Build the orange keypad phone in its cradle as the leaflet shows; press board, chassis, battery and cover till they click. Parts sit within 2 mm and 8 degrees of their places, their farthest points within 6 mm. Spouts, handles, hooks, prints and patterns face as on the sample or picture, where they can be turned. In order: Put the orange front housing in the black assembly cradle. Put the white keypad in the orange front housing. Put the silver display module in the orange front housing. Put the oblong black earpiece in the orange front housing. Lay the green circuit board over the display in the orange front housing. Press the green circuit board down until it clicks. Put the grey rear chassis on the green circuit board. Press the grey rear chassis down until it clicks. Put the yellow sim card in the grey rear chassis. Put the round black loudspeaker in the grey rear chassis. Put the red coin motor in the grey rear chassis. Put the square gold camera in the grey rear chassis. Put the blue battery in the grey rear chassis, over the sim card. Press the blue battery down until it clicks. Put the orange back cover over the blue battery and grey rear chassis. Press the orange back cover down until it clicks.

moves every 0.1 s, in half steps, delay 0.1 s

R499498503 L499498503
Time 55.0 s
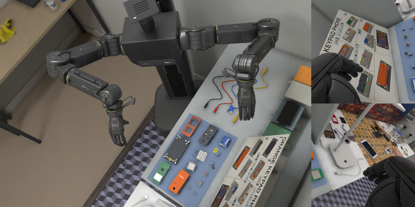C560 R402753351500600500492500400080t513490603i518589604m503590605r489590602l476588586e340702416 L525759372500600500508500600081t513510603i518411604m503410605r489410602l476412586e562745455

R499494503 L499494503
R499482503e502484499 L499480503e499482498
R496464502e500468500 L496462502e501464497
R496444502e500452500 L496444502e500448496
R497436504e500444500 L497434504e500442496
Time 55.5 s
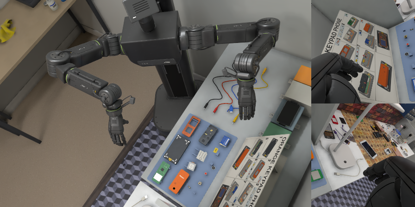C560 R403751351500600500492500400080t513490603i518589604m503590605r489590602l476588586e340700416 L525757372500600500508500600081t513510603i518411604m503410605r489410602l476412586e562744455

R497434504e502442499 L497434504e500440496
R499438503e502442499 L499438503e501442497
R499440503e502444499 L498440501e501442497
R498444501e501446497 L498444501e499444498
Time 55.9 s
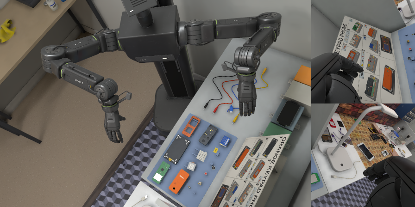C560 R402741351500600500492500400080t513490603i518589604m503590605r489590602l476588586e340691417 L525747372500600500508500600081t513510603i518411604m503410605r489410602l476412586e562735454

R496450502e499446498 L496448502e500444500
R496462502e500452496 L497460504e500450504
R497478504
hold
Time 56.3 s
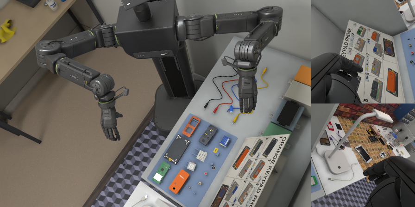C560 R402733351500600500492500400080t513490603i518589604m503590605r489590602l476588586e340683416 L525739372500600500508500600081t513510603i518411604m503410605r489410602l476412586e562726454

hold
hold
hold
B501498504
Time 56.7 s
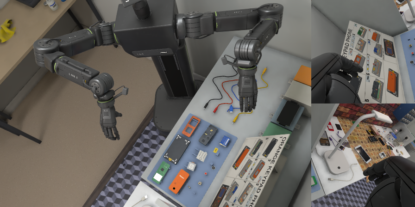C560 R402732351500600500492500400080t513490603i518589604m503590605r489590602l476588586e340681416 L525738372500600500508500600081t513510603i518411604m503410605r489410602l476412586e562724455

B502494512
B504489524
B505485535
B507481544
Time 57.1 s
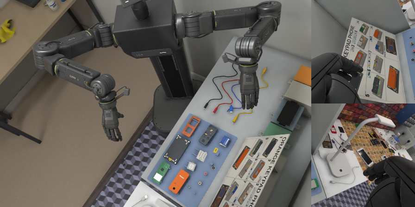C560 R406731349500600500497500400080t513490603i518589604m503590605r489590602l476588586e340681413 L527738376500600500503500600081t513510603i518411604m503410605r489410602l476412586e560724458

B509476553
B511473561
B512470569
B514468574
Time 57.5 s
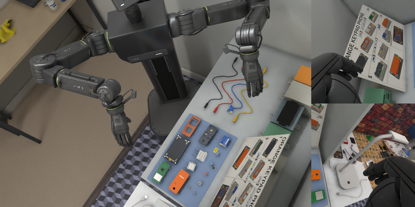C560 R417731342500600500513500401080t513490603i518589604m503590605r489590602l476588586e342681396 L533738388500600500487500599081t513510603i518411604m503410605r489410602l476412586e553724474

B514465579
B514464581
B514463582
B514463582
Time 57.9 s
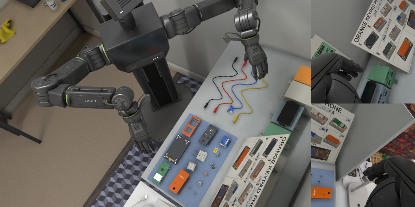C560 R436732336499600500535501407080t513490603i518589604m503590605r489590602l476588586e347681373 L538738407499600500464500593081t513510603i518411604m503410605r489410602l476412586e537724496

B514465581
B515467578
B515469573
B513471567
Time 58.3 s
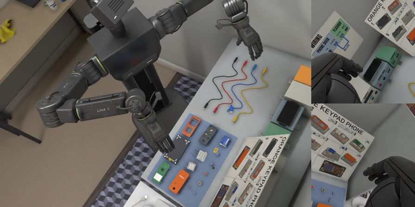C560 R453731335500600500556500417080t513490603i518589604m503590605r489590602l476588586e359681350 L536738428500600500444500583081t513510603i518411604m503410605r489410602l476412586e515724515

B511473560
B508477551
B506481541
B504486532
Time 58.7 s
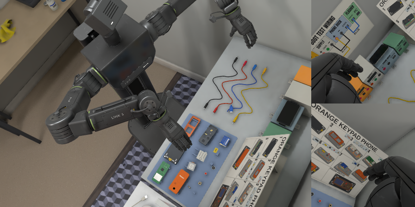C560 R465731336500600500569500428080t513490603i518589604m503590605r489590602l476588586e373681334 L531737442500600500431500572081t513510603i518411604m503410605r489410602l476412586e496724524

B503490522
B502495511
hold
hold
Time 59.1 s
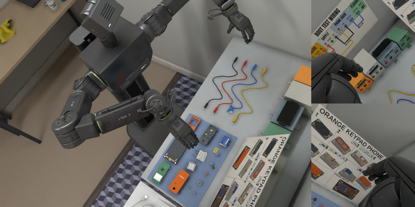C560 R470731337500600500573500432080t513490603i518589604m503590605r489590602l476588586e381681330 L531738447500600500427500568081t513510603i518411604m503410605r489410602l476412586e489724527

hold
hold
hold
R495512507
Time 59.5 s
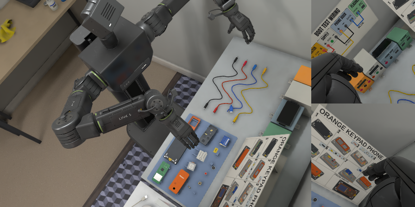C560 R471731337500600500573500432080t513490603i518589604m503590605r489590602l476588586e381681330 L531738447500600500427500568081t513510603i518411604m503410605r489410602l476412586e489724527

R496526518500498500500
R493552535500496500500
R490574552500494500500
R488594564500494500500
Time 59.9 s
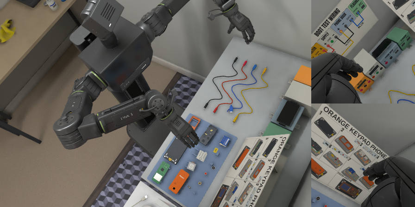C560 R470736340500600500574500432080t513490603i518589604m503590605r489590602l476588586e382682329 L531738446500600500427500568081t513510603i518411604m503410605r489410602l476412586e489724527

R487608572500492500500e542524499
R487614576502492499500e553528502
R487618581502492499500e563534504
R487618581502492499500e570542505
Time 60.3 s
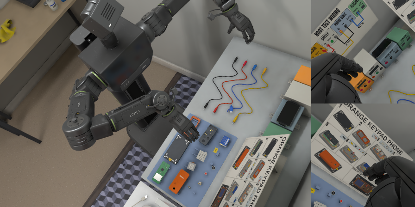C560 R469753351500600500576500435080t513490603i518589604m503590605r489590602l476588586e388685329 L531738446500600500427500568081t513510603i518411604m503410605r489410602l476412586e489724527

R485618581500492500500e576550509
R484618580500492500500e580558511
R485618581502492499500e582568517
R487618581502492499500e585576522
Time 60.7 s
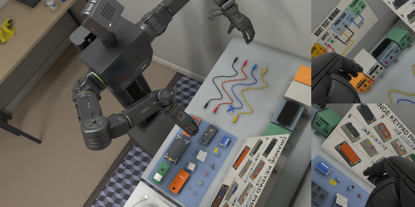C560 R467772364499600499579500438080t513490603i518589604m503590605r489590602l476588586e399692330 L531738446500600500427500568081t513510603i518411604m503410605r489410602l476412586e489724527

R487618581502492499500e582582526
R487612576501492497500e579584532
R488602569501492497500
R489580555
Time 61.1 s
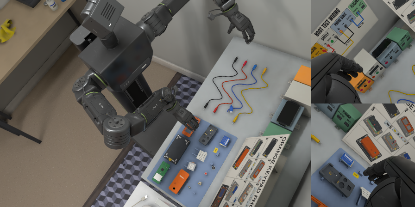C560 R466790376500600500581500442080t513490603i518589604m503590605r489590602l476588586e412704334 L531738446500600500427500568081t513510603i518411604m503410605r489410602l476412586e489724527

R491558540500496500500
R492534524
R495516512500498500500
hold
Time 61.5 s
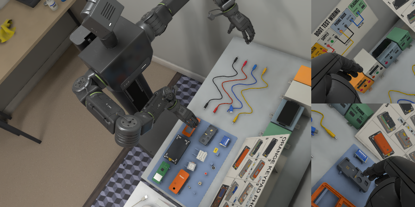C560 R465799382500600500583500444080t513490603i518589604m503590605r489590602l476588586e419713338 L531738446500600500427500568081t513510603i518411604m503410605r489410602l476412586e489724527

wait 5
R496498500
hold
hold
hold
hold
Rr500499500
Ri501500500m501500500r500483501l501493503
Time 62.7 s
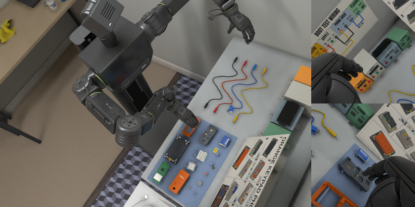C560 R465800383500600500583500444080t513490603i518589604m503590605r489590602l476588586e419714338 L531738446500600500427500568081t513510603i518411604m503410605r489410602l476412586e489724527

Ri502500500r501456489l503469505
Rm502500500r502447464l506449489
Rr502464455l505454464
Rr501487466l505477460
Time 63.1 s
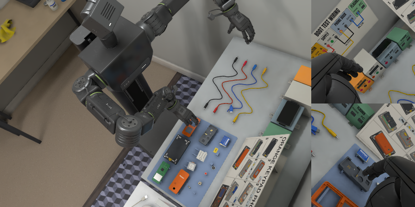C560 R465800383500600500583500444080t513490603i520589604m505590605r491538581l478544585e419714338 L531738446500600500427500568081t513510603i518411604m503410605r489410602l476412586e489724527

Rl501497475
Rr500500496l500500494
R497500499t500502501i500495501m500497500r500500498l500500498
R498512496t500508501i500489501m500492500
R499528494t500511501i500487501m500488500
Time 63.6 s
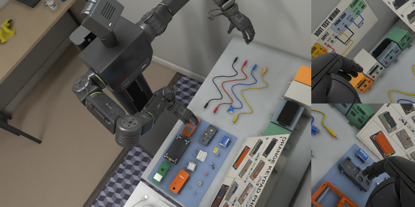C560 R465800383500600500583500444080t513490603i520588605m505589605r491534557l482532552e419714338 L531738446500600500427500568081t513510603i518411604m503410605r489410602l476412586e489724527

R501552488t500509501i500495500m500488500l500500499e506536504
R502570486500502500500t500505500i500496500m500495500e508548503
R500570487i500501500m500499500
R500558491t500508500i500495500m500497500r500500499l500500499e500552500
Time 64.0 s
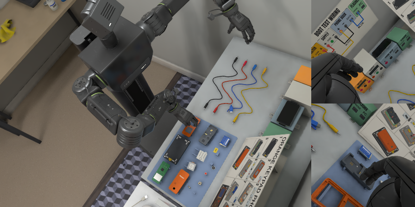C560 R465806381500600500583500444063t513500605i520577606m505576605r491534556l482533550e420719338 L531738446500600500427500568081t513510603i518411604m503410605r489410602l476412586e489724527

R497536495t500502500i500499500m500498500l501500500e496538497
Rt500507500i500497500m500496500e496522496
Rt500499500i500501500m500501500
Rm500501500
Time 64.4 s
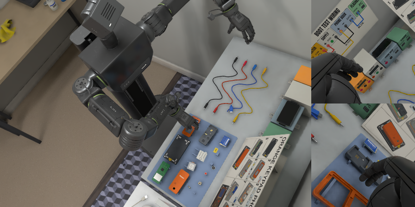C560 R465813380500600500582500443056t513505605i520574606m505574605r492534555l482533550e419725338 L531738446500600500427500568081t513510603i518411604m503410605r489410602l476412586e489724527

Rm500501500
hold
R497500499
R500508500e496514497
R500518500e494528496
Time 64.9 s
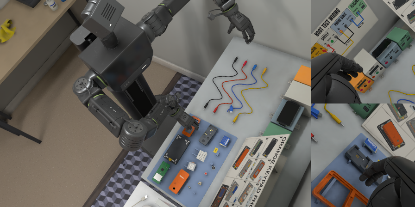C560 R465814380500600500582500443058t513504605i520575606m505575605r492534555l483533550e419725338 L531738446500600500427500568081t513510603i518411604m503410605r489410602l476412586e489724527

R500524500e491538496
R497528499e489544496
R498526501e492534497
R497522499e496524500
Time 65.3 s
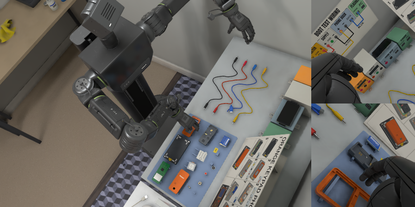C560 R466817380500600500582500443058t513504605i520575606m505575605r492534555l483533550e418730337 L531738446500600500427500568081t513510603i518411604m503410605r489410602l476412586e489724527

R497516499
hold
hold
hold
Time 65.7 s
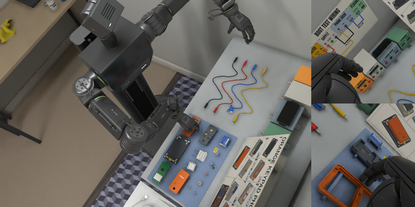C560 R466820380500600500582500443058t513504605i520575606m505575605r492534555l483533550e418733337 L531738446500600500427500568081t513510603i518411604m503410605r489410602l476412586e489724527

hold
Rt500502500i500498500m500497500
Rt500504500i500496500m500495500
Rm500495500
Rt500504500i500496500m500495500
Rt500504500i500496500m500495500
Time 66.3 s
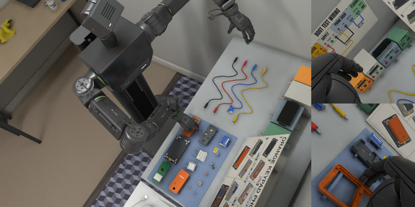C560 R466820380500600500582500443051t513507605i520572606m505571605r492534555l483533550e418734337 L531738446500600500427500568081t513510603i518411604m503410605r489410602l476412586e489724527

Ri500496500m500495500
Rt500499500i500496500m500500499
Ri500499500m500501500
Rt500505500i500499500m500498500
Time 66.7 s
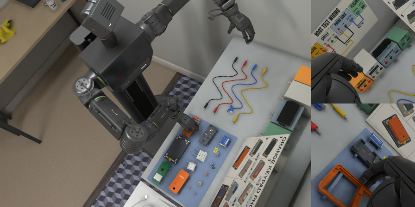C560 R466820380500600500582500443047t513508605i520568606m505568605r492534555l483533550e418733337 L531738446500600500427500568081t513510603i518411604m503410605r489410602l476412586e489724527

Rt500511499i500497499m500495499r500500498l500500498
Rt501514499i500495500m500493499
Rr500500497
Rt501513499i500493500m500492499l501500498
Ri499493499r500500498
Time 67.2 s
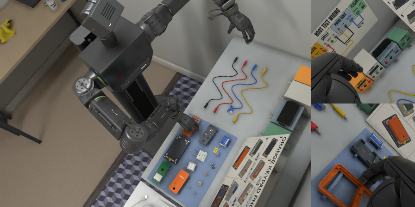C560 R466820380500600500582500443045t513510605i520568606m505568605r492534553l482533548e418733337 L531738446500600500427500568081t513510603i518411604m503410605r489410602l476412586e489724527

Rr500500498l501500498
hold
Rr500500498l500500498
R498496501
R498484501r500500498l500500498
R496468497
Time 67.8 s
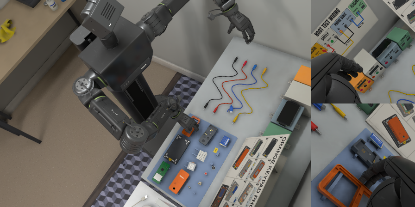C560 R466820380500600500582500443045t513509605i519567605m506567605r492533550l482533545e418733337 L531738446500600500427500568081t513510603i518411604m503410605r489410602l476412586e489724527

R489452488
R478442471e474448471
R460450444e449444452
R442464417t500513498r500501499l500501500e426450441
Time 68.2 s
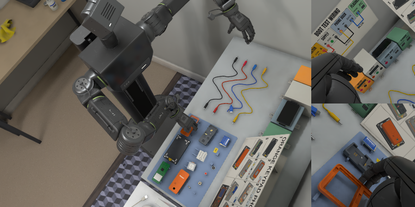C560 R464813377500600500582500443045t513509605i519567605m506567606r492533548l482533544e416729335 L531738447500600500427500568081t513510603i518411604m503410605r489410602l476412586e489724527

R428482397e401460433
R421496388500498500500e380480431
R421510392e365506436
R429522404e364532448
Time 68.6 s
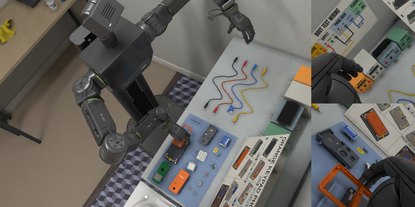C560 R454810362500600500583500444045t513509604i519567605m506567606r492534548l482534544e402722325 L531738446500600500427500568081t513510603i518411604m503410605r489410602l476412586e489724527

R448532432e393546466
R468536458498500501500e429554484
R486528480e461542493
hold
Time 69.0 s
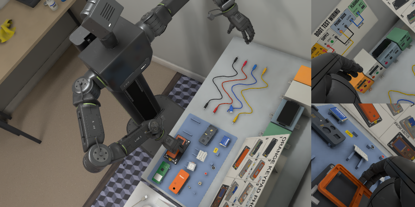C560 R446815351500600500583500444045t513509604i519567605m506567606r492534548l482534544e384728318 L531738446500600500427500568081t513510603i518411604m503410605r489410602l476412586e489724527

hold
hold
hold
R498506501498500501500
R498512501496500500500e504516503
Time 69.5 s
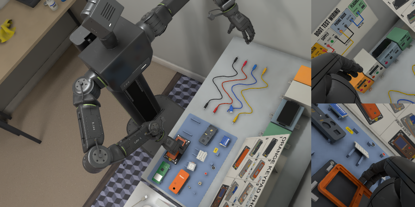C560 R446816351500600500583500444045t513509604i519567605m506567606r492534548l482534544e382731318 L531738446500600500427500568081t513510603i518411604m503410605r489410602l476412586e489724527

R498516501e500526504
R498516501496500500500e493532504
hold
R496506500
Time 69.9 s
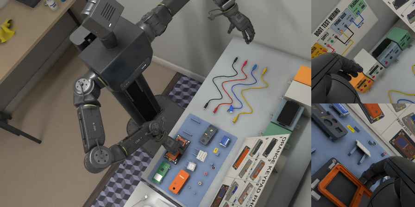C560 R446818351499600498583499444045t513509604i519567605m506567606r492534548l482534544e382734319 L531738446500600500427500568081t513510603i518411604m503410605r489410602l476412586e489724527

R497502499500500500500
hold
hold
hold
Rt500510500i500496500m500495499r500501500l500501499
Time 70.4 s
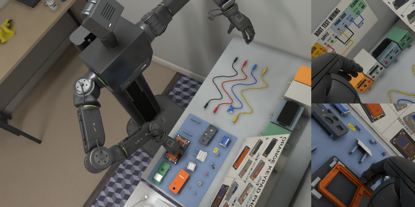C560 R446819351499600497583499444045t513509604i519567605m506567606r492534548l482534544e381736319 L531738446500600500427500568081t513510603i518411604m503410605r489410602l476412586e489724527

Rt500503500i500499500m500498500l500501500
Rt500499500i500501500m500501500r500499500l500499500
Rt500499500i500501500r500499500l500499501
Rt500498500i500502500m500502500
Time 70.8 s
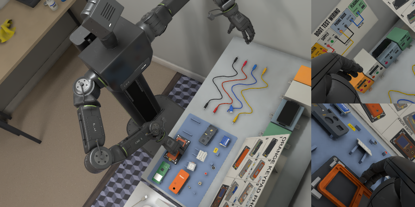C560 R446819351499600497583499444047t513508604i520568605m506568606r492534548l482534544e381736319 L531738446500600500427500568081t513510603i518411604m503410605r489410602l476412586e489724527

Rt500498500i500503500m500503500
Rt500497500i500503500m500503500
Rt500499500i500503500m500504500r500500502l500500501
R498498501m500502500r500501504l501499503
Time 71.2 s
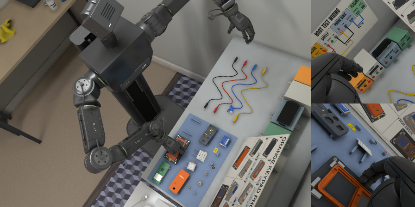C560 R446819351499600497583499444053t513505605i520571605m506571606r492534548l482534544e381736319 L531738446500600500427500568081t513510603i518411604m503410605r489410602l476412586e489724527

R498490501t500501500r500500504
R498478501
R497462499t500501500r500500502l500500501
R497452499l500500501
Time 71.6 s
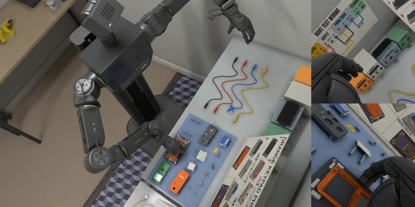C560 R446818351499600497583499444054t513506605i520572606m506572606r492534552l482533547e381735319 L531738446500600500427500568081t513510603i518411604m503410605r489410602l476412586e489724527

R497452499r500500502l500500501
R498460501l500500501
Rr499500502l500500502
hold
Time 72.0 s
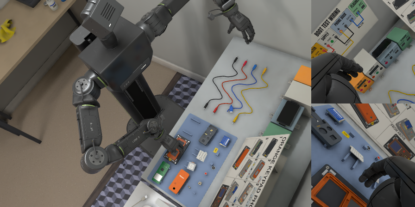C560 R446811351499600497583499444054t513506605i520572606m506572606r492534554l482533548e379732318 L531738446500600500427500568081t513510603i518411604m503410605r489410602l476412586e489724527

R497494499
hold
hold
hold
hold
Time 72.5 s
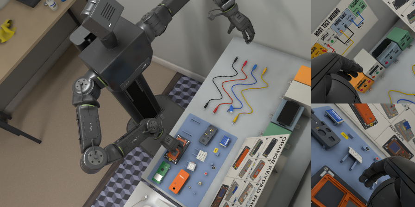C560 R446810351499600497583499444054t513506605i520572606m506572606r491534555l482533550e379731317 L531738446500600500427500568081t513510603i518411604m503410605r489410602l476412586e489724527

Rt500499500i500503500m499496498
Rt500494500i498508500m499484491
Rt500488500i495513500m499468474
Rt500485499i495513499m500470467
Ri495508498m501482468
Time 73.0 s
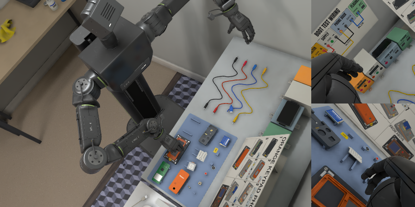C560 R446810351499600497583499444055t513497605i517584606m504547589r491534555l482533550e379731317 L531738446500600500427500568081t513510603i518411604m503410605r489410602l476412586e489724527

hold
hold
Rm500500497
hold
R498500501t500505501i500495501
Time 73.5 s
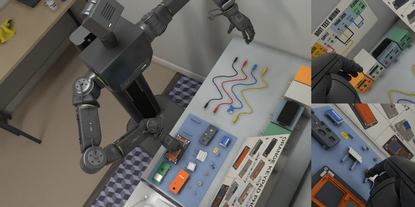C560 R446810351499600497583499444060t513490603i513588604m505537563r491534555l482533550e379731317 L531738446500600500427500568081t513510603i518411604m503410605r489410602l476412586e489724527

R509500495504500500500t500509500i500489497e509488500
R522502491510500502500t500512495i500484490e517486503
R548504480519498506500t500513488i500487486e524482503
R572506470527498509500t500511487i500494491e534478505
R595506461537496511500t500505493i500497496
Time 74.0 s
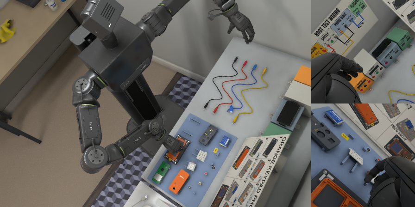C560 R449810350498600501583503444038t513503600i513571596m505537563r491534555l482533550e381729318 L531738446500600500427500568081t513510603i518411604m503410605r489410602l476412586e489724527

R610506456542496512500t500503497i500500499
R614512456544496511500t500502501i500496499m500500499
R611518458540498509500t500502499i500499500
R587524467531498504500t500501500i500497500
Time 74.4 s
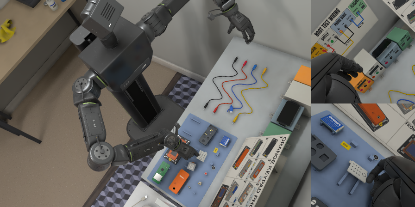C560 R464812344489597521583521449030t513509592i513568591m505537563r491534555l482533550e390726320 L531738446500600500427500568081t513510603i518411604m503410605r489410602l476412586e489724527

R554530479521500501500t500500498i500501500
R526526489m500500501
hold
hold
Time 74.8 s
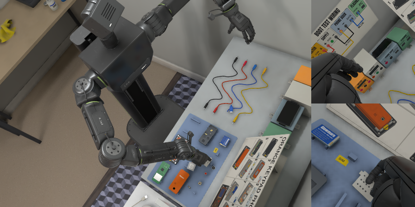C560 R476816340487593535583530453029t513510591i513567591m505537562r491534555l482533550e398730323 L531738446500600500427500568081t513510603i518411604m503410605r489410602l476412586e489724527

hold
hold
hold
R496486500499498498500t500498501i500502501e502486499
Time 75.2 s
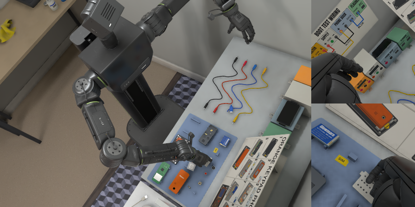C560 R476817340487593535583530453029t513510591i513568591m505537563r491534555l482533550e398730324 L531738446500600500427500568081t513510603i518411604m503410605r489410602l476412586e489724527

R497472499499494498500
R499468498500482496500i500502500
R503472496501470493500
R504484496502460490500
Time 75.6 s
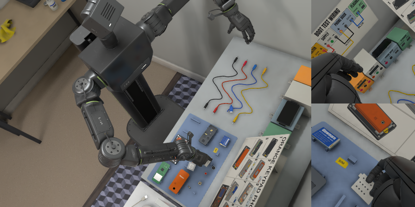C560 R476814340487593534586528457032t513508592i513570592m505537563r491534555l482533550e398728323 L531738446500600500427500568081t513510603i518411604m503410605r489410602l476412586e489724527

R505492493501454488500
R505498493500452487500
R504500494500450487500
R504500494502450486500
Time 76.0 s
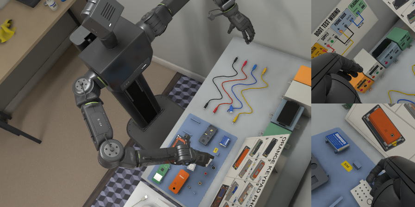C560 R477813339484594531595523479032t513508592i513570592m505537563r491534555l482533550e396731323 L531738446500600500427500568081t513510603i518411604m503410605r489410602l476412586e489724527

R504500494502450486500
R504500494502450486500
R505500493500450487500
R504500494500448487500
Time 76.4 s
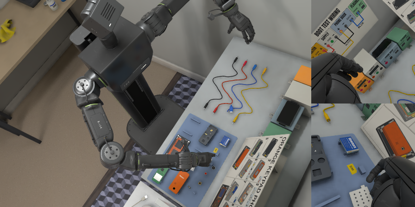C560 R478813338483595528598517505032t513508592i513570592m505537563r491534555l482533550e395737323 L531738446500600500427500568081t513510603i518411604m503410605r489410602l476412586e489724527

R504500496500448487500
R504500496502448486500
R504500494502450486500
R504500494502450486500
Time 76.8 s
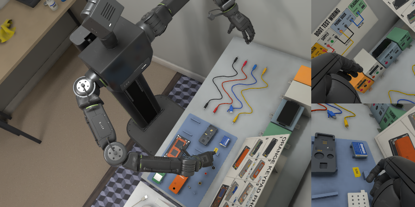C560 R479813337482596523594510532032t513508592i513570592m505537563r491534555l482533550e396743325 L531738446500600500427500568081t513510603i518411604m503410605r489410602l476412586e489724527

R505500493500450487500
R504500494500448487500
R504500494500450487500
R504508494501452488500
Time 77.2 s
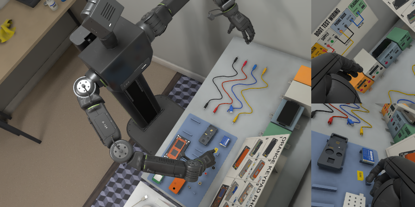C560 R480813335483597519582503556032t513508592i513570592m505537563r491534555l482533550e401747329 L531738446500600500427500568081t513510603i518411604m503410605r489410602l476412586e489724527

R504514496501456488500
R501526497501468493500
R498532501500480496500
R496528502
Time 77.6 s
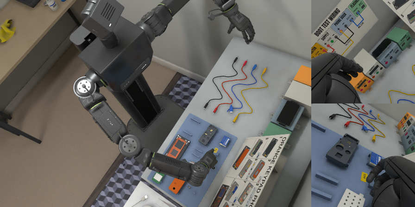C560 R481816334485598516568499573032t513508592i513570592m505537563r491534555l482533550e409750336 L531738446500600500427500568081t513510603i518411604m503410605r489410602l476412586e489724527

R496516502499496498500
hold
hold
hold
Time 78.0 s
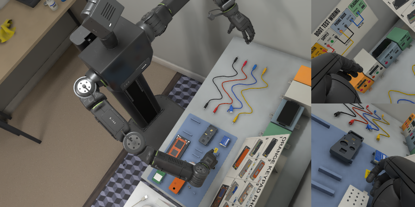C560 R481819335485598515566498575032t513508592i513570592m505537563r491534555l482533550e413751340 L531738446500600500427500568081t513510603i518411604m503410605r489410602l476412586e489724527

hold
R497512499
R499524498
R497532499
R495530503
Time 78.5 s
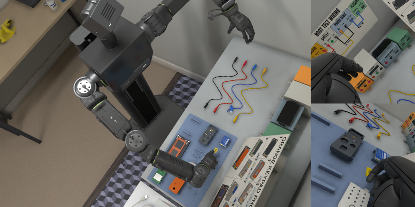C560 R482821334485598516566498575032t513508592i513570592m505537563r491534555l482533550e415752342 L531738446500600500427500568081t513510603i518411604m503410605r489410602l476412586e489724527

R493520504
hold
hold
hold
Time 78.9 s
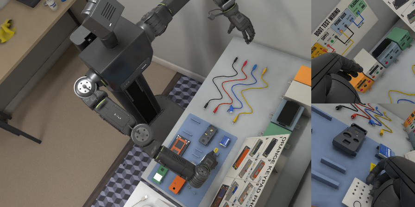C560 R481825334485598515566498575032t513508592i513570592m505537563r491534555l482533550e420753348 L531738447500600500427500568081t513510603i518411604m503410605r489410602l476412586e489724527

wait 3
Rt500503499i500497500
Rt500505499i500495500
hold
Rt500505500i500495500
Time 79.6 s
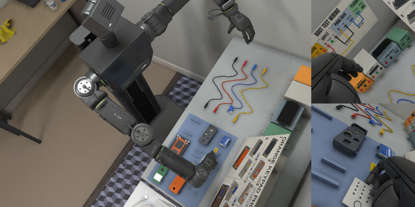C560 R481825334485598515566498575029t513511591i513568592m505537563r491534555l482533550e421753349 L531738446500600500427500568081t513510603i518411604m503410605r489410602l476412586e489724527

Rt501504500i501495500
Rt500501500i500498499m500500499
Rt500503499i501496498m500500497r500500498l500501498
Rl501500498
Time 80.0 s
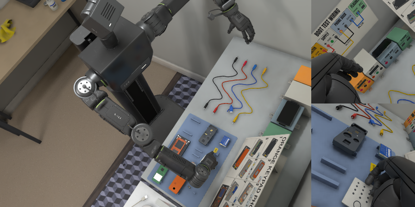C560 R481825334485598515566498575025t514513591i513565592m505537563r491534555l482533550e420753349 L531738447500600500427500568081t513510603i518411604m503410605r489410602l476412586e489724527

Rt500504499m500500497r500500498l501500498
Ri500496499m500500497r500500498l501500498
Rr500500498
Rm500500497r500500498l500500498
Rr500500498l500501498
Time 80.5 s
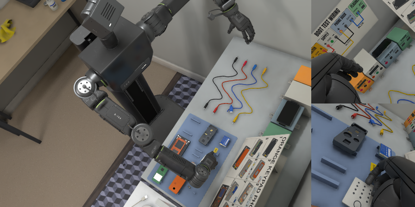C560 R481825334485598515566498575025t514513591i513565591m505537557r491534552l482533546e420753349 L531738446500600500427500568081t513510603i518411604m503410605r489410602l476412586e489724527

Rm500500498
hold
Rr500501499
hold
R497492499e494496492
R499478498e477492467
R496462500e453484438
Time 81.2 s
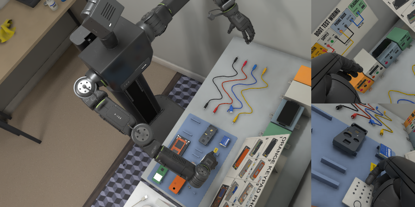C560 R481825334485598515566498575025t514513591i513565591m505537555r492535550l482534545e420753349 L531738446500600500427500568081t513510603i518411604m503410605r489410602l476412586e489724527

R490444503500500500500e435476421
R474438515500498500500
R453438531502494499500
R429452549504492500500
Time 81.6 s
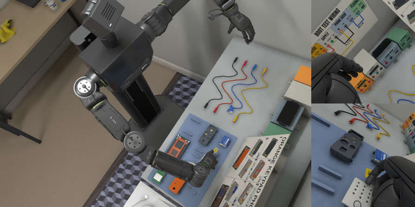C560 R481818334485598515566499575025t514513591i513565591m505537555r492535550l482534545e412750338 L531738446500600500427500568081t513510603i518411604m503410605r489410602l476412586e489724527

R405468566505490502500
R390484576507488501500e391488443
R383496579508486503500
R387506577508486503500
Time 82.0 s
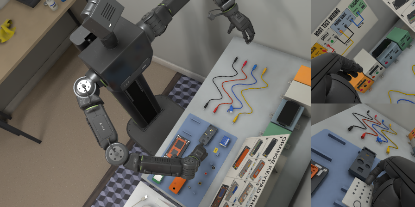C560 R469812343484598515562498578025t514513591i513565591m505537555r492535550l482534545e394747326 L531738446500600500427500568081t513510603i518411604m503410605r489410602l476412586e489724527

R396516573508488503500
R417526558505490502500
R446534536
R471530519503496501500
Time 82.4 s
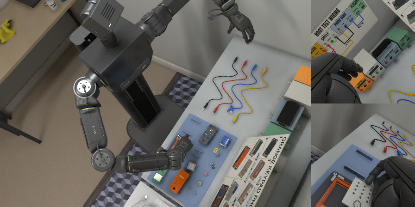C560 R453814354482597517557496582025t514513591i513565591m505537555r492535550l482534545e381747322 L531738446500600500427500568081t513510603i518411604m503410605r489410602l476412586e489724527

hold
R495510503
hold
hold
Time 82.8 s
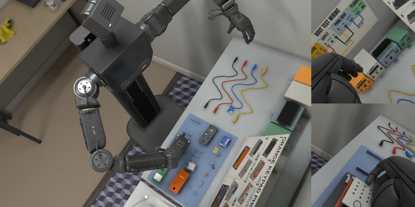C560 R449818357481597518556496583025t514513591i513565591m505537555r492535550l482534545e379749322 L531738446500600500427500568081t513510603i518411604m503410605r489410602l476412586e489724527

hold
R497506499497500499500
R497512499497498499500
R497516499
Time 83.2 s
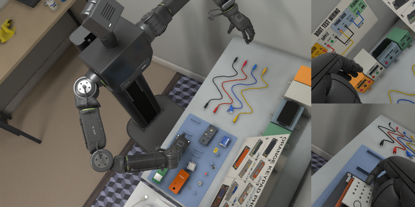C560 R449819357481597517556496583025t514513591i513565591m505537555r492535550l482534545e379749322 L531738446500600500427500568081t513510603i518411604m503410605r489410602l476412586e489724527

R498516501497498499500
R498512501
hold
hold
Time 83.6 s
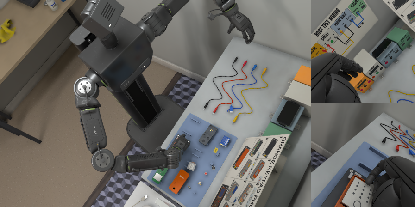C560 R449821356481597516555497584025t514513591i513565591m505537555r492535550l482534545e380751323 L531738446500600500427500568081t513510603i518411604m503410605r489410602l476412586e489724527

hold
hold
Rt499502500i500498500
Rt499500500i500499500
Rt499499500i500501500
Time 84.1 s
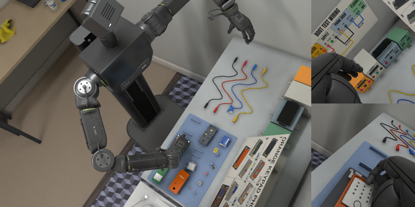C560 R449821357481597516555497584025t513513591i513566591m505537555r492535550l482534545e380751323 L531738446500600500427500568081t513510603i518411604m503410605r489410602l476412586e489724527

Rt500498500i500502500
Rt500497500i500503500
Rm500500503r500500502l500499502
hold
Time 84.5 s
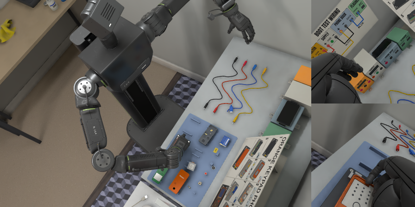C560 R450821357481597516555497584028t513511591i513568591m505537555r492535550l482534545e380751323 L531738446500600500427500568081t513510603i518411604m503410605r489410602l476412586e489724527

Rm500500504r500499504
Rm500500504l501499502
Rl501499502
Rm500500502r500500502l500500501
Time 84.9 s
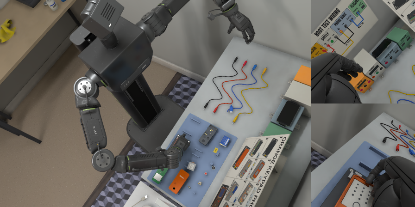C560 R450821357481597516555497584030t513510591i513568591m505537560r492534554l482533547e380751323 L531738446500600500427500568081t513510603i518411604m503410605r489410602l476412586e489724527

Rm500500501l500500501
Rm500500501l500500501
hold
Rl500500501
R497492499e501490497
R497478499e499484494
R500462496500508500500e490476489
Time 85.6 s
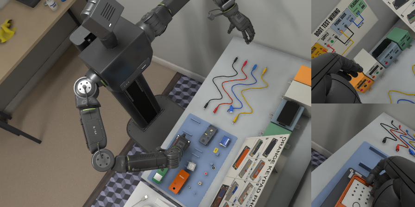C560 R449821356481597516555497584030t513510591i513568591m505537562r492534555l482532550e380751323 L531738446500600500427500568081t513510603i518411604m503410605r489410602l476412586e489724527

R503452487500518500500e482472487
R507454479500530500500
R511470472500538500500
R512484467500544500500
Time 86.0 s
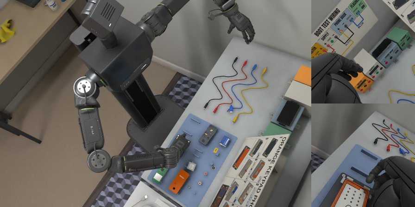C560 R450814355483597517563497578030t513510591i513568591m505537562r492534555l482532550e377746321 L531738446500600500427500568081t513510603i518411604m503410605r489410602l476412586e489724527

R511494465499548498500
R511498465499550498500
R511498465499550498500
R513498464498550501500
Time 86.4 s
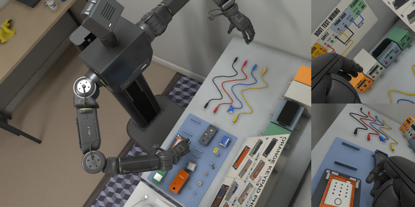C560 R453813349488597521580497559030t513510591i513568591m505537562r492534555l482532550e373745320 L531738446500600500427500568081t513510603i518411604m503410605r489410602l476412586e489724527

R514498466498548501500e486482494
R514500466498548501500e490480494
R512500467499548498500e490480494
R511500465499550498500
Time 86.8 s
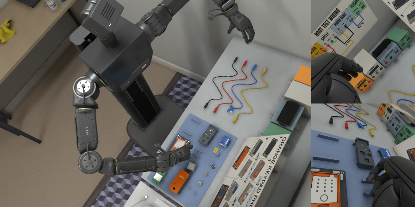C560 R456813344493597522593498536030t513510591i513568591m505537562r492534555l482532550e370743319 L531738446500600500427500568081t513510603i518411604m503410605r489410602l476412586e489724527

R511498465497550499500
R511498465498550501500
R514498466498550501500
R513500469500550500500
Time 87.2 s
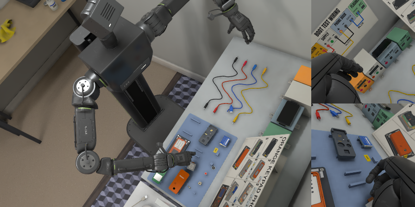C560 R458813338499597522599499510030t513510591i513568591m505537562r492534555l482532550e369739318 L531738446500600500427500568081t513510603i518411604m503410605r489410602l476412586e489724527

R515498468499550498500
R512498467499550498500
R514498466497550499500
R514500466497548499500
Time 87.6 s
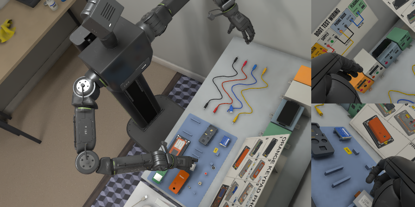C560 R460813333505598522599499484030t513510591i513568591m505537562r492534555l482532550e368739318 L531738446500600500427500568081t513510603i518411604m503410605r489410602l476412586e489724527

R513504469497546499500
R510510475499538498500e504524507
R506518481499528498500
R504520489
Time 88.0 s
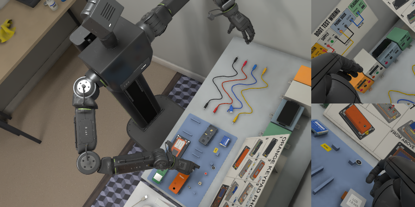C560 R463815328509598519592499461030t513510591i513568591m505537562r492534555l482532550e368743319 L531738446500600500427500568081t513510603i518411604m503410605r489410602l476412586e489724527

R500516496500508500500
hold
hold
hold
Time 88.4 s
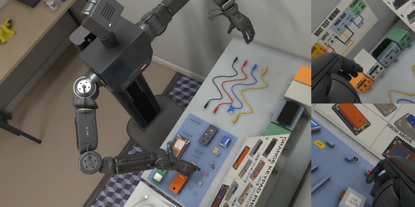C560 R463817327510598519590499457030t513510591i513568591m505537562r492534555l482532550e368745320 L531738446500600500427500568081t513510603i518411604m503410605r489410602l476412586e489724527

hold
R498512501t500502500i500499500
R499526503t500504499i500496499m500500499r500500499
R499534503t500502500i500498500m500500501r500500501
R499532503t500502500i500498500m500500501r500500501
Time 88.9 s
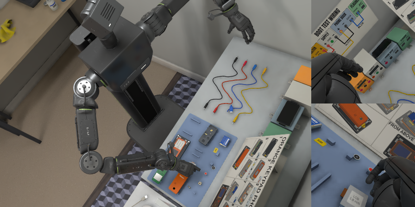C560 R463819327510598519590499457026t513512590i513566591m505537562r492534555l482532550e369746320 L531738446500600500427500568081t513510603i518411604m503410605r489410602l476412586e489724527

R498522501t501500500m500500501
hold
hold
hold
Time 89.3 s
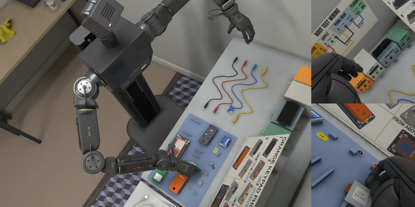C560 R463823328510598519590499457025t513513590i513565591m505537563r492534556l482532550e370749321 L531738446500600500427500568081t513510603i518411604m503410605r489410602l476412586e489724527

hold
Rt500504500i500495500
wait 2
Rt500502500i500495500
hold
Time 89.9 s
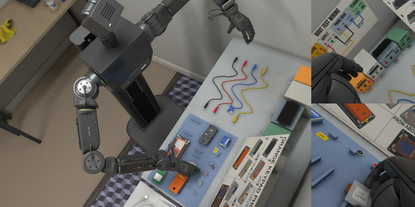C560 R463823328510598519590499457020t513516590i514561591m505537563r492534556l482532550e370749321 L531738446500600500427500568081t513510603i518411604m503410605r489410602l476412586e489724527

Rt500499500i500499500
Rt500501499i500498499m500500498r500500499
Rt500503499i500497499m500500497r500500497l501501498
Rt500504499i500496499
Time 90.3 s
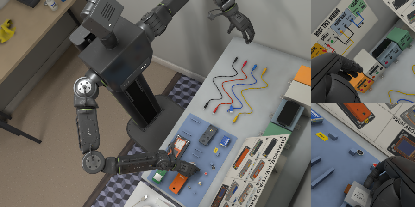C560 R463823328510598519590499457019t513516590i514559591m505537563r492534556l482532550e370749321 L531738446500600500427500568081t513510603i518411604m503410605r489410602l476412586e489724527

Rm500500497
Rm500500497r500500498l500500498
Ri501495498r500500498
Rm500500497r500500498l500500498
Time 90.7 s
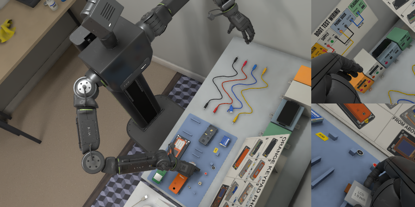C560 R463823328510598519590499457019t514517591i514560592m505537559r492534553l482533547e370749321 L531738446500600500427500568081t513510603i518411604m503410605r489410602l476412586e489724527

hold
Rr500501498l500501498
R498492501
R498476501
R490458507500502500500
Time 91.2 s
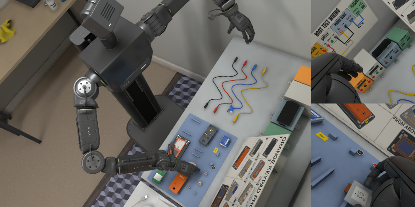C560 R463822328510598519590499457018t514517591i514560592m505537556r492535550l482534544e370749321 L531738446500600500427500568081t513510603i518411604m503410605r489410602l476412586e489724527

R476444519501504497500
R451448540503510496500
R424462563504514494500
R406482579505518493500e413510510
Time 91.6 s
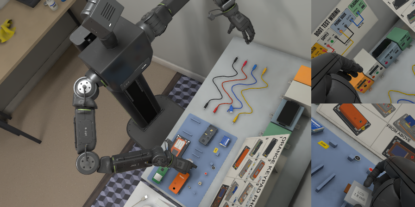C560 R459815331512598519589498454018t514517591i514560592m505537556r492535550l482534544e365746320 L531738446500600500427500568081t513510603i518411604m503410605r489410602l476412586e489724527

R402500585505520493500e414518516
R414514575505518493500e433520518
R439526553
R464528531
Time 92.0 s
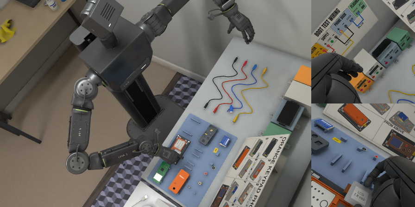C560 R445815343517597519584496445018t514517591i514560592m505537556r492535550l482534544e352749322 L531738446500600500427500568081t513510603i518411604m503410605r489410602l476412586e489724527

hold
hold
hold
hold
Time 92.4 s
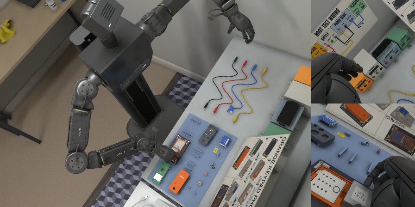C560 R443818346518596520583496444018t514517591i514560592m505537556r492535550l482534544e349751323 L531738446500600500427500568081t513510603i518411604m503410605r489410602l476412586e489724527

R498500501
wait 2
R498506501500502500500
R498512501
R498518501
R498518501
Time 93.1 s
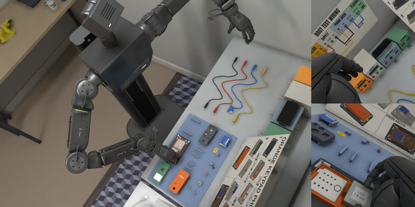C560 R443819346518596520582496444018t514517591i514560592m505537556r492535550l482534544e349751324 L531738446500600500427500568081t513510603i518411604m503410605r489410602l476412586e489724527

hold
hold
hold
Rt500502499i501496499r500501499
Rt500501500i500499500r500500499
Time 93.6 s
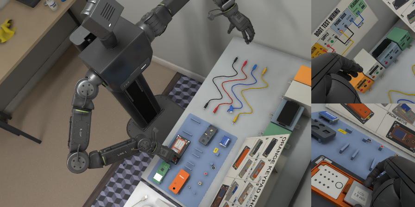C560 R443821346518596520582496443018t514517591i514560592m505537556r492535550l482534544e349753324 L531738446500600500427500568081t513510603i518411604m503410605r489410602l476412586e489724527

Rt500499500i500501500r500499500
Rt500498500r500499501
Rt500497500i500502500
Rt499497500i499503500
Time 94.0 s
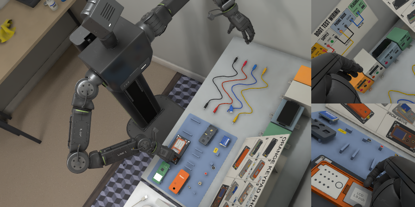C560 R443821346518596520582496443019t514517590i514561592m505537556r492534549l482534544e350753324 L531738446500600500427500568081t513510603i518411604m503410605r489410602l476412586e489724527

Rt499497501
hold
Rt499498501
hold
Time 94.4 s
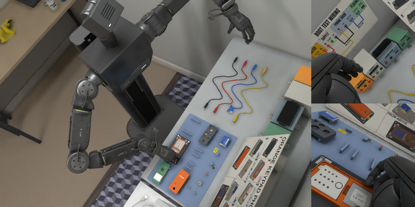C560 R443821346518596520582496443023t514514591i513563592m505537556r492534550l482534544e350753324 L531738446500600500427500568081t513510603i518411604m503410605r489410602l476412586e489724527

hold
R497484499t499493500i500505500m500500502r500500501l500500501
R499466498500502500500t498492500m500500504r500500502
R504444489501512502500t499494500m500500505r500499503l501498503
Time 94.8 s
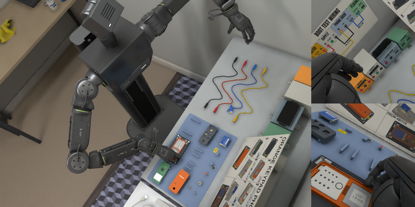C560 R443820346518596520582496443028t513511591i513566592m505537557r492534550l482534545e349752324 L531738446500600500427500568081t513510603i518411604m503410605r489410602l476412586e489724527

R510432479503522505500t500500499m500500504l501498503
R518446469504534507500t501503500m500500503r500499502
R523466461506542508500r500500502
R526486458507548510500l500500501
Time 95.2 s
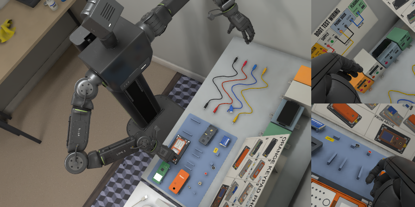C560 R444811343518597519575499434030t513509591i513568592m505536562r492533553l483532548e350749323 L531738446500600500427500568081t513510603i518411604m503410605r489410602l476412586e489724527

R526494453507550510500l500500501e549508495
R526498453507552510500r500501501l500500501e552508496
R526500453505552511500
R526500453505552511500l500500501
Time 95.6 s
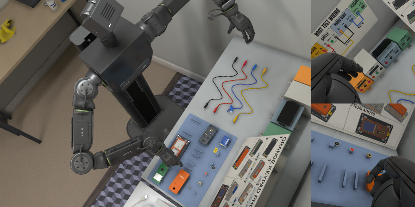C560 R449811335518597518554506416029t513510591i513568592m505536562r492534555l482532549e357751322 L531738446500600500427500568081t513510603i518411604m503410605r489410602l476412586e489724527

R526500453505550511500
R526500453507550510500l500501501e562496498
R526500453507550510500e566480493
R526500453507552510500e574466492
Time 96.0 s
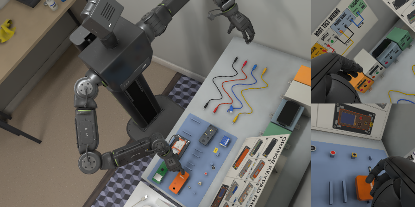C560 R453811328517597517529512405029t513510591i513568592m505536562r492534555l482533550e365752322 L531738446500600500427500568081t513510603i518411604m503410605r489410602l476412586e489724527

R526500453505552511500e577460493
R526498453505552511500e576458495
R526500453505550511500e578458499
R526504453507548510500e576462504
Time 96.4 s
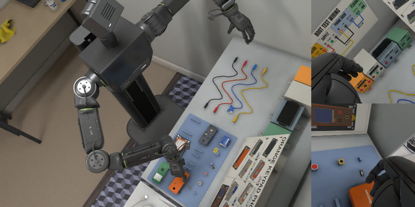C560 R457811321516597516501516401029t513510591i513568592m505536562r492534555l482533550e376747321 L531738446500600500427500568081t513510603i518411604m503410605r489410602l476412586e489724527

R521512458507546510500e572470509
R515522468504534507500e555480511
R508530480502522504500e546490511
R502526490e530492507
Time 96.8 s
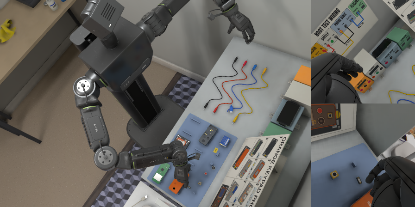C560 R461814314515598516478519404029t513510591i513568592m505536562r492534555l482533550e387742321 L531738446500600500427500568081t513510603i518411604m503410605r489410602l476412586e489724527

Re515496504
hold
hold
hold
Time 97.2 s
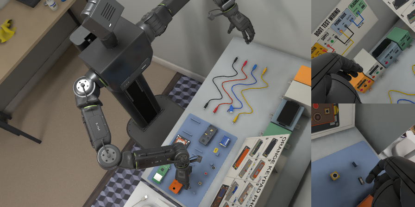C560 R461816314515598516475519405029t513510591i513568592m505536562r492534555l482533550e390741322 L531738446500600500427500568081t513510603i518411604m503410605r489410602l476412586e489724527

R498502501t500498500i499502500
R498506501500498500500t500493506i499508507e505498502
R496510502t500490511i500510513e510492502
R496510500500496500500t500490511i500507511e512490501
R496512500i500503505e512488501
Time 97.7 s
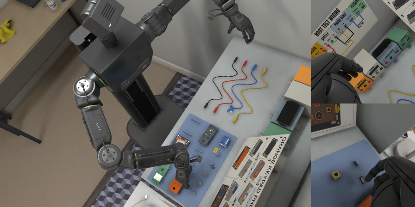C560 R461818314515598516476519405043t513502599i512578602m505536562r492534555l482533550e391740322 L531738446500600500427500568081t513510603i518411604m503410605r489410602l476412586e489724527

R496512500i500501501e507492501
R496512500500498500500e510492502
R496514500i500501500e513492503
R499510498e511496504
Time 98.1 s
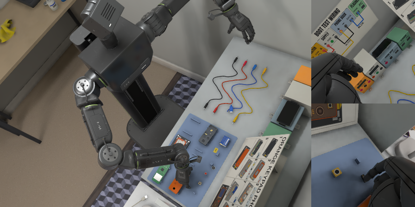C560 R461820314515598516477519405047t513498604i512580604m505536562r492534555l482533550e392739322 L531738446500600500427500568081t513510603i518411604m503410605r489410602l476412586e489724527

R502508499
R509508500
R515506499
R521506498
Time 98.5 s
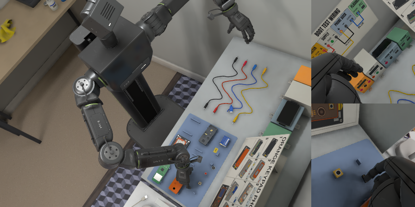C560 R462820314515598515478518404048t513498603i512581604m505536562r492534555l482533550e393738323 L531738447500600500427500568081t513510603i518411604m503410605r489410602l476412586e489724527

R524506499
R525506501
R522506500i501500501
R518506500
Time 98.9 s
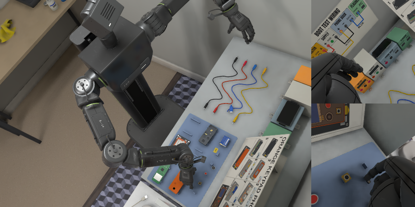C560 R466820313514598515477518404048t513498603i512581604m505536562r492534555l482533550e397738324 L531738447500600500427500568081t513510603i518411604m503410605r489410602l476412586e489724527

R512504501
R504496500i502498500
R503488501
R500486500i501497500
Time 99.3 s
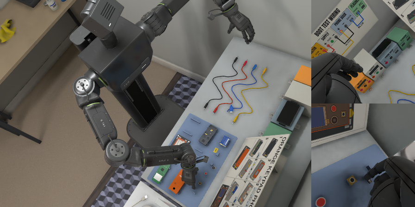C560 R468820313514598515477518404048t513498603i513581604m505536562r492534555l482533550e399739325 L531738446500600500427500568081t513510603i518411604m503410605r489410602l476412586e489724527

hold
Ri499500500
hold
hold
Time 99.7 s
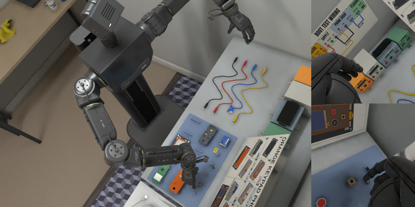C560 R468818313515598516478519404047t513498603i513580604m505536562r492534555l482533550e398738325 L531738447500600500427500568081t513510603i518411604m503410605r489410602l476412586e489724527

hold
R497484499499498498500t500503496i500495493e503480496
R497472499499494498500t500509490i500489487e496472493
R496468496498482496500t500512488i500489488e485470488
R494474492496472497500t500511490i501490493e475476486
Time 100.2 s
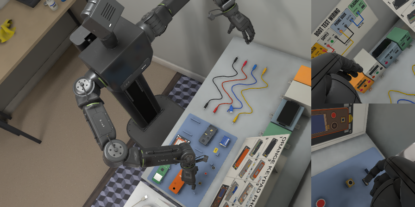C560 R468816313515598516479519404037t513504598i513571595m505536562r492534555l482533550e398736324 L531738446500600500427500568081t513510603i518411604m503410605r489410602l476412586e489724527

R492484488496462496500t500510495i501490498e472484485
R493492486495456494500t501510498i501489500e468488485
R493498486495452491500t501510500i500495500e461492484
R493500486495450491500t501505500i500499500e459494485
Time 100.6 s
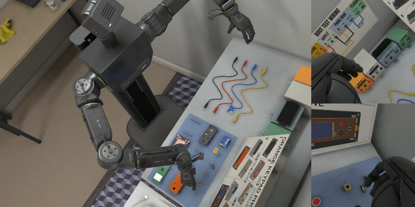C560 R468813311514598517499517401018t514517590i514559592m505536562r492534555l482533550e394733322 L531738446500600500427500568081t513510603i518411604m503410605r489410602l476412586e489724527

R493500486494450492500t499498500i500498499m500500499r500500499l500500499e464494487
R493500486494450492500t499495500i500498500m500500501r499500500l500499500
R493500486494450492500t500501500l500499500
R493500486494450492500m500500501r500500501l500500501
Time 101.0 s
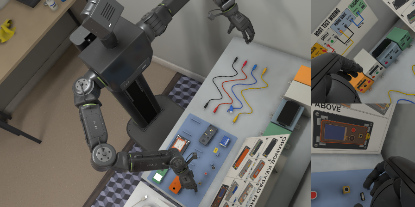C560 R467814309513598517526513404017t513517591i514557591m505536562r492534555l482533550e388732320 L531738446500600500427500568081t513510603i518411604m503410605r489410602l476412586e489724527

R491500487495450491500t501505500
R491500487495450491500t500501499i500497499m500500499l500501500
R491500487495450491500t500502499i501496499m500500497r500500498l501500498
R492500484494450492500t500499500i500499500m500501500r500499500l500500499
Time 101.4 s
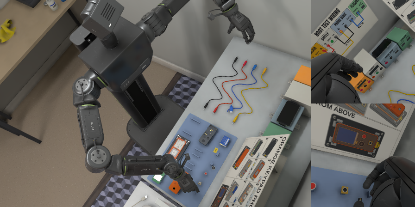C560 R466814307513597518552509415012t514521590i514556591m505536562r492534556l482533550e383731318 L531738446500600500427500568081t513510603i518411604m503410605r489410602l476412586e489724527

R493500486495450494500t501501500i500502500m500500501r500500501e489484496
R493500486495450494500r500500501l500500501
R493500486495452494500t500501500i500501500
R493500486494452492500e499494498
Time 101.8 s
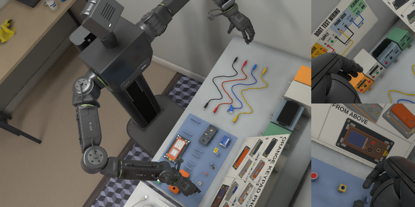C560 R465814305511598519573505432011t515522590i515556591m505536562r492534556l482533550e380730318 L531738446500600500427500568081t513510603i518411604m503410605r489410602l476412586e489724527

R493506486495454491500e500502500
R494514488495458491500e496514502
R495524489496468493500e497530504
R496530493496480496500e500538504
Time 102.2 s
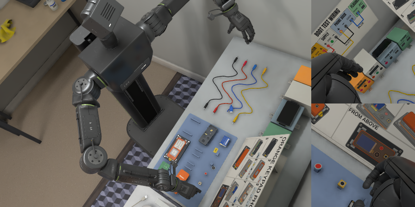C560 R464816303510598519587501451011t514523590i515556591m505536562r492534556l482533550e379729317 L531738446500600500427500568081t513510603i518411604m503410605r489410602l476412586e489724527

R498526496e504532504
hold
hold
hold
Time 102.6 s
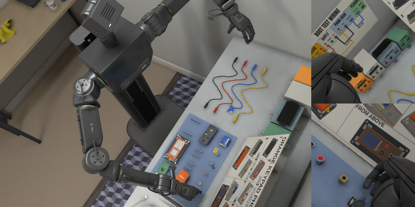C560 R464819302510598519590499457011t514523590i515556591m505536562r492534556l482533550e380734318 L531738446500600500427500568081t513510603i518411604m503410605r489410602l476412586e489724527

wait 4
R497498504
hold
hold
hold
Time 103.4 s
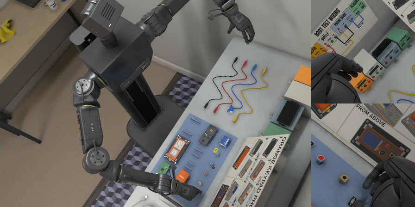C560 R464820302510598518590499457011t514523590i515556591m505536562r492534556l482533550e380734318 L531738446500600500427500568081t513510603i518411604m503410605r489410602l476412586e489724527

hold
R497506504500504500500
R498512505500508500500e505508502
R498520505500510500500e506514504
R498526505500512500500e504528504
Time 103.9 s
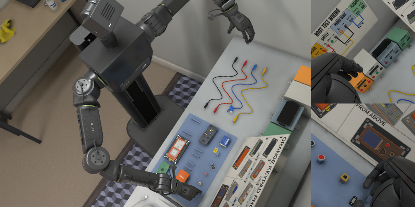C560 R464820302510598518590499455011t514523590i515556591m505536562r492534556l482533550e380734318 L531738446500600500427500568081t513510603i518411604m503410605r489410602l476412586e489724527

R498526505e503524505
R497524504e507520505
hold
R498508501
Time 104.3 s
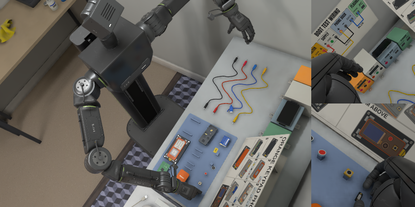C560 R464824303511598518587499451011t514523590i515556591m505536562r492534556l482533550e380737319 L531738446500600500427500568081t513510603i518411604m503410605r489410602l476412586e489724527

hold
hold
hold
Rt500502500i500498500
Rt500505500i500496500
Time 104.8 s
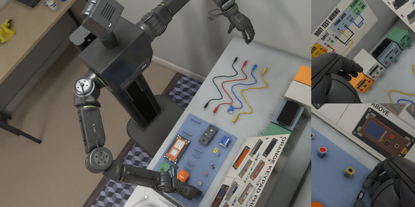C560 R464825303511598518587499451011t514523590i515556591m505536562r492534556l482533550e381738319 L531738446500600500427500568081t513510603i518411604m503410605r489410602l476412586e489724527

Ri500495500
Ri500495500
Ri500495500
Rt500499500i500497500
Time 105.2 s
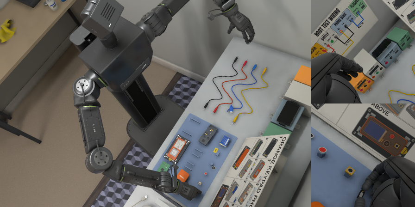C560 R464825303511598518587499451004t514527590i515552591m505536562r492534556l482533550e381738319 L531738446500600500427500568081t513510603i518411604m503410605r489410602l476412586e489724527

Rt500499499i500498499m500500499r500500499l500500499
Rt501501498m500500497r500500497l500500498
Rt501503499i501497499
Rt501504499m500500497l501500498
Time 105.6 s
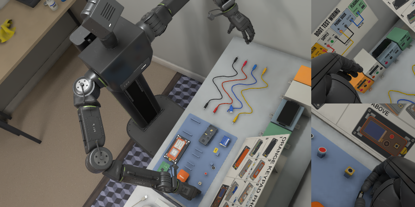C560 R464825303511598518587499451004t514526590i515550591m505536561r492534555l482533549e381738319 L531738446500600500427500568081t513510603i518411604m503410605r489410602l476412586e489724527

Rm500500497r500500498l501500498
Rt500503499i500498499r500500498
Rr500501498l500501499
hold
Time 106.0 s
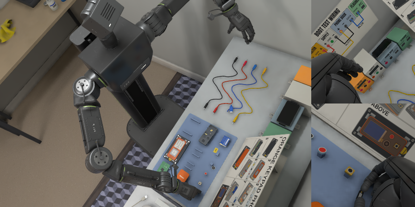C560 R464825303511598518587499451004t515526590i516550592m505536557r492534552l483533547e381738319 L531738446500600500427500568081t513510603i518411604m503410605r489410602l476412586e489724527

hold
R497484504
R497468504
R493446508
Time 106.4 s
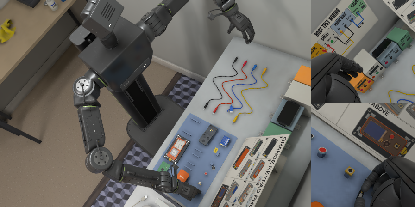C560 R464825303511598518587499451004t515526590i515550592m505536557r492535551l482534546e381738319 L531738446500600500427500568081t513510603i518411604m503410605r489410602l476412586e489724527

R487434518502502499500
R468436543
R451448572502504499500
R433466599502506499500
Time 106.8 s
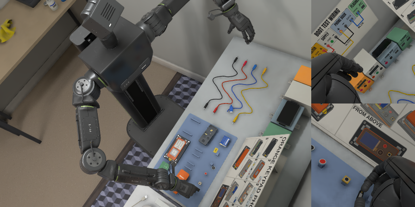C560 R463817305511598518587499450004t515526590i515550592m505536557r492535551l482534546e375733317 L531738446500600500427500568081t513510603i518411604m503410605r489410602l476412586e489724527

R423482613
R416494623502506499500e412524508
R415500624502506499500t500504499i500497499e421526513
R419508619502506499500l500500499e433526514
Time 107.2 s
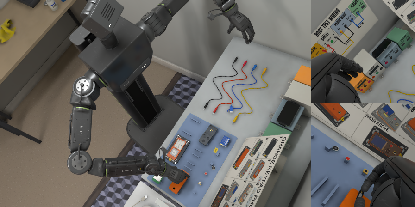C560 R452813321512598518585499448004t515526590i515550592m505536557r492535551l482534546e360736317 L531738446500600500427500568081t513510603i518411604m503410605r489410602l476412586e489724527

R426518607502506499500i501496499m500501499r500500499e449530515
R446528579i501496498
R466534548
R483528524
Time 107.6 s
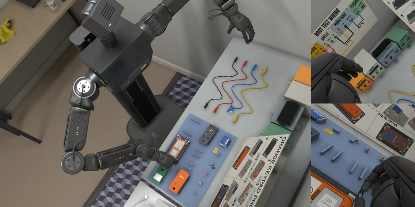C560 R441815338513598518583499445004t514527591i515550592m505537556r492534550l482534545e351740319 L531738446500600500427500568081t513510603i518411604m503410605r489410602l476412586e489724527

Rt500503499i500497499
hold
Rt501503499m500500501r499500501
hold
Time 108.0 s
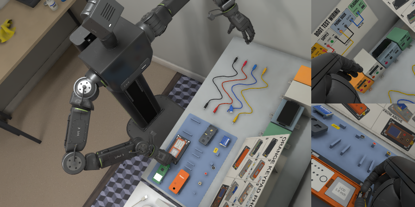C560 R439818341513597518583499445004t514526591i515550592m505537556r492534550l482534545e350743320 L531738446500600500427500568081t513510603i518411604m503410605r489410602l476412586e489724527

R498500501
hold
hold
R500500500
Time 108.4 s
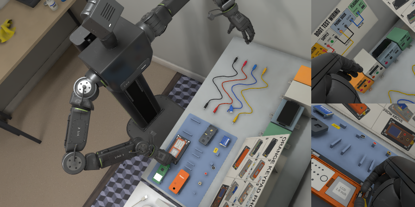C560 R439819341513597518583499445004t515527591i515550592m505537557r491534551l482534545e350743320 L531738446500600500427500568081t513510603i518411604m503410605r489410602l476412586e489724527

hold
R499500498
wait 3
R498502501500500496500
R496504502498500492500
R496508502499500489500
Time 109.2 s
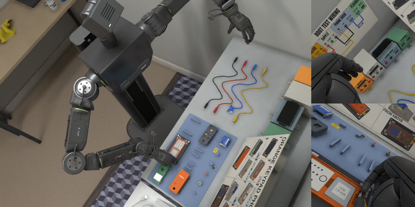C560 R439819340513597518583499445004t515527591i515550592m505537557r491534551l482534545e350743320 L531738446500600500427500568081t513510603i518411604m503410605r489410602l476412586e489724527

R496510502499500489500
R498514501
R497514499500500496500
hold
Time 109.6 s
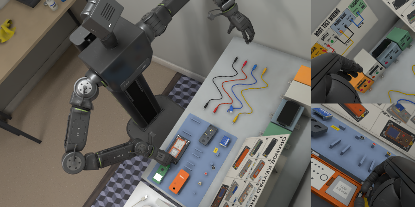C560 R439820341518597518583495445004t515527591i515550592m505537557r491534551l482534545e349745321 L531738446500600500427500568081t513510603i518411604m503410605r489410602l476412586e489724527

hold
R498502501
hold
hold
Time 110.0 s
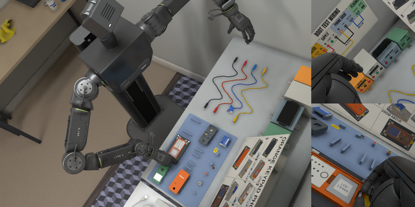C560 R439822340519597518583494445004t515527591i515550592m505537557r491534551l482534545e349746321 L531738446500600500427500568081t513510603i518411604m503410605r489410602l476412586e489724527

Rt500502499
Rt500501500i500499500
Rt500499500i500501500
Rt500498500
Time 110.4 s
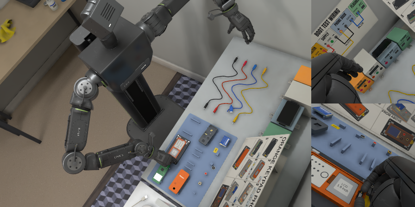C560 R439822340519597518583494445004t515527591i515550592m505537557r491534551l482534545e349746321 L531738446500600500427500568081t513510603i518411604m503410605r489410602l476412586e489724527

Rt500497500i500502499
Rt500496501i500503500
Rt500496501
hold
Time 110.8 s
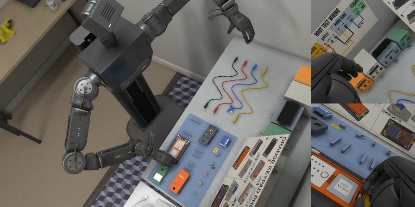C560 R439822340519597518583494445007t515525590i515552592m505537557r491534551l482534545e349746321 L531738446500600500427500568081t513510603i518411604m503410605r489410602l476412586e489724527

Rt500497501
hold
Rt499497501
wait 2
R498486501t499491501i499507499m500500502r500500502l500500501
R494472496t498487500i499511499m500499503
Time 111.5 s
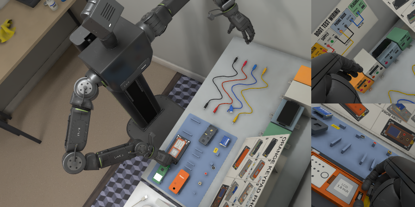C560 R439822340519597518583494445010t515522591i515553592m505537557r491534551l482534545e349746321 L531738446500600500427500568081t513510603i518411604m503410605r489410602l476412586e489724527

R483458479t498486500i499509499m500499504r500500503l500500501
R468450458499500503500t499497499i499505500l500500501
R448460432498500505500t500503499m500500502l500500501
R433476413499500507500t501505500r500500502l500500501
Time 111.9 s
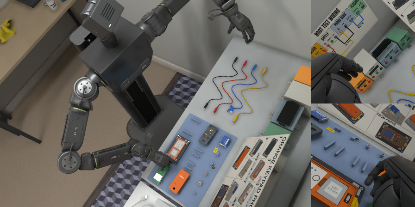C560 R436816337518597518583495445027t513510591i514564591m505536561r491534554l481534547e345742321 L531738446500600500427500568081t513510603i518411604m503410605r489410602l476412586e489724527

R429492408499498507500l500500501e446448509
R433502413499500507500t500502500l501500501e458460510
R449512434l501500501
R467518456500500504500
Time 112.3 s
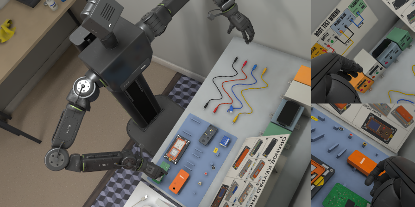C560 R426814323514597517584498445023t514515591i513564592m505536562r491534555l482534548e337734323 L531738446500600500427500568081t513510603i518411604m503410605r489410602l476412586e489724527

R483516479l500500501
R491510491
R496504497498500501500
hold
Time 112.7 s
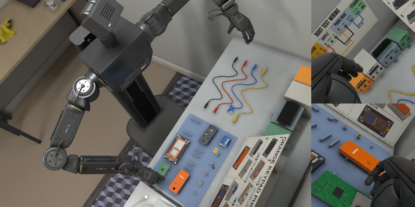C560 R423817319513598518584499445022t513515590i513564592m505536562r491534556l482534549e335733323 L531738446500600500427500568081t513510603i518411604m503410605r489410602l476412586e489724527

R498500501
hold
hold
R498508501
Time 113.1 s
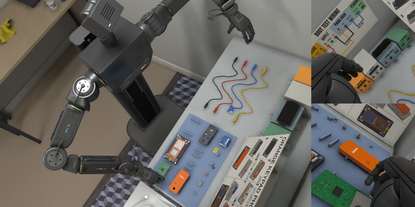C560 R423817319513598517584499445022t513515590i513564592m505536562r491534555l482534549e335733323 L531738446500600500427500568081t513510603i518411604m503410605r489410602l476412586e489724527

R498516501
R500524500
R500528500
R501526502
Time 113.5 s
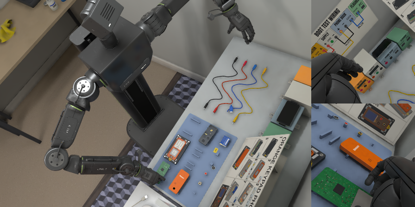C560 R423819319513598517584499445022t513515590i513564592m505536562r491534556l482534549e336734323 L531738446500600500427500568081t513510603i518411604m503410605r489410602l476412586e489724527

R498522501
hold
hold
hold
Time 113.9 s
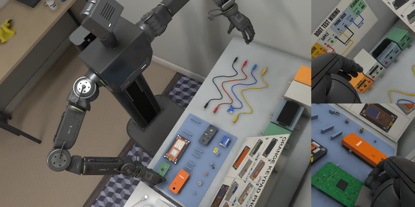C560 R423823319513598517584499445022t513515590i513564592m505536562r491534556l482534549e337736323 L531738446500600500427500568081t513510603i518411604m503410605r489410602l476412586e489724527

hold
Rt500502501i500497500l501499501
Rt501504500i501495500
hold
Rt501504500i500500499
Rt500501500i500498499
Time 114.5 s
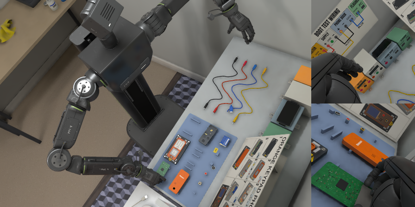C560 R423823319513598517584499445019t514517590i514561592m505536562r491534556l482533550e337736323 L531738446500600500427500568081t513510603i518411604m503410605r489410602l476412586e489724527

Rt500504499i501494498m500500499r500500498l500500498
Rt500506498i501490497m500500497
Rt500507498r500500497l501500498
Rt500508498i501490497m500500497l501500498
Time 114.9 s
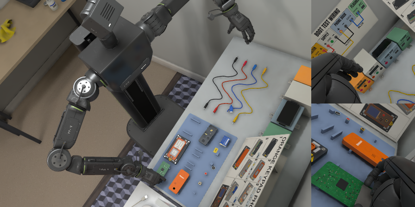C560 R423823319513598517584499445019t514517590i514561591m505537561r491534554l482533549e337736323 L531738446500600500427500568081t513510603i518411604m503410605r489410602l476412586e489724527

Rm500500497r500500498
Rr500500498l500500498
Rm500500497r500500498l500500498
hold
Rm500500498r500500498l500501498
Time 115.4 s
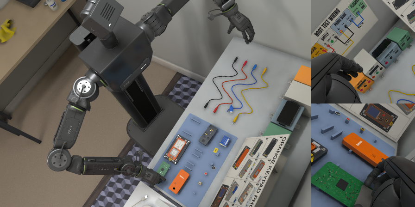C560 R423823319513598517584499445019t514517590i514561591m505537556r492534551l482533546e337736323 L531738446500600500427500568081t513510603i518411604m503410605r489410602l476412586e489724527

hold
R498498501m500501498r500501498
R498486501
R501470502
R507448510r500501498l500501499
R516436523502500499500
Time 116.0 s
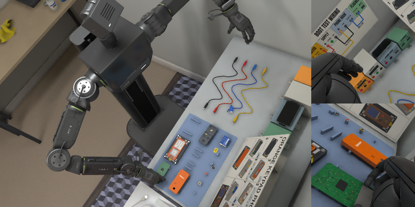C560 R423821319512598517584499445019t514517591i514561592m505538553r492535549l482534544e337735323 L531738446500600500427500568081t513510603i518411604m503410605r489410602l476412586e489724527

R535444552504502498500
R554458580504502496500
R570478603506502495500e558524482
R577492613506502495500
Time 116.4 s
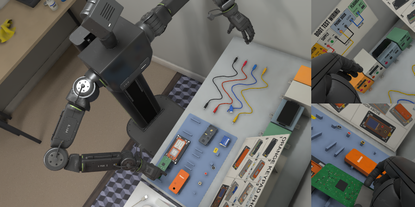C560 R427813325513597518583499445019t514517591i514561592m505538553r492535547l482535543e337734322 L531738446500600500427500568081t513510603i518411604m503410605r489410602l476412586e489724527

R577506613506502495500
R570518603506502495500
R551530575
R530536545503500496500
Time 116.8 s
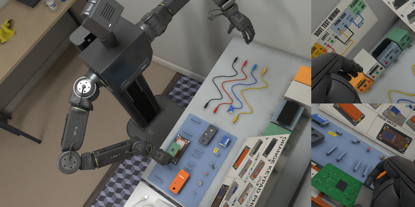C560 R440813342516597521583499444019t514517591i514561592m505538553r492535547l482535543e349740320 L531738446500600500427500568081t513510603i518411604m503410605r489410602l476412586e489724527

R513530521
hold
hold
hold
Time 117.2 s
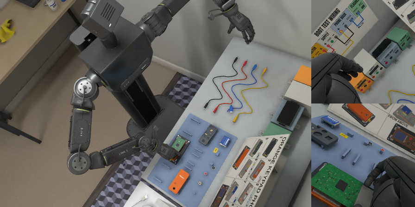C560 R444818348517596522583498444019t514517591i514561592m505538553r492535547l482535543e354746320 L531738446500600500427500568081t513510603i518411604m503410605r489410602l476412586e489724527

hold
R497506499
R496512497501500502500
R496516497
R497516499
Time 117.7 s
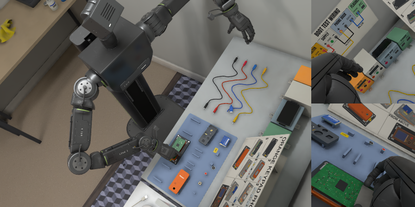C560 R444819348517596522583498444019t514517591i514561592m505538553r492535547l482535543e355746321 L531738446500600500427500568081t513510603i518411604m503410605r489410602l476412586e489724527

R497512499
hold
hold
hold
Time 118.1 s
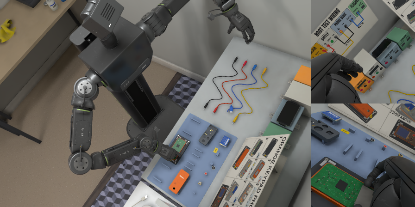C560 R443821348516596522583499444019t514517591i514561592m505538553r492535547l482535543e355747321 L531738446500600500427500568081t513510603i518411604m503410605r489410602l476412586e489724527

hold
Rt500505499i501495499
Rt499500500i500499500
Rt500499500i500501500
Rt500498500i500502500
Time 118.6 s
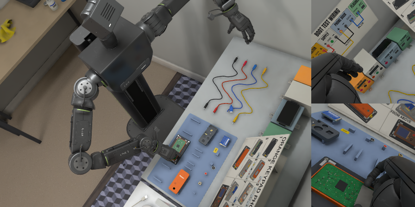C560 R443821348516596522583499444020t514517591i514561592m505538553r492535547l482535543e355747321 L531738446500600500427500568081t513510603i518411604m503410605r489410602l476412586e489724527

Rt500497500i500503500
hold
hold
hold
R498498501
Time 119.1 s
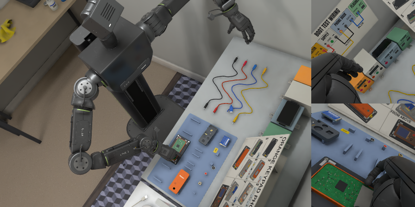C560 R443821348516596522583499444024t514514591i514564592m505538553r492535547l482535543e355747321 L531738446500600500427500568081t513510603i518411604m503410605r489410602l476412586e489724527

R498494501
R498492501
Rm500499503r500500502l500500502
Rt500501500m500499506r500499503l500499503
Rm500499506r500499506l500498505
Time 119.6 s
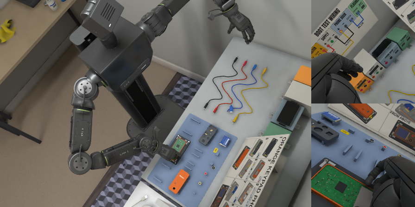C560 R443820348516596522583499444024t514514591i514564592m505537555r492535548l482535544e355747321 L531738446500600500427500568081t513510603i518411604m503410605r489410602l476412586e489724527

Rm500500505r500499505
Rm500500504l500500502
Rr500500502l501500501
R499498503498500501500t500505500i500494500r500500502l501500502
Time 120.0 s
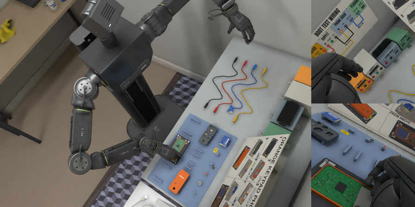C560 R443820348516596522583499444023t514515591i514564592m505536561r492534553l482533548e355747321 L531738446500600500427500568081t513510603i518411604m503410605r489410602l476412586e489724527

R500498504495500503500t501510500i501489500e514496497
R504500507494500505500t500502500i500498499
R505500511490500507500t500504499i501497498m500500498r500500499l500500499
R506500512490500507500t500499500i501496500m500500501r500500501l500500501
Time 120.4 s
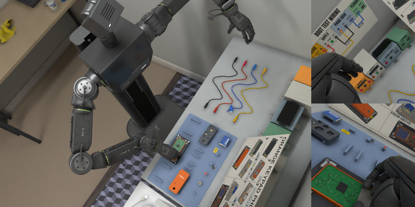C560 R444820348515597520583499444014t514521591i514558591m505536562r492534555l482533550e356747320 L531738446500600500427500568081t513510603i518411604m503410605r489410602l476412586e489724527

R506500512488500508500t500501500i500496501m500500501
R506500512490500507500t500502500i500497501r500500501l500500501
R505502511490500507500t501504500
R505506509492500506500t500504500
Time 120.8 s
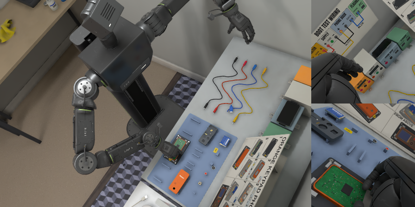C560 R445820350511598515583500444010t514522591i515554592m505536562r492534556l482533550e360748320 L531738446500600500427500568081t513510603i518411604m503410605r489410602l476412586e489724527

R503512505t500501499i500497499r500500499
R501516502t500503498i501495498m500500498r500500498l500500498
R498518501t500499500i500499500m500501500r500500499l500500499
R498522501t500502500i500498500
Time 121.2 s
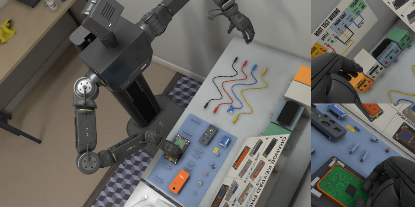C560 R446822350508599512583500444006t514525589i515551590m505536562r492534555l482533549e363749321 L531738446500600500427500568081t513510603i518411604m503410605r489410602l476412586e489724527

R498526501t501504500i501497499m500500498r500500498l500500498
R497528499t501505500i501496499l501500498
R497528499r500500498
R497520499m500500497r500500498l501501498
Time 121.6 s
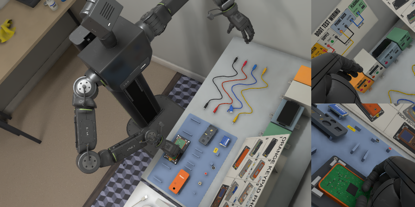C560 R446822351509599511583499444001t515529586i516549588m505537560r492534553l482533548e364750321 L531738447500600500427500568081t513510603i518411604m503410605r489410602l476412586e489724527

R496508500t500500503i499500502r500500498
R496490500t500497504i499502503m500500497r500500498l500500498
R495470498i499504504m500500497r500500498l500500498
R496456500t500494504i499506504m500500499r500501499l500500499e495474491
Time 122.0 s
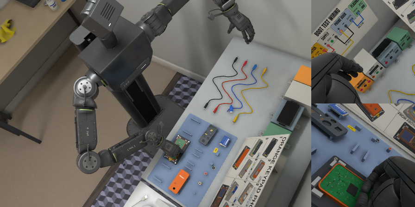C560 R446822351508599512583500444000t515531587i516547589m505537557r492534551l482533546e364750321 L531738447500600500427500568081t513510603i518411604m503410605r489410602l476412586e489724527

R496450502t499497502m500500502r500501501l500500502
R496460502m500499506r500500505l500499504
Rm500500505
Rt500499500m500500504r500499504l500500503
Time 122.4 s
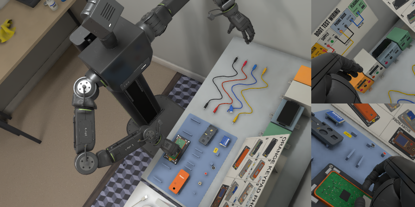C560 R446816351508599512583500444005t514527590i515553592m505536560r492534553l482533548e363746320 L531738447500600500427500568081t513510603i518411604m503410605r489410602l476412586e489724527

hold
hold
hold
R498514501
R498528501
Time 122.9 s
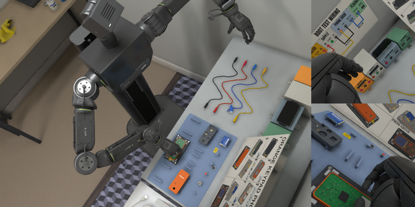C560 R446815350508599512583500444006t514526590i515553592m505536562r492533556l482533550e363745320 L531738446500600500427500568081t513510603i518411604m503410605r489410602l476412586e489724527

R498538501
R496538502
R498534501
R498528501
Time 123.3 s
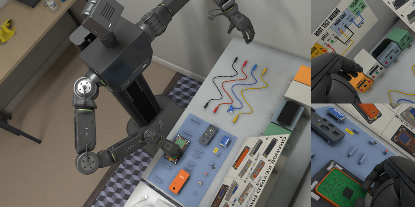C560 R446820351508599512583500444006t514526590i515553592m505536562r492533556l482533550e363748320 L531738446500600500427500568081t513510603i518411604m503410605r489410602l476412586e489724527

R498524501
R496526502
R498532501
R497536499t500500502i499500502
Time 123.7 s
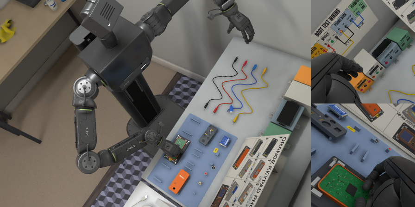C560 R446822351509599512583499444006t515526589i515553590m505536562r492533556l482533550e363750321 L530738447500600500427500568081t513510603i518411604m503410605r489410602l476412586e489724527

R497536499
hold
Ri499499503
R503502496500500500500t500500504i499499504
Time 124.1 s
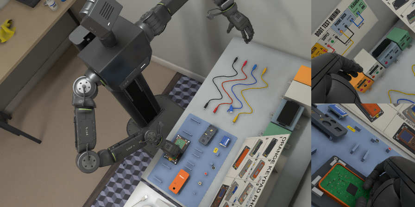C560 R446822351509599511583499444006t514526588i515554590m506536562r492533556l482533550e363750321 L530738447500600500427500568081t513510603i518411604m503410605r489410602l476412586e489724527

hold
Ri499499504
Rt500500503i499501503
Rt501501503
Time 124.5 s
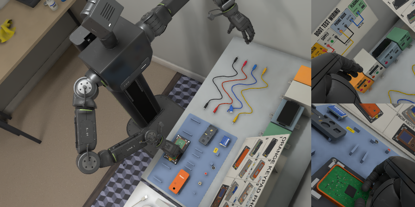C560 R446822350509599511583498444005t514525590i515551592m506536562r492533556l482533550e363750321 L531738447500600500427500568081t513510603i518411604m503410605r489410602l476412586e489724527

Ri499503502
R496504500
Ri499503501
R496502500i499503501
hold
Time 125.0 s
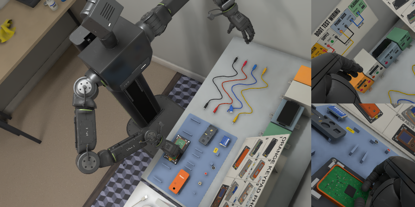C560 R446821350509599511583498444005t514527591i515552593m506536562r492533556l482533550e363750321 L531738447500600500427500568081t513510603i518411604m503410605r489410602l476412586e489724527

R496498502i499503500
R496498502t500499501
R496496502
R496484502501500502500t500498500i500499499
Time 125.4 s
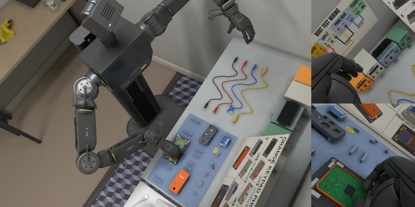C560 R446821350509599511583499444006t515527592i514555593m506536562r492533556l482533550e363750321 L531738446500600500427500568081t513510603i518411604m503410605r489410602l476412586e489724527

R496472502i501498499
R497462504501500502500t500499499
R496462504501500502500i500499499
R496472502t500501499
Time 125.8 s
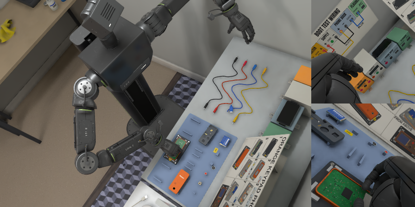C560 R446817351508599512583500444007t515525592i515553592m506536562r492533556l482533550e362748320 L531738446500600500427500568081t513510603i518411604m503410605r489410602l476412586e489724527

R496484502
hold
hold
hold
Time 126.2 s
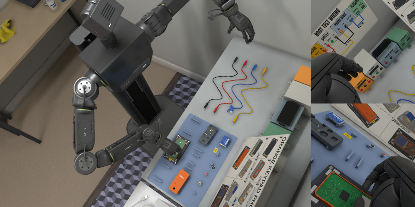C560 R445815351508599512583500444006t515526591i515553591m506536562r492533556l482533550e362747320 L531738446500600500427500568081t513510603i518411604m503410605r489410602l476412586e489724527

R505488502t499496499i499503500
R517480507t499491500i499509500e522488495
R545476518502502499500t498486501i498514500
R573482528504504498500t498487501i498514500
R602488538504506496500t499490500
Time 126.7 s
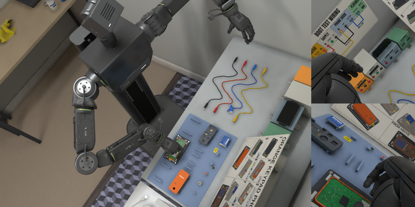C560 R448812352508599512583500444018t514518591i514561592m506536562r492533556l482533550e364746320 L531738446500600500427500568081t513510603i518411604m503410605r489410602l476412586e489724527

R617494546504506496500e620524525
R625498549504508496500e624524533
R628500550504508494500e624522541
R620504547504508494500e614522548
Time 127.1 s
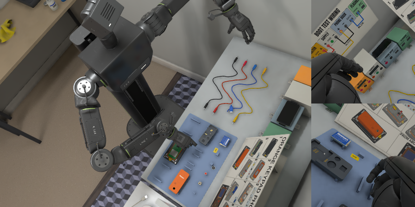C560 R465811358510598514581501441032t513509591i513570592m506536562r492533556l482533550e381749322 L531738446500600500427500568081t513510603i518411604m503410605r489410602l476412586e489724527

R609508543504506494500
R579518532
R548524520503502496500
R522520509
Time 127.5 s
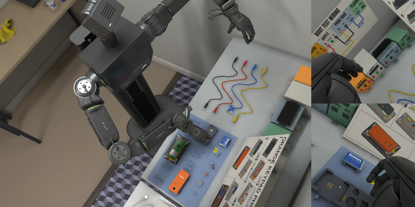C560 R483813365512598516579500438032t513508591i513570592m506536562r492533556l482533550e398752330 L531738447500600500427500568081t513510603i518411604m503410605r489410602l476412586e489724527

hold
hold
hold
hold
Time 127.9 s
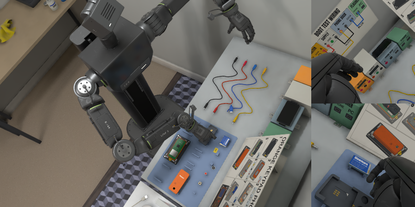C560 R486815366513598517578500438032t513508591i513570592m506536562r492533556l482533550e400754332 L531738446500600500427500568081t513510603i518411604m503410605r489410602l476412586e489724527

R496508500
R496516500
R496526500
R497528499
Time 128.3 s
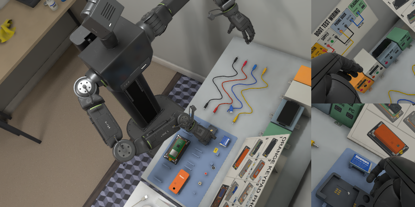C560 R486817366513598517578500438032t513508591i513570592m506536562r492533556l482533550e400755332 L531738446500600500427500568081t513510603i518411604m503410605r489410602l476412586e489724527

R497526499
R498522501
hold
hold
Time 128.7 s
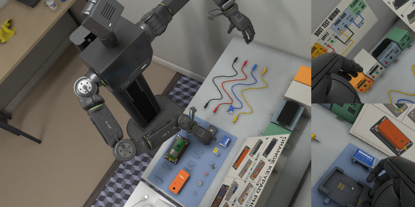C560 R486821366513598517578500438032t513508591i513570592m506536562r492533556l482533550e400757333 L531738446500600500427500568081t513510603i518411604m503410605r489410602l476412586e489724527

R497502499
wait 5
R497498499
hold
R497496499
hold
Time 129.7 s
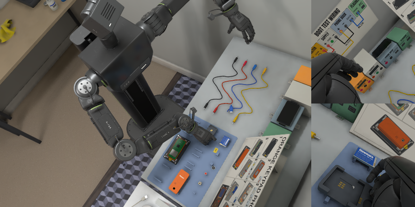C560 R486822366513598517578500438032t513508591i513570592m506536562r492533556l482533550e400758334 L531738446500600500427500568081t513510603i518411604m503410605r489410602l476412586e489724527

hold
hold
Rt500503500i500497500
Rt501505500i501495500
hold
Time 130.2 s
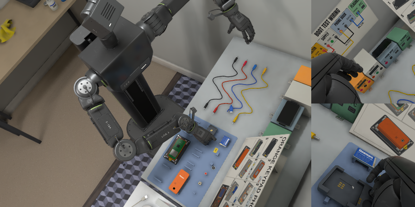C560 R486821366513598517578500438031t513509591i513570592m506536562r492533556l482533550e400757334 L531738446500600500427500568081t513510603i518411604m503410605r489410602l476412586e489724527

Ri500495500
Rt500503500i500499500
Rt499502499i500497499r500500499
Rt499504499i500496499m500500498r500500498l500500498
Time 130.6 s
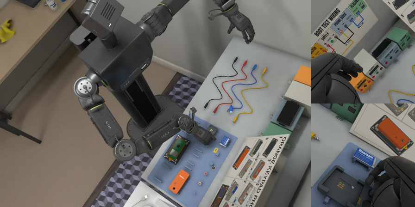C560 R486821366513598517578500438026t514512591i513566592m506536562r492533556l482533550e400757334 L531738446500600500427500568081t513510603i518411604m503410605r489410602l476412586e489724527

Rm500500497r500500497
Rt500505499
Ri501495499m500500497r500500498l501500498
Rr500500498
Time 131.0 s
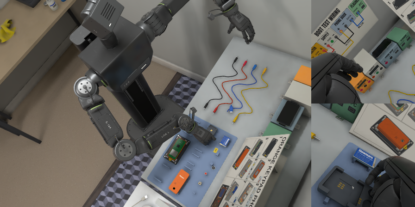C560 R486821366514598516578500438025t513513591i513565591m506536559r492533553l482533548e400757334 L531738446500600500427500568081t513510603i518411604m503410605r489410602l476412586e489724527

Rm500500498l500500498
Rm500501498r499501498
R497498499
R497486499
R496470500e502482490
R487452497e495472482
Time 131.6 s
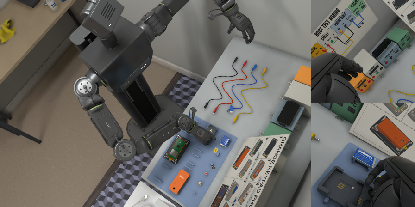C560 R486820366513598517578500438025t513513591i514565591m506537556r491534550l482533546e399757333 L531738446500600500427500568081t513510603i518411604m503410605r489410602l476412586e489724527

R476440492t501505499i500494498m500500499r500501499l500501499e484466472
R448444481502498499500t501506499i500493498m500500498r500501498e454470463
R419456469501496497500e425470453
R392474458503496496500m500500498r500501498l501501498e394476450
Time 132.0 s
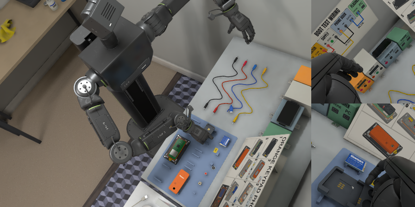C560 R481812364514598517578499438025t514513591i513565591m506537555r491535549l482534545e397753330 L531738447500600500427500568081t513510603i518411604m503410605r489410602l476412586e489724527

R375488451504494498500e375476453
R365498450504494498500e361476460
R365504450504494498500e357472469
R374512454504494498500
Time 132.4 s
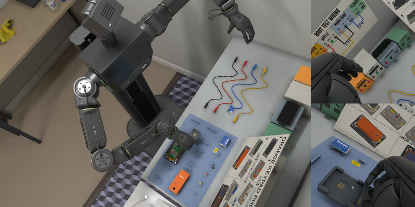C560 R463810357515597518580499440025t514513591i513565591m506537553r491536547l482535543e379749322 L531738446500600500427500568081t513510603i518411604m503410605r489410602l476412586e489724527

R388520460
R418530472
R451534482502498499500
R476528492
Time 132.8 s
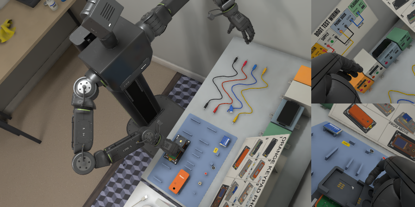C560 R447813351516597520581499442025t514513591i513565591m506537553r491536547l482535543e360746320 L531738446500600500427500568081t513510603i518411604m503410605r489410602l476412586e489724527

hold
R496506500 L498500501
hold
hold
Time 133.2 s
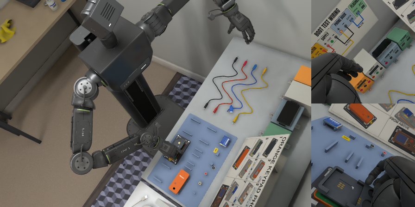C560 R445816350516597520582499442025t514513591i513565591m506537553r491536547l482535543e357747321 L531738446500600500427500568081t513510603i518411604m503410605r489410602l476412586e489724527

R498506501498498501500
R500512500498496501500
R500516500
R500516500
R498512501
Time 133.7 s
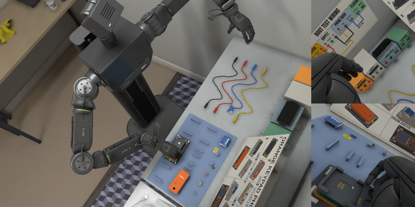C560 R445818350515597520583499444025t514513591i513565591m506537553r491536547l482535543e357748321 L531738446500600500427500568081t513510603i518411604m503410605r489410602l476412586e489724527

hold
hold
hold
hold
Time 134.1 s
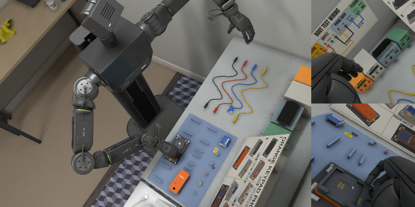C560 R445819350515597520583499444025t514513591i513565591m506537553r491536547l482535543e358749321 L531738446500600500427500568081t513510603i518411604m503410605r489410602l476412586e489724527

Rt500503499i501497499
Rt500501500i500499500
Rt499499500i500501500
Rt500498500i500502500
Rt499497500i499503500
Rt500498500m500500502r500500501l500499501
Ri500502500m500500505r500499504l500499503
Rr500499503
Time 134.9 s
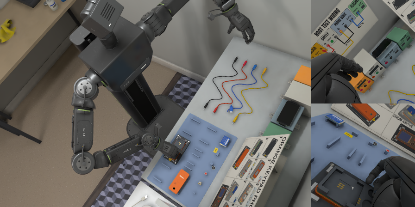C560 R445819350515597520583499444029t513510591i513568591m506537554r492536548l482535543e358749321 L531738446500600500427500568081t513510603i518411604m503410605r489410602l476412586e489724527

R498496501m500500505r500497504l500499505
R498490501m500500504r500498503
R498488501m500499504r500499503l500499503
hold
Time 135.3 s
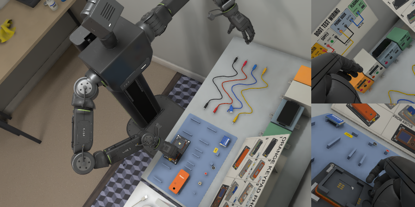C560 R445819350515597520583499444030t513510591i513569591m506537560r492533552l482533548e358748321 L531738446500600500427500568081t513510603i518411604m503410605r489410602l476412586e489724527

Rr500500501
Rr500500501l501500501
hold
Rr500501501
hold
R497498499498500501500t500507500i500494500
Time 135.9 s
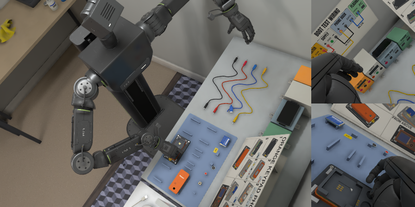C560 R445818350515597520583499444029t513510591i513569591m506536562r492533555l482533550e357748321 L531738446500600500427500568081t513510603i518411604m503410605r489410602l476412586e489724527

R497500499496500502500t501512500i501489500
R497500499495500503500t501512500i501488500
R498500501496500504500i501489500
R498500501494500505500i501495500
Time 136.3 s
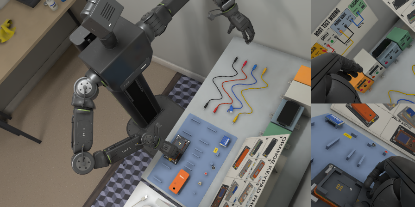C560 R445818350514597518583499444013t514521591i514558592m506536562r492534555l482533550e358748321 L531738446500600500427500568081t513510603i518411604m503410605r489410602l476412586e489724527

R498500501494500505500t500502499i500496500
R497500499494500505500t500499500
R497500499494500505500t500497499i501495499m500500499r500500499l500500499
R497500499496500504500t500501500i500499500m500501500r500500501l500500499
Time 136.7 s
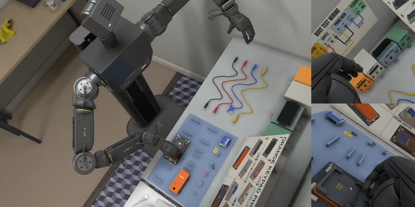C560 R445818350511598515583500444008t514523591i515553592m506536562r492534555l482533550e359748321 L531738446500600500427500568081t513510603i518411604m503410605r489410602l476412586e489724527

R498500501496500504500t500501499i500499499r500500501
R497504499496500504500t500505499i500498499m500500499r500500499l500500499
R498510501t500502500i500501500m500500501r499500500l500500501
R498516501t500501500i500499500m499500500r500500499l500500501e512504501
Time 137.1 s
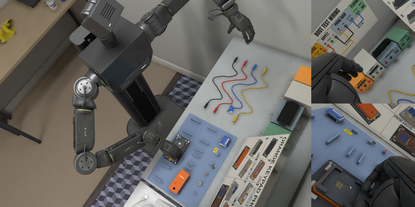C560 R445818350508599513583500444006t514525590i515551591m506537562r492534555l482533549e361748321 L531738446500600500427500568081t513510603i518411604m503410605r489410602l476412586e489724527

R498520501t500500501i499502501m500500501r500500501
R497522499i500502501
R497528499
R497528499
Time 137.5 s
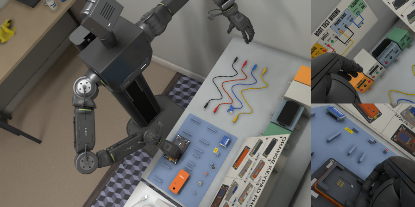C560 R445820350508599512583500444005t514526589i515552590m506536562r492534556l482533550e362748321 L531738447500600500427500568081t513510603i518411604m503410605r489410602l476412586e489724527

Rt500499502i499502502
R499526498t501501501i500499501m500500499r500500499l500500499
R499526498t500504500i500497500m500500497r500500498l500500498
Rt501505500i501495500r500500497l501500498
R497526499501500502500m500500497l501500498
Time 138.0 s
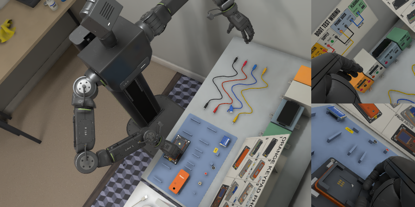C560 R445820350509599512583499444004t514527587i515552589m506537561r492534555l482533549e362749321 L530738447500600500427500568081t513510603i518411604m503410605r489410602l476412586e489724527

R497524499m500500497r500500498l501501498
R496518502r500500498
R495506503
R495490503m500500497r500500498l500500498
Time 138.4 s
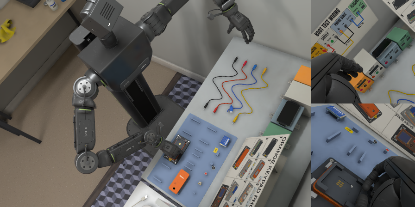C560 R446820349509599512583499444001t514530586i516550587m506537558r492534552l483534547e362749321 L531738447500600500427500568081t513510603i518411604m503410605r489410602l476412586e489724527

R496468502
R496454502t500500502i499500502r500500498l500500498
R498448501t500495503i499505503m500500507r500501504l500500502
R496462502i499505502m500499506
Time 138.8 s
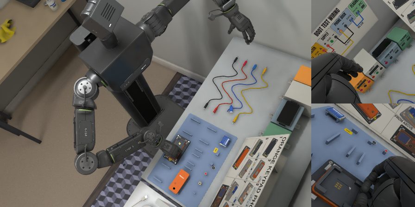C560 R445817350508599512583500444000t515531588i516548589m506537555r492534550l482534545e361748320 L531738446500600500427500568081t513510603i518411604m503410605r489410602l476412586e489724527

R498478501m500500505
Rm499501503r500500502l500500501
Rl500500501
Rm500500501l500500501
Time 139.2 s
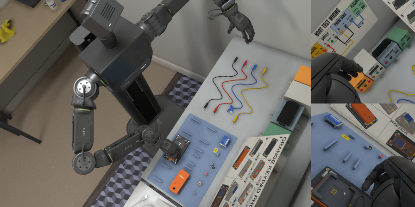C560 R445813350508599512583500444005t515527591i515553591m506536561r492534554l482534547e361745320 L531738446500600500427500568081t513510603i518411604m503410605r489410602l476412586e489724527

R500496500t499496500i499503500r500500501l500500501
R504486500l500500501
R520480499l500500501
R549480495501498497500
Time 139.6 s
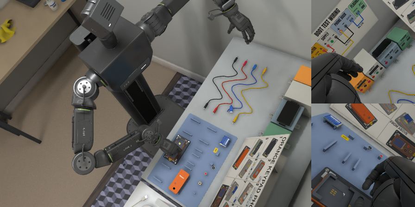C560 R446812350508599512583500444009t514524591i514555592m505536562r492534555l482534549e361745320 L531738446500600500427500568081t513510603i518411604m503410605r489410602l476412586e489724527

R582486490503498496500i500501500l501499501
R610496487503496496500
R625502486504496496500e604504510
R634506486504496496500
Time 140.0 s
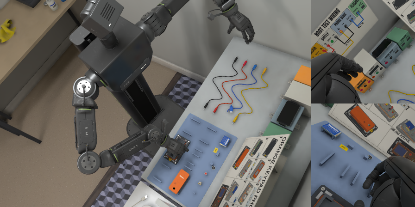C560 R456810348508599513583500445011t514523591i514556592m506536562r492534556l482533550e369745320 L531738446500600500427500568081t513510603i518411604m503410605r489410602l476412586e489724527

R636508485504496496500
R634510486
R625516486502496495500
R606528489502498495500
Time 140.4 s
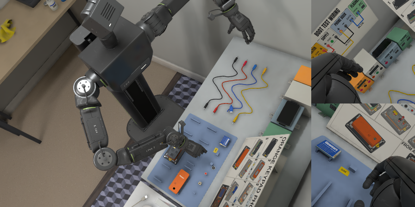C560 R477811346509598516585501447011t514523591i514557592m506536562r492534556l483533550e386746323 L531738446500600500427500568081t513510603i518411604m503410605r489410602l476412586e489724527

R580542491502498495500e571520538
R548546494
R523542497
R506528499
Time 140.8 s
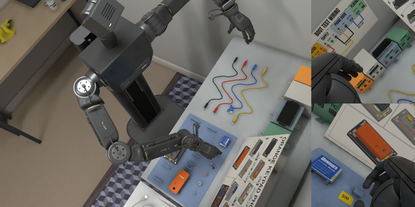C560 R492817345511598518585500448011t514523591i514557592m506536562r492534556l483533550e398749328 L531738447500600500427500568081t513510603i518411604m503410605r489410602l476412586e489724527

hold
hold
hold
hold
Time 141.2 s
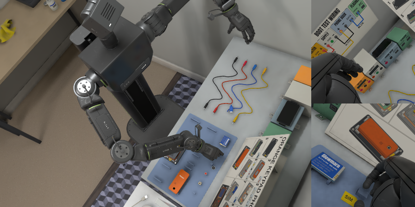C560 R493820345511598517585499448011t514523591i514557592m506536562r492534556l483533550e399751330 L531738446500600500427500568081t513510603i518411604m503410605r489410602l476412586e489724527

R501506506
R504514512
R505524515
R505528515
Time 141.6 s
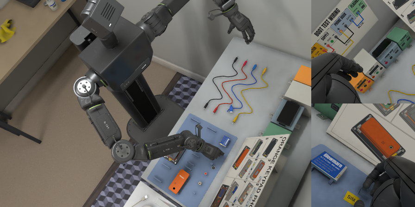C560 R493822346511598517585499448011t514523591i514557592m506536562r492534556l483533550e400751330 L531738446500600500427500568081t513510603i518411604m503410605r489410602l476412586e489724527

R503528510
R501524506
R498516501
hold
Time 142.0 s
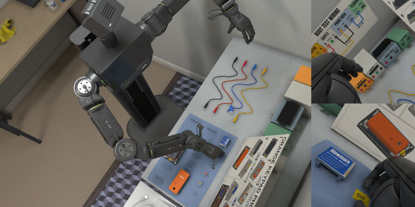C560 R494826347512598517585499448011t514523590i514556591m506536562r492534556l483533550e401754333 L531738447500600500427500568081t513510603i518411604m503410605r489410602l476412586e489724527

L497498499
Rt501499501
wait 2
Rt500504501i500496501
hold
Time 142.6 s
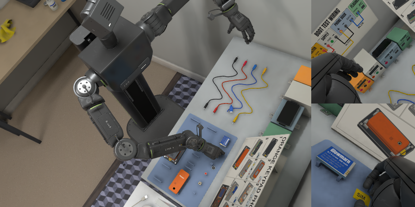C560 R494826347512598517585499448011t514523590i515556591m506536562r492534556l483533550e401755333 L531738447500600500427500568081t513510603i518411604m503410605r489410602l476412586e489724527

Ri500496501
Ri500495501
Rt500502501
Ri500495500
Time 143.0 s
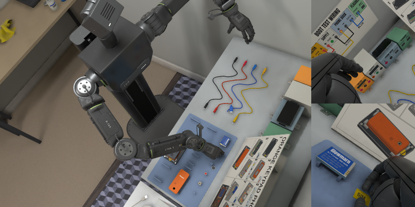C560 R494826347512598517585499448005t514526590i515552591m506536562r492534556l483533550e401755333 L531738447500600500427500568081t513510603i518411604m503410605r489410602l476412586e489724527

Rt500499500i500499499
Ri500498499m500500498r500500498l500500499
Rl500500498
Rt500501501m500500498r500500497
Rm500500498
hold
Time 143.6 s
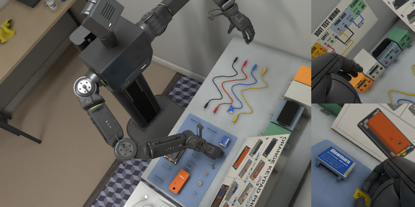C560 R495826347512598517585499448004t515526589i515550591m506536560r492534553l482533548e401755333 L531738447500600500427500568081t513510603i518411604m503410605r489410602l476412586e489724527

Rr500500499l500501499
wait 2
R496494502
R496478502
R494460501
R492440502t500502499i500497499m500500499e492468479
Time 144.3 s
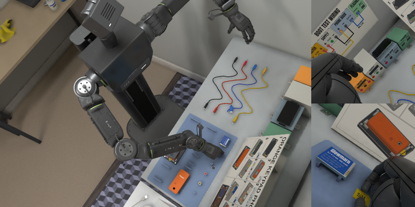C560 R494825347511598517585499448004t515526590i515550591m506536559r492534552l482534547e401754333 L531738446500600500427500568081t513510603i518411604m503410605r489410602l476412586e489724527

R475432504e478462471
R457430508e465464466
R427446515500502500500t500503499e443474462
R400464519500504500500e423486463
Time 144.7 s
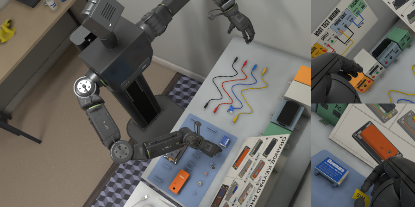C560 R492816348512598517585499448004t515526591i515549592m506536558r492534552l482534547e398749329 L531738447500600500427500568081t513510603i518411604m503410605r489410602l476412586e489724527

R378482524500506500500e409496465
R366492527501506502500
R362500529499506503500
R362504529499506503500
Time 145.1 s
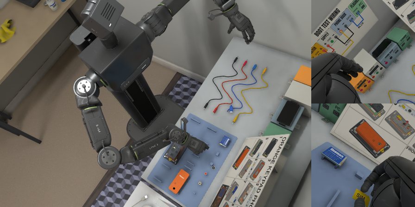C560 R476811351512598516584498446004t514526591i515549592m506536558r492534552l482534547e385748323 L531738446500600500427500568081t513510603i518411604m503410605r489410602l476412586e489724527

R372512526500506500500
R387520524500506500500e418510497
R419530516
R452534511
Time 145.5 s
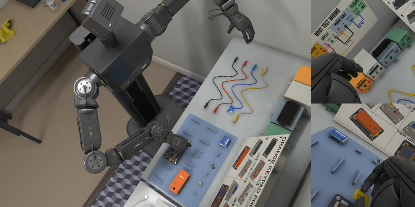C560 R456813355513598515582498443004t514526591i515549592m506536558r492534552l482534547e370750321 L531738446500600500427500568081t513510603i518411604m503410605r489410602l476412586e489724527

R478526505
hold
hold
hold
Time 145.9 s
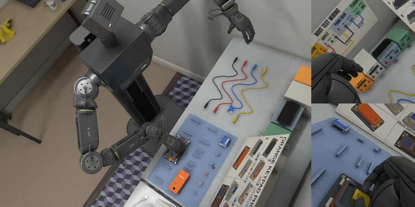C560 R450817356513598515582499442004t514526591i515549592m506536558r492534552l482534547e366752322 L531738446500600500427500568081t513510603i518411604m503410605r489410602l476412586e489724527

hold
R498502501502500504500
R500502500505502509500
R500506500506502512500
R500508500506502512500
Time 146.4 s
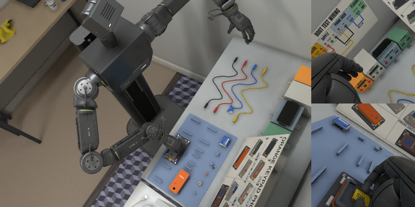C560 R450818356511598516581501442004t514526591i515549592m506536558r492534552l482534547e366751322 L531738446500600500427500568081t513510603i518411604m503410605r489410602l476412586e489724527

R500512500505502509500
R498514501
R497510499
hold
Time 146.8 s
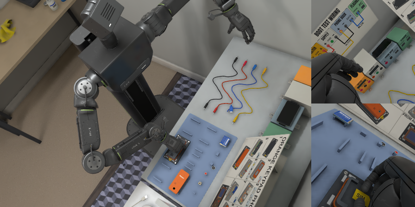C560 R450819356506598519580507441004t514526591i515549592m506536558r492534552l482534547e368751322 L531738446500600500427500568081t513510603i518411604m503410605r489410602l476412586e489724527

hold
Ri500498500
hold
hold
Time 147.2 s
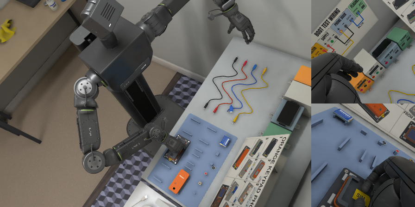C560 R450820356505598519580507441004t514526591i515549592m506536558r492534552l482534547e368752322 L531738446500600500427500568081t513510603i518411604m503410605r489410602l476412586e489724527

Rt500501499i500499499
Rt500499500i500500499
Ri500501499
Rt500498500i500502500
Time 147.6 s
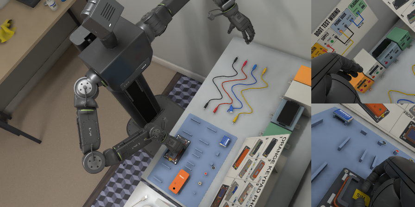C560 R450820356505598519580507441004t514526590i515550592m506536558r492534552l482534547e368752322 L531738446500600500427500568081t513510603i518411604m503410605r489410602l476412586e489724527

Rt500497500i499505500m500500501r500500501l500500501
Rt500499500m500500503r500500502
hold
Ri500501500m500500503r500500502l500500501
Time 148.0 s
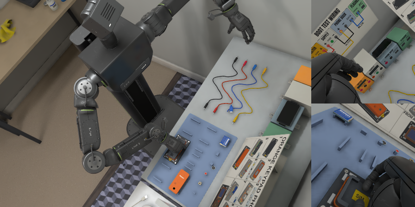C560 R450820356505598519580507441009t514524590i515554592m506536559r492534553l482534548e368752322 L531738446500600500427500568081t513510603i518411604m503410605r489410602l476412586e489724527

Rl500499502
Rl500500501
Rl500500501
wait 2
R498484501t500497500i500503500
R503466496500498500500
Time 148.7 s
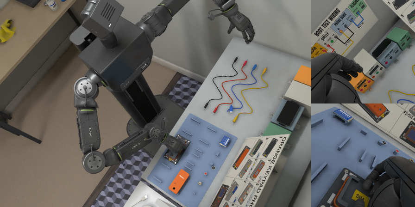C560 R450820356505598519580507441009t514524590i515555592m506536562r492534555l482533550e368752322 L531738446500600500427500568081t513510603i518411604m503410605r489410602l476412586e489724527

R521448480499494498500r500500501
R545442460501486497500e517452485
R575454435500480496500e533450486
R595472418499472494500e549456491
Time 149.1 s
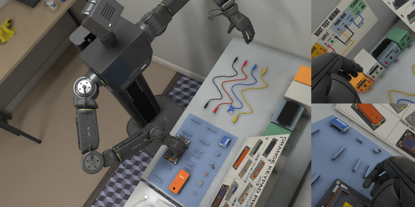C560 R454813353505598519583506444013t514521590i515558592m506536562r492534556l482533550e369748320 L531738446500600500427500568081t513510603i518411604m503410605r489410602l476412586e489724527

R608488407498470492500e561464496
R612496403500468491500
R613498400500468491500
R611502401499468489500
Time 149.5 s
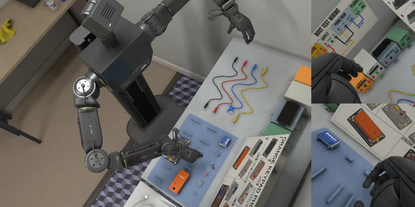C560 R470812339504598520591504459013t514521590i515558592m506536562r492534556l482533550e377742319 L531738446500600500427500568081t513510603i518411604m503410605r489410602l476412586e489724527

R602512410497472490500
R587526425497478490500
R559536448496486493500
R532542470
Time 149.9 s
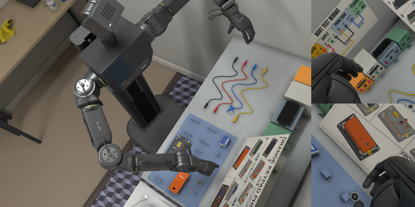C560 R486814326505598521596501473013t514521590i515558592m506536562r492534556l482533550e391740322 L531738446500600500427500568081t513510603i518411604m503410605r489410602l476412586e489724527

R511534486498498496500
hold
hold
hold
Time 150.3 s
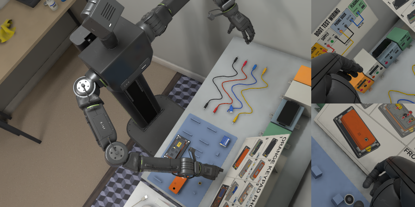C560 R489819323506598520597499475013t514521590i515558592m506536562r492534556l482533550e396744326 L531738446500600500427500568081t513510603i518411604m503410605r489410602l476412586e489724527

hold
hold
R498506505
R499514512
R500522513
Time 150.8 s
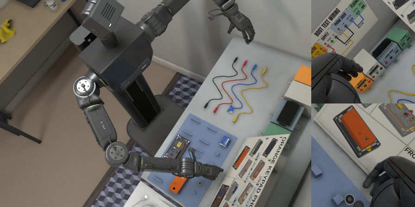C560 R489820323507598520597499475013t514521590i515558592m506536562r492534556l482533550e396745326 L531738446500600500427500568081t513510603i518411604m503410605r489410602l476412586e489724527

R500528513e514512511
R498526510
R498522505
R496514502
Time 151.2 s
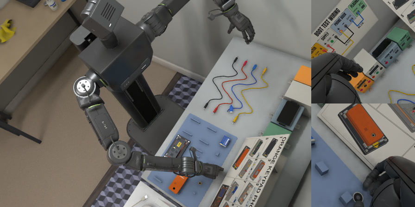C560 R490824325506598520597499475013t514521590i515558592m506536562r492534556l482533550e398746327 L531738446500600500427500568081t513510603i518411604m503410605r489410602l476412586e489724527

hold
hold
hold
R498498501
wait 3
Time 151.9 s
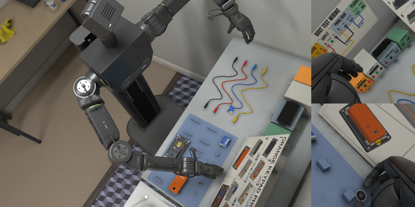C560 R490825325506598520597499475013t514521590i515558592m506536562r492534556l482533550e398747328 L531738446500600500427500568081t513510603i518411604m503410605r489410602l476412586e489724527

Rt500505500i500495500
hold
Ri500495500
Ri501495500
Rt500501500i500495500
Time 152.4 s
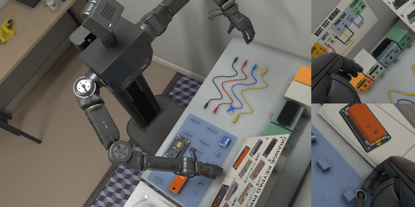C560 R490825325506598520597499475006t514526591i515553592m506536562r492534556l482533550e398747328 L531738446500600500427500568081t513510603i518411604m503410605r489410602l476412586e489724527

Rt500501500i501495500
Rt500499499i500498498r500500499
Rt501501498i501498497m500500498r500500497l500500498
Ri500498498m500500497
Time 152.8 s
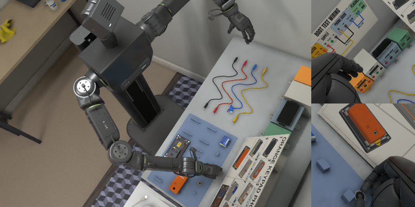C560 R490825325506598520597499475005t514525590i515549592m506536562r492534555l482533550e398747328 L531738447500600500427500568081t513510603i518411604m503410605r489410602l476412586e489724527

Rt500504499i500497500
Rt500503500i500497500m500500497r500500498l501500498
hold
Rt500503499
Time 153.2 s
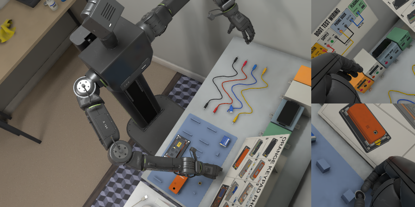C560 R490825325507598520597499475005t515525590i515549592m506536558r492534552l482533547e398747328 L531738446500600500427500568081t513510603i518411604m503410605r489410602l476412586e489724527

Rr499501499
hold
R496492502
R496478502
R496458500
R493440504
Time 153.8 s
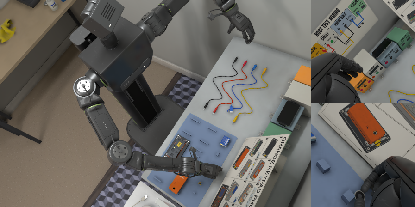C560 R489824325506598520597499475005t515526591i515550592m506536557r491535551l482533546e398747327 L531738446500600500427500568081t513510603i518411604m503410605r489410602l476412586e489724527

R479432511
R456430520
R428442534500498500500
R399462549e408466464
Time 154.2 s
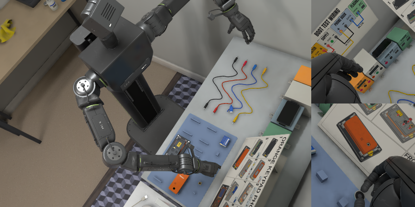C560 R487815326507598520597499474005t514526591i515550592m506536557r491535551l482533546e394740324 L531738446500600500427500568081t513510603i518411604m503410605r489410602l476412586e489724527

R378480560502498499500e388486469
R365492566502498499500e381498477
R363498569t501504498i501496498m500501499r500500499
R361500570502498499500l500501499
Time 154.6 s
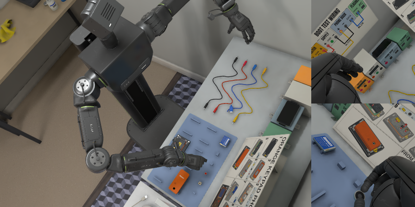C560 R471810334507598520597498475005t514526591i515550592m506536557r491535551l482533546e378737318 L531738446500600500427500568081t513510603i518411604m503410605r489410602l476412586e489724527

R366506568502498499500t500504498
R375514563
R398522551
R430532535
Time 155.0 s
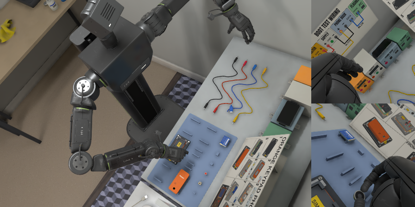C560 R451811344508598520597497476005t515526590i515550592m506537556r491535550l482534545e359740318 L531738446500600500427500568081t513510603i518411604m503410605r489410602l476412586e489724527

R463532519
R484524508500498500500t500503499
hold
hold
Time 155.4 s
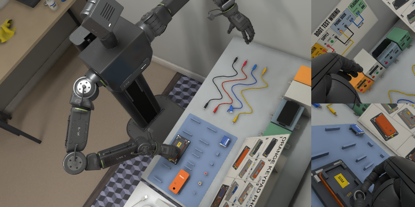C560 R442815348507598520597497476005t514526590i515550592m506537556r491535550l482534545e352743320 L531738446500600500427500568081t513510603i518411604m503410605r489410602l476412586e489724527

Ri500497499
hold
hold
hold
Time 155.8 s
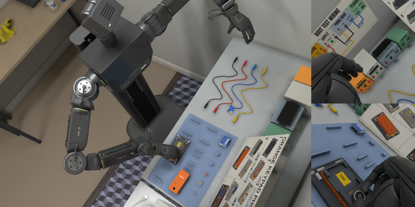C560 R442816349507598520597497477005t514525591i515549592m506537556r491535550l482534545e352743320 L531738446500600500427500568081t513510603i518411604m503410605r489410602l476412586e489724527

hold
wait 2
R500504500504500498500
R499510498504500496500
R499514498504500496500
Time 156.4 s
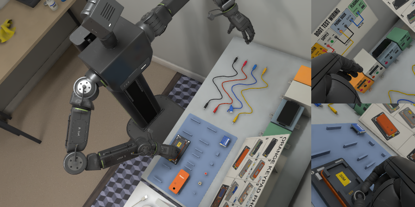C560 R442816349508598521597497477005t514526591i515549592m506537556r491535550l482534545e352743320 L531738446500600500427500568081t513510603i518411604m503410605r489410602l476412586e489724527

R497516499
R498512501
hold
hold
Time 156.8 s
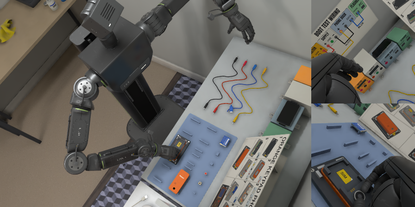C560 R442819348509597522597496477005t514526591i515549592m506537556r491535550l482534545e352744320 L531738446500600500427500568081t513510603i518411604m503410605r489410602l476412586e489724527

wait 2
Rt500502499i500498499
Rt500499500i500499500
Ri500501500
Rt500498500i500502500
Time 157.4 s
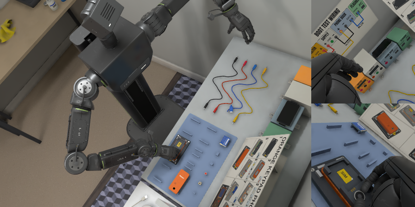C560 R442819348509597522597496477005t514525591i515549592m506537556r491535550l482534545e352745320 L531738446500600500427500568081t513510603i518411604m503410605r489410602l476412586e489724527

Rt500497500i500503500
Rt500496500i500504500
hold
hold
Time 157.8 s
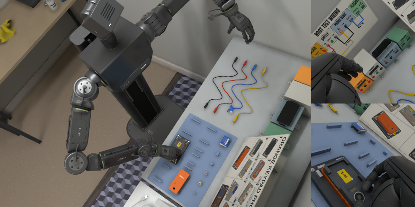C560 R442819348509597522597496477010t514522590i515552592m506537556r491535550l482534545e352745320 L531738446500600500427500568081t513510603i518411604m503410605r489410602l476412586e489724527

hold
hold
R498486501
R503470496500502500500e502482495
R520456481500506500500t500501500i499502499m500500502r500500502l500500501e515472490
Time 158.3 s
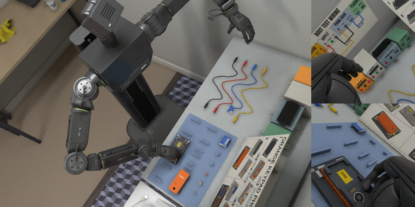C560 R442818348509597522597496477012t514521590i515554592m506537556r491535550l482534545e352744320 L531738446500600500427500568081t513510603i518411604m503410605r489410602l476412586e489724527

R540452464500512500500t500502500m500499504l500499502
R567462442501520502500m500499504r500500503l500499503
R586476425499526503500m500500504l501499502
R596490416497528504500t500501500r500500502l501499502
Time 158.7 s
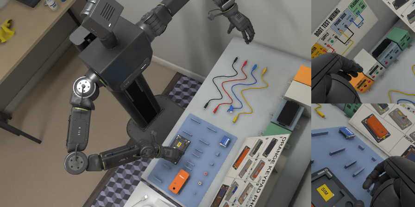C560 R449812343510597522595497470011t514523590i514556591m506536560r491534553l482533548e355740319 L531738446500600500427500568081t513510603i518411604m503410605r489410602l476412586e489724527

R601496411496530502500l500500501e589502498
R602500410496530502500r500500501l500500501
R602500410496532502500r500500501l500500501
R594508416498530501500
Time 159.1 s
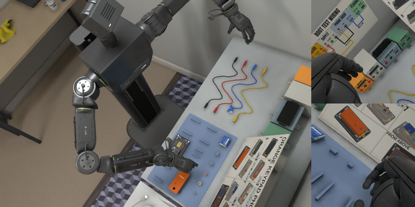C560 R465812329511597519590498456011t514523590i514556591m506537562r491534554l482533549e368740318 L531738446500600500427500568081t513510603i518411604m503410605r489410602l476412586e489724527

R584514426498526501500r500499501
R559524448498518501500
R534530469
R515524486497506499500
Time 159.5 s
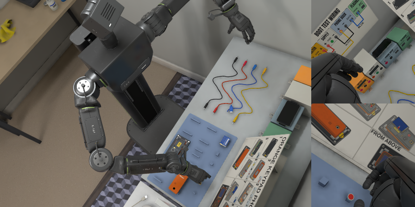C560 R477814318512598517583499445010t514523590i514556591m506537562r492534555l482533550e381742320 L531738446500600500427500568081t513510603i518411604m503410605r489410602l476412586e489724527

hold
R498506496
hold
hold
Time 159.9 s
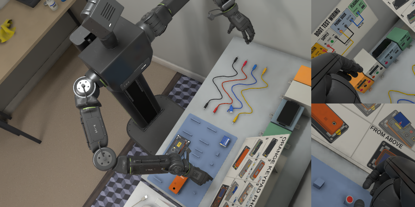C560 R479817317513598516582499443010t514523590i514556591m506537562r492534555l482533550e384745322 L531738446500600500427500568081t513510603i518411604m503410605r489410602l476412586e489724527

hold
R500506504
R503514510e513504504
R505522511
R505526511
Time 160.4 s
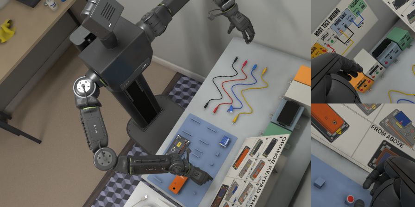C560 R479818317513598516582498443010t514523590i514556591m506537562r492534555l482533550e384745322 L531738446500600500427500568081t513510603i518411604m503410605r489410602l476412586e489724527

R504526507
R500522504
hold
hold
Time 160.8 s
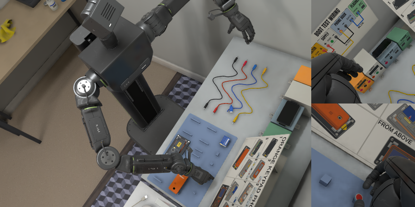C560 R480822318513598516582499443010t514523590i514556591m506537562r492534555l482533550e386747323 L531738446500600500427500568081t513510603i518411604m503410605r489410602l476412586e489724527

hold
hold
Rt500502500i500497500
Rt500504500i500495500
Rt500504500
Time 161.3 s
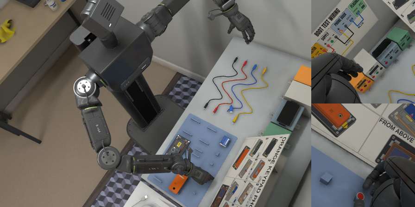C560 R480822318513598516582498443009t514524590i515555592m506537562r492534555l482533550e387748323 L531738446500600500427500568081t513510603i518411604m503410605r489410602l476412586e489724527

Ri500495500
R498500501t500502500i500495500
Ri500495500
Rt500502500i500495500
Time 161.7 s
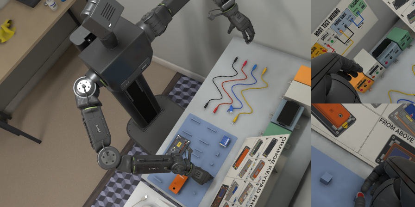C560 R480823318513598516582498443002t514528591i515549592m506537562r492534555l482533550e387748323 L531738446500600500427500568081t513510603i518411604m503410605r489410602l476412586e489724527

Rt500499499i500499499
R496500500t501502498i501497498m499500499r500500498l500500499
Rm500500497l501500498
Rt501504499i501497499r500500497
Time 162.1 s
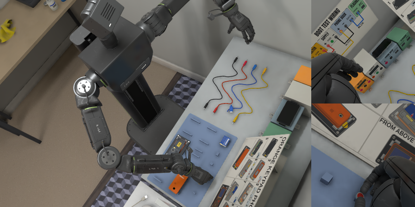C560 R480823318513598516582498443002t515527590i516547591m505537562r492534555l482533549e387748323 L531738446500600500427500568081t513510603i518411604m503410605r489410602l476412586e489724527

Rt500504499i500497499m500500497l501500498
Rm500500497r500500498l500500498
Rr500500498
hold
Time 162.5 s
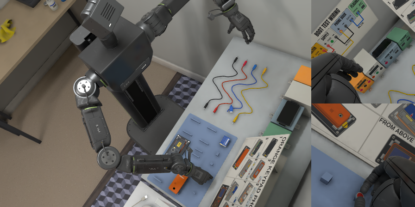C560 R480823318513598516582498443002t515527590i515547592m505537558r492533552l482533547e387748323 L531738446500600500427500568081t513510603i518411604m503410605r489410602l476412586e489724527

Rm500500498r500501498l500501499
hold
R498498501
R498486501
R496470502
R491450505
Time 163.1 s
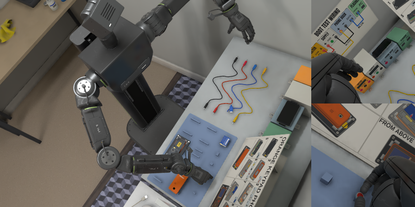C560 R480822318513598516582498443002t515528590i515547592m506537555r492534550l482534546e386747323 L531738446500600500427500568081t513510603i518411604m503410605r489410602l476412586e489724527

R482438513
R460440531
R436452550501498497500e435482481
R413470567e418488483
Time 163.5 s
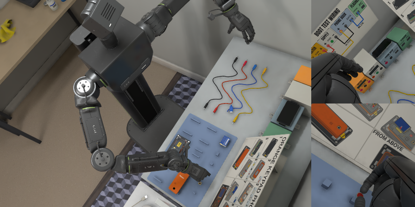C560 R477813321513598516582498443002t515528590i515547592m506537555r492534550l482534546e382744321 L531738446500600500427500568081t513510603i518411604m503410605r489410602l476412586e489724527

R397486579501498497500
R388496588501500497500
R387502591500500496500
R393508585
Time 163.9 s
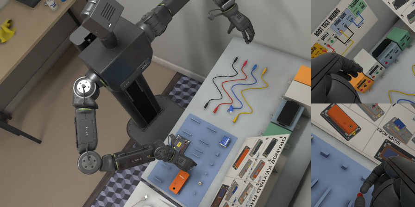C560 R462811333515598516582497443002t515528590i515547592m506537555r492534550l482534546e369743319 L531738446500600500427500568081t513510603i518411604m503410605r489410602l476412586e489724527

R405514577e428514509
R430524556
R455530536
R478526518
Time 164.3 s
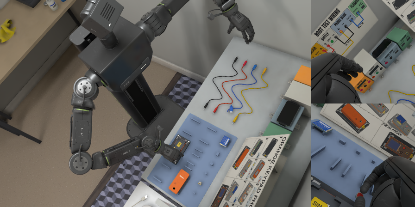C560 R448813344516597515582495443002t515528590i515547592m506537555r492534550l482534546e357746320 L531738446500600500427500568081t513510603i518411604m503410605r489410602l476412586e489724527

hold
hold
hold
hold
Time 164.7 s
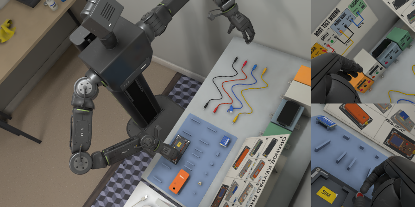C560 R446816345516597516582496443002t515528590i515547592m506537555r492534550l482534546e355748321 L531738446500600500427500568081t513510603i518411604m503410605r489410602l476412586e489724527

R498502501496500497500
R498504501494500496500
R496508502493500495500
R496510502494500496500
R496512502
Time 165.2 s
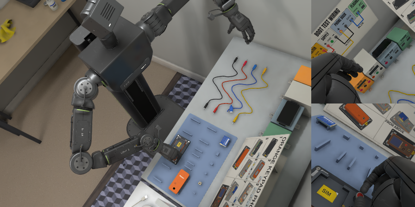C560 R446817345518598513582493444002t515528590i515547592m506537555r492534550l482534546e355749321 L531738446500600500427500568081t513510603i518411604m503410605r489410602l476412586e489724527

R498512501497500499500
R497510499
hold
R497502499
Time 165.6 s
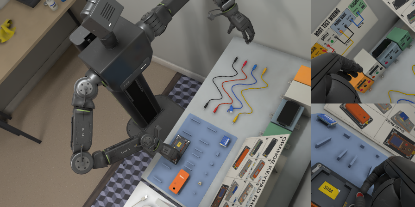C560 R446819345518598512582491444002t515528590i515547592m506537555r492534550l482534546e355750322 L531738446500600500427500568081t513510603i518411604m503410605r489410602l476412586e489724527

hold
hold
Rt500502499i501498499
Rt501500500i500499500
Rt500499500i500501500
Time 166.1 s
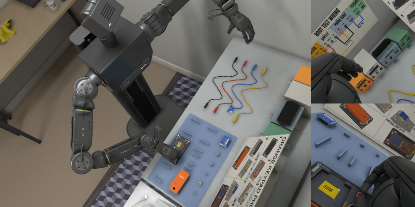C560 R446819345518598512582491444002t515528590i516547592m506537555r492534550l482534546e355750322 L531738446500600500427500568081t513510603i518411604m503410605r489410602l476412586e489724527

Rt500498500i500502500
Rt500497500i500503500
Ri499506500m500500503r500500502l500500501
Rt500499500m500500505r500500504
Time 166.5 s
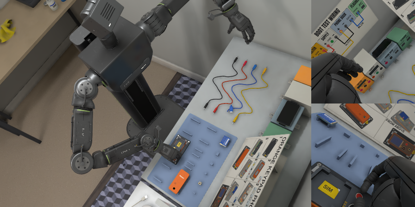C560 R446819345518598512582491444005t515525590i516550592m506537555r492534550l482534546e355750322 L531738446500600500427500568081t513510603i518411604m503410605r489410602l476412586e489724527

Rm500500505
Ri500501500m500500504r500499502l500500501
Rr500500502l500500501
Rl500500501
Rl500500501
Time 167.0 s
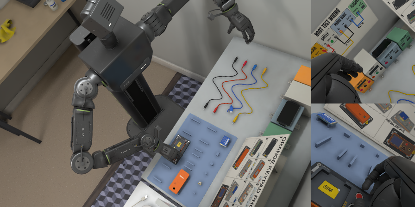C560 R446819345518598512582491444008t515525590i515554592m506537562r492534555l482534547e355750322 L531738446500600500427500568081t513510603i518411604m503410605r489410602l476412586e489724527

Rl501499503
hold
Rl500500501
R498492501t500498500i500502499m500500501
R498478501
R505464488
R520452468l501499501
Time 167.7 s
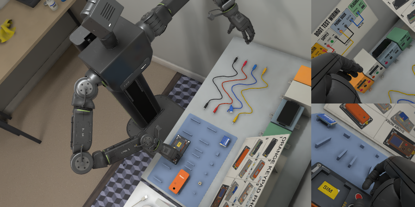C560 R446818345518598512582491444009t515524590i515555591m506537562r492534555l482533549e355750322 L531738446500600500427500568081t513510603i518411604m503410605r489410602l476412586e489724527

R537454441503500501500
R553468415504500503500e534460483
R564484396504500504500
R570494386504500504500
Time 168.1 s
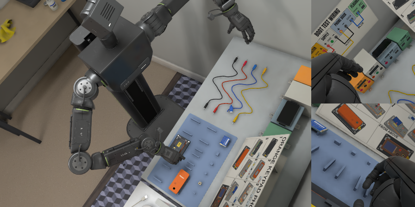C560 R451812338517598512582493444010t515523590i515556591m506537563r492534555l482532550e357745320 L531738446500600500427500568081t513510603i518411604m503410605r489410602l476412586e489724527

R571498383504500504500
R571498383
R568504390502502504500e581476497
R561512400502502504500e580482502
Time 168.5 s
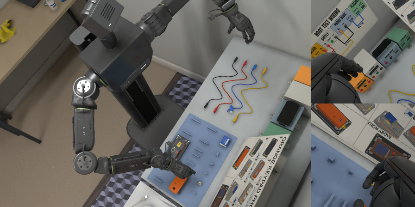C560 R462812321514598515583497444010t515523590i515556591m506537563r492534555l482532550e366741318 L531738446500600500427500568081t513510603i518411604m503410605r489410602l476412586e489724527

R547520420
R530526449
R515526472
hold
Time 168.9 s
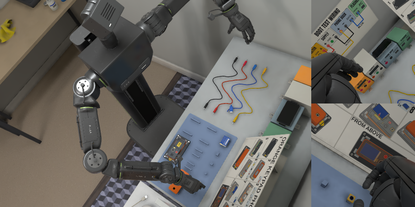C560 R470814307513598517582499443010t515523590i515556591m506537563r492534555l482532550e377739319 L531738446500600500427500568081t513510603i518411604m503410605r489410602l476412586e489724527

hold
hold
hold
R500508504
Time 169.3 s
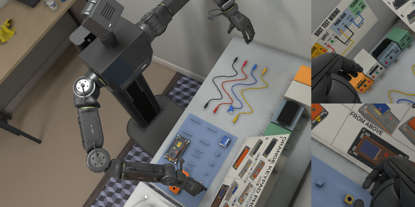C560 R471817306513598516582499443010t515523590i515556591m506537563r492534555l482532550e379740319 L531738446500600500427500568081t513510603i518411604m503410605r489410602l476412586e489724527

R502516508
R504524512
R504528512
R503526510
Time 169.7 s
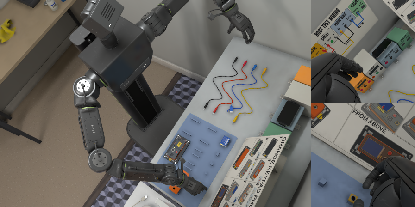C560 R472819307513598516582499443010t515523590i515556591m506537563r492534555l482532550e380742320 L531738446500600500427500568081t513510603i518411604m503410605r489410602l476412586e489724527

R500522504
hold
R498508501
hold
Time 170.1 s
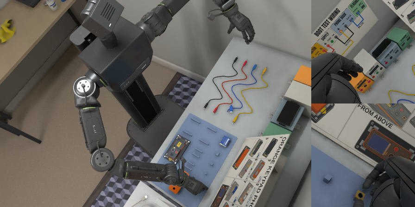C560 R472823307513598516582499443010t515523590i515556591m506537563r492534555l482532550e381744321 L531738446500600500427500568081t513510603i518411604m503410605r489410602l476412586e489724527

hold
hold
Rt500503500i500498500
Rt499505500i500496500
hold
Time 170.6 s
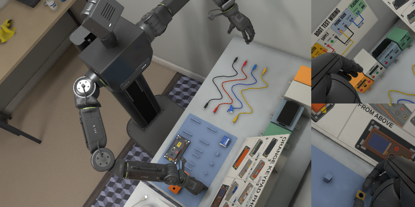C560 R472823307513598516582499443009t515524590i515555591m506537563r492534555l482532550e382745321 L531738446500600500427500568081t513510603i518411604m503410605r489410602l476412586e489724527

Rt500503500i501496500
Ri500496500
Ri500496500
Rt500501500i500496500
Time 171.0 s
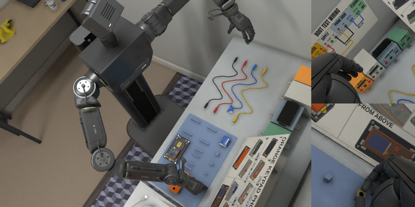C560 R472823307513598516582499443002t515528590i515550591m506537563r492534555l482532550e382745321 L531738446500600500427500568081t513510603i518411604m503410605r489410602l476412586e489724527

Rt500499500i500499500
Rt500501499i500499499m500500498r500500499l500500498
Rm500500497r500500497
Rt500504499i500497499
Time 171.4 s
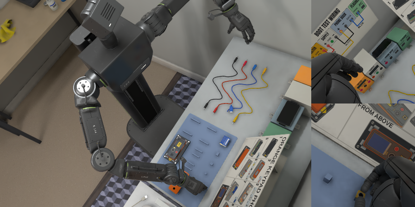C560 R472823307513598516582499443002t515528590i515549591m506537562r492534555l482532549e382745321 L531738446500600500427500568081t513510603i518411604m503410605r489410602l476412586e489724527

Rm500500497l500500498
Rm500500497r500500498
Rl500501498
Rm500500498r500501498
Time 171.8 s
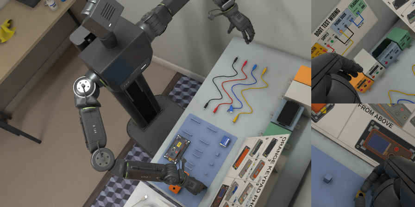C560 R472823307513598516582499443002t514528591i515549592m506537557r492534551l482533547e382745321 L531738446500600500427500568081t513510603i518411604m503410605r489410602l476412586e489724527

hold
Rt501503498l500501499
R498498501
R498484501
R496468502
R490446507
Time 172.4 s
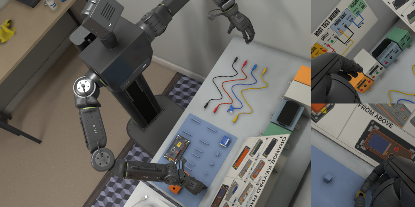C560 R472822307513598516582499443002t515528590i515549592m506537556r492535550l482534546e381744321 L531738446500600500427500568081t513510603i518411604m503410605r489410602l476412586e489724527

R480436519502500499500i501496498m500500499r500500499e470462484
R459440543504500500500
R437452566506498499500
R415472590507498501500
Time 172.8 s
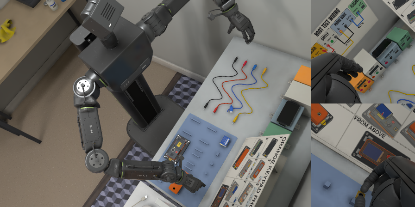C560 R470814310513598517582499443002t515528590i515549592m506537556r492535550l482534545e377740319 L531738446500600500427500568081t513510603i518411604m503410605r489410602l476412586e489724527

R402486603508496498500
R397496610509496500500
R395502611509496500500e410506508
R400508609509496500500e420508511
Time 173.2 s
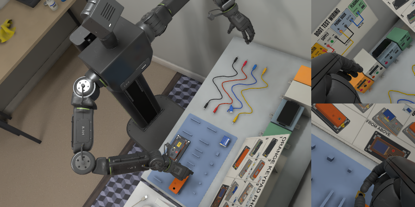C560 R457811324513597520583500444002t515528590i516549592m506537555r492535549l482534545e362740318 L531738446500600500427500568081t513510603i518411604m503410605r489410602l476412586e489724527

R409516600e432510512
R432526575506496499500
R455532548
R476526523
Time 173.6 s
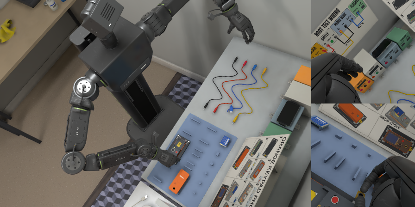C560 R443813340513596523584502445002t515528590i516549592m506537555r492535549l482534545e351741320 L531738446500600500427500568081t513510603i518411604m503410605r489410602l476412586e489724527

Rt499503499i500497498m500500501r500500501
hold
hold
Rt501503499
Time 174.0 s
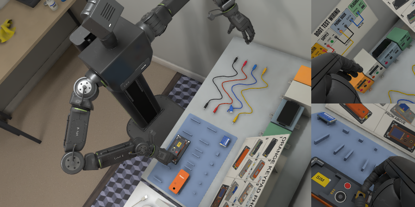C560 R440816342513596525584502446002t514528590i515548592m506537556r492535550l482534545e349743320 L531738446500600500427500568081t513510603i518411604m503410605r489410602l476412586e489724527

hold
hold
R500502500503504501500
R500504500507508501500
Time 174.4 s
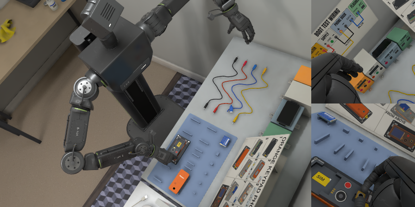C560 R440816343513596525584503446002t515528591i515548591m506537556r492535550l482534545e349743320 L531738446500600500427500568081t513510603i518411604m503410605r489410602l476412586e489724527

R500506500511514504500
R500508500511514504500
R500510500508512503500
R498514501
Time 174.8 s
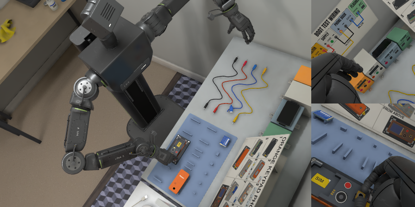C560 R440817343513595528581506442002t515528591i515548591m506537556r492535550l482534545e350743321 L531738446500600500427500568081t513510603i518411604m503410605r489410602l476412586e489724527

R498512501
hold
hold
hold
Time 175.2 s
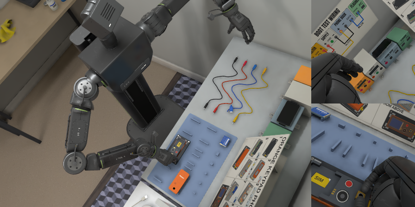C560 R440819343513595530579508440002t515528591i515548591m506537556r492535550l482534545e351745321 L531738446500600500427500568081t513510603i518411604m503410605r489410602l476412586e489724527

hold
Rt500502499i500499499
Rt500499500i500499500
Ri500501500
Rt500498500i500502500
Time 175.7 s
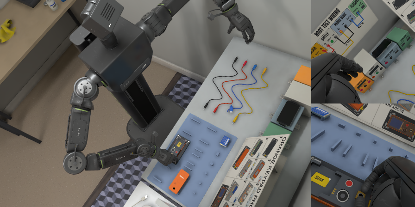C560 R440819343513595530579508440002t515527591i515548591m506537556r492535550l482534545e351745321 L531738446500600500427500568081t513510603i518411604m503410605r489410602l476412586e489724527

Rt500497500i499505500m500500501r500500501l500500501
Rt500498500m500500503r500499502
Rm500500504r500498503l500500501
Rm500500504l500500501
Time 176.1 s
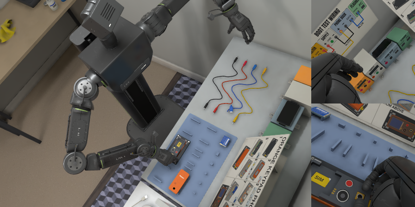C560 R440819343513595530579508440007t515525591i515553591m506537558r492534552l482534546e351745321 L531738446500600500427500568081t513510603i518411604m503410605r489410602l476412586e489724527

Rr500500502l500500501
Rm499500502r500501502l500499503
hold
Rt500501500l501499502
hold
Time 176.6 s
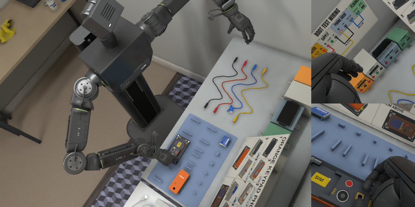C560 R440819343513595530579508440007t515525591i515553591m505537562r492534555l482533549e351745321 L531738446500600500427500568081t513510603i518411604m503410605r489410602l476412586e489724527

hold
R498484501t499494500i499506500
R503470501t499489501i499512500
R521452505t499489501
R546444511497498499500
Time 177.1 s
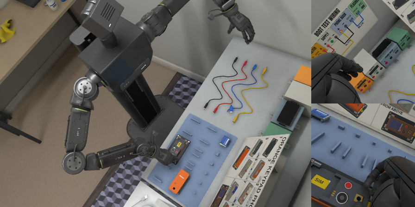C560 R441816343513595530579508440018t514518591i514561592m505537562r492534555l482533550e350744321 L531738446500600500427500568081t513510603i518411604m503410605r489410602l476412586e489724527

R579452518496498500500t499497499
R607470525493498499500e606508492
R624486527493498499500
R632494530491498500500
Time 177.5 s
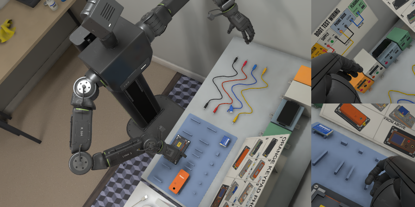C560 R453810345513595528580506440024t513514590i514565591m505537562r492534555l482533550e359744319 L531738446500600500427500568081t513510603i518411604m503410605r489410602l476412586e489724527

R633498532491496500500
R633498532490496498500
R633498532490498498500e633510536
R633498532490498498500
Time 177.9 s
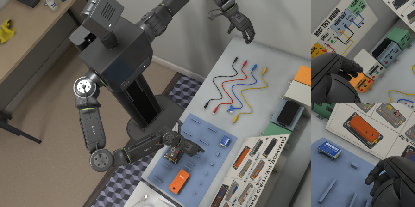C560 R474810349512596524581504442024t513514590i514565591m505537562r492534555l482533550e380747321 L531738446500600500427500568081t513510603i518411604m503410605r489410602l476412586e489724527

R633500532490498498500
R630502531490498498500
R619512527492498497500
R601522523494498496500
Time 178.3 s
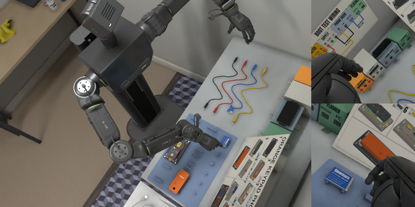C560 R495810354512597519582501442024t513514590i514565591m505537562r492534555l482533550e400748329 L531738446500600500427500568081t513510603i518411604m503410605r489410602l476412586e489724527

R568532515
R536534509e539514537
R513526504e520510521
hold
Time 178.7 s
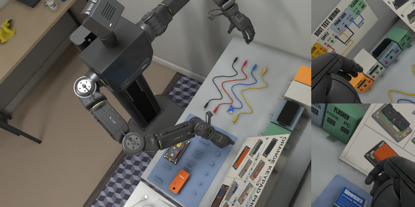C560 R506815357513598517582500443024t513514590i514565591m505537562r492534555l482533550e411750338 L531738447500600500427500568081t513510603i518411604m503410605r489410602l476412586e489724527

hold
R497502499
hold
hold
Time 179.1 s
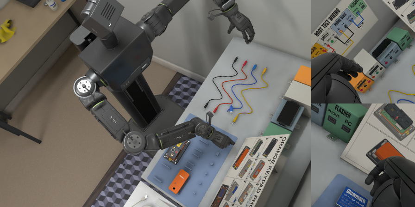C560 R506816357513598517582499443024t513514590i514565591m505537562r492534555l482533550e412751339 L531738446500600500427500568081t513510603i518411604m503410605r489410602l476412586e489724527

hold
hold
R496498500
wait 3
R496506500
R496516500498500501500
R496524500
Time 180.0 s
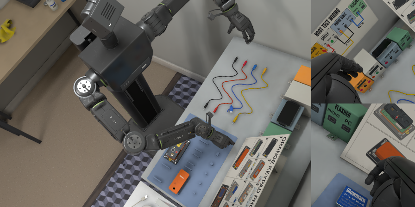C560 R506817357513598517582499443024t513514590i514565591m505537562r492534555l482533550e412751339 L531738446500600500427500568081t513510603i518411604m503410605r489410602l476412586e489724527

R496526500
R497524499
R497520499
hold
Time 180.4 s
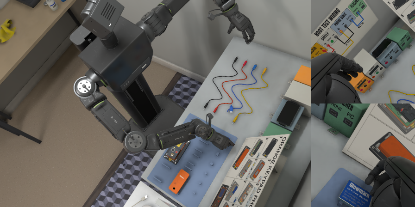C560 R506821357513598516582499443024t513514590i514565591m505537562r492534555l482533550e412753340 L531738446500600500427500568081t513510603i518411604m503410605r489410602l476412586e489724527

R497506499
hold
hold
hold
Rt501502500i500497500
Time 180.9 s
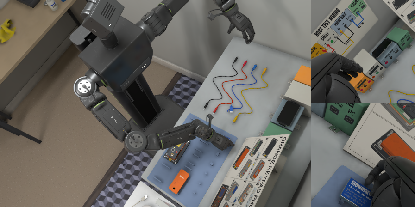C560 R506822356513598516582499443024t513514590i514565591m505537562r492534555l482533550e412754341 L531738446500600500427500568081t513510603i518411604m503410605r489410602l476412586e489724527

Rt501504500i500495500
Ri500495500
Rt500503500i500495500
Rt500502500i501495500
Rt499498500i500499500
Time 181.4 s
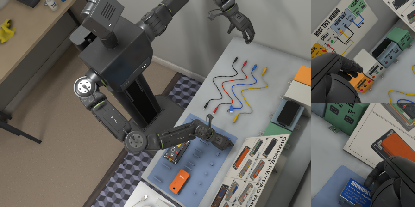C560 R506822356513598516582499443018t514517590i514560592m505537562r492534555l482533550e412754341 L531738446500600500427500568081t513510603i518411604m503410605r489410602l476412586e489724527

Rt500500499i501497499m500500499
Rt500503499i500497498m501500497r500500497l500500498
Rt500503499
Rt500504500i500495499m500500497
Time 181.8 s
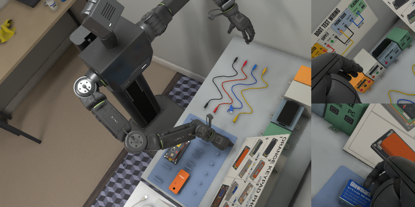C560 R506822356513598516582499443019t514516590i514559591m505537561r492534555l482533549e412754341 L531738446500600500427500568081t513510603i518411604m503410605r489410602l476412586e489724527

Rt500503499m500500497r500500498l500500498
Rr500500498
Rm500500497r500500498l500500498
hold
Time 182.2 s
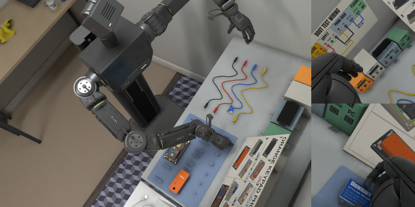C560 R506822356513598516582499443018t514517591i514559592m505537557r492534551l482533546e412754341 L531738446500600500427500568081t513510603i518411604m503410605r489410602l476412586e489724527

Rm500500498r499501498l500501498
R498498501
R498484501
R496468502
R491448500
R478434500502500499500
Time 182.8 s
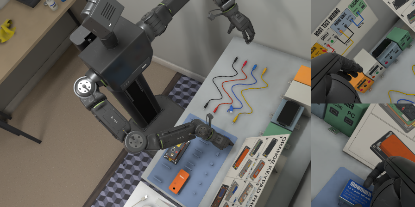C560 R506821356513598516582499443018t514517591i514559592m505537555r491535549l482534544e412753340 L531738446500600500427500568081t513510603i518411604m503410605r489410602l476412586e489724527

R447436498e460466451
R414446499e434472439
R382466497502500499500e409482434
R360482499e391494439
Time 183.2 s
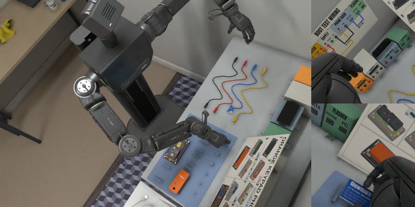C560 R500811356513598517582499443018t514518591i514559592m505537555r491535549l482534544e407749333 L531738447500600500427500568081t513510603i518411604m503410605r489410602l476412586e489724527

R349494498504500498500e378498445
R344500498504500498500e371500453
R343502499504500498500e367500462
R344506498504500498500e364498470
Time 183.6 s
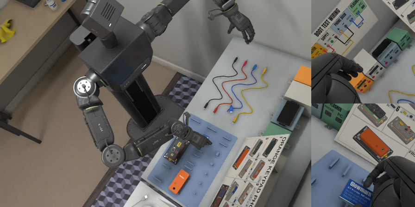C560 R478809356515597517582498443018t514518591i514559592m505537555r491535549l482534544e389748324 L531738446500600500427500568081t513510603i518411604m503410605r489410602l476412586e489724527

R354512500e372498482
R370524501e385500491
R406534500e420506500
R444540499e454512506
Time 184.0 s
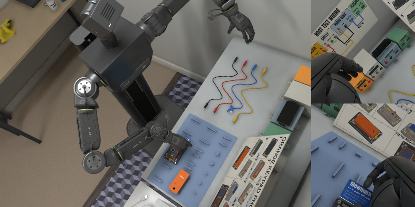C560 R456811356516597518582498443018t514518591i514559592m505537555r491535549l482534544e369748320 L531738446500600500427500568081t513510603i518411604m503410605r489410602l476412586e489724527

R473532500e480512505
Re495506503
hold
hold
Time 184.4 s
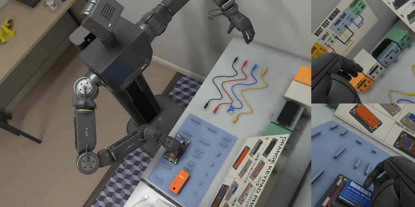C560 R449816355515597519582498443018t514518591i514559592m505537555r491535549l482534544e363750321 L531738446500600500427500568081t513510603i518411604m503410605r489410602l476412586e489724527

hold
R498504501500500496500
R498510501501500493500
R496516502
R498516501t498503499i501494498m500501499r500501499
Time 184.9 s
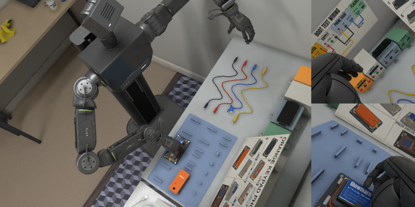C560 R449817356517597519582497443018t514518591i514559592m505537555r491535549l482534544e362750321 L531738446500600500427500568081t513510603i518411604m503410605r489410602l476412586e489724527

R498512501501500497500
R498506501
hold
hold
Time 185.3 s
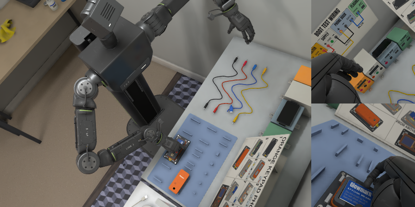C560 R449819356519596519582496443018t513518591i514559592m505538554r491536548l482534544e362752322 L531738446500600500427500568081t513510603i518411604m503410605r489410602l476412586e489724527

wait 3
R498500501
hold
hold
Rt500501499i500497499
Rt500500501i500499500
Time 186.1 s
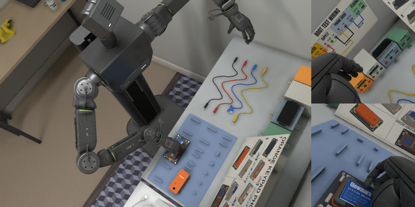C560 R449819356519596519582496443018t513518591i514560592m505538554r491536548l482534544e361752322 L531738446500600500427500568081t513510603i518411604m503410605r489410602l476412586e489724527

R498500501t500499500i500501500
Rt500498500i500502500
Rt500497500i500503500
Ri500504500m500499502r500500501l500500501
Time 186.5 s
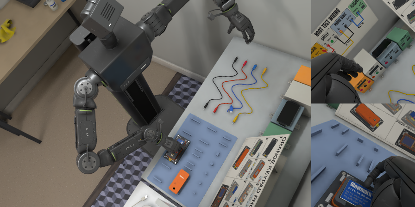C560 R449819356519596519582496443020t513516591i514561592m505538554r491536548l482534544e361752322 L531738446500600500427500568081t513510603i518411604m503410605r489410602l476412586e489724527

Rm500500505r500498503
Rt501500499i500501499m500499506r500498503l500499505
R498496501m500500505r500498503
R498492501m500500504r500499503
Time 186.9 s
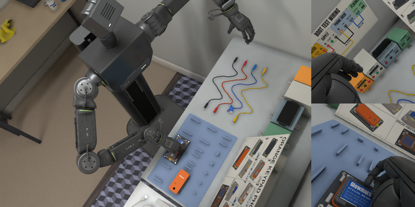C560 R449819356519596519582496443023t513515591i514564592m505537559r491534551l482533547e362752322 L531738446500600500427500568081t513510603i518411604m503410605r489410602l476412586e489724527

R497488499
Rr500500502l501500501
hold
hold
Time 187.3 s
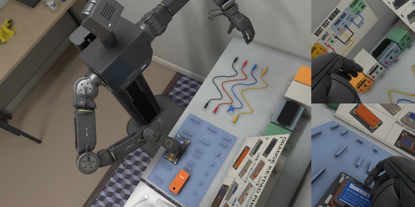C560 R449818356519596520582496443023t514515590i514563591m505537562r492533554l482533550e361752322 L531738446500600500427500568081t513510603i518411604m503410605r489410602l476412586e489724527

Rr500501501
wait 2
R498500501497500504500t500505500i500494500r500500501
R498500501496500504500t501510500i501489500
R499500503493500508500t500502500i500498499
R499500503494500510500t500504499i500497498m500500498r500500498l500500499
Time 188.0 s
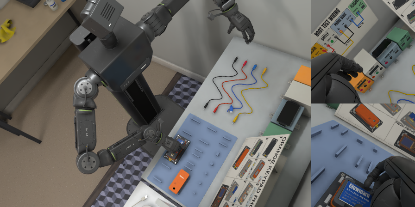C560 R449818356517597518582496443016t514519590i514558592m505537562r492534555l482533550e362751322 L531738446500600500427500568081t513510603i518411604m503410605r489410602l476412586e489724527

R498500501492502511500t500499500i500497500m500500501r500501500l500500501
R498502501492500511500t500502500i500496501r500500501l500500501
R498502501492500511500t501502501i500497501r500500501l500500501
R498504501494500510500t501504500
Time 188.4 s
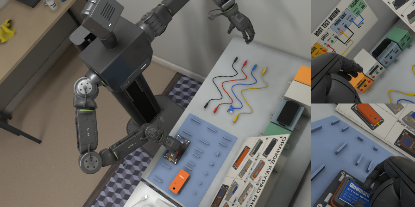C560 R449818356512598515582498443012t514521590i515554591m505537562r492534555l482533550e365751322 L531738446500600500427500568081t513510603i518411604m503410605r489410602l476412586e489724527

R498510501
R498516501t500501499i500497499m500500499l500500499
R498520501t500500501i500499500
R498522501t500499500i500499500
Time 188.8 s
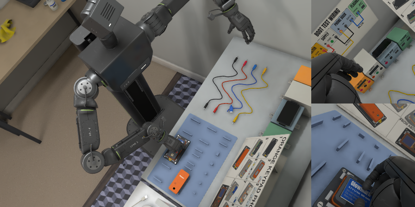C560 R449819356508599512582500443008t515525590i515553591m505537563r492534556l482533550e367752322 L531738446500600500427500568081t513510603i518411604m503410605r489410602l476412586e489724527

R498526501t500503500i500497500m500500499r500500499e508508503
R498530501t501505499i501495498m500500497r500500497l501500498
Ri501494499
R497528499m500500497
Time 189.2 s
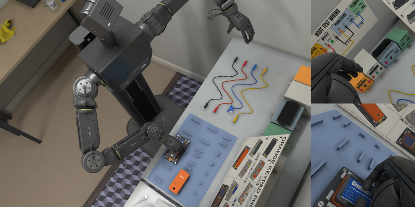C560 R449820356509599512582500443005t515526588i515552589m505537561r492534555l482533549e368752322 L530738447500600500427500568081t513510603i518411604m503410605r489410602l476412586e489724527

Rm500500497r500500498l501500498
R496524500r500500498
R494514501
R495500503t500501503m500500498r500500498l500500498
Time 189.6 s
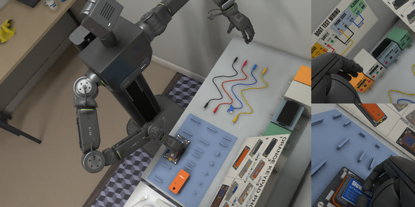C560 R449821356509599512582499443001t515529585i516548587m505537557r492534552l483533547e368752322 L531738447500600500427500568081t513510603i518411604m503410605r489410602l476412586e489724527

R495480503i500499502m500500498r500500498
R496462502i500500502m500500498r500500498l500500498
R496452500i499502502m500501498r500501498l500501499
R496452502t499496502i499505502m500501506r500500505l500500504
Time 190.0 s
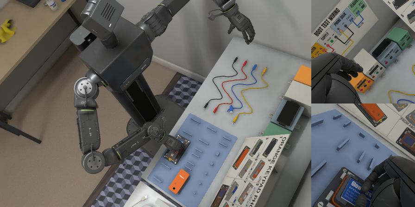C560 R449819356508599512582500443000t515530588i516547589m506537555r492533550l482533545e368751322 L531738446500600500427500568081t513510603i518411604m503410605r489410602l476412586e489724527

R496468502t499496502i499505502
Rm500500505
Rm500499503r500501503l500500502
Rm500499502
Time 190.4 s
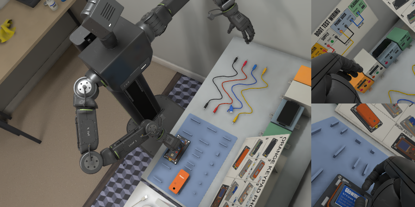C560 R449813356508599512582500443006t515527590i515553591m506538560r492533554l482533548e367749321 L531738447500600500427500568081t513510603i518411604m503410605r489410602l476412586e489724527

R497496499t500497500i500503500l500500501
R498486492t499492500i499508500
R497478477498500501500t499487501i498513500
R497474445495502503500t499486503i498517503
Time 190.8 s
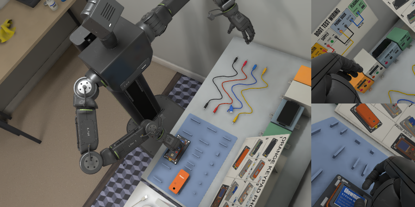C560 R449812356508599512582500443010t514523590i515556592m506537562r492534556l482533550e367748320 L531738446500600500427500568081t513510603i518411604m503410605r489410602l476412586e489724527

R496476412493502504500t499485506i499514506
R495482384492504506500i499509505
R493486367490504507500
R493488358490504507500e471460492
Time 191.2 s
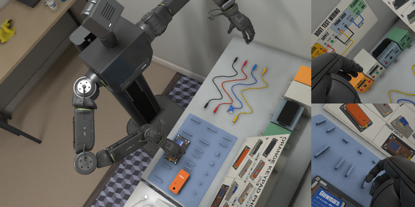C560 R449809345506599509581500442036t513506596i513574597m506537562r492534556l482533550e363744319 L531738446500600500427500568081t513510603i518411604m503410605r489410602l476412586e489724527

R492490356488504508500e480460492
R493494362489502505500
R494502377489502505500
R495514411
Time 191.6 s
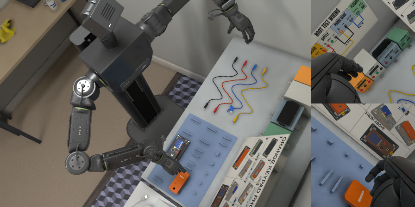C560 R448807322502600504580501440039t513504597i512575597m506537562r492534556l482533550e359738318 L531738446500600500427500568081t513510603i518411604m503410605r489410602l476412586e489724527

R497522445495502503500
R498518474
hold
R498504496
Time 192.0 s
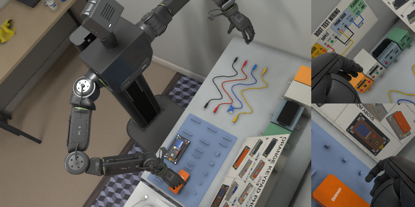C560 R448810311500600501580500440039t513504597i512575597m506537562r492534556l482533550e359737318 L531738446500600500427500568081t513510603i518411604m503410605r489410602l476412586e489724527

hold
hold
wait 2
Rt500498502i501503503m499500505
Rt500494506i503508506m499502520
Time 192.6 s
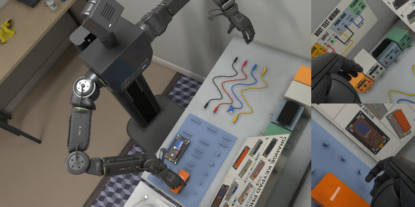C560 R448811310500600500580500440039t513504597i512575598m506537562r492534556l482533550e359737318 L531738446500600500427500568081t513510603i518411604m503410605r489410602l476412586e489724527

Rt502489507i504509507m499521537
Rt502489505i506508505m500548537
Rt500492501m501550522
Ri504504500m501531506
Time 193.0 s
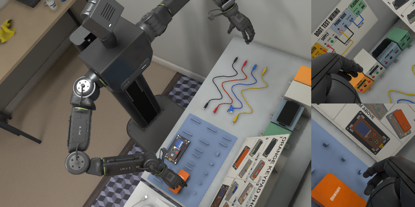C560 R448811310500600500580500440072t514492604i517586605m504566604r492534556l482533550e359737318 L531738446500600500427500568081t513510603i518411604m503410605r489410602l476412586e489724527

Rm501514499
Rt499499500
Ri500501500m500503500
hold
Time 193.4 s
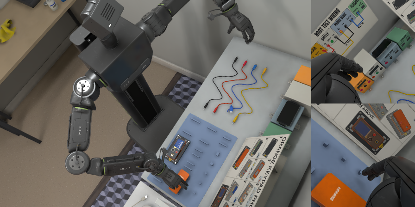C560 R448811310500600500580500440080t513489603i520588605m505589605r492534556l482533550e359737318 L531738446500600500427500568081t513510603i518411604m503410605r489410602l476412586e489724527

R498502501t500503501i500496501m500496500
R498508501t500508501i500490501m500490500
R498516501t500511501i500487501m500488500
R499524503t500511500i500494500m500494500
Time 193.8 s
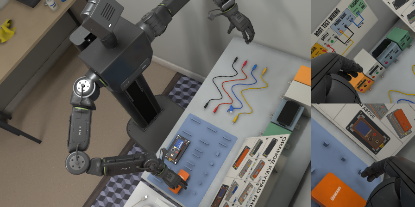C560 R448811310500600500580500440075t513495605i520581606m505583605r492534556l482533550e359738318 L531738446500600500427500568081t513510603i518411604m503410605r489410602l476412586e489724527

R499528503t500505501i499500500r500500499
R498530501t500501500i500499500m500497500
R498528501t500503500i500500499m500499500
R498526501t500508500i500497500m500497500
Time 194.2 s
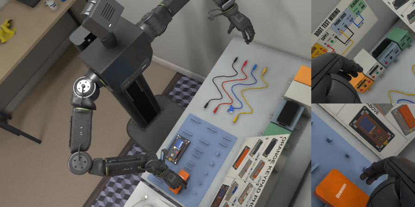C560 R448816310500600500580500440063t513502605i520577606m505578605r492534555l482533550e360740318 L531738446500600500427500568081t513510603i518411604m503410605r489410602l476412586e489724527

R498522501t499500500i500499500m500498500r499500500
R498516501t500501500i500498500
Rt500497500
R498502501
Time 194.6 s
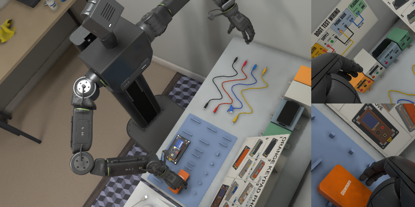C560 R448819310500600500580500440058t513505605i520575605m505575605r491534555l482533550e361742319 L531738446500600500427500568081t513510603i518411604m503410605r489410602l476412586e489724527

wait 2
Rt500501499i500496500m500497500
Rt500503499i500495500m500495500
Ri500495500m500495500
Rt500505500i500495500m500495500
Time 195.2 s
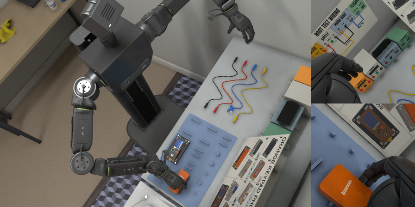C560 R448819311500600500580500440053t513506604i520571605m505572605r491534555l482533550e361742319 L531738446500600500427500568081t513510603i518411604m503410605r489410602l476412586e489724527

Rt500506500i500495500m500495500
Ri500495500m500495500
Rt500500501i501500500m500498500
Rt500505500i500498500
Rt501511499i500496499m500497499r500500498l500500498
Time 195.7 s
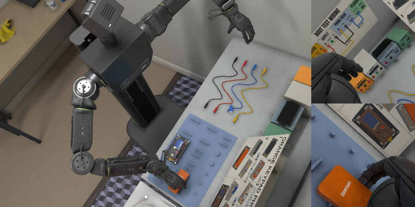C560 R448819311500600500580500440047t513508605i520567605m505568605r491534555l482533550e361742319 L531738446500600500427500568081t513510603i518411604m503410605r489410602l476412586e489724527

Rt501515499i499494500m500495499
Rt501513499r500500498l501500498
Rt500513499i499493500m500493499r500500498l501501498
Ri499492499r500500498
Rr500500498l500500498
hold
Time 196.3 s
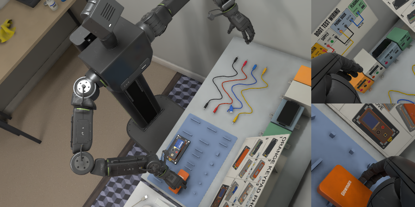C560 R448819311500600500580500440045t513510605i520567606m505567605r491534552l482534547e361742319 L531738446500600500427500568081t513510603i518411604m503410605r489410602l476412586e489724527

Ri500493499r500500498l500500498
hold
R498496501
R498484501t501514498r500501498l500501498
R498470501
R497452508e495472494
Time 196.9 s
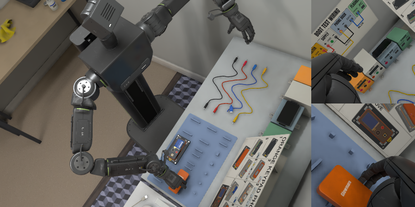C560 R448818310500600500580500440045t512509605i520567605m505567605r492534549l482534544e361742319 L531738446500600500427500568081t513510603i518411604m503410605r489410602l476412586e489724527

R497440521
R497444551500498500500m500494499r500501499
R496454581
R494472608500496500500
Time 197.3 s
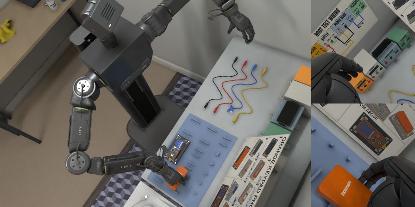C560 R448810315500600500580500440045t512510604i520567605m505567605r492535548l482535543e359738318 L531738446500600500427500568081t513510603i518411604m503410605r489410602l476412586e489724527

R492486627500496500500
R492496636500496500500
R492504636502496499500e537532506
R492514627501496497500e542536508
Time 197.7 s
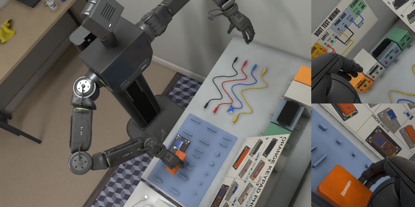C560 R447808334500600500581500441045t512510604i520567605m505567605r492536547l482535543e361740318 L531738446500600500427500568081t513510603i518411604m503410605r489410602l476412586e489724527

R492524609502496499500
R495530574t502513499
R497534542500498500500
R497526517
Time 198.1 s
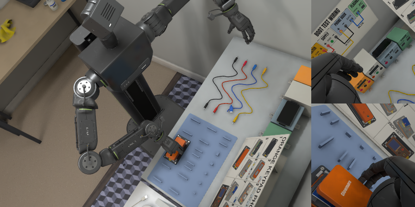C560 R446811350500600500582500443045t513509604i520567605m505567605r492536547l482535543e367746319 L531738446500600500427500568081t513510603i518411604m503410605r489410602l476412586e489724527

hold
hold
hold
hold
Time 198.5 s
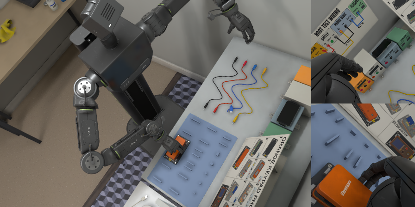C560 R446814351501600500582499443045t513509605i520567605m505567605r492536547l482535543e368748320 L531738446500600500427500568081t513510603i518411604m503410605r489410602l476412586e489724527

R498506501
R496512502497498499500
R496516502
R497516499
R497510499
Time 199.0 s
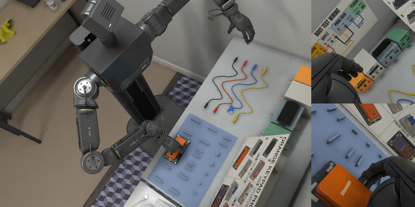C560 R446816351501600499583499444045t513509605i520567605m505567605r492536547l482535543e368749321 L531738446500600500427500568081t513510603i518411604m503410605r489410602l476412586e489724527

hold
hold
hold
Rt500510499i499495499m500496499
Rt500503500i500498500m500499500
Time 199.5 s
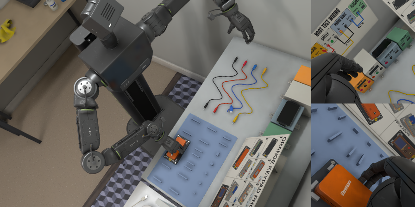C560 R446817351501600498583498444045t513509605i520567605m505567605r492536547l482535543e368750321 L531738446500600500427500568081t513510603i518411604m503410605r489410602l476412586e489724527

Rt500499500i500501500m500501500
Rt500499500i500501500m500501500
Rt500498500i500502500m500502500
Rt500498500i500502500m500502500
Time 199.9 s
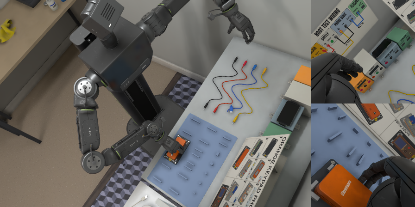C560 R446817351501600498583498444048t513507605i520568605m505569605r492536547l482535543e368750321 L531738446500600500427500568081t513510603i518411604m503410605r489410602l476412586e489724527

Rt500497500i500503500m500503500
Rt500499500i500503500m500503500r500499502l500499502
Rr500499505l501498505
R498494501r500499505l500499503
R498488501t499501500r500499503
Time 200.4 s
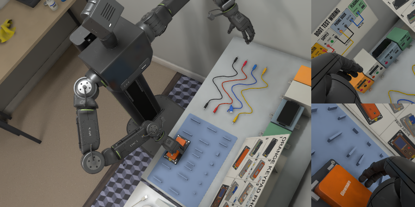C560 R446817351501600498583498444054t513505605i520572605m505572605r492535549l482534545e368750321 L531738446500600500427500568081t513510603i518411604m503410605r489410602l476412586e489724527

R498484501r500500502l500500501
R497484499r500500502
R497488499
Rr500500502l500500501
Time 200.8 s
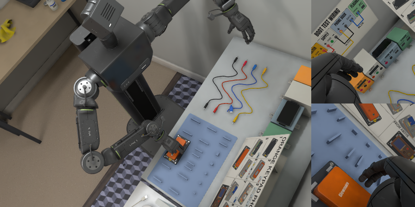C560 R446815351501600498583498444053t513506605i520572605m505572605r492534553l482533547e368749321 L531738446500600500427500568081t513510603i518411604m503410605r489410602l476412586e489724527

R498496501l500500501
Rl500500501
Rl501500501
Rl501500502
Rt500503500i500497500m500497500
Rt500508500i500491500m500492500
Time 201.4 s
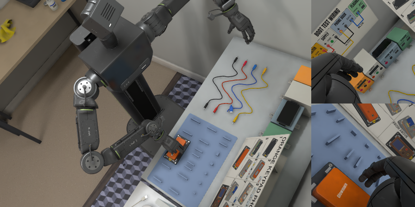C560 R446814351501600498583498444053t512506605i520572605m505572605r492534555l482533549e368749321 L531738446500600500427500568081t513510603i518411604m503410605r489410602l476412586e489724527

Rt500512500i500488500m500488500
Rt500511500i500488500m500488500
Rt500509500i500495500m500494500
R496498500503500501500t500503500i500496500m500496500
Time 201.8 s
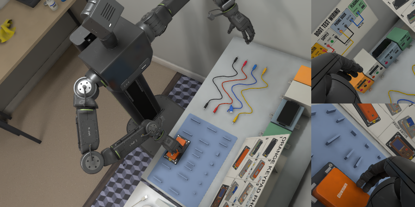C560 R446814351501600498583498444029t513518605i520559605m505560606r492534555l482533550e368749320 L531738446500600500427500568081t513510603i518411604m503410605r489410602l476412586e489724527

Rt500499500i500499500
Rt500504499i499496499m500496499l500500499
Rt500502500i500499500m500499500l500499500
R496500502t500504499i500498499m500498499l500499500
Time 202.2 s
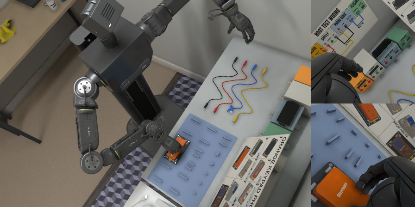C560 R446814351500600500583499444023t513521604i520556605m505556605r492534555l482533550e368748320 L531738446500600500427500568081t513510603i518411604m503410605r489410602l476412586e489724527

R496502502503500501500t500500501i500501500m500501500
R496508502t500499500
R498514501l500501500
R497518499500500500500
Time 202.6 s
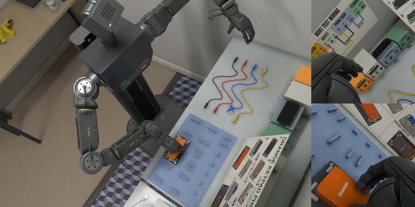C560 R446815351500600501583500444022t513522605i520556605m505557605r492534555l482532550e368748320 L531738446500600500427500568081t513510603i518411604m503410605r489410602l476412586e489724527

R497522499
R497526499e506508504
R497532499i500501500
Rt501505499i500499500m500499500l500500499
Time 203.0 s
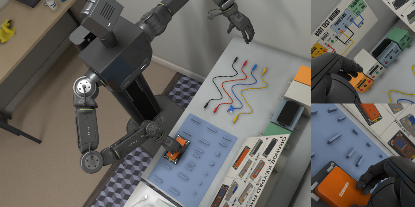C560 R446815351500600500583500444022t512521604i520556605m505556605r492534555l482533550e368749321 L531738447500600500427500568081t513510603i518411604m503410605r489410602l476412586e489724527

Rt501510498i500497499m500496499r500500497l500500498
Rt502512498i500496500m500495499l501500498
R497528499l501500498
R496518497r500500498l501500498
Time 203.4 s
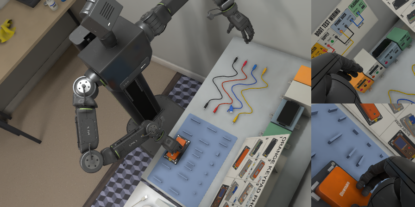C560 R446816352500600501583500444020t512522603i519557604m505553604r492534553l482533548e368748321 L530738447500600500427500568081t513510603i518411604m503410605r489410602l476412586e489724527

R496506497t502511498r500500498l500500498
R497486499
R496466500t500503500m500501501r500500498l500500498
R496454500t499490503i500503501m500506502r500500504l500500503
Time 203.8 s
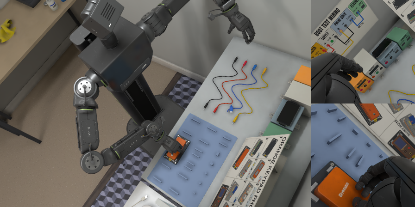C560 R446815351500600501583500444008t513532602i520554605m505552603r492534551l482533546e368748320 L531738446500600500427500568081t513510603i518411604m503410605r489410602l476412586e489724527

R494452501i500504501
R496468502m500504501
hold
Rr500500501l500500501
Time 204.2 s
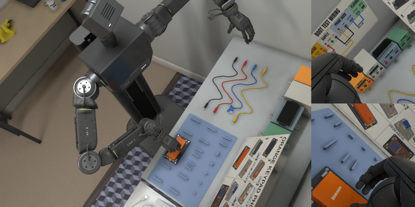C560 R445809351500600500583500444022t512522605i520557605m505557605r492534555l482533549e367746320 L531738447500600500427500568081t513510603i518411604m503410605r489410602l476412586e489724527

hold
hold
R492490493t500499500i500501500m500501500
R486478485t500494500i500506500m500507500
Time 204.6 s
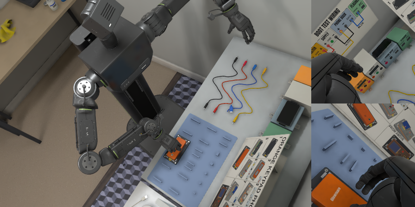C560 R446808351500600500583500444023t512521605i520557605m505557605r492534555l482533550e367745319 L531738446500600500427500568081t513510603i518411604m503410605r489410602l476412586e489724527

R474458471t500488500i500512500m500512500
R464442460t500484500i500516500m500516500
R458432452t500482500i500518500m500517500
R457430450
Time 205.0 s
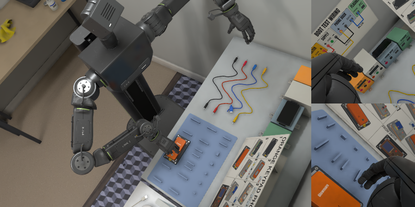C560 R442802347500600500583500444049t512509605i520571606m505571606r492534555l482533550e362742318 L531738446500600500427500568081t513510603i518411604m503410605r489410602l476412586e489724527

R463440458m500507500
R470456468
R482472482
hold
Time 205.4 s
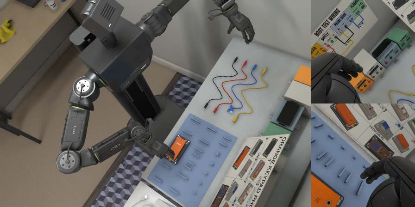C560 R437793340500600500583500444069t512499605i520580606m505580606r492534555l482533550e351735318 L531738446500600500427500568081t513510603i518411604m503410605r489410602l476412586e489724527

hold
R497498499
hold
hold
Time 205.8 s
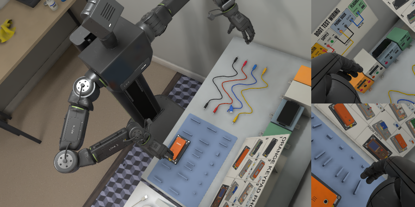C560 R436792340500600500583500444069t512498605i520580606m505580606r492534555l482533550e350734318 L531738446500600500427500568081t513510603i518411604m503410605r489410602l476412586e489724527

hold
hold
hold
hold
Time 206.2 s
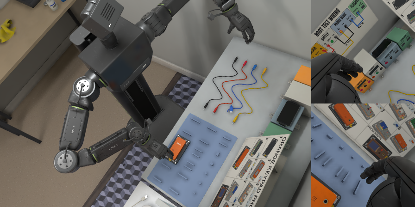C560 R436792340500600500583500444069t512498605i520580606m505580606r492534555l482533550e350734318 L531738446500600500427500568081t513510603i518411604m503410605r489410602l476412586e489724527

hold
hold
hold
hold
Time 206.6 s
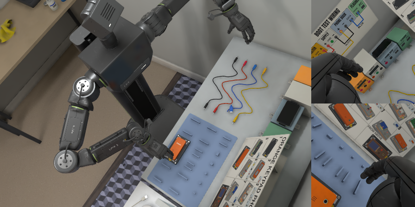C560 R436792340500600500583500444069t512498605i520580606m505580606r492534555l482533550e350734318 L531738446500600500427500568081t513510603i518411604m503410605r489410602l476412586e489724527

done
